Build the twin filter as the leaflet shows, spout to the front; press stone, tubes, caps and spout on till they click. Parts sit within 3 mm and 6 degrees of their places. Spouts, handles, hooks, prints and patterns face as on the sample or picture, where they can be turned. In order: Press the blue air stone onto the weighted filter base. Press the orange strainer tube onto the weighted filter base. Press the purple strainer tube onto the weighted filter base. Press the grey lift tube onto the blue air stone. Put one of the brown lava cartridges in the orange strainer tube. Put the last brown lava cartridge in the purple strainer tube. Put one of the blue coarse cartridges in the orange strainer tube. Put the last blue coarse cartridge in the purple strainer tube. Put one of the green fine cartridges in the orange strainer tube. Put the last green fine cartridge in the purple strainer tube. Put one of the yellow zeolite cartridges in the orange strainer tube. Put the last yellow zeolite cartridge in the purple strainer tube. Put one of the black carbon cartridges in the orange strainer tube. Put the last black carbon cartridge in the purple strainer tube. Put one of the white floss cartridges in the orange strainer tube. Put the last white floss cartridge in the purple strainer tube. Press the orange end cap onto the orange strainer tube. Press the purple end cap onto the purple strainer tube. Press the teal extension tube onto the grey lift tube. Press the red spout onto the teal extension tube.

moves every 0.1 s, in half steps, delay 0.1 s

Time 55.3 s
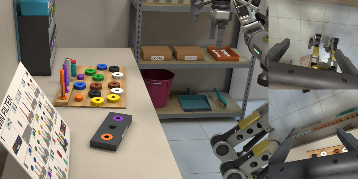C525 R568594651500600500501500400110e619558698 L576599571500600500499500600110e630568530

hold
B500500503
B500500511
B500500521
B500500532
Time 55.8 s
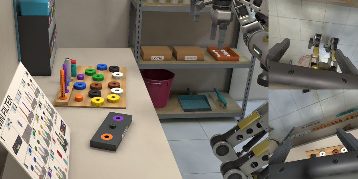C525 R567594649500600500503500400110e618558698 L578599570500600500497500600110e631568529

B500500541
R501500497 L501500497 B500500550
B500500558
L502500499 B500500565
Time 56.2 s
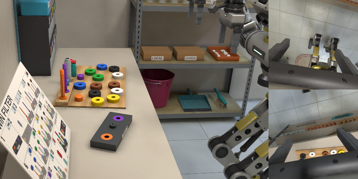C525 R566594635500600500517500401110e610558691 L587599558500600500483500599110e644568526

B500500570
B500500574
B500500577
B500500579
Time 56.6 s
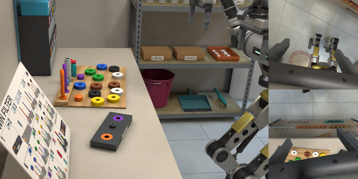C525 R567594613500600500538500407110e599558678 L605599542500600500462500592110e667568523

L502500499 B500500578
B500500576
L500500500 B500500573
B500500568
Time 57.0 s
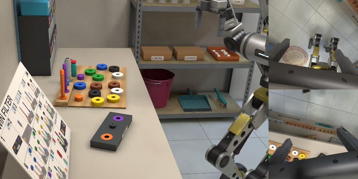C525 R574594590500600500559500419110e589558660 L627599530500600500441500581110e692569526

B500500562
B500500555
B500500547
L498500501 B500500538
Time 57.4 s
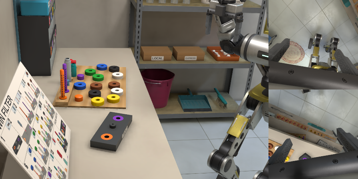C525 R583594573500600500573500431110e585558644 L646599524500600500427500569110e712568533

B500500529
R498500501 B500500518
B500500507
R498500501 L497500499 B505500498
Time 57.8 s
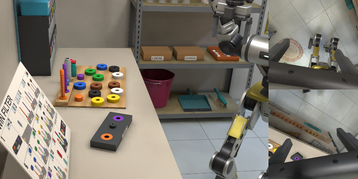C525 R588594567500600500578500437110e584558637 L655599523500600500422500563110e721568538

B515500491
B527500484
B537499477
R497502499 L497500499 B546499472
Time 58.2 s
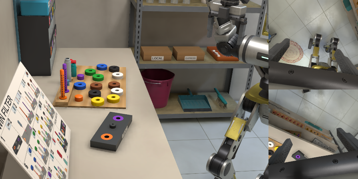C525 R580594564500600500576500434110e580558634 L645599517500600500424500566110e714568532

B553498468
B559498464
B563498462
B565498461
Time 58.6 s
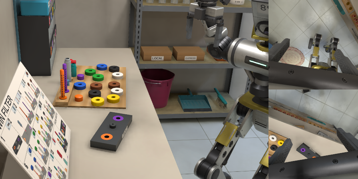C525 R558594555500600500568500427110e565558626 L617599502500600500432500573110e689568511

B565498461
B562498462
B558498464
R501498502 B552498468
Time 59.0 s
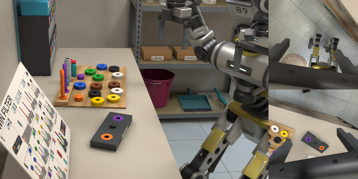C525 R530594547500600500559500419110e546558617 L583599488500600500441500581110e655568488

B544498473
B534499479
B524500485
B513500492
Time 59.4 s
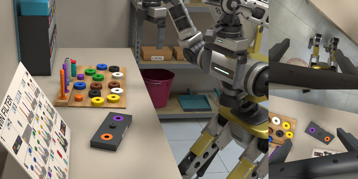C525 R512594545500600500553500415110e532558612 L560599481500600500447500585110e630568474

R502500499 L503500501
hold
hold
R500500500
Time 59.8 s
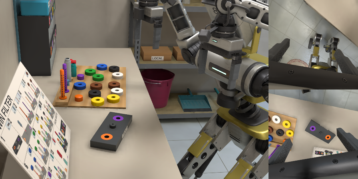C525 R511594545500600500552500415110e530558611 L559599481500600500448500585110e626568472

hold
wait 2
R500500500500520500460e493504500
R500500500500542500460e491506501
R498500501500566500460e493504500
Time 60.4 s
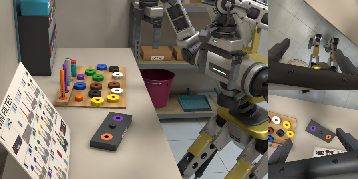C525 R511594545500600500547500412092e530558611 L558599481500600500448500585110e626568472

R500500500500584500460e496502500
R500500500500590500500
R500502500500592500500e502500499
R502500499500594500500e493504500
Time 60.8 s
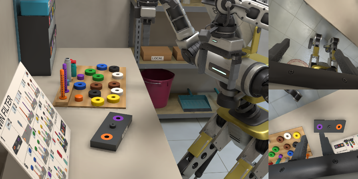C525 R510594545500600500490500400030e529558612 L558599481500600500448500585110e626568472

R500500500500594500500
R500500500500592500500e500500500
R500500500500592500500
R498500501500594500500e500500500
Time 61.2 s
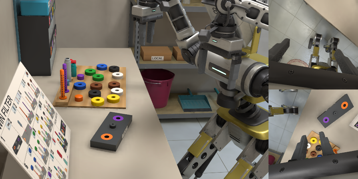C525 R511594544500600500428500431030e529559611 L558599481500600500448500585110e626568472

R500500500500594500500e494504502
R500500500500592500500
R500500500500590500500e500500500
R502500499500578500500
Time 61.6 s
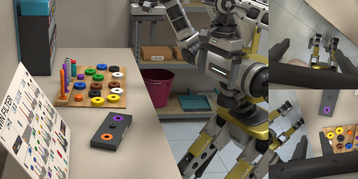C525 R510594545500600500400500494030e529559611 L558599481500600500448500585110e626568472

R497502502500560500500e493504504
R488506510497538502500
R474512522494522502500
R455518537491522504500e470518553
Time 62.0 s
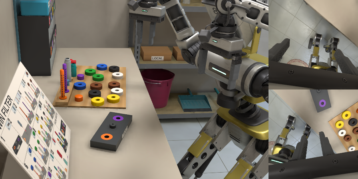C525 R509595545500600499408500540030e528559613 L558599481500600500448500585110e626568472

R439524549488526508500e462526570
R432530556487530509500e463534576
R433532558487530509500e463542576
R434534560488530510500e469544573
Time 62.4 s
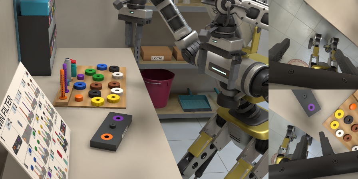C525 R497600555494599491418500557030e521564627 L558599481500600500448500585110e626568472

R432536561489532512500e474546570
R433540562489532512500e479550566
R431542563490530511500e482554564
R431544563492530513500e486556559
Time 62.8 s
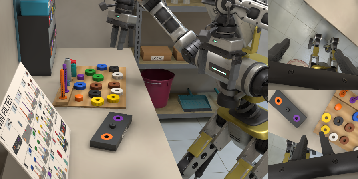C525 R482608569483597484434500575030e515575643 L558599481500600500448500585110e626568472

R433544562493530514500
R434544564493530514500e495554551
R433542565493532514500e494556547
R429540563493532514500
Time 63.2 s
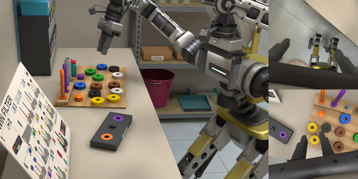C525 R467618583470594484453500588030e513587655 L558599481500600500448500585110e626568472

R428536561494532516500
R428530561496532517500
R428528561498530516500
R429524560498530516500
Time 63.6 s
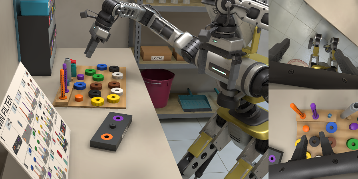C525 R451626597455589489476500597030e513597662 L558599481500600500448500585110e626568472

R434522557498530516500
R451516546499524513500
R470510531499516510500
R486506516
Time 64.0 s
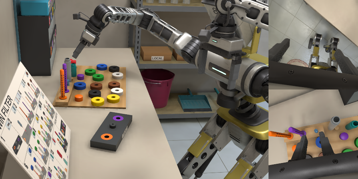C525 R438631609445583498496500600030e513601665 L558599481500600500448500585110e626568472

R498502504501502502500
hold
hold
R500500500
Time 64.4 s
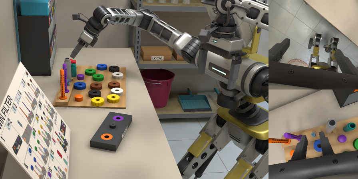C525 R436632611443582500500500600030e513602665 L558599481500600500448500585110e626568472

hold
R496512498
R488532496
R480556494e490518495
R473578491e482530490
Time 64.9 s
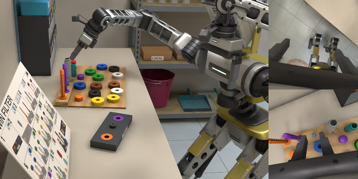C525 R435635611443582500500500600030e512603665 L558599481500600500448500585110e626568472

R472582490e483524489
R476566492
R487540494
hold
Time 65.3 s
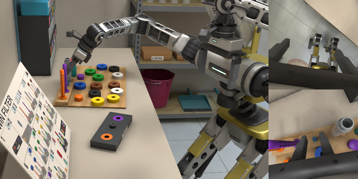C525 R429652608443582500500500600030e508608662 L558599481500600500448500585110e626568472

R498502501
hold
R500500500
R500510500
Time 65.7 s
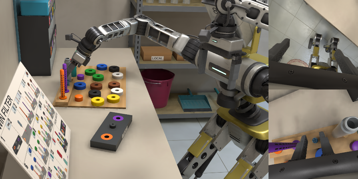C525 R428653608443582500500500600030e508608662 L558599481500600500448500585110e626568472

R500530500
R500544500
R500544500
R501532502e500516504
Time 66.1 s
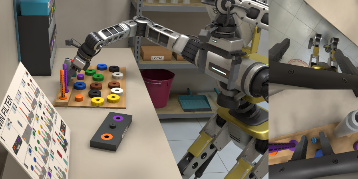C525 R428660608443582500500500600030e508609662 L558599481500600500448500585110e626568472

Re499514503
R500502500
hold
R500502500500500500470
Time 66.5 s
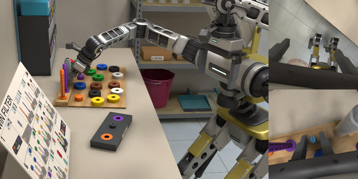C525 R428663609443582500500500600030e508612662 L558599481500600500448500585110e626568472

hold
hold
R500500500
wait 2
R503478498
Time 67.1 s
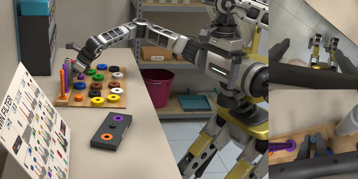C525 R428663609443582500500500600014e508612662 L558599481500600500448500585110e626568472

R513458494
R540458469500502500500
R564468444500504500500
R565474424500506500500
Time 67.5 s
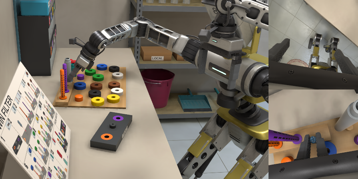C525 R434656604443582500501500600014e508610663 L558599481500600500448500585110e626568472

R559480411500506500500e475464450
R556490406500506500500e471462437
R556494406500508500500e472464428
R556498406499508498500e474468419
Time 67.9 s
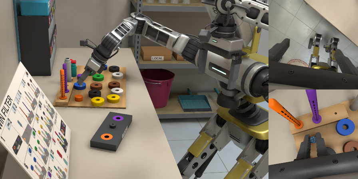C525 R448652585442582503506500600014e503604653 L558599481500600500448500585110e626568472

R555498405500506500500
R553502406500506500500
R553504406499508498500
R555504405499508498500
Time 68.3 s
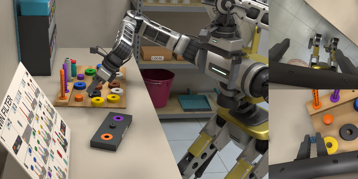C525 R460652564443582507512500599014e498598634 L558599481500600500448500585110e626568472

R556506406500508500500e499484396
R554506408500508500500e507486393
R553506406500508500500
R552506404500508500500
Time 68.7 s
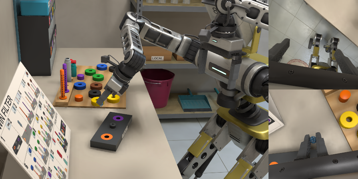C525 R472653543444582511518500598014e498595611 L558599481500600500448500585110e626568472

R550506408500506500500
R542506425498506501500
R530504447
R515502471499502498500
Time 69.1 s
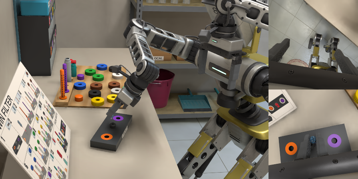C525 R483654524444582513524500597014e504597587 L558599481500600500448500585110e626568472

hold
hold
hold
R500508500
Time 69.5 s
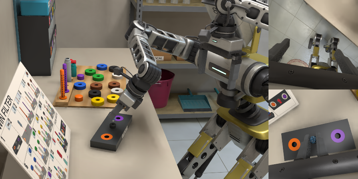C525 R483655523445582514524500597014e504597586 L558599481500600500448500585110e626568472

R499516498
R499518498501500502500
R498516501
R500516500
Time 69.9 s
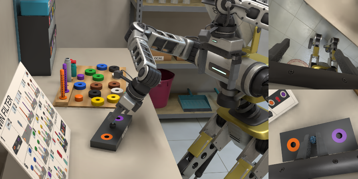C525 R483657522444582514524500597014e504598585 L558599481500600500448500585110e626568472

R500514500
R500508500
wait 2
R500514500
R500524500
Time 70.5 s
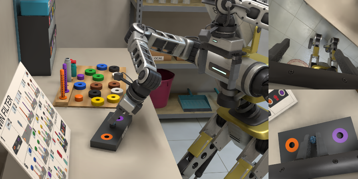C525 R483659522444581514524500597014e504599585 L558599481500600500448500585110e626568472

R500532500
R500538500
R500540500
hold
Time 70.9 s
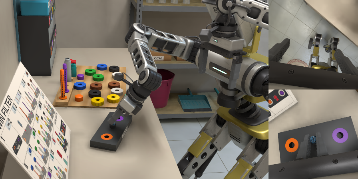C525 R483659522443581514524501597014e504600584 L559599481500600500448500585110e626568472

hold
R500530500
R500518500
R500508500
R500498500
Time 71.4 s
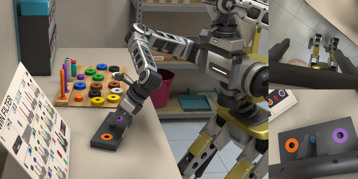C525 R483659522443581514524500597014e504600584 L559599481500600500448500585110e626568472

R500496500
hold
hold
hold
R500496500500500500517
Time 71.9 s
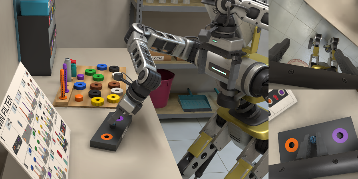C525 R483659522444582514524500597014e504600585 L558599481500600500448500585110e626568472

hold
hold
hold
R498500501
R484490505
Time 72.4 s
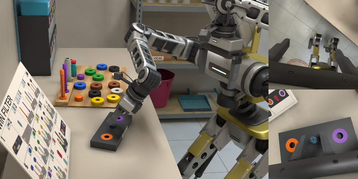C525 R483659522444582514524500597031e504599585 L558599481500600500448500585110e626568472

R465478513
R438470526
R415468538500502500500
R411468550
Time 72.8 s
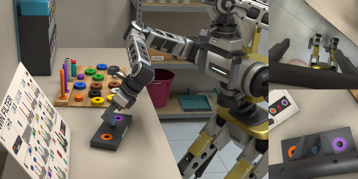C525 R475654525444582514524500597031e502598589 L558599481500600500448500585110e626568472

R418466560500502500500e486486556
R428462573e489482567
R438460581e490484573
R446460585
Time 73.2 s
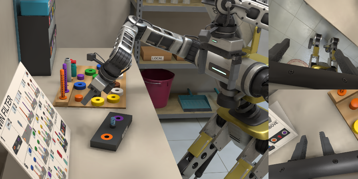C525 R457647539444582515525500597031e499595602 L558599481500600500448500585110e626568472

R448460586
R451462589500502500500
R452464591
R445470588
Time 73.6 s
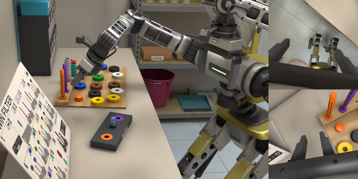C525 R445638558444582515526500597031e498593619 L558599481500600500448500585110e626568472

R440478580
R442492557
R450502533
R471504514
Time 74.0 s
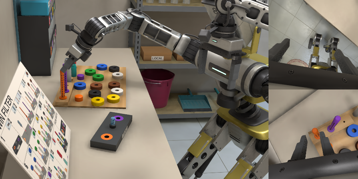C525 R433633575445582515526500597031e498595630 L558599481500600500448500585110e626568472

R491500504
hold
hold
hold
hold
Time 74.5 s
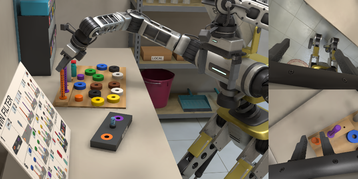C525 R429634577444582515526500597031e498596629 L558599481500600500448500585110e626568472

R502516499
R500534500e498506504
R498550501e496512505
R500558500e494518506
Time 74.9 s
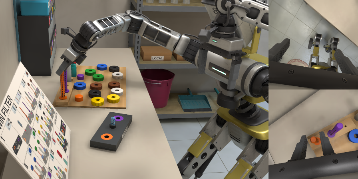C525 R429639577444582515526500597031e498597630 L558599481500600500448500585110e626568472

R500552500
R500536500
R501518502
hold
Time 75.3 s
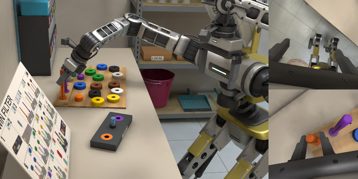C525 R429648577444582515526500597031e496600630 L558599481500600500448500585110e626568472

hold
R501500497500500500469
hold
R500500500
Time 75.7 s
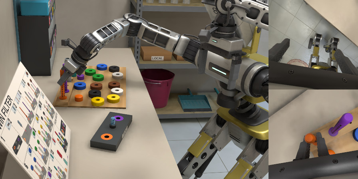C525 R429649577444582515526500597015e496600631 L558599481500600500448500585110e626568472

hold
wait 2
R500478500
R504456495
R525454465
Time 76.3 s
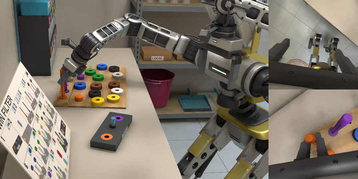C525 R429647577444582515526500597014e497600631 L558599481500600500448500585110e626568472

R544466436500498500500
R557482418
R560494416
R561502413e505486435
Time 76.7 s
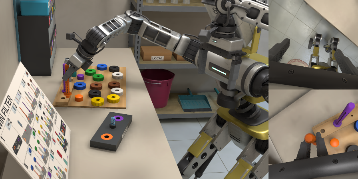C525 R438639565444582514525500597014e497596623 L558599481500600500448500585110e626568472

R561500413e509484430
R561496413
R561496413499498498500
R558498413
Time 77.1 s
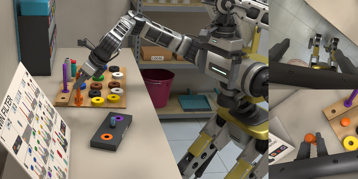C525 R451639546444582515525500597014e499593608 L558599481500600500448500585110e626568472

R559500414
R561502413
R561506413500498500500
R562510415
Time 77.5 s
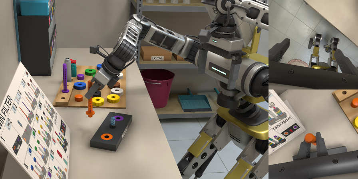C525 R464639526445582514525500597014e504593590 L558599481500600500448500585110e626568472

R559514421
R549512435
R534508454
R518504476
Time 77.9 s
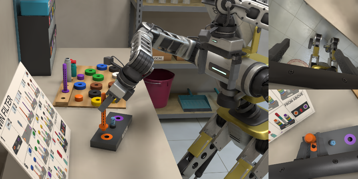C525 R478642508445582514524500597014e514597572 L558599481500600500448500585110e626568472

R505502492
hold
R500500500
R500502500
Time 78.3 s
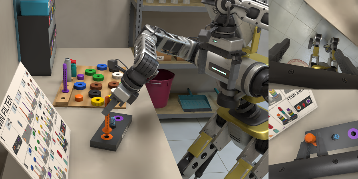C525 R479642506445582513524500597014e515597571 L558599481500600500448500585110e626568472

R500510500
R498518501
R498520501
R500520500
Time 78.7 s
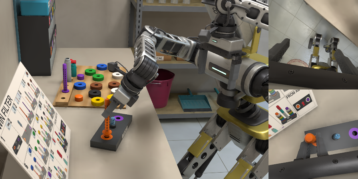C525 R479645506445582513524500597014e514598571 L558599481500600500448500585110e626568472

R500520500
R500518500
R500510500
hold
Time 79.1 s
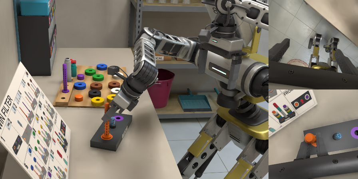C525 R479648506444582513524500597014e514600571 L558599481500600500448500585110e626568472

hold
R500514500
R500524500
R500532500
R499540498
R497542499
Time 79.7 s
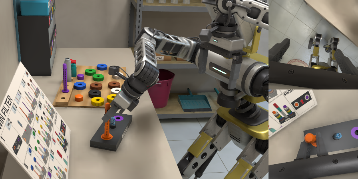C525 R479648506443581513524501597014e513600571 L559599481500600500448500585110e626568472

hold
R500540500
hold
R500538500
R500530500
R500518500
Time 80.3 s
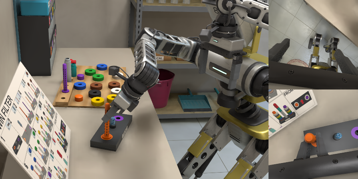C525 R479648506443581513524501597014e514600570 L559599481500600500448500585110e626568472

R500508500
R500498500
R500496500
hold
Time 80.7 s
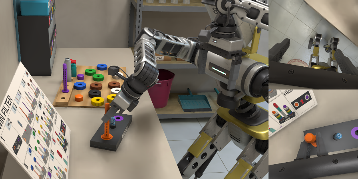C525 R479648506444581514524500597014e514600571 L558599481500600500448500585110e626568472

hold
hold
R502496499500500500517
hold
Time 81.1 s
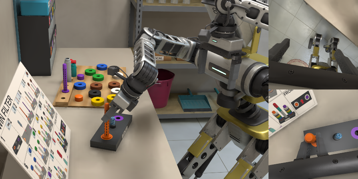C525 R479648506444582514524500597016e514600571 L558599481500600500448500585110e626568472

hold
hold
R501500502
R501480502
R498454501
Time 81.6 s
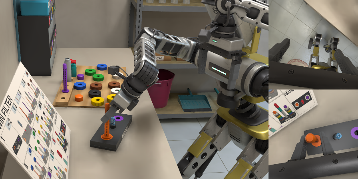C525 R479647506444582514524500597031e514599571 L558599481500600500448500585110e626568472

R495428503
R488410508
R470410520
R451426532
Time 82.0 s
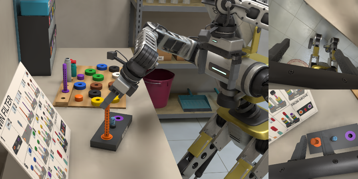C525 R478633507444582514524500597031e516593571 L558599481500600500448500585110e626568472

R432464546
R422496556
R421516566
R428518573
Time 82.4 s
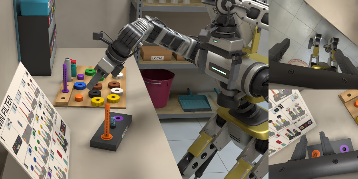C525 R464623516444582514524500597031e513590578 L558599481500600500448500585110e626568472

R439516582
R448512589500502500500e468494583
R458508594
R465508597
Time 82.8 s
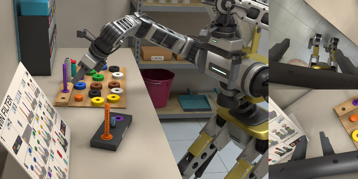C525 R450627534444582514524500597031e504590595 L558599481500600500448500585110e626568472

R470508601
R474508600
R480508601
R483508602502502499500
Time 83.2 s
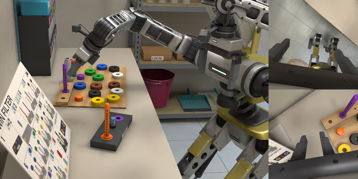C525 R443628556444582514524500597031e499591616 L558599481500600500448500585110e626568472

R485510602
R484512601
R471514595e512516573
R456516583500502500500
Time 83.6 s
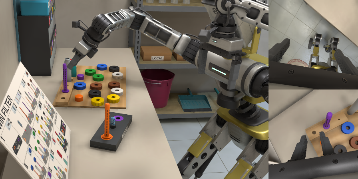C525 R440631579444582515525500597031e500594636 L558599481500600500448500585110e626568472

R452514558
R455512534
R474504515
hold
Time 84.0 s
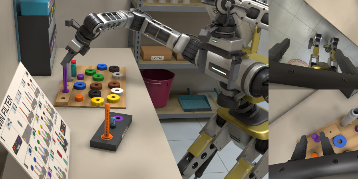C525 R430634592445582515526500597031e501597643 L558599481500600500448500585110e626568472

hold
hold
hold
hold
R500516500
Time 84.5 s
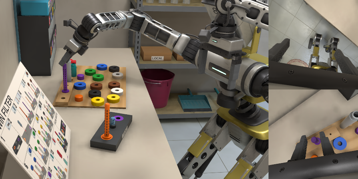C525 R429634593444582515526500597031e501598643 L558599481500600500448500585110e626568472

R500534500
R498550501
R500558500
R500552500
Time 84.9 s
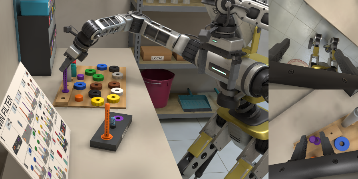C525 R429642593444582515526500597031e500600644 L558599481500600500448500585110e626568472

R500536500
R500518500
hold
hold
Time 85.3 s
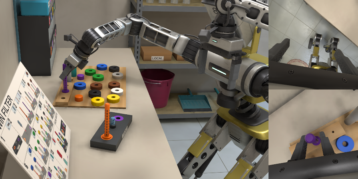C525 R429649593444582515526500597031e500603644 L558599481500600500448500585110e626568472

R500498500500500500468
hold
hold
hold
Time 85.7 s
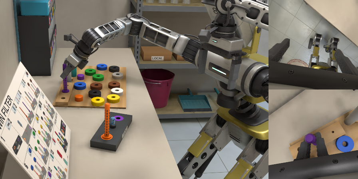C525 R429648593444582515526500597014e500603645 L558599481500600500448500585110e626568472

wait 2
R502476499
R507454493
R533452467e504470483
R562464441
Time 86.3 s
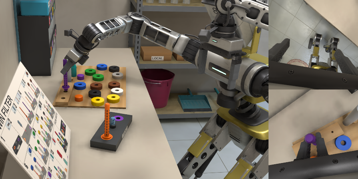C525 R430642591444582515526500597014e500602644 L558599481500600500448500585110e626568472

R576476427500498500500
R580488424
R580496424
R580500424e498476449
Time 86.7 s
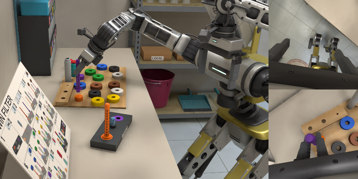C525 R447638575444582514525500597014e500596638 L558599481500600500448500585110e626568472

R581504426e499476443
R583506425e500480438
R583510425501498497500e501484432
R581510426e504486428
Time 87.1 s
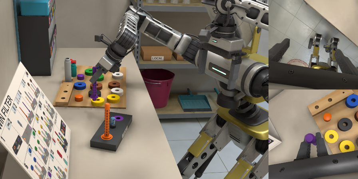C525 R465638559444582514525500597014e499591625 L558599481500600500448500585110e626568472

R581510426500498500500e508488424
R577512428e511492421
R563512440e511496433
R546510456e511498450
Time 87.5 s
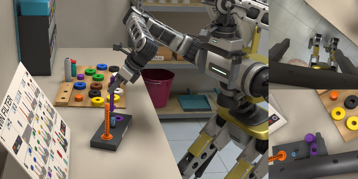C525 R483641543444582514524500597014e501588608 L558599481500600500448500585110e626568472

R524504478
R507500493
hold
hold
R500510500
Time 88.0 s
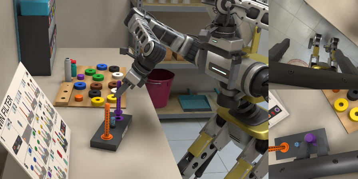C525 R487642539444582514524500597014e503588601 L558599481500600500448500585110e626568472

R500520500
R500522500
R500520500
R500520500
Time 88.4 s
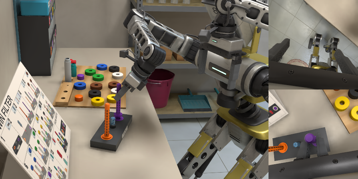C525 R487645539444582514524500597014e502589601 L558599481500600500448500585110e626568472

R497520499
hold
R500506500
hold
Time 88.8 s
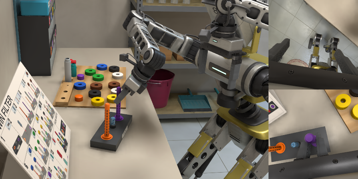C525 R487648539444582514524500597014e501591600 L558599481500600500448500585110e626568472

hold
R499514498
R499522498
R499532498499500498500
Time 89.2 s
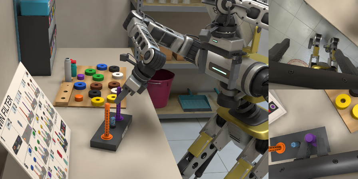C525 R487648539444581514524500597014e501591600 L559599481500600500448500585110e626568472

R499538498
R497540499
hold
hold
R499528498
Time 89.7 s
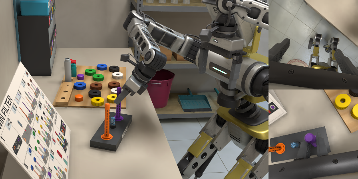C525 R487648539443581514524500597014e501591600 L559599481500600500448500585110e626568472

R499518498
R499508498
R499498498
R499496498
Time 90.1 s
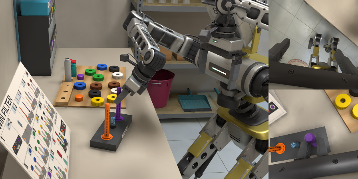C525 R487648539443581514524500597014e501591600 L558599481500600500448500585110e626568472

hold
hold
hold
R502496499499500498517
hold
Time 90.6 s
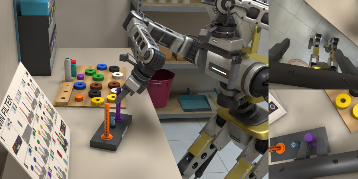C525 R487648539444582514524500597014e501591600 L558599481500600500448500585110e626568472

hold
hold
R497498499
R491482501
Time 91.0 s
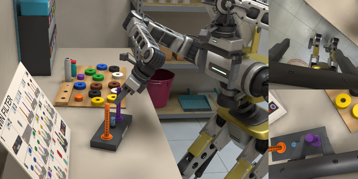C525 R487647539444582513524500597031e501591601 L558599481500600500448500585110e626568472

R482462505
R464442511
R448428519
R436426527
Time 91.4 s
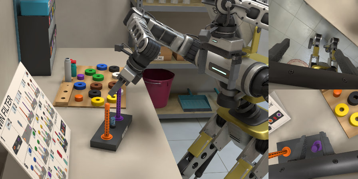C525 R481638540445582513524500597031e502588603 L558599481500600500448500585110e626568472

R431434533
R427452545
R424472556501500502512e498498549
R425494565
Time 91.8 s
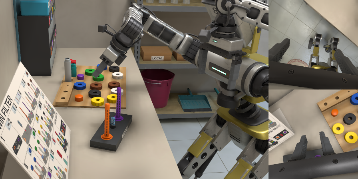C525 R466625549445582513524500597031e502586612 L558599481500600500448500585110e626568472

R431510573
R438518581
R446518585500502500500
R453516590
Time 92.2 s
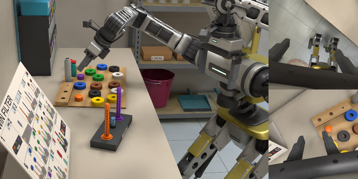C525 R451627566444582514524500597043e500589626 L558599481500600500448500585110e626568472

R457516592
R463514593e512522573
R465514594e517522570
R467514596e519524566
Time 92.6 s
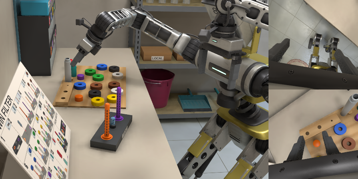C525 R442630586445582514525500597043e502595642 L558599481500600500448500585110e626568472

R467516596
R468516597500502500500
R468516597
R468516594
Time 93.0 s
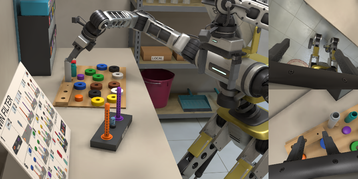C525 R434634608445582514525500597043e506601656 L558599481500600500448500585110e626568472

R468518590
R467520567
R470518541
R481510519
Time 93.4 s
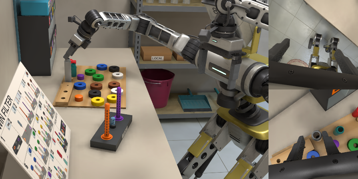C525 R427638625445582514525500597043e510608664 L558599481500600500448500585110e626568472

R494504506
hold
hold
hold
R500512500
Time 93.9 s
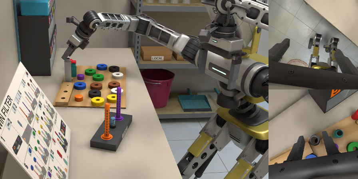C525 R426639626445582514525500597043e510608664 L558599481500600500448500585110e626568472

R500526500
R500542500
R502550499
R500544500
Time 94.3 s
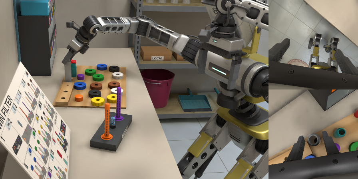C525 R426647626445582515525500597043e510611665 L558599481500600500448500585110e626568472

R500530500e501500502
R500514500
hold
hold
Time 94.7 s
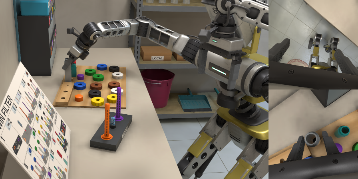C525 R426651626445582515525500597043e510611666 L558599481500600500448500585110e626568472

R500500500500500500460
R500500500500502500460
R500500500500502500460
R500500500500500500490
R500500500500500500490
R500500500500500500490
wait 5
R503480498
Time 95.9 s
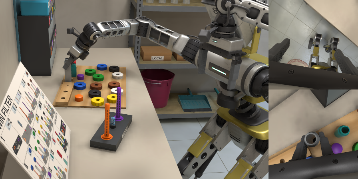C525 R426651626445582515526500596028e510611666 L558599481500600500448500585110e626568472

R512460492
R529446472
R545444447
R548456426
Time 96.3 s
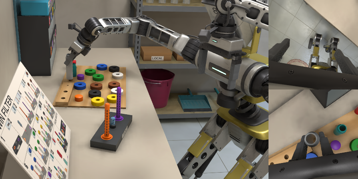C525 R429644623445582515526500597028e510609665 L558599481500600500448500585110e626568472

R543470412
R541484405500498500500e478466455
R540488403e478462448
R541490405e479464442
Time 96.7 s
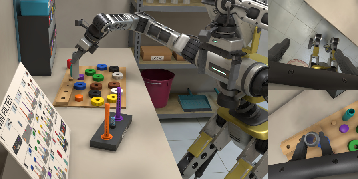C525 R439636605444582515526500597028e507603658 L558599481500600500448500585110e626568472

R542492406
R543492405
R543490405
R543490405
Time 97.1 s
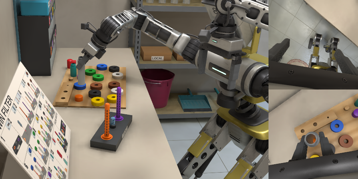C525 R448634584444582515525500597028e502596644 L558599481500600500448500585110e626568472

R544492407
R547494407e498472420
R548494409500498500500
R548496409
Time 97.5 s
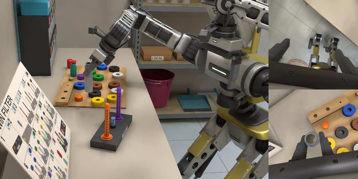C525 R458632563444582515526500597028e500590626 L558599481500600500448500585110e626568472

R550500408
R553504409
R555504412
R556508414
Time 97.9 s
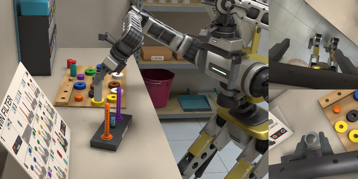C525 R470632543444582514525500597028e502588607 L558599481500600500448500585110e626568472

R554510417500498500500
R545508433
R533506452
R518502476
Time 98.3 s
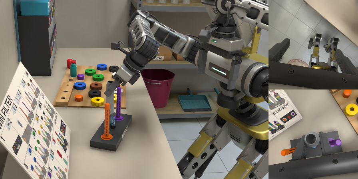C525 R481634525444582514524499597028e507588590 L558599481500600500448500585110e626568472

hold
R498500501
hold
hold
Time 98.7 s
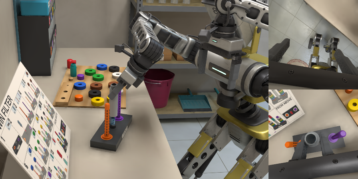C525 R483634522444582514524500597028e508589586 L558599481500600500448500585110e626568472

hold
R500510500
R500524500
R500534500
R500538500
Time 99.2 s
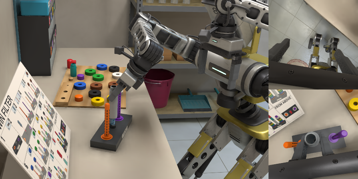C525 R483637522444582514524500597028e508590586 L558599481500600500448500585110e626568472

R500534500
R500528500
R500524500
R500520500
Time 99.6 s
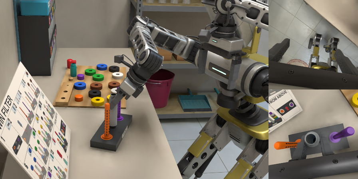C525 R483644522444582514524500597028e506593586 L558599481500600500448500585110e626568472

R500510500
hold
hold
R500516500
R500524500
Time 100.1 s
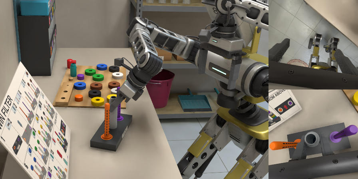C525 R483646522444582514524500597028e506594586 L558599481500600500448500585110e626568472

R500532500
R499540498e498510497
hold
R499540498
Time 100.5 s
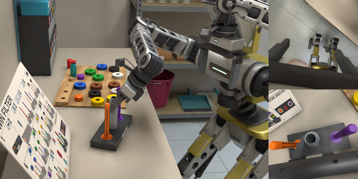C525 R483646522443581514525501597029e506594586 L559599481500600500448500585110e626568472

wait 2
R500528500
R502518499
R502508499
R502498499500498496500
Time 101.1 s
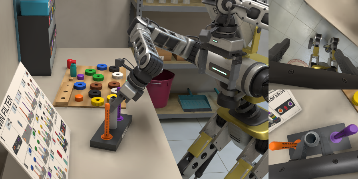C525 R483646522443581514525500597029e506593586 L559599481500600500448500585110e626568472

R502496499
hold
hold
hold
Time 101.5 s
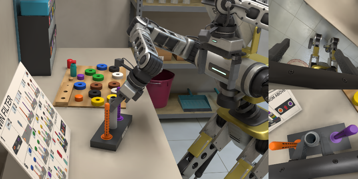C525 R483646522443581514524500597029e506593586 L558599481500600500448500585110e626568472

R502496499501500497517
hold
hold
hold
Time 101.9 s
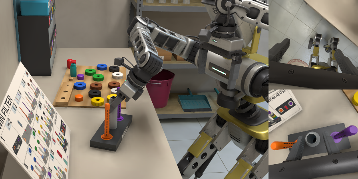C525 R483646522444582514524500597046e506593586 L558599481500600500448500585110e626568472

R500500500
R497480502
R492454505
R483428514
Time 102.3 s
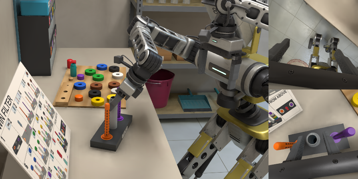C525 R483643522444582514524500597046e506592586 L558599481500600500448500585110e626568472

R475414524500502500500
R469428551500508500500
R467458574500512500500
R473502587500514500500
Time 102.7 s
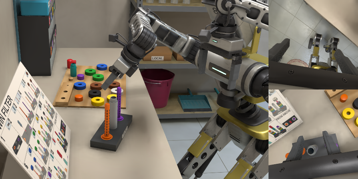C525 R477627531445582516528500596046e507586592 L558599481500600500448500585110e626568472

R483538592500516500522e476504577
R491552596500516500500e487496580
R495548599500516500500e490498580
R499542601500516500500e491508582
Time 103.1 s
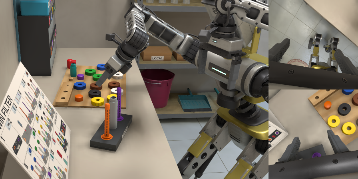C525 R474634552447582522539500592068e503585609 L558599481500600500448500585110e626568472

R503538603502514499500
R507534603502514499500
R510530603500516500500
R511530605500516500500
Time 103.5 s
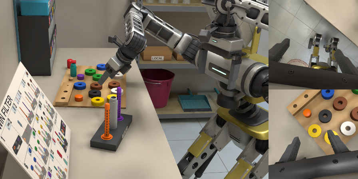C525 R474642574450582527548501587068e501588628 L558599481500600500448500585110e626568472

R511532605502514499500
R510534603502512499500
R511534602502512499500e527540590
R513536601500512500500
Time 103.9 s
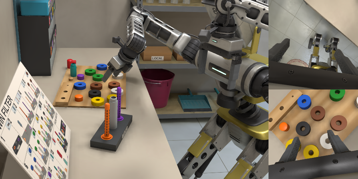C525 R477650597453582532557500582068e504596649 L558599481500600500448500585110e626568472

R513536597500512500500
R511530579502510499500
R507522555502508499500
R504512528
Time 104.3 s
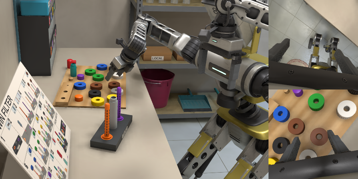C525 R479657616456582536563500577068e512608667 L558599481500600500448500585110e626568472

hold
hold
hold
R498520501
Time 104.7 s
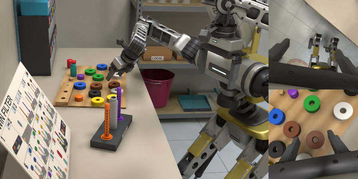C525 R480658619456582537564500577068e514611670 L558599481500600500448500585110e626568472

R498538501
R498546501
R500540500
R500524500
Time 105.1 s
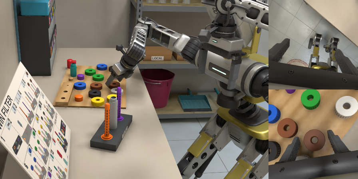C525 R479666619456582537564500577068e514613670 L558599481500600500448500585110e626568472

hold
hold
R500500500500500500493
hold
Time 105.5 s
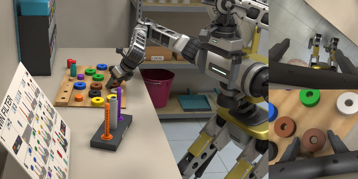C525 R479667619456582537564500577063e514613670 L558599481500600500448500585110e626568472

R500500500500500500493
hold
R500500500500500500493
hold
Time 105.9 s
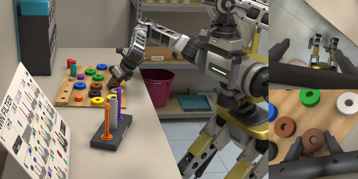C525 R479667619456582537564500577053e514613670 L558599481500600500448500585110e626568472

R500500500500500500493
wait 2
R499478498
R496456491500498500500
R486444464500494500500
R475442435501490502500
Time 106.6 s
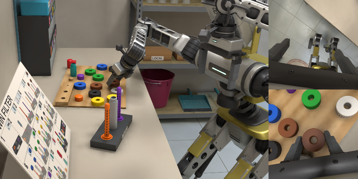C525 R479663618456582536564500577052e513612669 L558599481500600500448500585110e626568472

R471448414501488502500
R471460407500488500500e464440419
R471466404500488500500
R475466402498488501500
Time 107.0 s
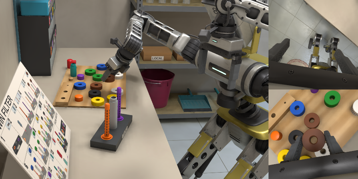C525 R473652601453582534557499582052e505600654 L558599481500600500448500585110e626568472

R479466402498488501500
R481464400498488501500
R486464402500490500500
R489464402500490500500e500470412
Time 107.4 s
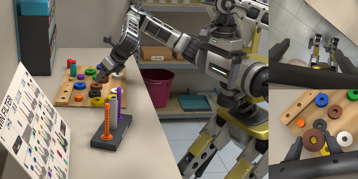C525 R468644579450582529550500587052e501592635 L558599481500600500448500585110e626568472

R491464401498492501500e504476411
R494464402498492501500e506484410
R498466401500492500500
R502468401
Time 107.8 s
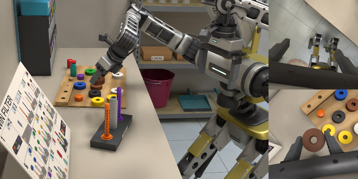C525 R466636557449582526545500590052e501587615 L558599481500600500448500585110e626568472

R509474399498496501500
R513480399498494501500
R521486400
R528492401
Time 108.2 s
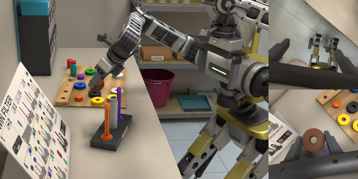C525 R468630535448582524541500591052e506587593 L558599481500600500448500585110e626568472

R534496402
R537498407
R534500428
R528500451
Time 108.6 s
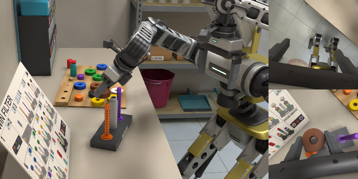C525 R475629513448582523541500591052e518592571 L558599481500600500448500585110e626568472

R514500474
hold
hold
hold
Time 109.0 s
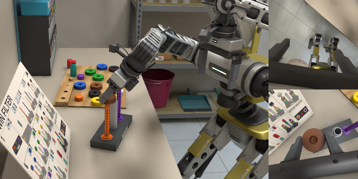C525 R479629506447582523541500591052e524595563 L558599481500600500448500585110e626568472

R500512500
R500526500
R498542501
R500554500
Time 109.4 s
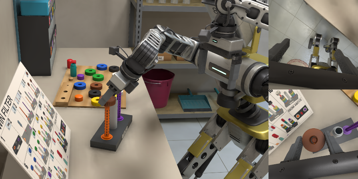C525 R479632506447582523540500591052e523595564 L558599481500600500448500585110e626568472

R500570500
R500582500
R500586500
R500582500
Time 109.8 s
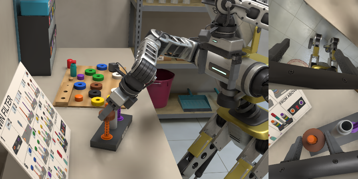C525 R479647506447582523541500591052e519601565 L558599481500600500448500585110e626568472

R500566500
R500544500
R501520502
R500506500
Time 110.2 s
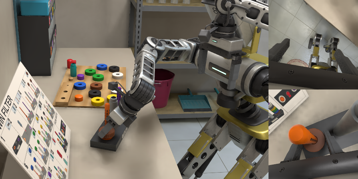C525 R479661506447582523541500591052e516607565 L558599481500600500448500585110e626568472

hold
hold
R500502500500500500510
R500502500500500500509
hold
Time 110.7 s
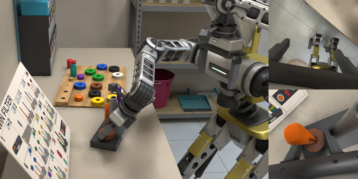C525 R479662506447582523541500591062e516608565 L558599481500600500448500585110e626568472

hold
R505488497
R513470494
R528448491500498500500
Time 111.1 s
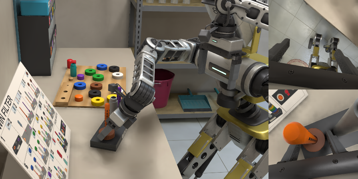C525 R480660506447582523541500591061e517606564 L558599481500600500448500585110e626568472

R545428492
R550416501500496500500
R545412518500494500500
R532416541502492499500
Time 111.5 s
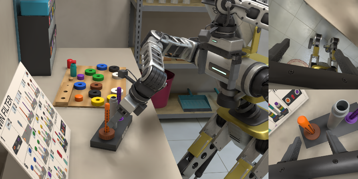C525 R488647505447582522539500592061e519599565 L558599481500600500448500585110e626568472

R516426561502488499500e482426571
R502440580500486500500e478424591
R490456592499488498500e469444603
R482472597501488497506
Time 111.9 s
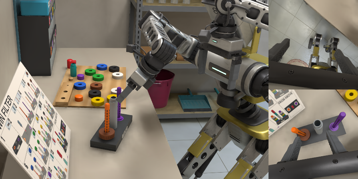C525 R492629520444581517529501596061e514581586 L558599481500600500448500585110e626568472

R476484599502486499500
R474496600502488499500
R472506599502488499500
R468516597500488500500
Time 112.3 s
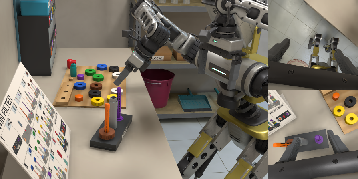C525 R488626539444582512521500598067e508578604 L558599481500600500448500585110e626568472

R467524596500490500500
R465530594502492499500e489528605
R465532594502492499500e498532604
R465534594500492500500
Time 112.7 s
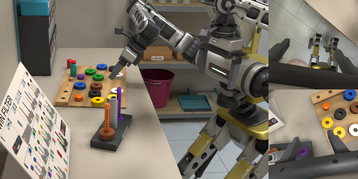C525 R481631561443582507513500599067e504583628 L558599481500600500448500585110e626568472

R466536591500492500500
R465538589500492500500
R465542589502494499500
R467544588502496499500
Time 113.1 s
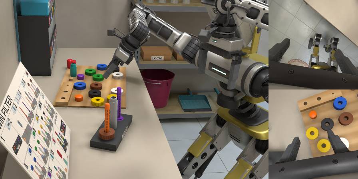C525 R473639581443582503506501600067e506595651 L558599481500600500448500585110e626568472

R466546587501496502500
R464548585501496502500
R464550585500496500500
R469546573500496500500
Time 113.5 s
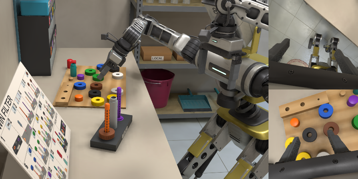C525 R465649600442582501502500600067e514611669 L558599481500600500448500585110e626568472

R474538552
R484526530
R492512513
R497502502500500500500
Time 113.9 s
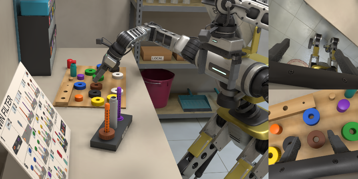C525 R460657612443582500500500600067e521620677 L558599481500600500448500585110e626568472

hold
hold
hold
R502518499
R502538499
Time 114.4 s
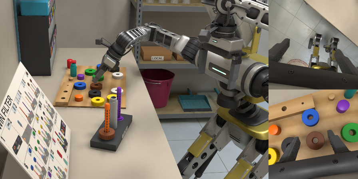C525 R459658613443582500500500600067e522620677 L558599481500600500448500585110e626568472

R500546500
R500542500
R500524500
hold
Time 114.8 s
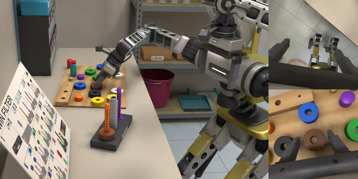C525 R459666612443582500500500600067e522622678 L558599481500600500448500585110e626568472

hold
R500500500500500500493
hold
R500500500500500500493
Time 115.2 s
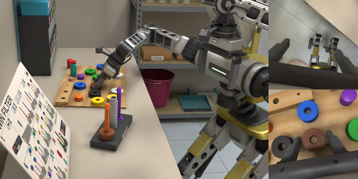C525 R459667612442582500500500600060e522622678 L558599481500600500448500585110e626568472

hold
R500500500500500500493
hold
R500500500500500500493
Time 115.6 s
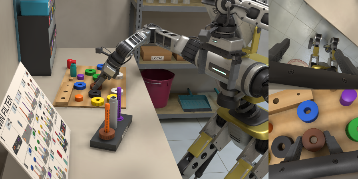C525 R459667612442582500500500600052e522622678 L558599481500600500448500585110e626568472

hold
R500500500500500500493
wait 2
R505478497
R510456489
R517440463
R524434437
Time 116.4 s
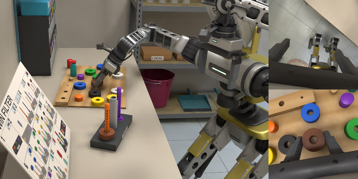C525 R461661610442582500500500600052e521621677 L558599481500600500448500585110e626568472

R526436419e449434443
R524442413
R522442412500498500500
R522442412
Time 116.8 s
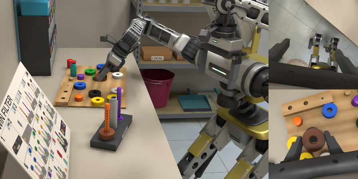C525 R466647593442582500500500600052e511608666 L558599481500600500448500585110e626568472

R522442412
R522442412e480438418
R524444413e488440415
R526448412e492448414
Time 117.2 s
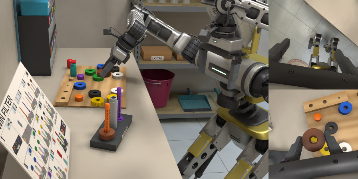C525 R471634573442582500499500600052e504594648 L558599481500600500448500585110e626568472

R530460407499498498500e496456410
R536472405
R544492407
R548508412
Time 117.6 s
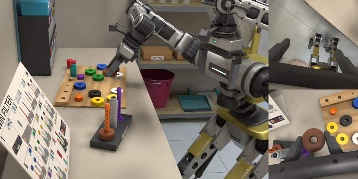C525 R479626553443582499499500600052e503584627 L558599481500600500448500585110e626568472

R541514428
R531512449
R516506473
hold
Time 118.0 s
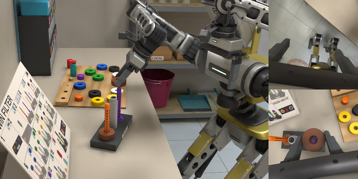C525 R487629538443582499499500600052e504582610 L558599481500600500448500585110e626568472

hold
hold
R500512500
R500528500
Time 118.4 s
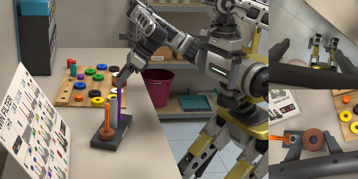C525 R487629538443582499499500600052e505582609 L558599481500600500448500585110e626568472

R498542501
R498554501e491514497
R500570500
R500582500501498502500
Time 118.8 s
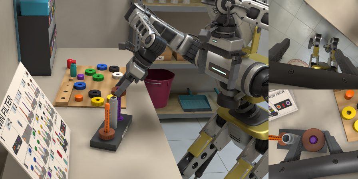C525 R487640538443582499499500600052e503585609 L558599481500600500448500585110e626568472

R500586500
R500582500
R500566500
R500544500
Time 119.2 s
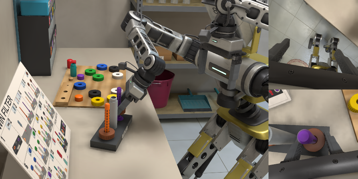C525 R487658538442582499498499600052e499592606 L558599481500600500448500585110e626568472

R500520500
R500506500
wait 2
R500502500500500500510
R500502500500500500509
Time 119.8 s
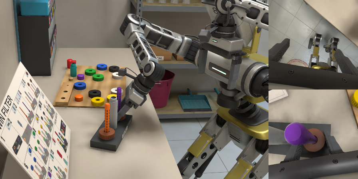C525 R487662538442582499498500600052e498595605 L558599481500600500448500585110e626568472

hold
hold
R504488500
R514470500
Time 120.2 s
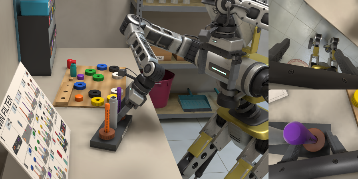C525 R487662538442582499498500600061e498595604 L558599481500600500448500585110e626568472

R529446505e516464506
R545426511
R550416525499500498500
R538420544500502496500
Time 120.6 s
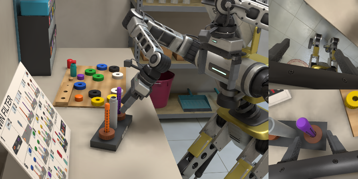C525 R493651539442582499498500600061e501589606 L558599481500600500448500585110e626568472

R514438565
R482466583502500496500
R460490593501500494500
R448508593e500530610
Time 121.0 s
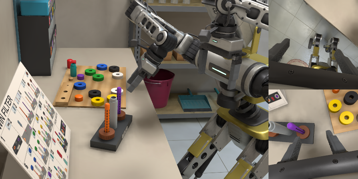C525 R497638553444583499498500600061e503584621 L558599481500600500448500585110e626568472

R446516590501502497506e506536605
R449516590501502494500e511546605
R451514594e519554602
R455516596501500497500e529558600
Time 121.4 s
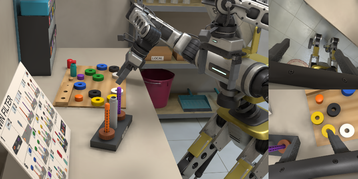C525 R485640573447585499499500600067e504593645 L558599481500600500448500585110e626568472

R458514597e538560592
R459514598501502497500e544564586
R462514599e548564574
R463512598
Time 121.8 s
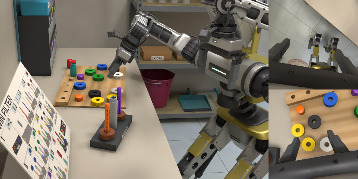C525 R476643595449586499499500600067e512607666 L558599481500600500448500585110e626568472

R464512599502500499500
R468514602501500497500
R471516602
R474516603
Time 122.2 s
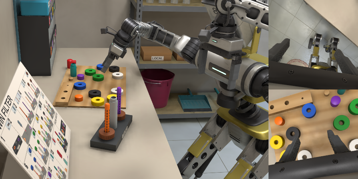C525 R467647620451587499499501600067e527625681 L558599481500600500448500585110e626568472

R478518602502502499500
R483520602e550552518
R484520604e545552511
R488522603
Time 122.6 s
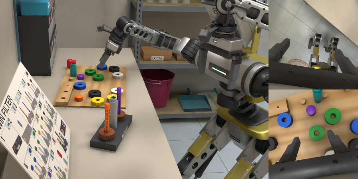C525 R463650640451587500500500600067e536634685 L558599481500600500448500585110e626568472

R493522603
R494522601
R495520591e530524502
R496516572e519520500
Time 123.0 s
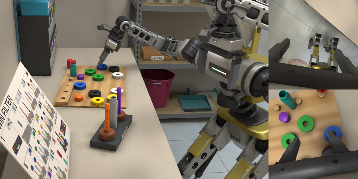C525 R461656665452587500500500600067e548643687 L558599481500600500448500585110e626568472

R498508544
R500504519
hold
hold
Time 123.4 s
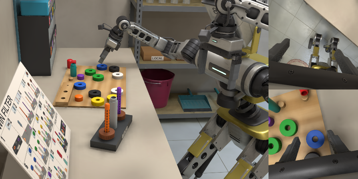C525 R461658673451587500500500600067e549644687 L558599481500600500448500585110e626568472

hold
R500520500
R500538500
R500544500
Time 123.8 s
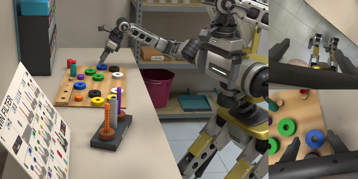C525 R461661673451587500500500600067e550645687 L558599481500600500448500585110e626568472

R502540499e512514497
R501524502
R500508500
hold
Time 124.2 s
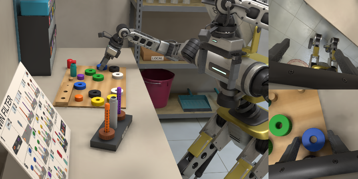C525 R461667673451587500500500600067e553647687 L558599481500600500448500585110e626568472

R500500500500500500493
hold
R500500500500500500493
hold
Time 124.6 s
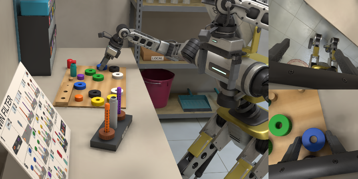C525 R461668673451587500500500600053e553647687 L558599481500600500448500585110e626568472

R500500500500500500493
hold
hold
hold
R500480493500500500493
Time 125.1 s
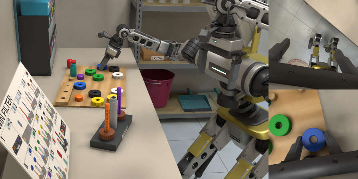C525 R461668673451587500500500600051e553647687 L558599481500600500448500585110e626568472

R500460478
R500450448500502500500
R501450421e457476497
R501452406500504500500e448468493
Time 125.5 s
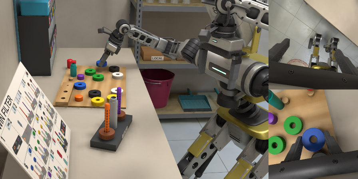C525 R461659665451587500501500600051e550644687 L558599481500600500448500585110e626568472

R502456401499504498500e444460491
R503462398499502498500
R501464399500502500500
R504466400500504500500
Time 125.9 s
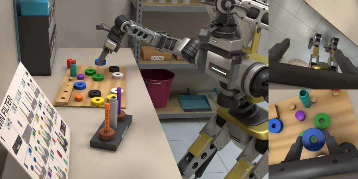C525 R461650643452587502503500600051e538635686 L558599481500600500448500585110e626568472

R506466399500504500500
R507470397500504500500
R509470396498504501500
R512472397497504499500
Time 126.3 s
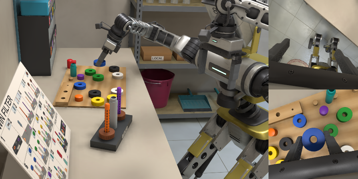C525 R463643621452587504507499600051e524621679 L558599481500600500448500585110e626568472

R513474399499504498500e448428441
R515474398500504500500e452424429
R515474398498504501500
R516478396498504501500
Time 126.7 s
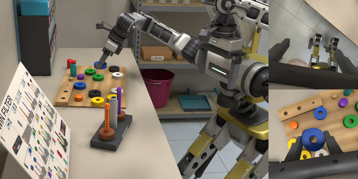C525 R466637598452587505510499600051e512605665 L558599481500600500448500585110e626568472

R516478396500504500500
R518480395500504500500
R518482395e482452402
R516482396498504501500
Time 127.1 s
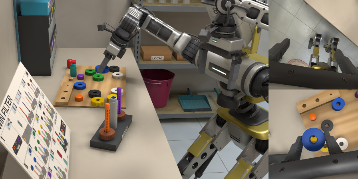C525 R470632575452588507513499599051e504593645 L558599481500600500448500585110e626568472

R515482395
R515486395500504500500
R515488395500504500500
R515490395500504500500
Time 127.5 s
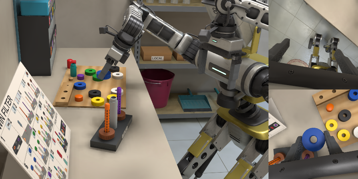C525 R473629552452587509517499599051e502586622 L558599481500600500448500585110e626568472

R515492395498504501500
R515496395498504501500
R514498393498504501500
R514500393498504501500
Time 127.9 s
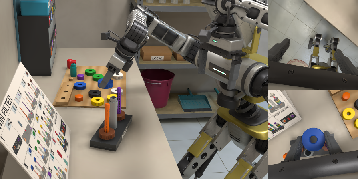C525 R476628528453588510520499598051e506585597 L558599481500600500448500585110e626568472

R513502399498504501500
R510506420500504500500
R506510443
R500508471
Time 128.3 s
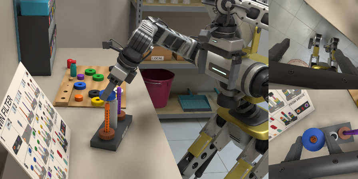C525 R479629508454588512524499597051e516590574 L558599481500600500448500585110e626568472

R499502491499500503500
hold
hold
R499512503
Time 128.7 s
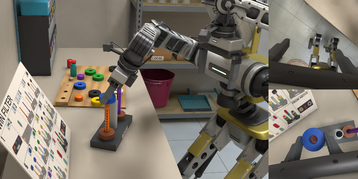C525 R479629506453587512524500597051e519592569 L558599481500600500448500585110e626568472

R501524502
R500536500
R500544500
R498558501
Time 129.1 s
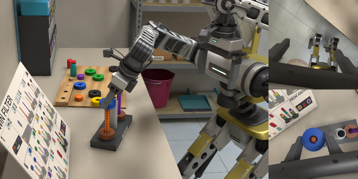C525 R480635506453587512524500597051e517593570 L558599481500600500448500585110e626568472

R498572501
R500578500
R500574500
R500556500
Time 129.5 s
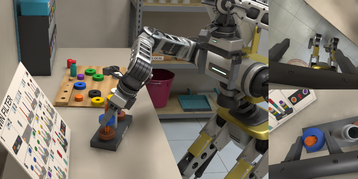C525 R479651506453587512524500597051e513599571 L558599481500600500448500585110e626568472

R500536500
R500518500
hold
hold
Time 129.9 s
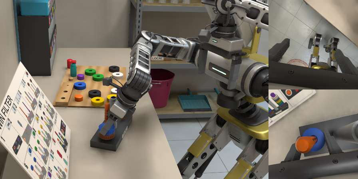C525 R479658506453587512524500597051e512603571 L558599481500600500448500585110e626568472

R500502500500500500510
hold
hold
hold
R500486500
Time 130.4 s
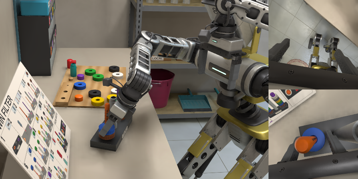C525 R479658506453587512524500597061e512603571 L558599481500600500448500585110e626568472

R500462500
R501434502
R499408506
R494396513
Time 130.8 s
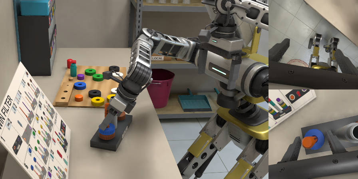C525 R479650506453587512524500597061e513600572 L558599481500600500448500585110e626568472

R491394523500498500500
R482416542500496500500e497448540
R470450567501496502500e475458568
R463492583501496502500
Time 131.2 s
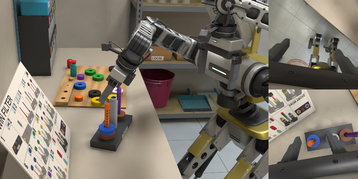C525 R476627514452587511522500598061e512587581 L558599481500600500448500585110e626568472

R464530588501494502500
R465548589500494504506
R467552593501494502500
R468546594501494502500
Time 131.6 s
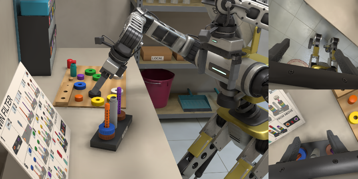C525 R469632531450586509518500598067e504587598 L558599481500600500448500585110e626568472

R469540596501494502500
R470534598501494502500
R470530601501494502500
R471528602501494502500e504520602
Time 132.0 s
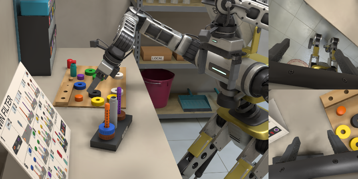C525 R462641552448585507513500599067e499591620 L558599481500600500448500585110e626568472

R471524602502494503500
R468524602500494504500
R465526601499494503500
R464526599501494502500
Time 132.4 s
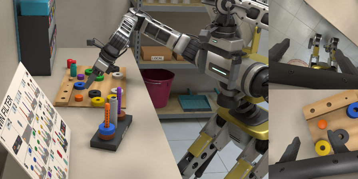C525 R456647575446584504508500600067e501597643 L558599481500600500448500585110e626568472

R463526598501494502500
R460526597499494503500e537542576
R459528598500494504500e540542569
R463524586502494503500e535540554
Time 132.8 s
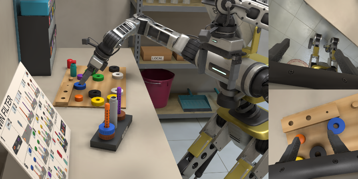C525 R447653597444583501503501600067e508607662 L558599481500600500448500585110e626568472

R472520568501496502500e529528538
R484512541e520516523
R495504518
hold
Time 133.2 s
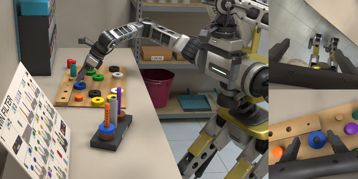C525 R441657612443582500500500600067e515614671 L558599481500600500448500585110e626568472

hold
hold
R500520500
R500540500
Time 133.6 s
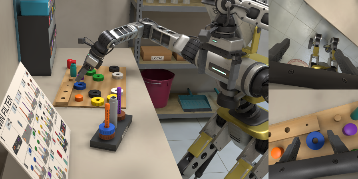C525 R441658612443582500500500600067e515614671 L558599481500600500448500585110e626568472

R500546500
R502540499
R502524499
hold
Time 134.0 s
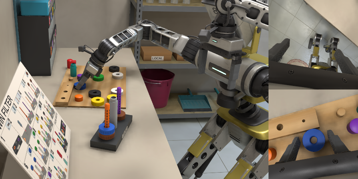C525 R441667612443582500500500600067e514616671 L558599481500600500448500585110e626568472

hold
R500500500500498500493
hold
R500500500500500500500
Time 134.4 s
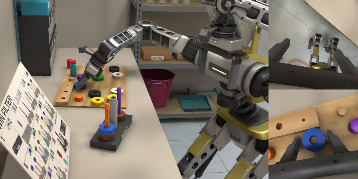C525 R441667612443582500499500600060e514616671 L558599481500600500448500585110e626568472

R500500500500502500493
hold
R500500500500500500493
hold
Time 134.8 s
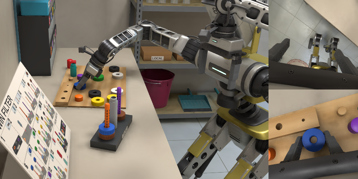C525 R441667612443582500500500600052e514616671 L558599481500600500448500585110e626568472

hold
hold
R500500500500500500493
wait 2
R507484496
R515466486
R528454463
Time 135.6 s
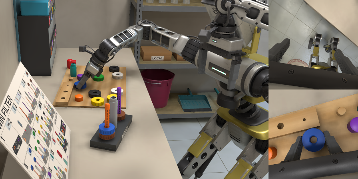C525 R442665611443582500500500600051e515616671 L558599481500600500448500585110e626568472

R542450440
R547448429
R546450425500502500500
R544450424
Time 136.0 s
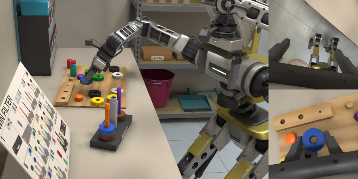C525 R451654598442582500500500600051e511611666 L558599481500600500448500585110e626568472

R542448425
R539448425500502500500e478444436
R538448423e481442431
R537446424500502500500
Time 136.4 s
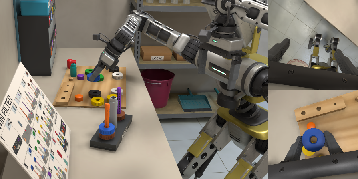C525 R460643581442582501502500600051e505601654 L558599481500600500448500585110e626568472

R539448425
R540452422500502500500
R543458420
R548468419500502500500
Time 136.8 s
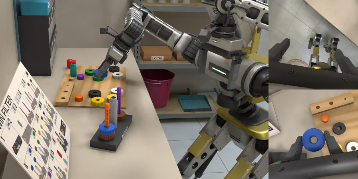C525 R469631564442582502504500600051e502590637 L558599481500600500448500585110e626568472

R552478419e508464414
R555494419499502498500
R555504424499504498500
R546508439
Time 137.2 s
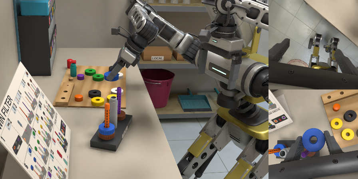C525 R481628546443582503505500600051e503583619 L558599481500600500448500585110e626568472

R534506457
R516502477
R505500492500500500500
hold
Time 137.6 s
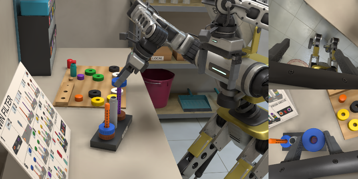C525 R487629538443582504506500600051e505582607 L558599481500600500448500585110e626568472

hold
R498512501
R498526501
R498536501
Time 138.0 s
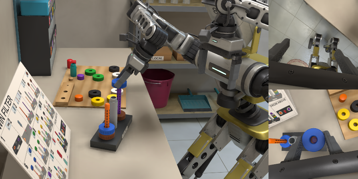C525 R487631538443582504506500600051e505582607 L558599481500600500448500585110e626568472

R500542500
R500558500
R500572500
R500578500e488526489
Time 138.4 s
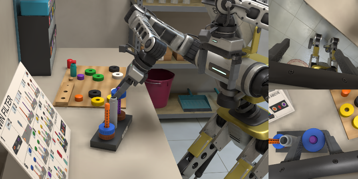C525 R487642538443582504506500600051e503586606 L558599481500600500448500585110e626568472

R500574500e491524487
R500556500
R500538500
R500518500
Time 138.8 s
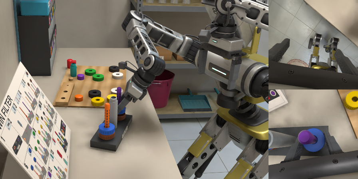C525 R487656538443582504506500600051e500592604 L558599481500600500448500585110e626568472

hold
hold
R500502500500502500510
hold
R500502500500500500500
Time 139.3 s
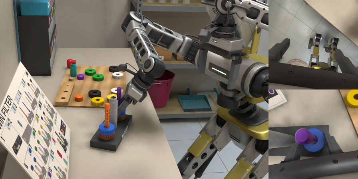C525 R487658538443582504507500600053e500593603 L558599481500600500448500585110e626568472

hold
R498486501
R494464502
R486438504
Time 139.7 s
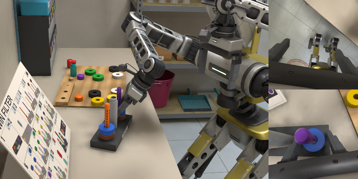C525 R487657538443582504507500600061e500592603 L558599481500600500448500585110e626568472

R479414509
R473402517
R472402530500502500500
R470422553500504500500
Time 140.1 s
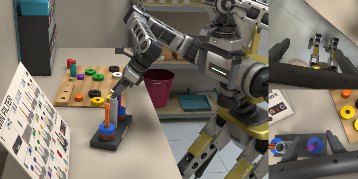C525 R483639541443582504507500600061e502586609 L558599481500600500448500585110e626568472

R469454577500504500500e504488576
R472488592500504500500e501502590
R474514600500506500500
R475528602501506502506
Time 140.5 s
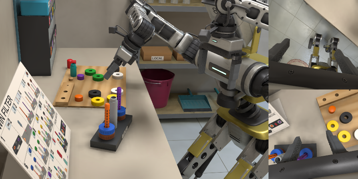C525 R476628556443582505510500600061e503584625 L558599481500600500448500585110e626568472

R477532601501506502500
R477534601502506499500
R477536601502506499500
R477536601500506500500e529550589
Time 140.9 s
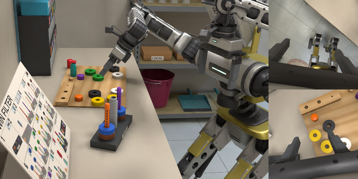C525 R471635579443582508514500599067e504593646 L558599481500600500448500585110e626568472

R477536601500506500500
R477536601500506500500
R477536601502506499500
R479536600502508499500
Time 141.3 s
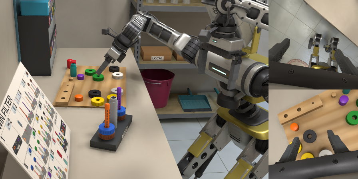C525 R466643601444582510518501598067e512606666 L558599481500600500448500585110e626568472

R481538600
R481538600501506502500
R483538599501508502500
R486532588500506500500
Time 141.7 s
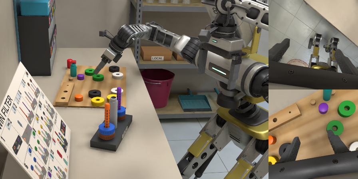C525 R462652623444582513522500597067e524622679 L558599481500600500448500585110e626568472

R490526569500504500500e546548523
R493516545
hold
R499502503
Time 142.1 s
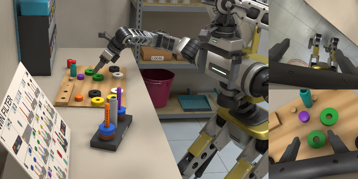C525 R459657639445582514525500597067e534632684 L558599481500600500448500585110e626568472

hold
hold
R499518498
R501538497
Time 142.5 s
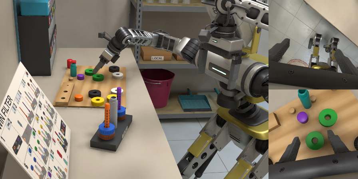C525 R459658639445582515526500597067e534632684 L558599481500600500448500585110e626568472

R502546499
R500540500
R500524500
hold
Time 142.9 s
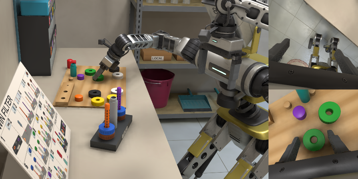C525 R459666639444582515526500597067e536633685 L558599481500600500448500585110e626568472

hold
R500500500500500500493
hold
R500500500500500500493
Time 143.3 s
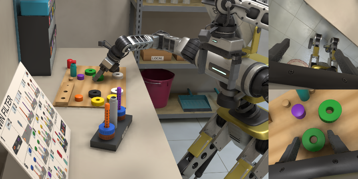C525 R459667639445582515526500597060e536633685 L558599481500600500448500585110e626568472

hold
R500500500500500500493
hold
hold
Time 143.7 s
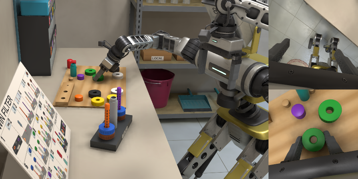C525 R459667639445582515526500597052e536633685 L558599481500600500448500585110e626568472

hold
R501482490500500500493
R503464475
R508458442
R512458416
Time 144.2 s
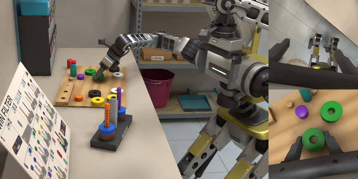C525 R459664636445582515526500597051e534631684 L558599481500600500448500585110e626568472

R515460402
R516462399
R513462399e435416433
R513464399e442416425
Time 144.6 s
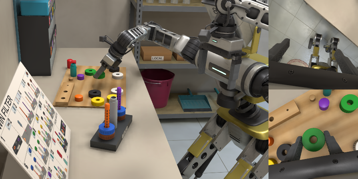C525 R462655616444582515526500597051e519617675 L558599481500600500448500585110e626568472

R514462400
R516466399
R513464399
R512466397
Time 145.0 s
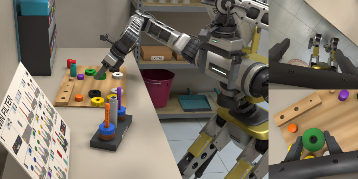C525 R466647594445582515526500597051e507600657 L558599481500600500448500585110e626568472

R513466399e479450402
R513466399e489454402
R513466399
R513470399
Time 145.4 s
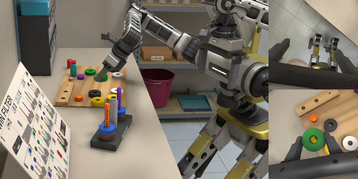C525 R468639571445582515526500597051e502590635 L558599481500600500448500585110e626568472

R514470396
R515472395
R516476396
R516478396498498501500
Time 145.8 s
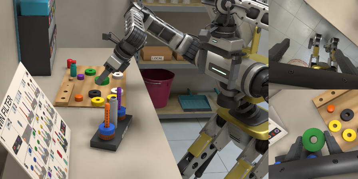C525 R472632548445582515526499597051e502585612 L558599481500600500448500585110e626568472

R516482396
R518484395
R518488395500498500500
R517492398
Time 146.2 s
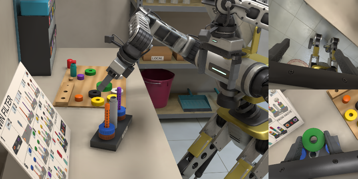C525 R476628525445582515525500597051e509586589 L558599481500600500448500585110e626568472

R514504419499498503500
R510510446
R504508473
hold
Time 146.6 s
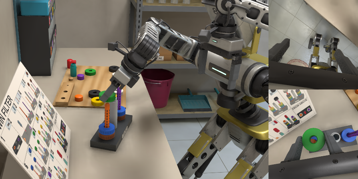C525 R479629506444582514524500597051e519591570 L558599481500600500448500585110e626568472

hold
hold
R497512499
R497528499
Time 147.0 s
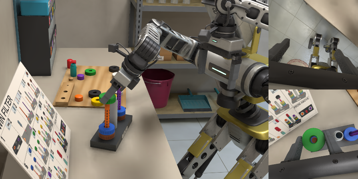C525 R479629506444582514524500597051e519591570 L558599481500600500448500585110e626568472

R500544500
R500556500
R500572500
R500580500
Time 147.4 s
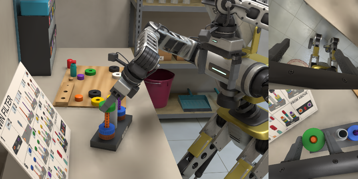C525 R479638506444582514524500597051e517595570 L558599481500600500448500585110e626568472

R500566500
R500544500
R500522500
R500508500
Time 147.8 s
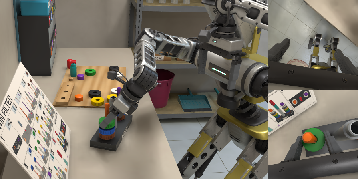C525 R479652506444582514524500597051e514601570 L558599481500600500448500585110e626568472

hold
hold
R500502500500498500510
hold
hold
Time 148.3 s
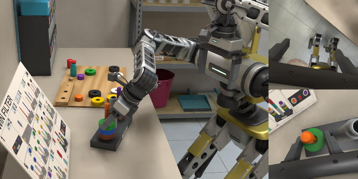C525 R479653506444582514524500597061e514601570 L558599481500600500448500585110e626568472

hold
R500486500
R498462501
R499434503
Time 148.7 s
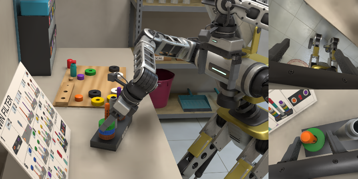C525 R479652506444582514524500597061e514600570 L558599481500600500448500585110e626568472

R498410508
R493398519499502498500
R486398533e507448526
R475418554501500497500
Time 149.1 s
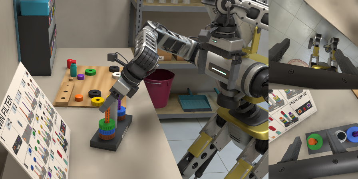C525 R478634508444582513524500597061e516592573 L558599481500600500448500585110e626568472

R467448574501500497500
R461482590500500496500
R459512595500500496500
R460530597500500496506
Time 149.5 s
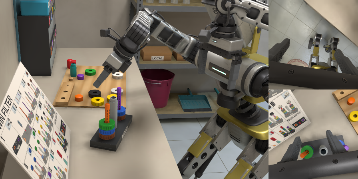C525 R472622523446583513524500597061e510584587 L558599481500600500448500585110e626568472

R465536597500502496500
R468536597500502496500
R472534599500500496500
R474532600500500496500
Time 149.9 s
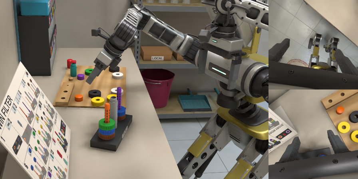C525 R464629545449585513525500597067e502586609 L558599481500600500448500585110e626568472

R478532602500502496500e495518599
R481532603500502496500e504518598
R484528604500500496500
R486528604500500496500
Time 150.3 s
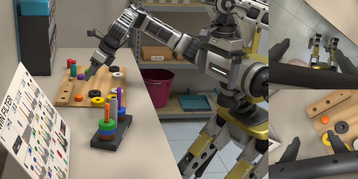C525 R459636568452587512525500597067e500591632 L558599481500600500448500585110e626568472

R488528606500500496500
R488528606500502496500
R488528606498502494500
R489528605
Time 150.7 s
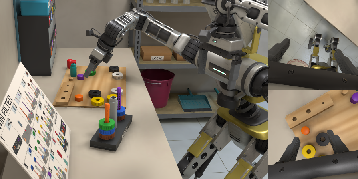C525 R456642591454588511525500597067e505600653 L558599481500600500448500585110e626568472

R489526605500500496500
R488526606501500494500
R488526606501502494500
R489524605500502496500
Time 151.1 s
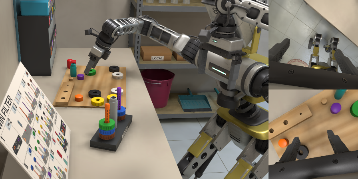C525 R453648615458590511525500597067e514611669 L558599481500600500448500585110e626568472

R489524605500500496500
R488524606500500496500
R488524606500502496500
R489522593500502496500
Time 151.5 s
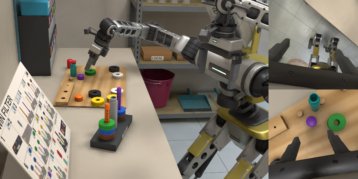C525 R451654638461592510525500597067e524622679 L558599481500600500448500585110e626568472

R490518573
R493510545499500498500e512518504
R498504518
hold
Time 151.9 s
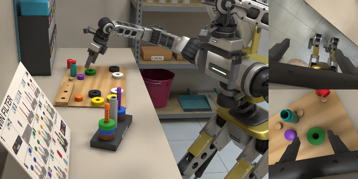C525 R448658655464593509526501597067e529628682 L558599481500600500448500585110e626569472

hold
hold
hold
R500520500
R498540501
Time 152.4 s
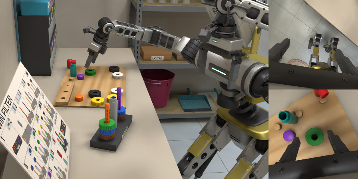C525 R449658655464593509526500597067e529627682 L558599481500600500448500585110e626568472

R498546501
R500540500
R500524500
R500508500
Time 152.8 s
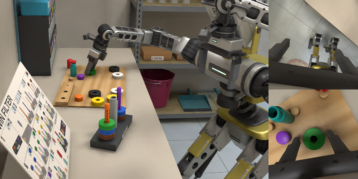C525 R448667655464593510526500597067e531629683 L558599481500600500448500585110e626568472

hold
R500500500502500499493
hold
R500500500500500500500
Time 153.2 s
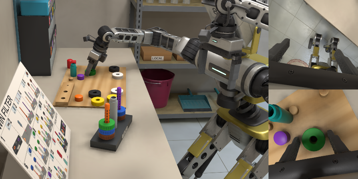C525 R448668655464593510526500597066e531629683 L558599481500600500448500585110e626568472

R500500500500500500493
hold
R500500500500500500493
hold
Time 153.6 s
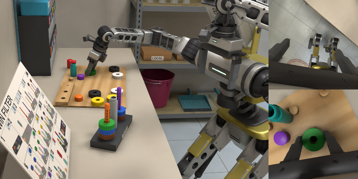C525 R448668655464593510526500597053e531628683 L558599481500600500448500585110e626569472

hold
hold
R500500500500500500493
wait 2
R509484492500498500500
R517468479500494500500
R527460449500486500500
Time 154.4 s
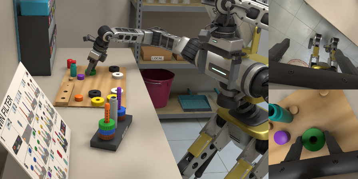C525 R449667654464593510525500597052e531629683 L558599481500600500448500585110e626569472

R533460422500480500500
R535460406500476500500
R532460403500472500500
R531462401499472498500
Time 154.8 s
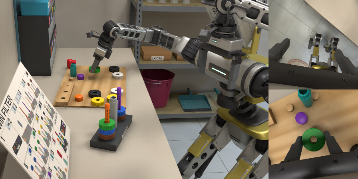C525 R456658639462593505512500599052e529626682 L558599481500600500448500585110e626568472

R531464401499472498500
R533464400500472500500e467460471
R533464400500472500500e467450471
R534464402497470499500
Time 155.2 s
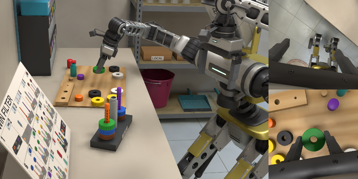C525 R463650617463593497490499600052e521619677 L558599481500600500448500585110e626568472

R534466402499470498500
R536468401500470500500
R535468399500472500500
R536470401499472498500
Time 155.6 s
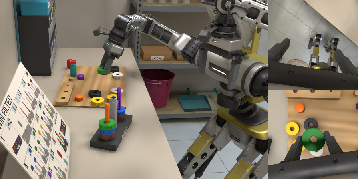C525 R470642595464593489468499595052e513607668 L558599481500600500448500585110e626568472

R536470401497470499500e475448440
R536470401498470501500
R535470399498470501500
R535474399500470500500
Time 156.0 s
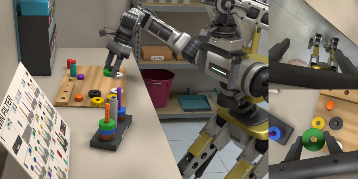C525 R478635573468593481448500585052e507596654 L558599481500600500448500585110e626568472

R535476399500470500500
R534478397499470498500e488468419
R528484403499472498500e492474422
R515494421498478501500
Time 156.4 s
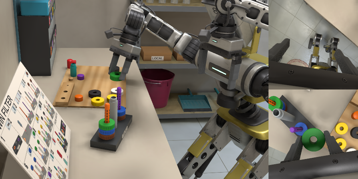C525 R486630550474593474430500571052e503588636 L558599481500600500448500585110e626568472

R505504445498486501500
R499504472
hold
hold
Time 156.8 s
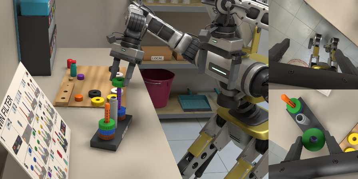C525 R488629537477593471422500563052e502586625 L558599481500600500448500585110e626568472

hold
hold
R500514500
R500528500
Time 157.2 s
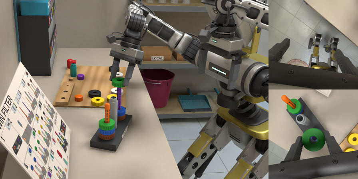C525 R488630537476593471422500563052e502586625 L558599481500600500448500585110e626568472

R498544501
R498556501
R500572500
R500580500
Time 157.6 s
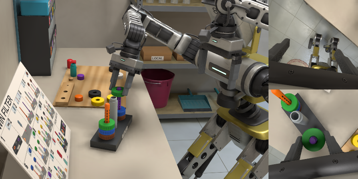C525 R488640537476593471422500563052e500590625 L558599481500600500448500585110e626568472

R500566500e492520498
R500546500e496510498
R500522500
hold
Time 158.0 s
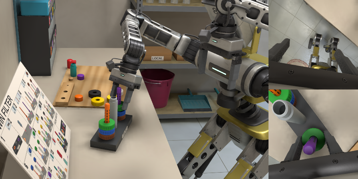C525 R488653537477593471422500563052e498595625 L558599481500600500448500585110e626568472

R500502500
hold
R500502500500500500510
hold
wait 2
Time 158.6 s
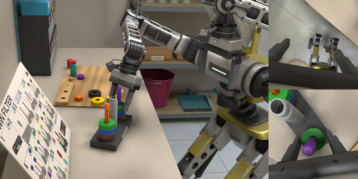C525 R488654537476593471422500563062e498595625 L558599481500600500448500585110e626568472

R500494500
R502478503
R503462512
R504462540505498497500
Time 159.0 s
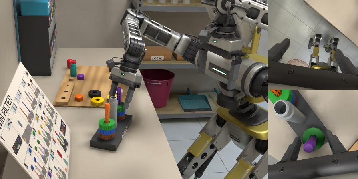C525 R488651538476593471422500563062e498594625 L558599481500600500448500585110e626568472

R500474567509496492500
R488502581512494490500
R470524586514494489505
R453532583514494489500
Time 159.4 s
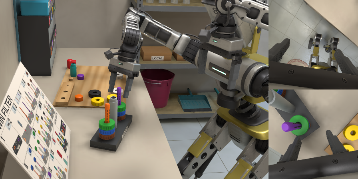C525 R487648553483596477420500560063e500595636 L558599481500600500448500585110e626568472

R439526575512496492500e506524542
R432530568508498495500e506518532
R432532561507498496500
R443530549
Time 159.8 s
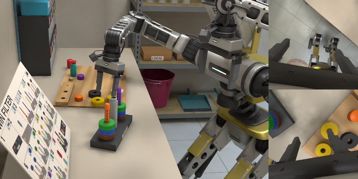C525 R473654569489598484418501558067e501601646 L558599481500600500448500585110e626568472

R460524533503500501500
R479512516503500501500
hold
hold
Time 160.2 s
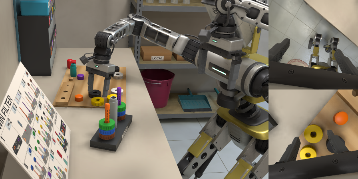C525 R466658575490598486418500557067e501604649 L558599481500600500448500585110e626568472

hold
R502520499
R502540499
R500546500
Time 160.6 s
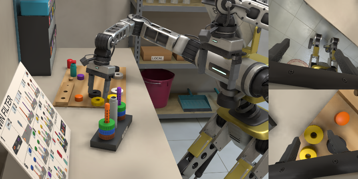C525 R466661575490598486418500557067e501605649 L558599481500600500448500585110e626568472

R500540500
R500526500
hold
hold
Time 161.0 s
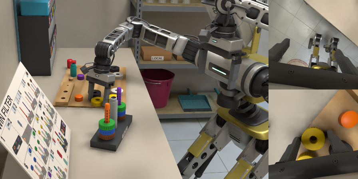C525 R466669575490598486418500557067e500608648 L558599481500600500448500585110e626568472

R500498500500500500493
hold
R500500500500500500493
hold
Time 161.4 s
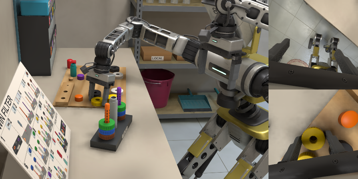C525 R466668575490598486418500558053e500608648 L558599481500600500448500585110e626568472

R500500500500500500493
hold
R500500500500500500493
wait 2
R497482495
R494460487
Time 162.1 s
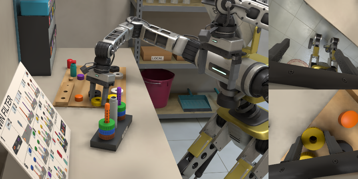C525 R466668575490598486418500558052e500608648 L558599481500600500448500585110e626568472

R489440469
R486428449e491462449
R495426437
R506432429
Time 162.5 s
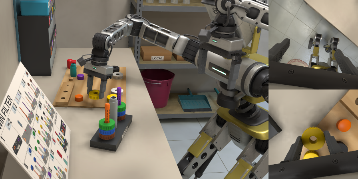C525 R464656568490599486418500558052e499602642 L558599481500600500448500585110e626568472

R515440424
R522444419500498500500
R525448417
R524452415
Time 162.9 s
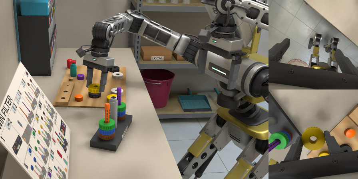C525 R467642552490599486418500557052e498595626 L558599481500600500448500585110e626568472

R526454414
R527458413
R526466412498498501500e524480413
R526476407
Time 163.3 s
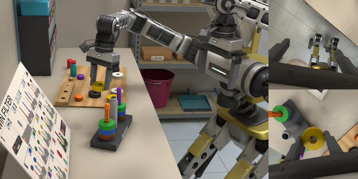C525 R472632533490599486418500557052e500590608 L558599481500600500448500585110e626568472

R527488406
R528500410
R521506427
R514506448
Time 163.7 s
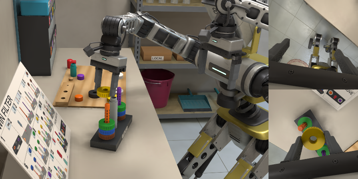C525 R479629512490599486417500556052e507590587 L558599481500600500448500585110e626568472

R507504474
hold
hold
R498500501
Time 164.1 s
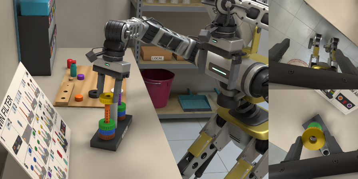C525 R481630505490598486417500556052e511591579 L558599481500600500448500585110e626568472

hold
R500506500
R500518500
R500530500
R500538500
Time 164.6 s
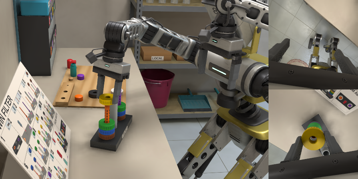C525 R481633505490598485417500556052e510593580 L558599481500600500448500585110e626568472

R500550500
R500564500
R498564501
R500546500
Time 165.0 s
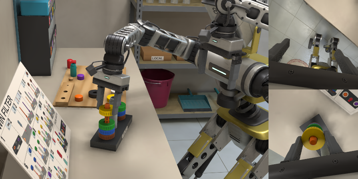C525 R481643505490598486417500556052e507596582 L558599481500600500448500585110e626568472

R500526500
R500510500
hold
hold
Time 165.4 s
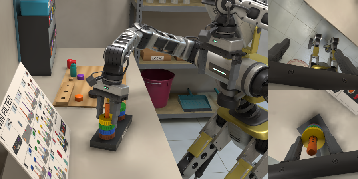C525 R480649505490598485417500556052e505599583 L558599481500600500448500585110e626568472

R500502500500500500510
R500502500500500500509
hold
hold
R500488500
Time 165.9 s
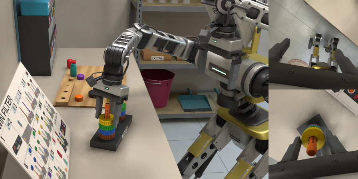C525 R480650505490598485417500556061e505599583 L558599481500600500448500585110e626568472

R501468502
R505444511
R511424528
R518422550502500499500
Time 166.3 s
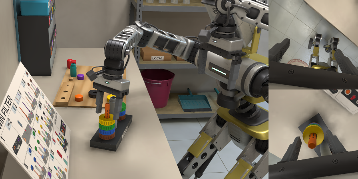C525 R481643506490598485417500556061e506596583 L558599481500600500448500585110e626568472

R525436572
R528460587e486460592
R528480594
R524498599502500499506
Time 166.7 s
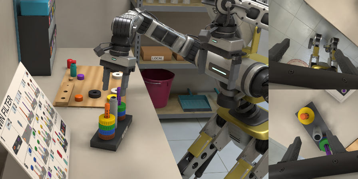C525 R486629521490598486417500556061e504586599 L558599481500600500448500585110e626568472

R519516600
R515530597501502497500
R512540595
R503546593
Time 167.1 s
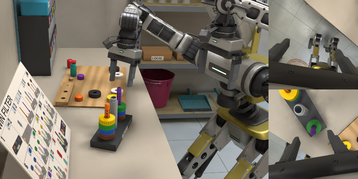C525 R491633545490598486418500557067e501588627 L558599481500600500448500585110e626568472

R497550590
R487554587e509534584
R479558582
R473560580
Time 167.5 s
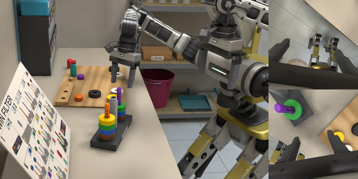C525 R490643562491599486418500557067e502594642 L558599481500600500448500585110e626568472

R466562577500502500500
R469552566
R478540550
R487526532
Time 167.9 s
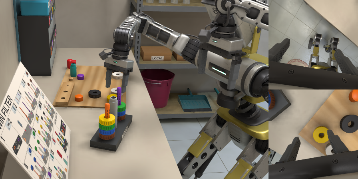C525 R483655579491598485418501557067e506604657 L558599481500600500448500585110e626568472

R494512513
hold
hold
hold
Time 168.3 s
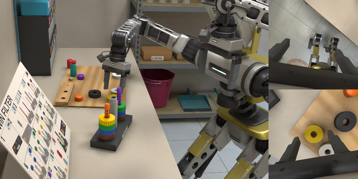C525 R482659583491599486418501557067e507607660 L558599481500600500448500585110e626568472

R500518500
R499538498
R500546500
R500540500
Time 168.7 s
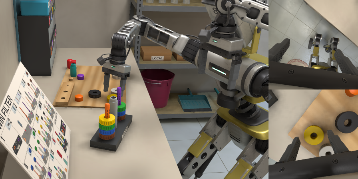C525 R481664583491599486418500557067e506609660 L558599481500600500448500585110e626568472

R500524500
R500508500
hold
R500500500501500502493
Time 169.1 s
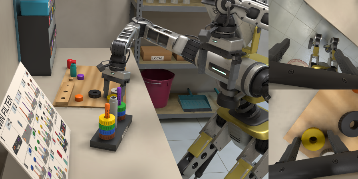C525 R481668583491599486418500557067e506610660 L558599481500600500448500585110e626568472

hold
R500500500500500500493
hold
R500500500500500500493
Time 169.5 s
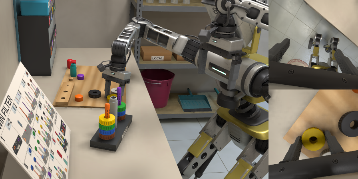C525 R481668583490599486418500557055e506610660 L558599481500600500448500585110e626568472

hold
R500500500500500500493
hold
R500500500500500500493
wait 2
R501480494
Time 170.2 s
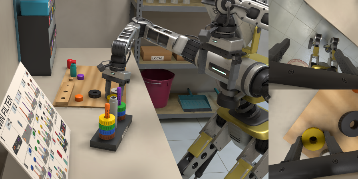C525 R481668583490599486418500557052e506610660 L558599481500600500448500585110e626568472

R500460486e497478488
R502442466e489462469
R506430446
R507424438500498500500
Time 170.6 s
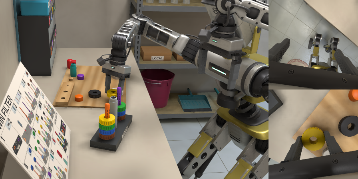C525 R482659577490599486418500557052e505606657 L558599481500600500448500585110e626568472

R508422435
R508424435
R507426434
R510428431
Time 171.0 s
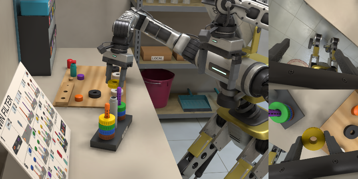C525 R484642563490599486418500557052e502596643 L558599481500600500448500585110e626568472

R515434428e505454430
R524450423498498501500
R529472419
R516496433
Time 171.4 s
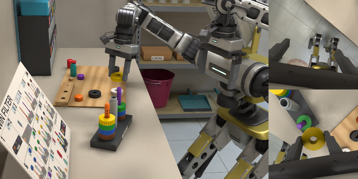C525 R489629544490598486417500556052e502585623 L558599481500600500448500585110e626568472

R500510452
R495510474
R497504492
hold
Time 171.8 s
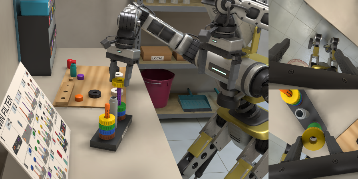C525 R489630538490598486417500556052e502586617 L558599481500600500448500585110e626568472

hold
R500512500
R500524500
R500534500
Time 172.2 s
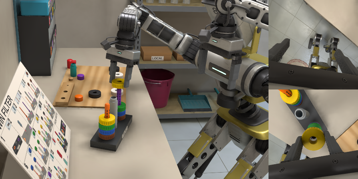C525 R489632538490598485417500556052e502586617 L558599481500600500448500585110e626568472

R500542500
R500558500
R500568500
R500556500e493516500
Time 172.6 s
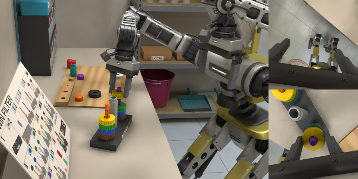C525 R489643538490598486417500556052e500590618 L558599481500600500448500585110e626568472

R501536502e496508500
R500518500e498504501
R500506500
hold
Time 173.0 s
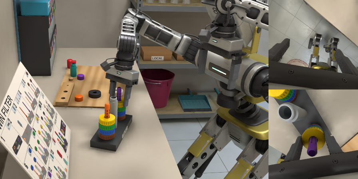C525 R489650538490598485417500556052e498592618 L558599481500600500448500585110e626568472

hold
R500502500500500500510
hold
hold
hold
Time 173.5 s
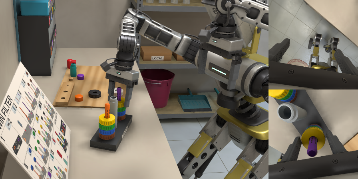C525 R489650538490598485417500556062e498592618 L558599481500600500448500585110e626568472

R501496502
R506482513
R513466527
R516458554
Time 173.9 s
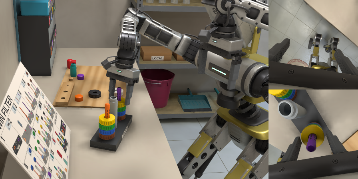C525 R490647540490598485417500556062e499592619 L558599481500600500448500585110e626568472

R512464581
R487496590
R461530587502500499506
R446544585
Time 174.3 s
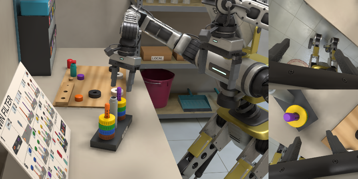C525 R489643557490598485417500556062e501592634 L558599481500600500448500585110e626568472

R439538582e511536569
R435532583e516530561
R433530581500502500500
R432532580
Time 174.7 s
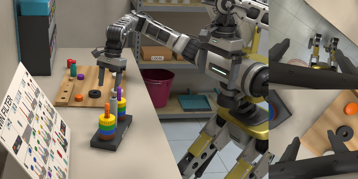C525 R473652577490598485417500556068e504602653 L558599481500600500448500585110e626568472

R436530577
R449524564
R464518547500502500500
R480510525
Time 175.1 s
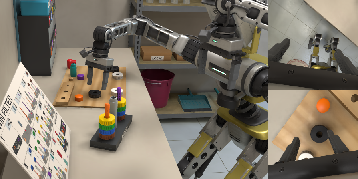C525 R463658590491598485418501557068e506608659 L558599481500600500448500585110e626568472

hold
R500500500
hold
R500502500
R500520500
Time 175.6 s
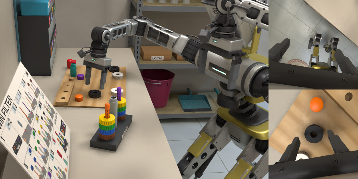C525 R461659592490598485418501557068e507609660 L558599481500600500448500585110e626568472

R500538500
R500544500
R500540500501500502500
R502524499
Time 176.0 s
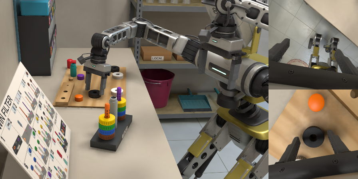C525 R461666592490598486418500557068e506611661 L558599481500600500448500585110e626568472

R500508500
hold
R500500500500500500493
Re501490497
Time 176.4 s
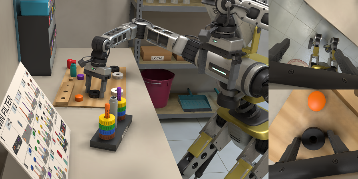C525 R461668592490598486418500557065e506612661 L558599481500600500448500585110e626568472

R500500500500500500493
hold
R500498500500500500493
hold
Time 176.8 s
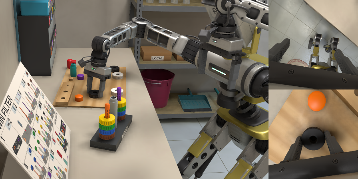C525 R461668592490598486418500557053e507610660 L558599481500600500448500585110e626569472

R499500498500500500493
hold
R500500500
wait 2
R498480494
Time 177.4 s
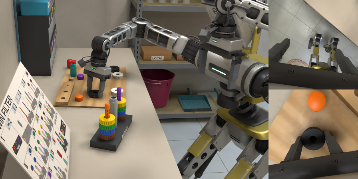C525 R461668592490598486418500557052e506610660 L558599481500600500448500585110e626569472

R497460485
R503446460
R509442432
R515442416
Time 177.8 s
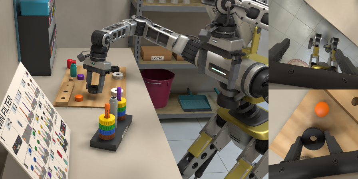C525 R461659586490598486418500557052e505607657 L558599481500600500448500585110e626569472

R520448413500498500500
R522454412
R521454410
R520454409e490462423
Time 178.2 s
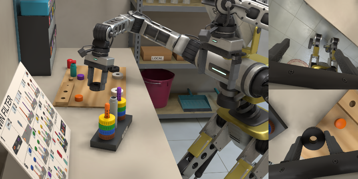C525 R466647564490599486418500557052e499598638 L558599481500600500448500585110e626568472

R521454410
R519452411
R518454410
R520458409
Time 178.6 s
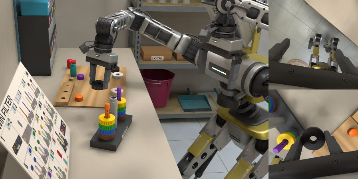C525 R470637547490599486418500557052e499592625 L558599481500600500448500585110e626568472

R523464407
R525472405498498501500
R526480404
R528490403
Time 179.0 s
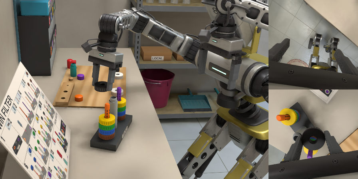C525 R475630526490599486417500556052e502589604 L558599481500600500448500585110e626568472

R530498407
R522502424
R509504444
R500504471
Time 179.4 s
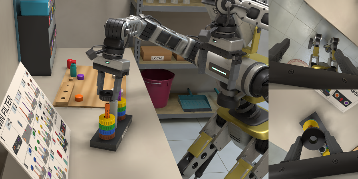C525 R481630507490599486417500556052e509590583 L558599481500600500448500585110e626568472

hold
hold
hold
R500510500
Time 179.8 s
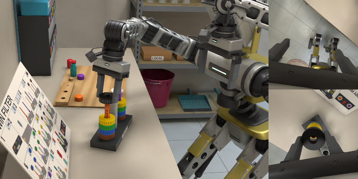C525 R480630505490598485417500556052e511592579 L558599481500600500448500585110e626568472

R500520500
R500528500
R500532500
R500542500
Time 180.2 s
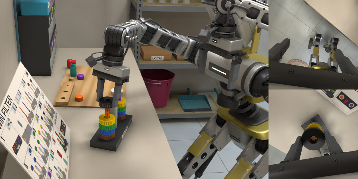C525 R481635505490598486417500556052e509593580 L558599481500600500448500585110e626568472

R500550500e489512509
R500544500
R500528500
R500514500
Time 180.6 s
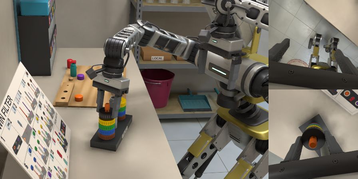C525 R481644505490598486417500556052e507596582 L558599481500600500448500585110e626568472

hold
hold
R500502500500500500510
R500502500500500500509
hold
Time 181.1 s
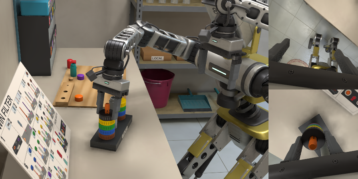C525 R481645505490598485417500556062e507596582 L558599481500600500448500585110e626568472

hold
R503488505
R506468513
R511446528
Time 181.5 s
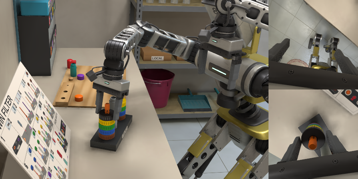C525 R481645506490598486417500556061e507596583 L558599481500600500448500585110e626568472

R517430548
R517430567498500501500
R512442585497502502500
R503464596497504502500
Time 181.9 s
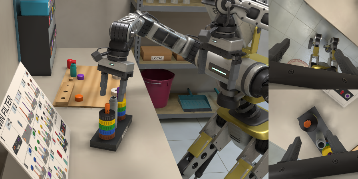C525 R484631516489598485417500556061e505588594 L558599481500600500448500585110e626568472

R491484601495504503500
R485502602493502504506
R484516604494502502500e494512616
R483522602495504503500
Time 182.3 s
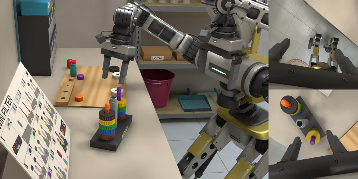C525 R483626537486597481419500558067e502585618 L558599481500600500448500585110e626568472

R483522602493504504500
R485524602493504504500
R485526602495504503500
R487524601496504505500
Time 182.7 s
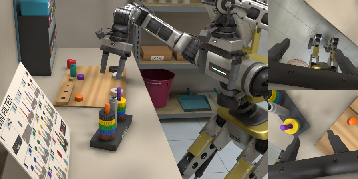C525 R479631560482595476420500560067e503592643 L558599481500600500448500585110e626568472

R490524602496504505500
R490526602493504504500
R490526602493504504500
R493526603494504506500
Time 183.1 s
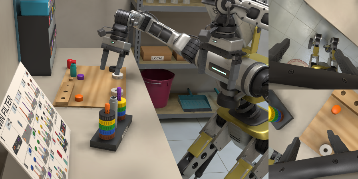C525 R477637583478593472422500563067e511605664 L558599481500600500448500585110e626568472

R494526601496504505500
R495526603496504505500
R497526602493504504500
R497526602493504504500e568580535
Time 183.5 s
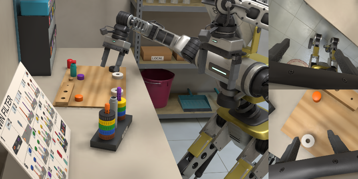C525 R475643605473591468424500565067e525621680 L558599481500600500448500585110e626568472

R497524602494504506500
R499524601494504506500
R500526603496504505500
R503526603496504505500e563556505
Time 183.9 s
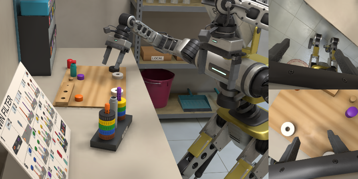C525 R475648628468588464426500567067e540638686 L558599481500600500448500585110e626569472

R504524602494504506500e556554497
R504524602494504506500e547544496
R503524600494504506500e542534494
R504522590496504505500e533524495
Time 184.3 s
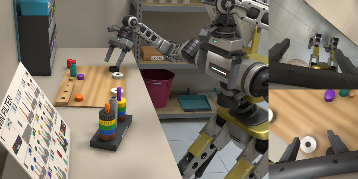C525 R476654651463584461428500569067e553650686 L558599481500600500448500585110e626568472

R504516569496504505500e526510500
R504510543e519498504
R502504518
hold
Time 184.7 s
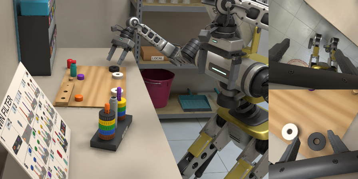C525 R477657667459582459429500571067e559652686 L558599481500600500448500585110e626568472

hold
R500520500
R498538501
R498546501
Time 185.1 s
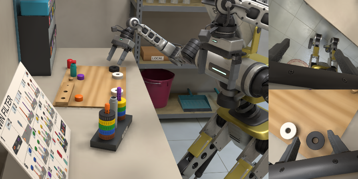C525 R477659667459582460429500571067e560653686 L558599481500600500448500585110e626568472

R501540502e512516492
R503524501
hold
hold
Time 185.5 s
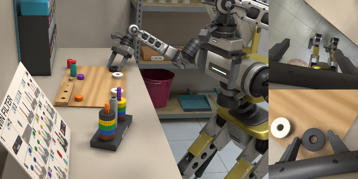C525 R477667667459582460429500571067e563656685 L558599481500600500448500585110e626568472

R498500501500500500493
hold
hold
R500500500500500500493
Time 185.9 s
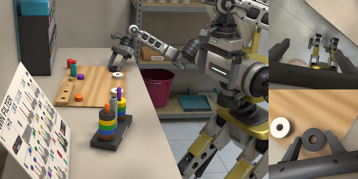C525 R477667667459582460429500571060e563656685 L558599481500600500448500585110e626568472

hold
R500500500500500500493
hold
hold
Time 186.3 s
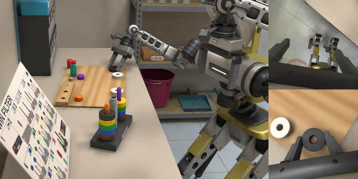C525 R477667667459582460429500571052e563656685 L558599481500600500448500585110e626568472

hold
R500500500500500500493
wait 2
R497480492
R494458480
R493446452e471480507
R496448424e469486503
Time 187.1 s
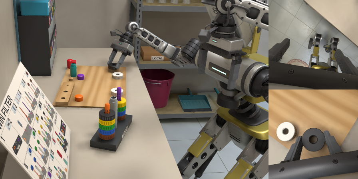C525 R476661664459582460429500571052e561654686 L558599481500600500448500585110e626568472

R501456409e468484502
R507464400e471482502
R510470398e465476501
R510470398e461472502
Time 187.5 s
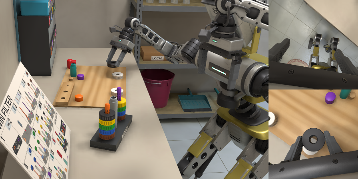C525 R476652643459582460429499571052e554650686 L558599481500600500448500585110e626568472

R509468399e452464500
R509468399e447454499
R507466400e439446494
R507464400e432436487
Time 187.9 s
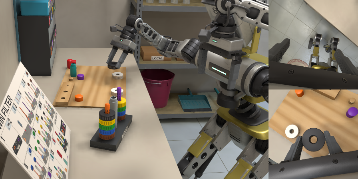C525 R478645621459582460429499571052e544642686 L558599481500600500448500585110e626568472

R504462400e427430479
R504462400e428422470
R505462401499498498500
R505462401
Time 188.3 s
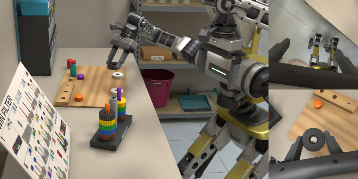C525 R480637599460582460429500571052e528626682 L558599481500600500448500585110e626568472

R507466400
R510470398
R512474397
R512480397e459428422
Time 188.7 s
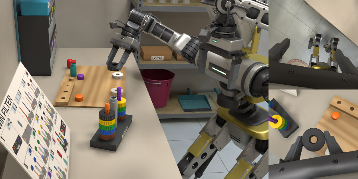C525 R481630576460583460429500570052e515607669 L558599481500600500448500585110e626568472

R516488396498498501500e467432416
R519494397
R519498397
R519502400
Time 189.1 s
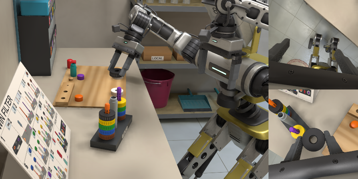C525 R485628553461582459428500570052e506592650 L558599481500600500448500585110e626568472

R515506416
R508508442
R503504472
R502500492
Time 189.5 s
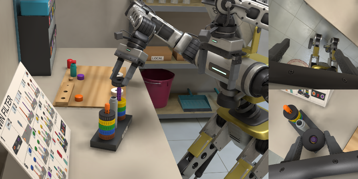C525 R488629537460582459428500570052e503587632 L558599481500600500448500585110e626568472

R500500500
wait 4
R499500503
hold
hold
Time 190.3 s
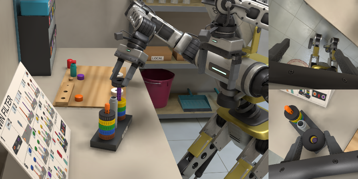C525 R488629537460582459428500570052e502587632 L558599481500600500448500585110e626568472

hold
R500510500e503496501
R500520500
R502526499
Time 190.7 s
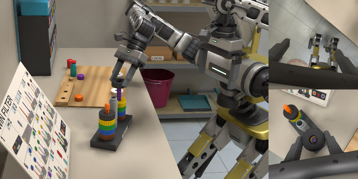C525 R488631537460582459428500570052e503587632 L558599481500600500448500585110e626568472

R500530500
R500544500
R500552500
R500544500
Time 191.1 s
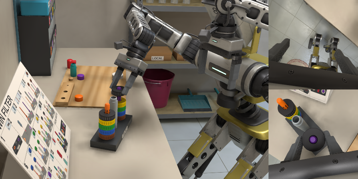C525 R488639537460582459428500570052e501589631 L558599481500600500448500585110e626568472

R500528500
R500514500
hold
hold
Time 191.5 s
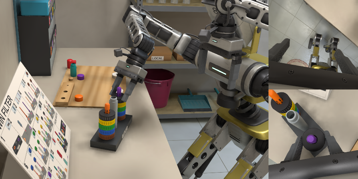C525 R488644537460582459428500570052e500592631 L558599481500600500448500585110e626568472

R500502500500498500510
hold
R500502500500500500500
hold
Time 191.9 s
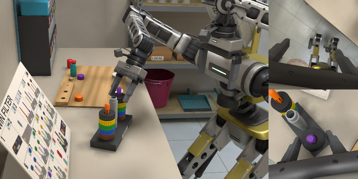C525 R488645537461582458428500569062e500592631 L558599481500600500448500585110e626568472

R502488503
R506472506
R515462523503500498500
R526462552507500496500e518484543
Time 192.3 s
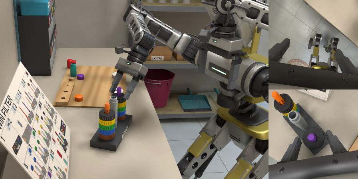C525 R489641538460582459428500569062e501591632 L558599481500600500448500585110e626568472

R531480573509498492500e520496561
R531510585511496488500
R520532590515498486500
R505540592515498486500
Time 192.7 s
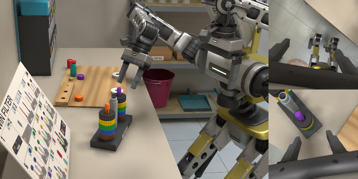C525 R495639555467587464427500568062e504591644 L558599481500600500448500585110e626568472

R493540593515496486505
R483540592516496487500
R478538591516498487500
R472538590516498487500
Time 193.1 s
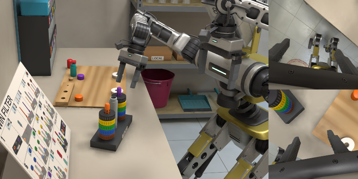C525 R493647575477594473425500566067e508602660 L558599481500600500448500585110e626568472

R471536588516498487500
R470536586514498489500
R473534572512498490500
R480526554510498493500
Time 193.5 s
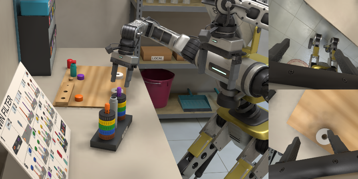C525 R487656594486598483424501565067e515612671 L558599481500600500448500585110e626568472

R487516532507498496500
R494506513
hold
hold
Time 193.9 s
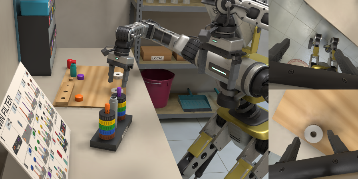C525 R485658600489599487423500564067e517616674 L558599481500600500448500585110e626568472

hold
hold
hold
R501500497
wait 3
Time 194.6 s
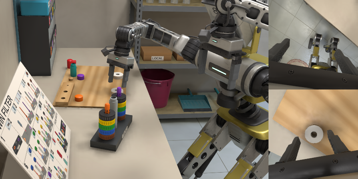C525 R485658600489599487423500564067e517616673 L558599481500600500448500585110e626568472

R500520500
R500540500
R501546502
R500540500
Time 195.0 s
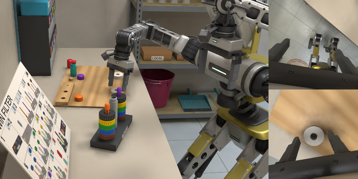C525 R485664600489599487423500564067e517617674 L558599481500600500448500585110e626568472

R500524500
hold
hold
R500500500500500500493
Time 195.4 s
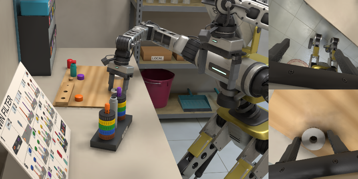C525 R485668600489599487423500564067e518618674 L558599481500600500448500585110e626568472

hold
hold
R500498500500500500493
hold
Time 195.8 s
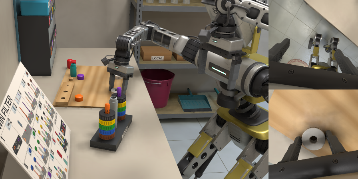C525 R485668600489599487423500564053e518618674 L558599481500600500448500585110e626568472

R499500498498500501493
hold
R500500500500500500493
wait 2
R495484489e492484491
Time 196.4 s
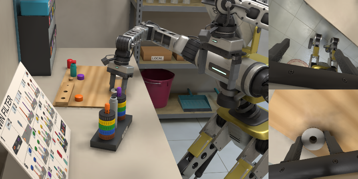C525 R485668600489598486423500564052e518618674 L558599481500600500448500585110e626568472

R486466475e479466475
R475456447e461448451
R468454421e449440428
R467450409e448442417
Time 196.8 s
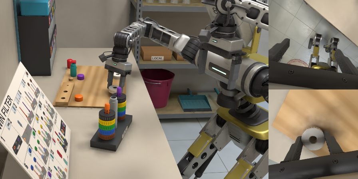C525 R482662594489598486423500564052e513611669 L558599481500600500448500585110e626568472

R472448409
R478448407
R482446407
R487444406
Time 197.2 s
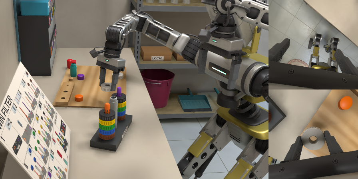C525 R475651573489599487423500564052e503599649 L558599481500600500448500585110e626568472

R492444407
R497444407
R501446406e504464402
R505450404
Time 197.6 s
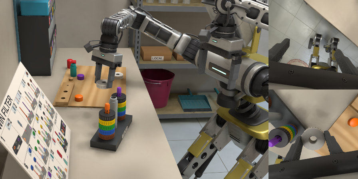C525 R473638553489599487423500564052e500591629 L558599481500600500448500585110e626568472

R507456400
R515470398500498500500
R520484394
R522498395
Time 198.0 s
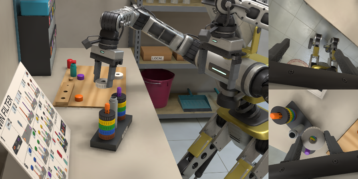C525 R475629531490599487423500564052e503587606 L558599481500600500448500585110e626568472

R525506398
R518508417
R509506440
R501502468
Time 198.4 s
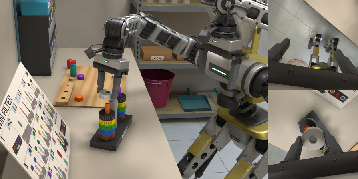C525 R480630509490599487422500563052e510590583 L558599481500600500448500585110e626568472

hold
hold
hold
hold
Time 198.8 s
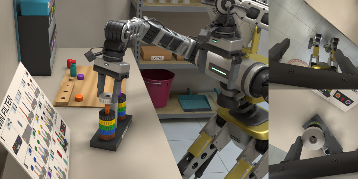C525 R481630505489599487423500563052e512591578 L558599481500600500448500585110e626568472

hold
R500510500
R500524500
R500534500
R500538500
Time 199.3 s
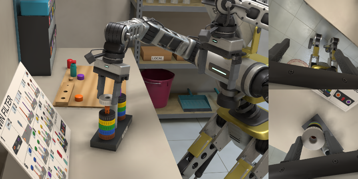C525 R480632505489599487423500563052e511592579 L558599481500600500448500585110e626568472

R500536500
R500530500
R500518500
hold
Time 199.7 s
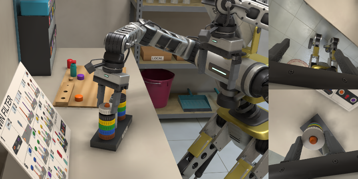C525 R480640505489599487423500563052e509594580 L558599481500600500448500585110e626568472

R500500500500498500500
hold
hold
R500500500500500500510
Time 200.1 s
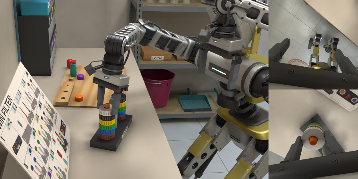C525 R480641505489599487422500563052e508595581 L558599481500600500448500585110e626568472

R500500500500500500509
hold
hold
R501498502
R508480509
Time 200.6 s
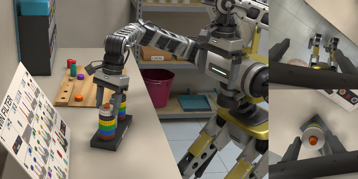C525 R480641505489599487422500563061e508595581 L558599481500600500448500585110e626568472

R513460520
R523444542498500501500
R530440564e491448582
R528452587497500502500
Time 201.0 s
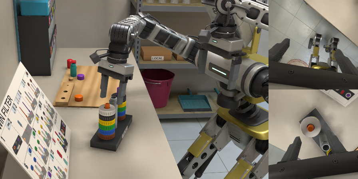C525 R484631512489598486422500563061e507589587 L558599481500600500448500585110e626568472

R523472597498498504506
R514496603497498502500
R506514605495498503500
R502524606495496503500
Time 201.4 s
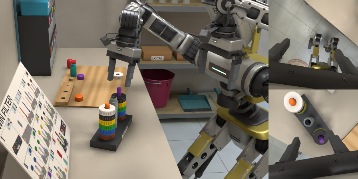C525 R489627533486597482421500562067e504582611 L558599481500600500448500585110e626568472

R498526604495496503500
R497526602495498503500
R495526603494498506500e516536613
R494526604494496506500e524544611
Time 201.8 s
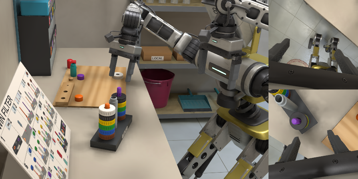C525 R488632556483596477420500560067e503588637 L558599481500600500448500585110e626568472

R493524603493496504500e529558607
R490524602493496504500e537566602
R488524603493498504500
R491524604493498504500
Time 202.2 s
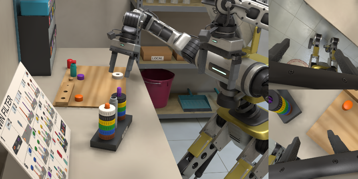C525 R487638579480594471418500557067e510600661 L558599481500600500448500585110e626568472

R490526602492496505500
R490526602493496507500
R490528602493496504500
R491530601492496505500
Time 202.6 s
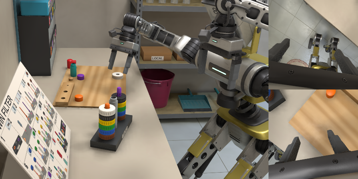C525 R484643602476590464417500555067e524621679 L558599481500600500448500585110e626568472

R491532601492496505500e582592530
R494532601492496505500e577586517
R495534599490496507500e573576505
R495534599490496507500e569564500
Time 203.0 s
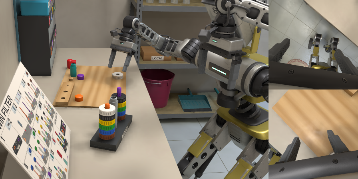C525 R483650624474586457415500552067e542640686 L558599481500600500448500585110e626568472

R497532595492496505500e560550497
R501526578493498504500e542534494
R500518555495498503500
R500508529
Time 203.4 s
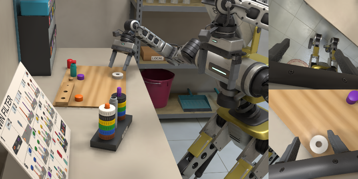C525 R483657643471582450414500550067e555652685 L558599481500600500448500585110e626568472

R501502509
hold
hold
R500520500
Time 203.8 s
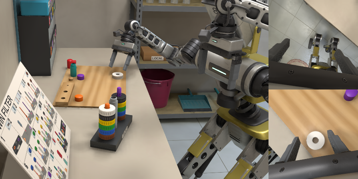C525 R483657645471582450413500550067e557653685 L558599481500600500448500585110e626568472

R500540500
R500546500e520518494
R500540500e515518493
R500524500
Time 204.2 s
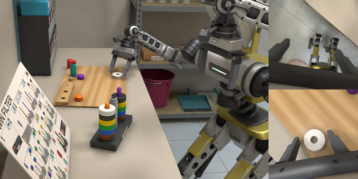C525 R483665645471582450413500550067e560655685 L558599481500600500448500585110e626568472

hold
hold
R500500500500500500493
hold
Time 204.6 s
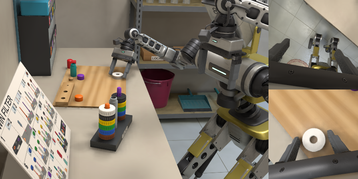C525 R483667645471582450413500550067e561657684 L558599481500600500448500585110e626568472

R500500500500500500493
hold
R500500500500500500493
hold
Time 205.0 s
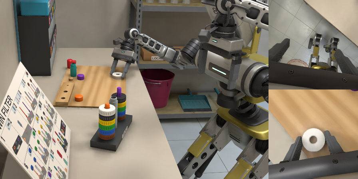C525 R483667645471582450413500550053e561657684 L558599481500600500448500585110e626568472

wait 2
R495484489500500500493
R491470472
R489460443
R489456417500502500500e450472504
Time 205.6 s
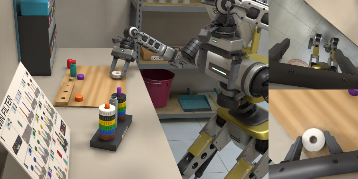C525 R482664642471582450413500550052e558655685 L558599481500600500448500585110e626568472

R496454405e444468503
R504454402e443460501
R506456403500502500500e440450499
R506456403e438442497
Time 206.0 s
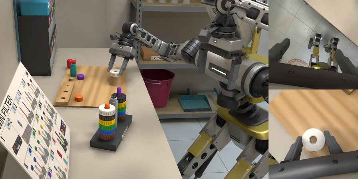C525 R481654623471582451414500551052e546647686 L558599481500600500448500585110e626568472

R508456402498502501500e433432489
R508454402498502501500
R508456402
R508458402498502501500
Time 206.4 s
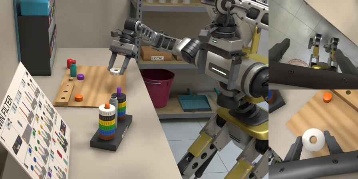C525 R482644601470582452415499552052e532631683 L558599481500600500448500585110e626568472

R508460402
R508460402499502498500e444402443
R507462400499502498500
R509466399498502501500
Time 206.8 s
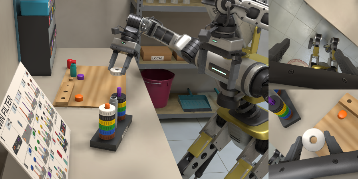C525 R484636579469582452415500553052e518610673 L558599481500600500448500585110e626568472

R510474398498502501500
R511478395e469428408
R510484394498502501500e477434403
R510490398e482448402
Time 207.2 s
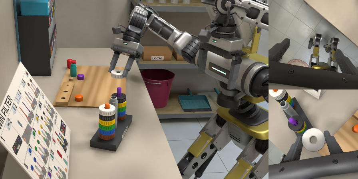C525 R486630556469582452416500555052e509592654 L558599481500600500448500585110e626568472

R506498417500502500500
R502502441
R502502470
hold
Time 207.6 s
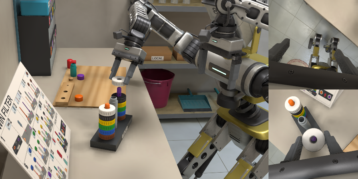C525 R488629538468582453417500556052e505584636 L558599481500600500448500585110e626568472

R498500501
hold
hold
hold
R499500503
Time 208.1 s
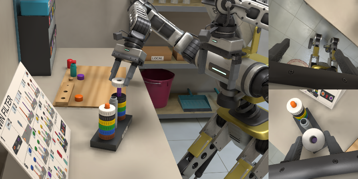C525 R488629537468582453417500556052e505584635 L558599481500600500448500585110e626568472

R499500503
hold
hold
R500510500
R500524500
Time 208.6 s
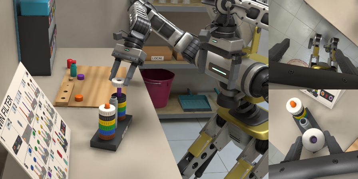C525 R488629537468582453417500556052e505584635 L558599481500600500448500585110e626568472

R500534500
R500538500
R500536500
R500530500
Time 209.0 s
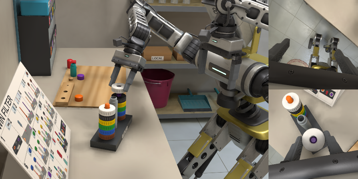C525 R488636537468582453417500556052e504586635 L558599481500600500448500585110e626568472

R500516500
hold
R500502500
hold
R500502500500500500510
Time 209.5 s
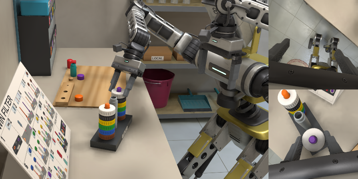C525 R488640537468582452417500556052e503587635 L558599481500600500448500585110e626568472

R500502500500500500509
hold
hold
R501496502
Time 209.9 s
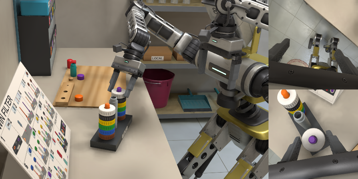C525 R488640537468582452417500556061e503588635 L558599481500600500448500585110e626568472

R502478506e509486506
R501456513500502500500
R494438535500506500500
R485436557500512500500
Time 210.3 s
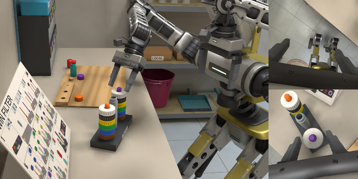C525 R488633539467582453418500557061e505585636 L558599481500600500448500585110e626568472

R466464577500522500500
R448500586500528500500
R437526583500530500500e511530555
R432540575501532502493
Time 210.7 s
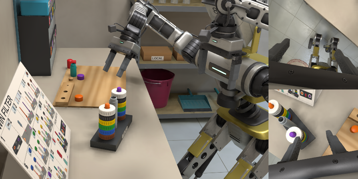C525 R479628556460582459429500570061e508588649 L558599481500600500448500585110e626568472

R428550566501532502500
R427558559502532499493
R428562554502534499500
R426564548500534500500
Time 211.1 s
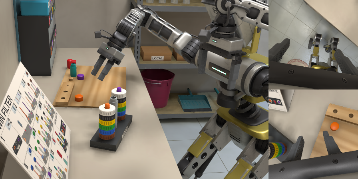C525 R463640571451582470448500585047e509596657 L558599481500600500448500585110e626568472

R426566541500532500500e485532495
R430566536501528502500
R445552526501522502500
R465534516500516500500e487520492
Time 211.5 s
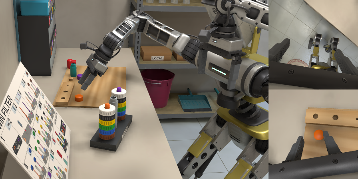C525 R448654579446582483469500595047e506602656 L558599481500600500448500585110e626568472

R482518509500510500500
hold
hold
hold
hold
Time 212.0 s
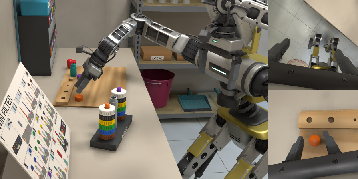C525 R445657581445582486475500597047e504605654 L558599481500600500448500585110e626568472

hold
hold
R502498499
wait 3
R500520500
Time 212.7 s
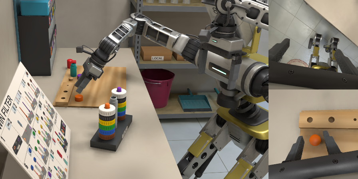C525 R445657581445582486475500597047e504605654 L558599481500600500448500585110e626568472

R500540500
R500548500
R500542500
R500526500
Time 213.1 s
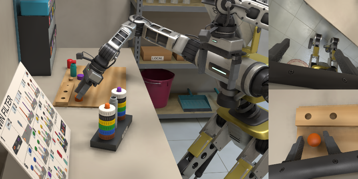C525 R445666581445582486475500597047e503608654 L558599481500600500448500585110e626568472

hold
hold
R500498500500500500460
R500500500500500500460
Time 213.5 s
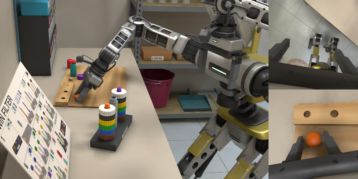C525 R445667581445582486475500597047e503608654 L558599481500600500448500585110e626568472

R500500500498500501461
hold
hold
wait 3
R505482492
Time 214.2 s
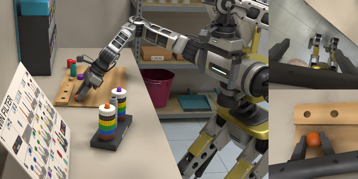C525 R445667581444582485475500597032e503608654 L558599481500600500448500585110e626568472

R510460479
R522446453500498500500
R534442431e488458448
R538442418
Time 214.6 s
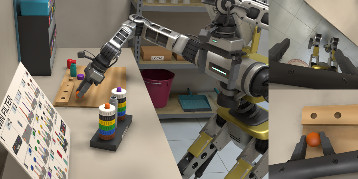C525 R447660576444582485474500597032e502605651 L558599481500600500448500585110e626568472

R538442416
R538444416
R537446414
R537448414500498500500e501460421
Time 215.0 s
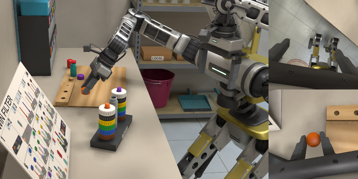C525 R456647557444582485474500597032e500596636 L558599481500600500448500585110e626568472

R537450414e507460419
R536450412
R538454411
R541460409
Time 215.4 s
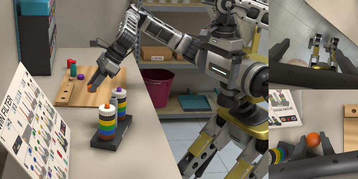C525 R464636538445582485473500596032e501588618 L558599481500600500448500585110e626568472

R542468406
R543478405500498500500
R543488408
R538498426
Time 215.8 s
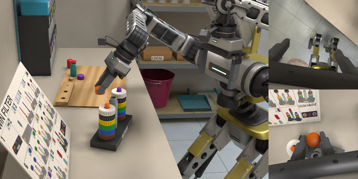C525 R474628515445582485473500596032e507585593 L558599481500600500448500585110e626568472

R527504447
R513504472
hold
hold
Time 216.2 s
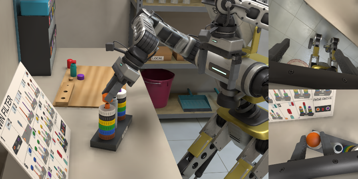C525 R479629505445582484472500596032e510586586 L558599481500600500448500585110e626568472

hold
hold
hold
R500508500
R500518500
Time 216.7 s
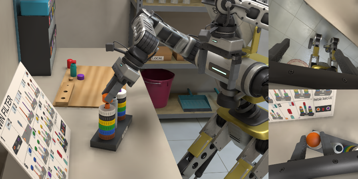C525 R479629505445582484472500596032e510586586 L558599481500600500448500585110e626568472

R498522501
R500518500
R500516500
R500516500
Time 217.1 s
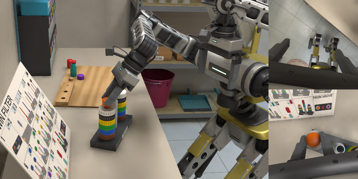C525 R479633505445582484472500596032e509587586 L558599481500600500448500585110e626568472

hold
hold
hold
R500516500
R500524500e499502498
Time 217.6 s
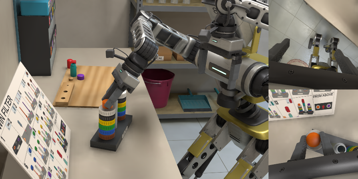C525 R479634505444582484472500596032e509588586 L558599481500600500448500585110e626568472

R500534500
R500542500
hold
hold
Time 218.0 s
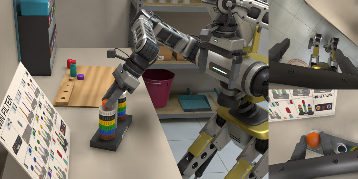C525 R479634505442580483472501596032e509587586 L559599481500600500448500585110e626568472

R500532500
R500520500
R500510500
R500500500
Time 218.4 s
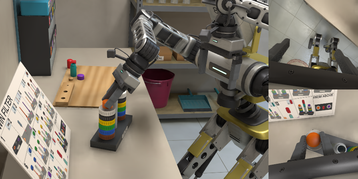C525 R479634505443581483472500596032e509587586 L559599481500600500448500585110e626568472

R500498500
hold
hold
hold
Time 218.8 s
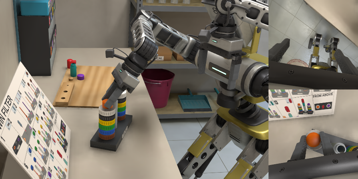C525 R479634505445582484472500596032e509587586 L558599481500600500448500585110e626568472

R500492500
R500486500
R500482500
R500486500
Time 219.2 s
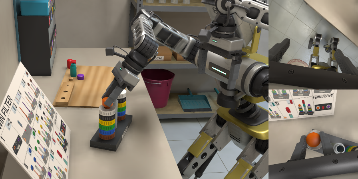C525 R479632505445582484472500596032e510586586 L558599481500600500448500585110e626568472

R500502500
R500516500
R500522500
R500520500
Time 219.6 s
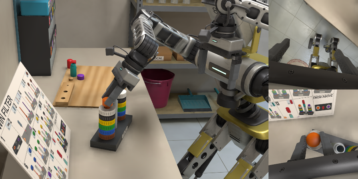C525 R479633505445582484472500596032e510586586 L558599481500600500448500585110e626568472

R500512500
R500508500
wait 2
R500518500
R500528500
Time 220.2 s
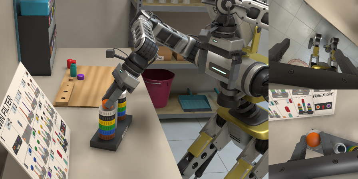C525 R479634505444582484472500596032e509587586 L558599481500600500448500585110e626568472

R500538500
R500546500
R500548500
R500548500
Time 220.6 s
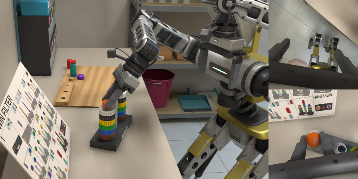C525 R479634505442580483473501596032e509587586 L559599481500600500448500585110e626568472

hold
hold
R500536500
R500524500
R500512500
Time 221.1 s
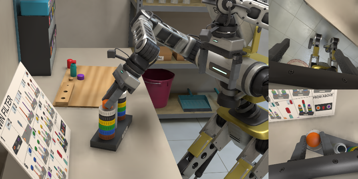C525 R479634505443580483473501596032e509587586 L559599481500600500448500585110e626568472

R500500500
R500498500
hold
hold
hold
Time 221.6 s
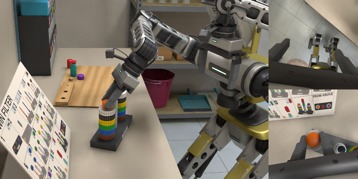C525 R479634505445582484472500596032e509587586 L558599481500600500448500585110e626568472

R502498499500500500517
hold
hold
hold
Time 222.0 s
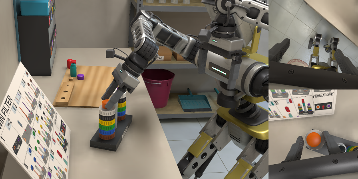C525 R479634505444582484472500596049e509587586 L558599481500600500448500585110e626568472

R501498502
R500480504
R498460511
R492452539500502500500
R484458570499504498500
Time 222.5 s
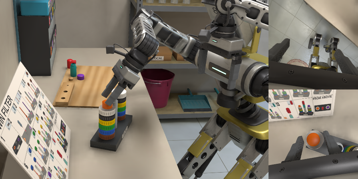C525 R479629506444582484472500596049e510585587 L558599481500600500448500585110e626568472

R475478590500504500500
R472502597500504500500e479492590
R470518598502506499500e482500590
R470524598502506499500e484508589
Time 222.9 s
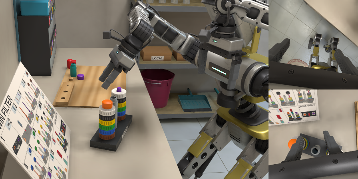C525 R475624524444582485475500597049e506582604 L558599481500600500448500585110e626568472

R469526596500506500500
R469526596500506500500
R469528596502506499500
R469530596502506499500
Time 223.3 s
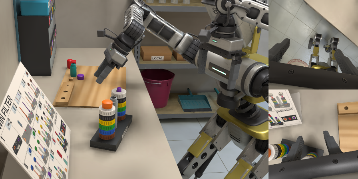C525 R468630546444582488479500598049e503585625 L558599481500600500448500585110e626568472

R468530594500506500500
R468530594500506500500e511532583
R468530594502506499500e516534580
R471530595502506499500e520538575
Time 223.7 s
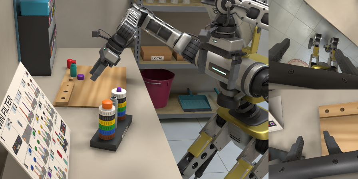C525 R461636567443582490483500599049e503592644 L558599481500600500448500585110e626568472

R471532595500506500500
R468530594500506500500
R468530594500506500500
R471530595501508502500
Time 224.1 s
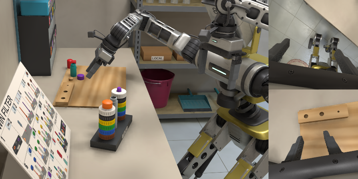C525 R454643588443582493488500599049e509603660 L558599481500600500448500585110e626568472

R469528596503508501500
R469528596502506499500
R469528596500506500500
R469526596500508500500
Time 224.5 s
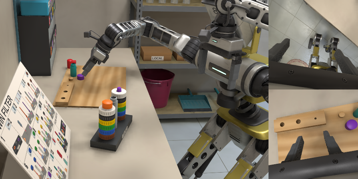C525 R447650612443582496493500600049e519617675 L558599481500600500448500585110e626568472

R469526596500508500500
R472524592500508500500
R477520575
R482514552501504502500
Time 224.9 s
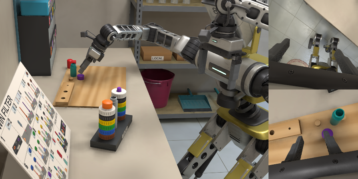C525 R441655630443582499498500600049e524623679 L558599481500600500448500585110e626568472

R490506528
hold
hold
hold
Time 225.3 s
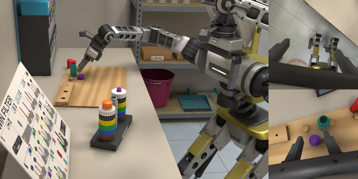C525 R438657638442582500500500600049e527625681 L558599481500600500448500585110e626568472

hold
R502520499
R502540499
R500546500
R500542500
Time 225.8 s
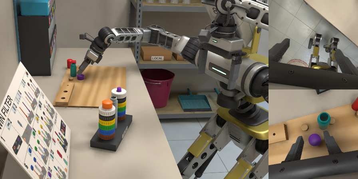C525 R439661638443582500500500600049e527625681 L558599481500600500448500585110e626568472

R500524500
R500508500
hold
R500500500500500500460
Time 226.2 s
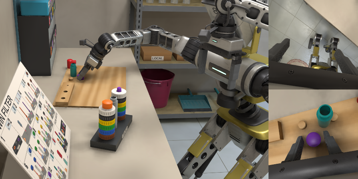C525 R439667637442582500500500600049e527625681 L558599481500600500448500585110e626568472

R500500500500500500460
R500500500500500500460
R498500501500500500490
R498500501500500500490
R500500500500500500490
hold
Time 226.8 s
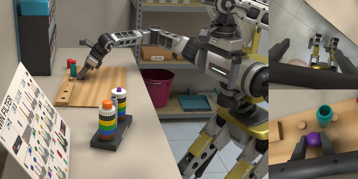C525 R438667638442582500500500600033e527625681 L558599481500600500448500585110e626568472

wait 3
R506482491
R514464477
R527454449
R538452426
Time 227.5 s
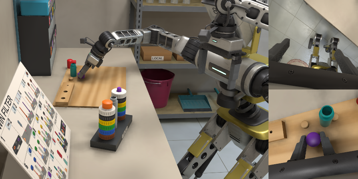C525 R440663635442582500500500600033e527625681 L558599481500600500448500585110e626568472

R542452413
R544456410499498498500
R544458410e463454465
R542456411
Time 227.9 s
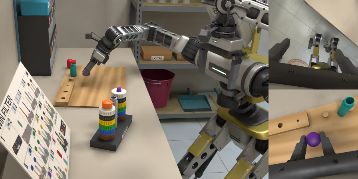C525 R449653617442582500500500600033e520619676 L558599481500600500448500585110e626568472

R542454411
R544460410
R544458410500498500500
R544458410e468440432
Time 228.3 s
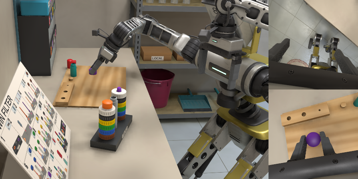C525 R458643598443582500500500600033e511607666 L558599481500600500448500585110e626568472

R543460408e473438425
R543462408e477442420
R544466407e482448417
R544470407e488452412
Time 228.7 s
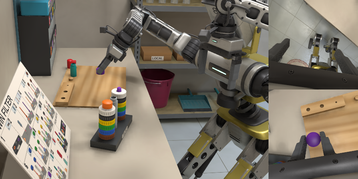C525 R468634577443582500499500600033e505594649 L558599481500600500448500585110e626568472

R546478406e492458407
R547484403500498500500e497464404
R547492403e502470401
R544496407e507478405
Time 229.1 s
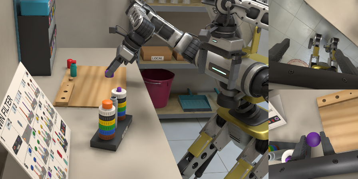C525 R478629556443582499498500600033e503585628 L558599481500600500448500585110e626568472

R537498424e509486422
R526500445e509492444
R515502471
hold
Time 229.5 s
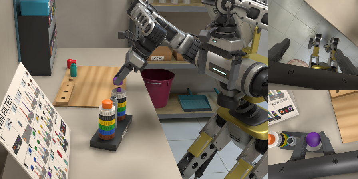C525 R487629539443582499498499600033e505581611 L558599481500600500448500585110e626568472

R500500500
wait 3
R498500501
hold
R498500501
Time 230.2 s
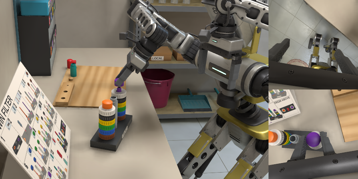C525 R487629538443582499498500600033e505581609 L558599481500600500448500585110e626568472

hold
hold
R500510500
R500518500
R500520500
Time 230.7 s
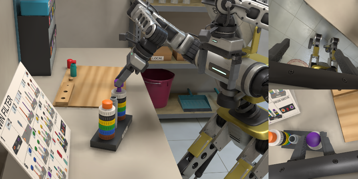C525 R487630538443582499498500600033e505581610 L558599481500600500448500585110e626568472

R500518500
R500518500
R500522500
hold
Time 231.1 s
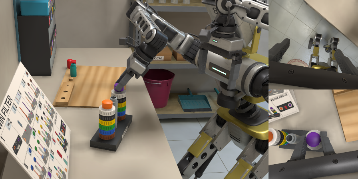C525 R487634538442582499498500600033e504583609 L558599481500600500448500585110e626568472

hold
hold
R498516501
R498524501
R498532501501500497500
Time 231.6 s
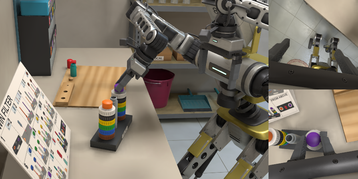C525 R487634538441581498498501600033e504583609 L559599481500600500448500585110e626568472

R498538501
R498540501
hold
hold
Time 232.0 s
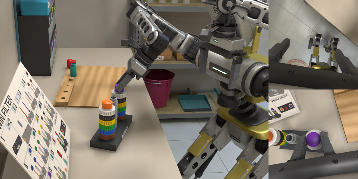C525 R488634538440580498498501600033e504583609 L559599481500600500448500585110e626568472

R498528501
R498518501
R497508499
R497498499
R498496501
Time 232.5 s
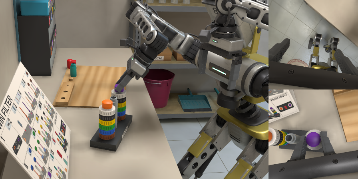C525 R487634538442581499498500600033e504583609 L558599481500600500448500585110e626568472

hold
R500496500
hold
R500496500500500500517
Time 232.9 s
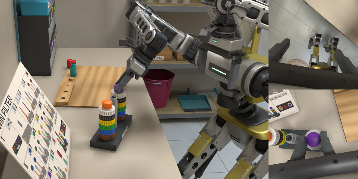C525 R487634538443582499498500600033e504583609 L558599481500600500448500585110e626568472

hold
hold
hold
R500498500
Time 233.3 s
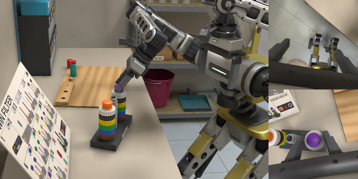C525 R487634538443582499498500600050e504583610 L558599481500600500448500585110e626568472

R497478502
R492458510
R475454538
R457460566
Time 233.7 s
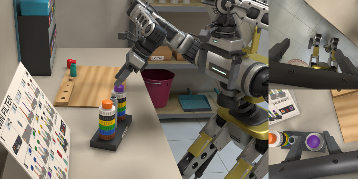C525 R486628540443582499498500600050e505582611 L558599481500600500448500585110e626568472

R447486584e496510586
R446512590500500500494e495522591
R446524592e495536591
R446528592e500540588
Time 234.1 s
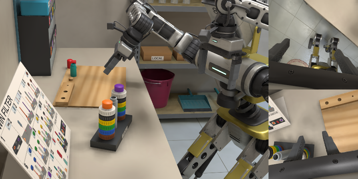C525 R474626559443582498498500600044e504584629 L558599481500600500448500585110e626568472

R448528593
R450524592500502500500
R449524595
R449524595
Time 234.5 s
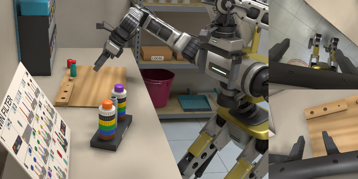C525 R461632582443582499499501600044e506597653 L558599481500600500448500585110e626568472

R449524595
R449522595
R449522595501502502500
R451524594
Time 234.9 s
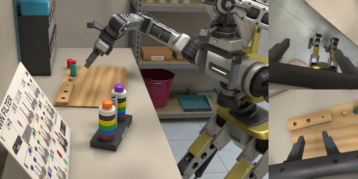C525 R451637600443582499499501600044e510606664 L558599481500600500448500585110e626568472

R452524595
R452524595
R454526594
R457526595
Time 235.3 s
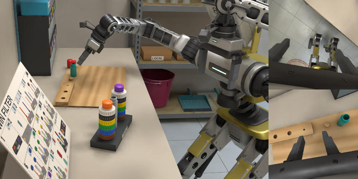C525 R441642622443582499499500600044e517615674 L558599481500600500448500585110e626568472

R457530595
R455532589500502500500
R464534569
R474530545
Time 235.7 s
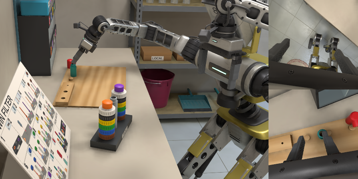C525 R431649642443582500500500600044e522620678 L558599481500600500448500585110e626568472

R488518522
hold
R500500500
hold
hold
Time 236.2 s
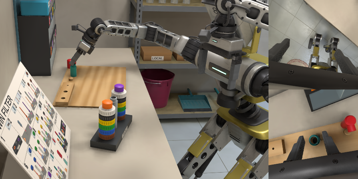C525 R429653646443582500500500600044e523621679 L558599481500600500448500585110e626568472

hold
R501500497
hold
R501500497
hold
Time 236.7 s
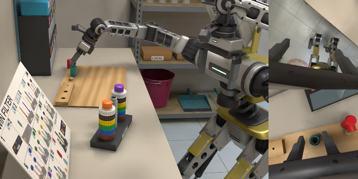C525 R429653646443582500500500600044e523621678 L558599481500600500448500585110e626568472

hold
hold
R500520500
R500540500
R499546503
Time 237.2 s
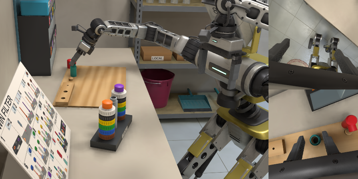C525 R429654645443582500500500600044e523621679 L558599481500600500448500585110e626568472

R501540502
R500524500
hold
hold
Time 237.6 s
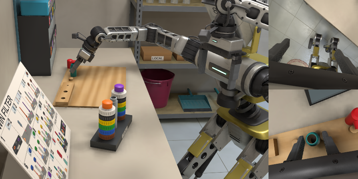C525 R429662646443582500500500600044e524623679 L558599481500600500448500585110e626568472

R500500500500500500460
R500500500500500500460
R500500500500500500468
hold
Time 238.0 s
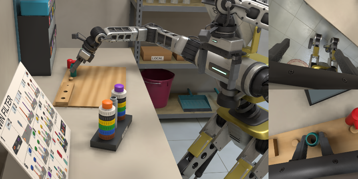C525 R429662646443582500500500600028e524623679 L558599481500600500448500585110e626568472

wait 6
R504480495
R508462483
R521458451
R533466419
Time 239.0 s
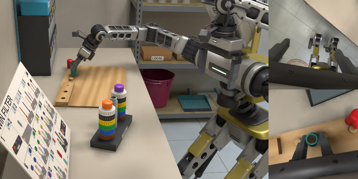C525 R430658644443582500500500600028e524622679 L558599481500600500448500585110e626568472

R538470404
R540474403
R540474403
R538472401500498500500e466468465
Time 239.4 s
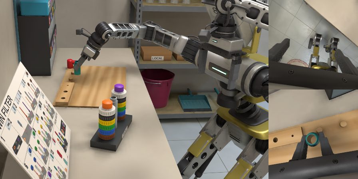C525 R438651625443582500500500600028e519619675 L558599481500600500448500585110e626568472

R537472402e463460457
R537470402
R537470402
R534468402
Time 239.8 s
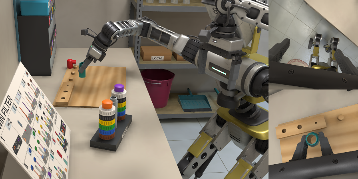C525 R446645603442582500500500600028e511611666 L558599481500600500448500585110e626568472

R534470402
R534470402e470452424
R534468402
R535468403500498500500
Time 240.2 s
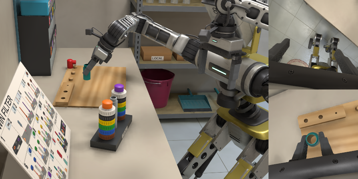C525 R454638581443582500500500600028e503602651 L558599481500600500448500585110e626568472

R537472402
R540472403
R542474403
R542478403
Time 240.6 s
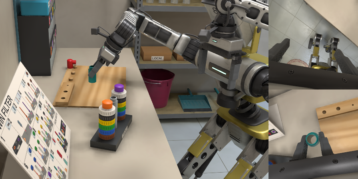C525 R462632559443582500499500600028e499594631 L558599481500600500448500585110e626568472

R545480404e510472408
R549482406e518474410
R553484409500498500500e522480409
R553490413
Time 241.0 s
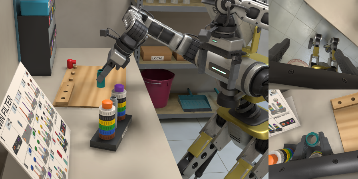C525 R472627538443582500499500600028e501588610 L558599481500600500448500585110e626568472

R547498429
R536504453
R519504478
R507502496
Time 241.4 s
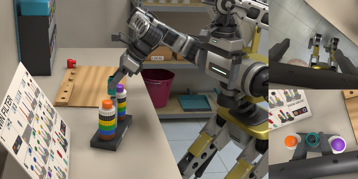C525 R482626523443582500498499600028e506586595 L558599481500600500448500585110e626568472

hold
R500500500
hold
R500508500
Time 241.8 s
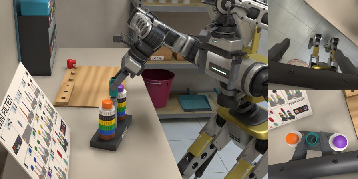C525 R483626522443582499498500600028e506586594 L558599481500600500448500585110e626568472

R500518500
R498520501
R498518501
R500518500
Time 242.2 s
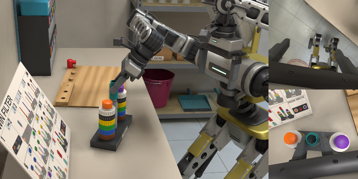C525 R483630522443582499498500600028e505588594 L558599481500600500448500585110e626568472

R500518500
hold
hold
hold
R500516500
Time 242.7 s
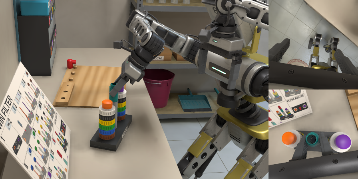C525 R483632522442582499498500600028e505588594 L558599481500600500448500585110e626568472

R500524500
R500532500
R500540500
hold
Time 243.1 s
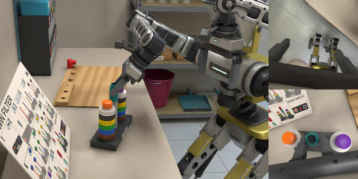C525 R483632522441580498498501600028e504588594 L559599481500600500448500585110e626568472

hold
R500540500
hold
R500538500
R500528500
R500518500
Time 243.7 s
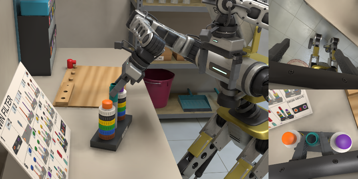C525 R483632522441581499499501600028e504589594 L559599481500600500448500585110e626568472

R500508500
R500498500
R501496502
hold
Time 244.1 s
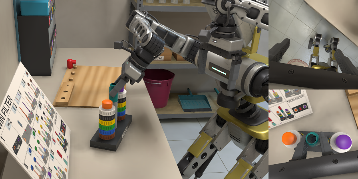C525 R483632522442581499498500600028e505589594 L558599481500600500448500585110e626568472

R503496501
hold
R503496501501500497518
hold
hold
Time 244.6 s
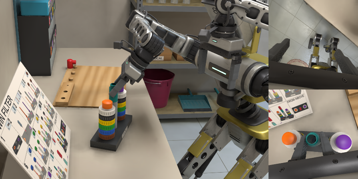C525 R483632522442581498498501600045e504588594 L558599481500600500448500585110e626568472

hold
R498498501
R491480501
R478458502
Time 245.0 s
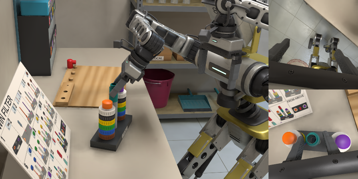C525 R483631522443582499498500600046e505588594 L558599481500600500448500585110e626568472

R459436510
R442424521
R432434542
R429456563
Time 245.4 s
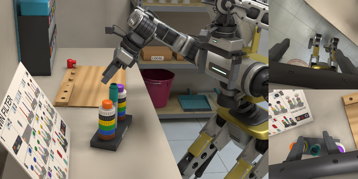C525 R475618524443582499498500600046e506585596 L558599481500600500448500585110e626568472

R435484580500498500500
R443510589500498500497
R451528594e482518593
R458536597
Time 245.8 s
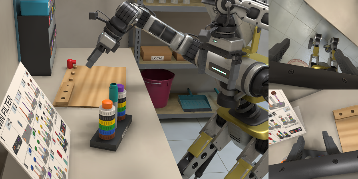C525 R460613541443582498497500600043e502586611 L558599481500600500448500585110e626568472

R463536598
R463536598
R466534598
R466534598500498500500
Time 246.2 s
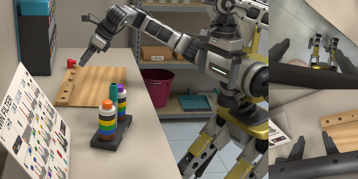C525 R452621563443582498497500600043e500592632 L558599481500600500448500585110e626568472

R467532600
R468530602
R471530602e527534575
R471530602500498500500e531536570
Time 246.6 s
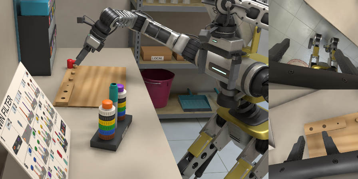C525 R444628585443582497496501600043e503601651 L558599481500600500448500585110e626568472

R473528601e535536565
R473528601
R471526602
R472528604501498502500
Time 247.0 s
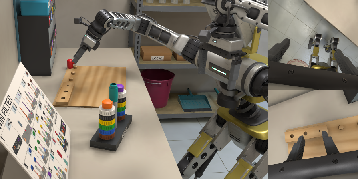C525 R438635607443582497495501600043e511609665 L558599481500600500448500585110e626568472

R472530604
R471530602
R471528602502500499500
R473528601
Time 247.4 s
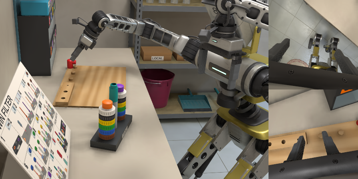C525 R432641630443582496494500600043e518617674 L558599481500600500448500585110e626568472

R473530601500498500500
R473530601
R473530601500498500500
R473528598
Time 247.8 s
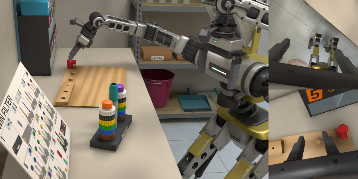C525 R426648653443582496493500600043e523621678 L558599481500600500448500585110e626568472

R477524582
R483516559
R491508530
hold
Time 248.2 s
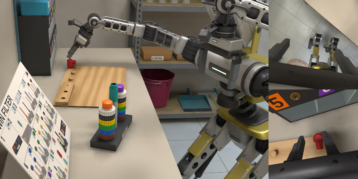C525 R421653671443582495492500600043e523621678 L558599481500600500448500585110e626568472

hold
hold
R500520500500496500500
R501540502500494500500
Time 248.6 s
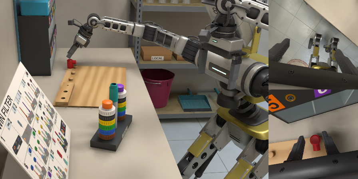C525 R420653672443582495492500600043e523621678 L558599481500600500448500585110e626568472

R499546503
R500540500
R499524498
hold
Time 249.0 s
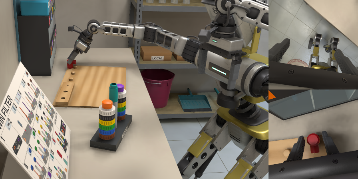C525 R420662672443582494490500599043e523622679 L558599481500600500448500585110e626568472

hold
R500500500500500500460
R500500500500500500460
R500500500500500500462
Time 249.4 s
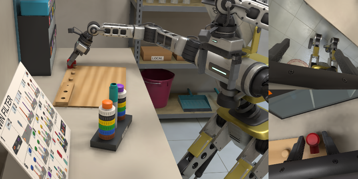C525 R420663672443582494490500599038e523622679 L558599481500600500448500585110e626568472

hold
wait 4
R504480495
R506458484
R516446459501500497500
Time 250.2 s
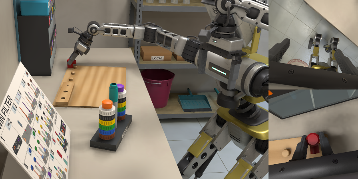C525 R420662672443582494489500599028e524622679 L558599481500600500448500585110e626568472

R528444432
R533442419501500494500
R536444415500500493500
R534446413
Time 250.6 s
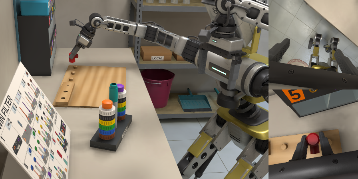C525 R426649659445583494490500599028e524622679 L558599481500600500448500585110e626568472

R534446413501500494500
R534450413
R535454411500500496500
R537456410500500496500
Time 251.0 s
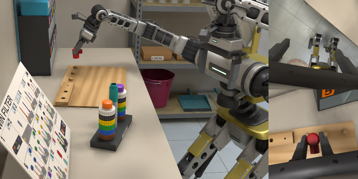C525 R434638640448585495490499599028e520618676 L558599481500600500448500585110e626568472

R538458408500498496500e470470469
R538462408e471466466
R538464408501500497500e471464462
R539468406e470464457
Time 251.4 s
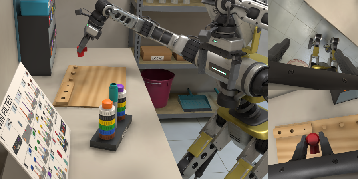C525 R442628619450587495489500599028e514613670 L558599481500600500448500585110e626568472

R541470405
R541474405
R541476405
R540478403
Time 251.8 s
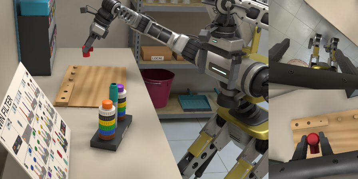C525 R451621598451587495490500599028e507605659 L558599481500600500448500585110e626568472

R540478403498502501500e478460433
R541480405498504501500e483458430
R541482405498504501500
R540488403499506503500
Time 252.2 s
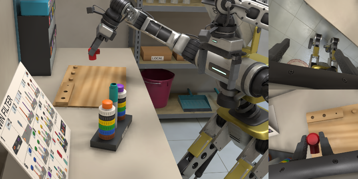C525 R460617577450587496491500600028e502596645 L558599481500600500448500585110e626568472

R540490403499508503500
R540492403499510503500e500466407
R540496403500510504500e514456408
R540498403499512506500e521460403
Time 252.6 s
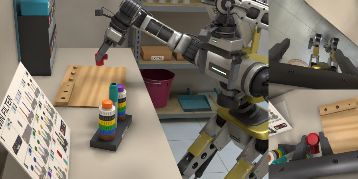C525 R469614556449586499498500600028e500589625 L558599481500600500448500585110e626568472

R540500403499516506500e526470397
R539504406500516507500e537470395
R538502408500514507500e542478399
R534500428499512506500e537490417
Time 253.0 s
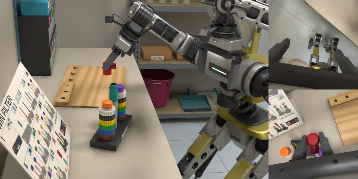C525 R477615534445583505509500600028e507581602 L558599481500600500448500585110e626568472

R527504449499508503500
R514502474
hold
hold
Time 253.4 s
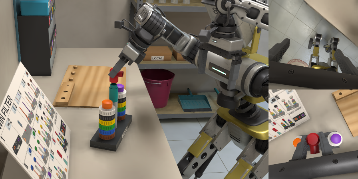C525 R483615522443582509515500599028e513580589 L558599481500600500448500585110e626568472

hold
R498510501
R498518501
R498520501
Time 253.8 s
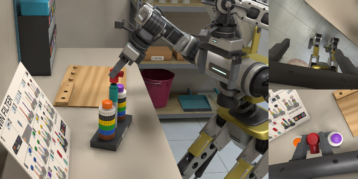C525 R483616522443582508515500599028e512580589 L558599481500600500448500585110e626568472

R500518500
R500518500
R500520500
hold
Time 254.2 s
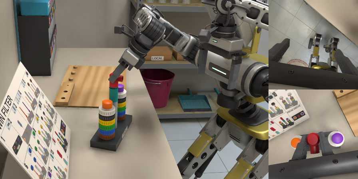C525 R483620522443582508515500599028e511582589 L558599481500600500448500585110e626568472

R500508500
hold
hold
R500516500
R500524500
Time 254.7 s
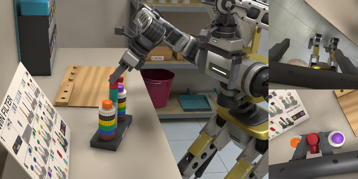C525 R483620522443582508515501599028e511582590 L558599481500600500448500585110e626568472

R500532500
R500538500
R500540500502500496500
hold
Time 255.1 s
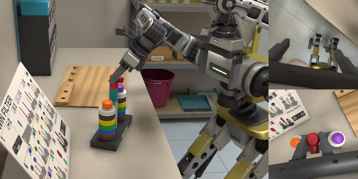C525 R483620522441581508516501599028e511582590 L559599481500600500448500585110e626568472

hold
R500530500
R500518500
R500508500
R500498500
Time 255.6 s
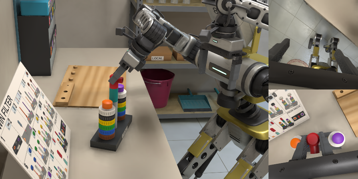C525 R483620522442581509516501599028e511582589 L559599481500600500448500585110e626568472

hold
R501496502
hold
hold
R501496502502500499540
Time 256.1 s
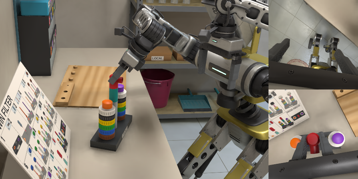C525 R483621522443582509515500599028e511582589 L558599481500600500448500585110e626568472

R501496502500500500540
R503496501499500498540
R502502499
hold
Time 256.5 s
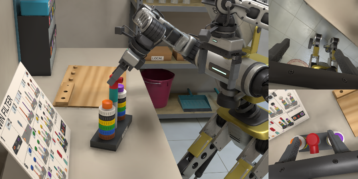C525 R483620523443582508515500599068e511582590 L558599481500600500448500585110e626568472

hold
R500490500
R500468500
R513450499e526470495
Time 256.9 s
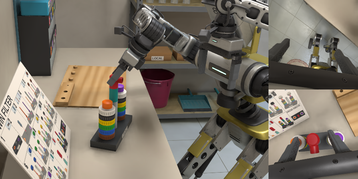C525 R483619522443582509515500599070e511582589 L558599481500600500448500585110e626568472

R534438494e544454491
R557440492e555448486
R578452488e562450486
R578468488e556462487
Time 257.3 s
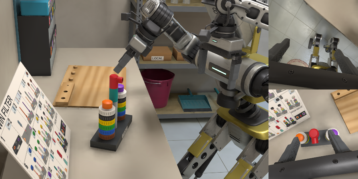C525 R490607521443582509515500599070e520573588 L558599481500600500448500585110e626568472

R563478490e545474488
R539488494e529484493
hold
R502500499
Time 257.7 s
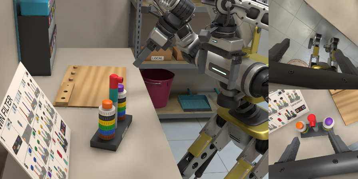C525 R504601519443582509515500599070e530567586 L558599481500600500448500585110e626568472

hold
hold
hold
hold
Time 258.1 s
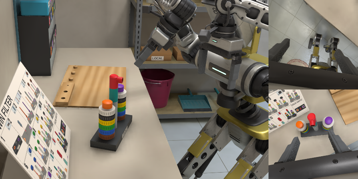C525 R504601519443582509515500599070e530567586 L558599481500600500448500585110e626568472

hold
hold
hold
hold
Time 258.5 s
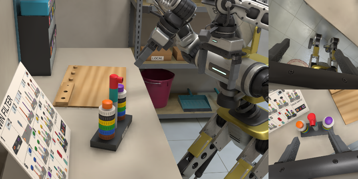C525 R504601519443582509515500599070e530567586 L558599481500600500448500585110e626568472

hold
hold
hold
hold
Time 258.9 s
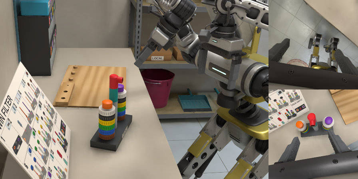C525 R504601519443582509515500599070e530567586 L558599481500600500448500585110e626568472

done
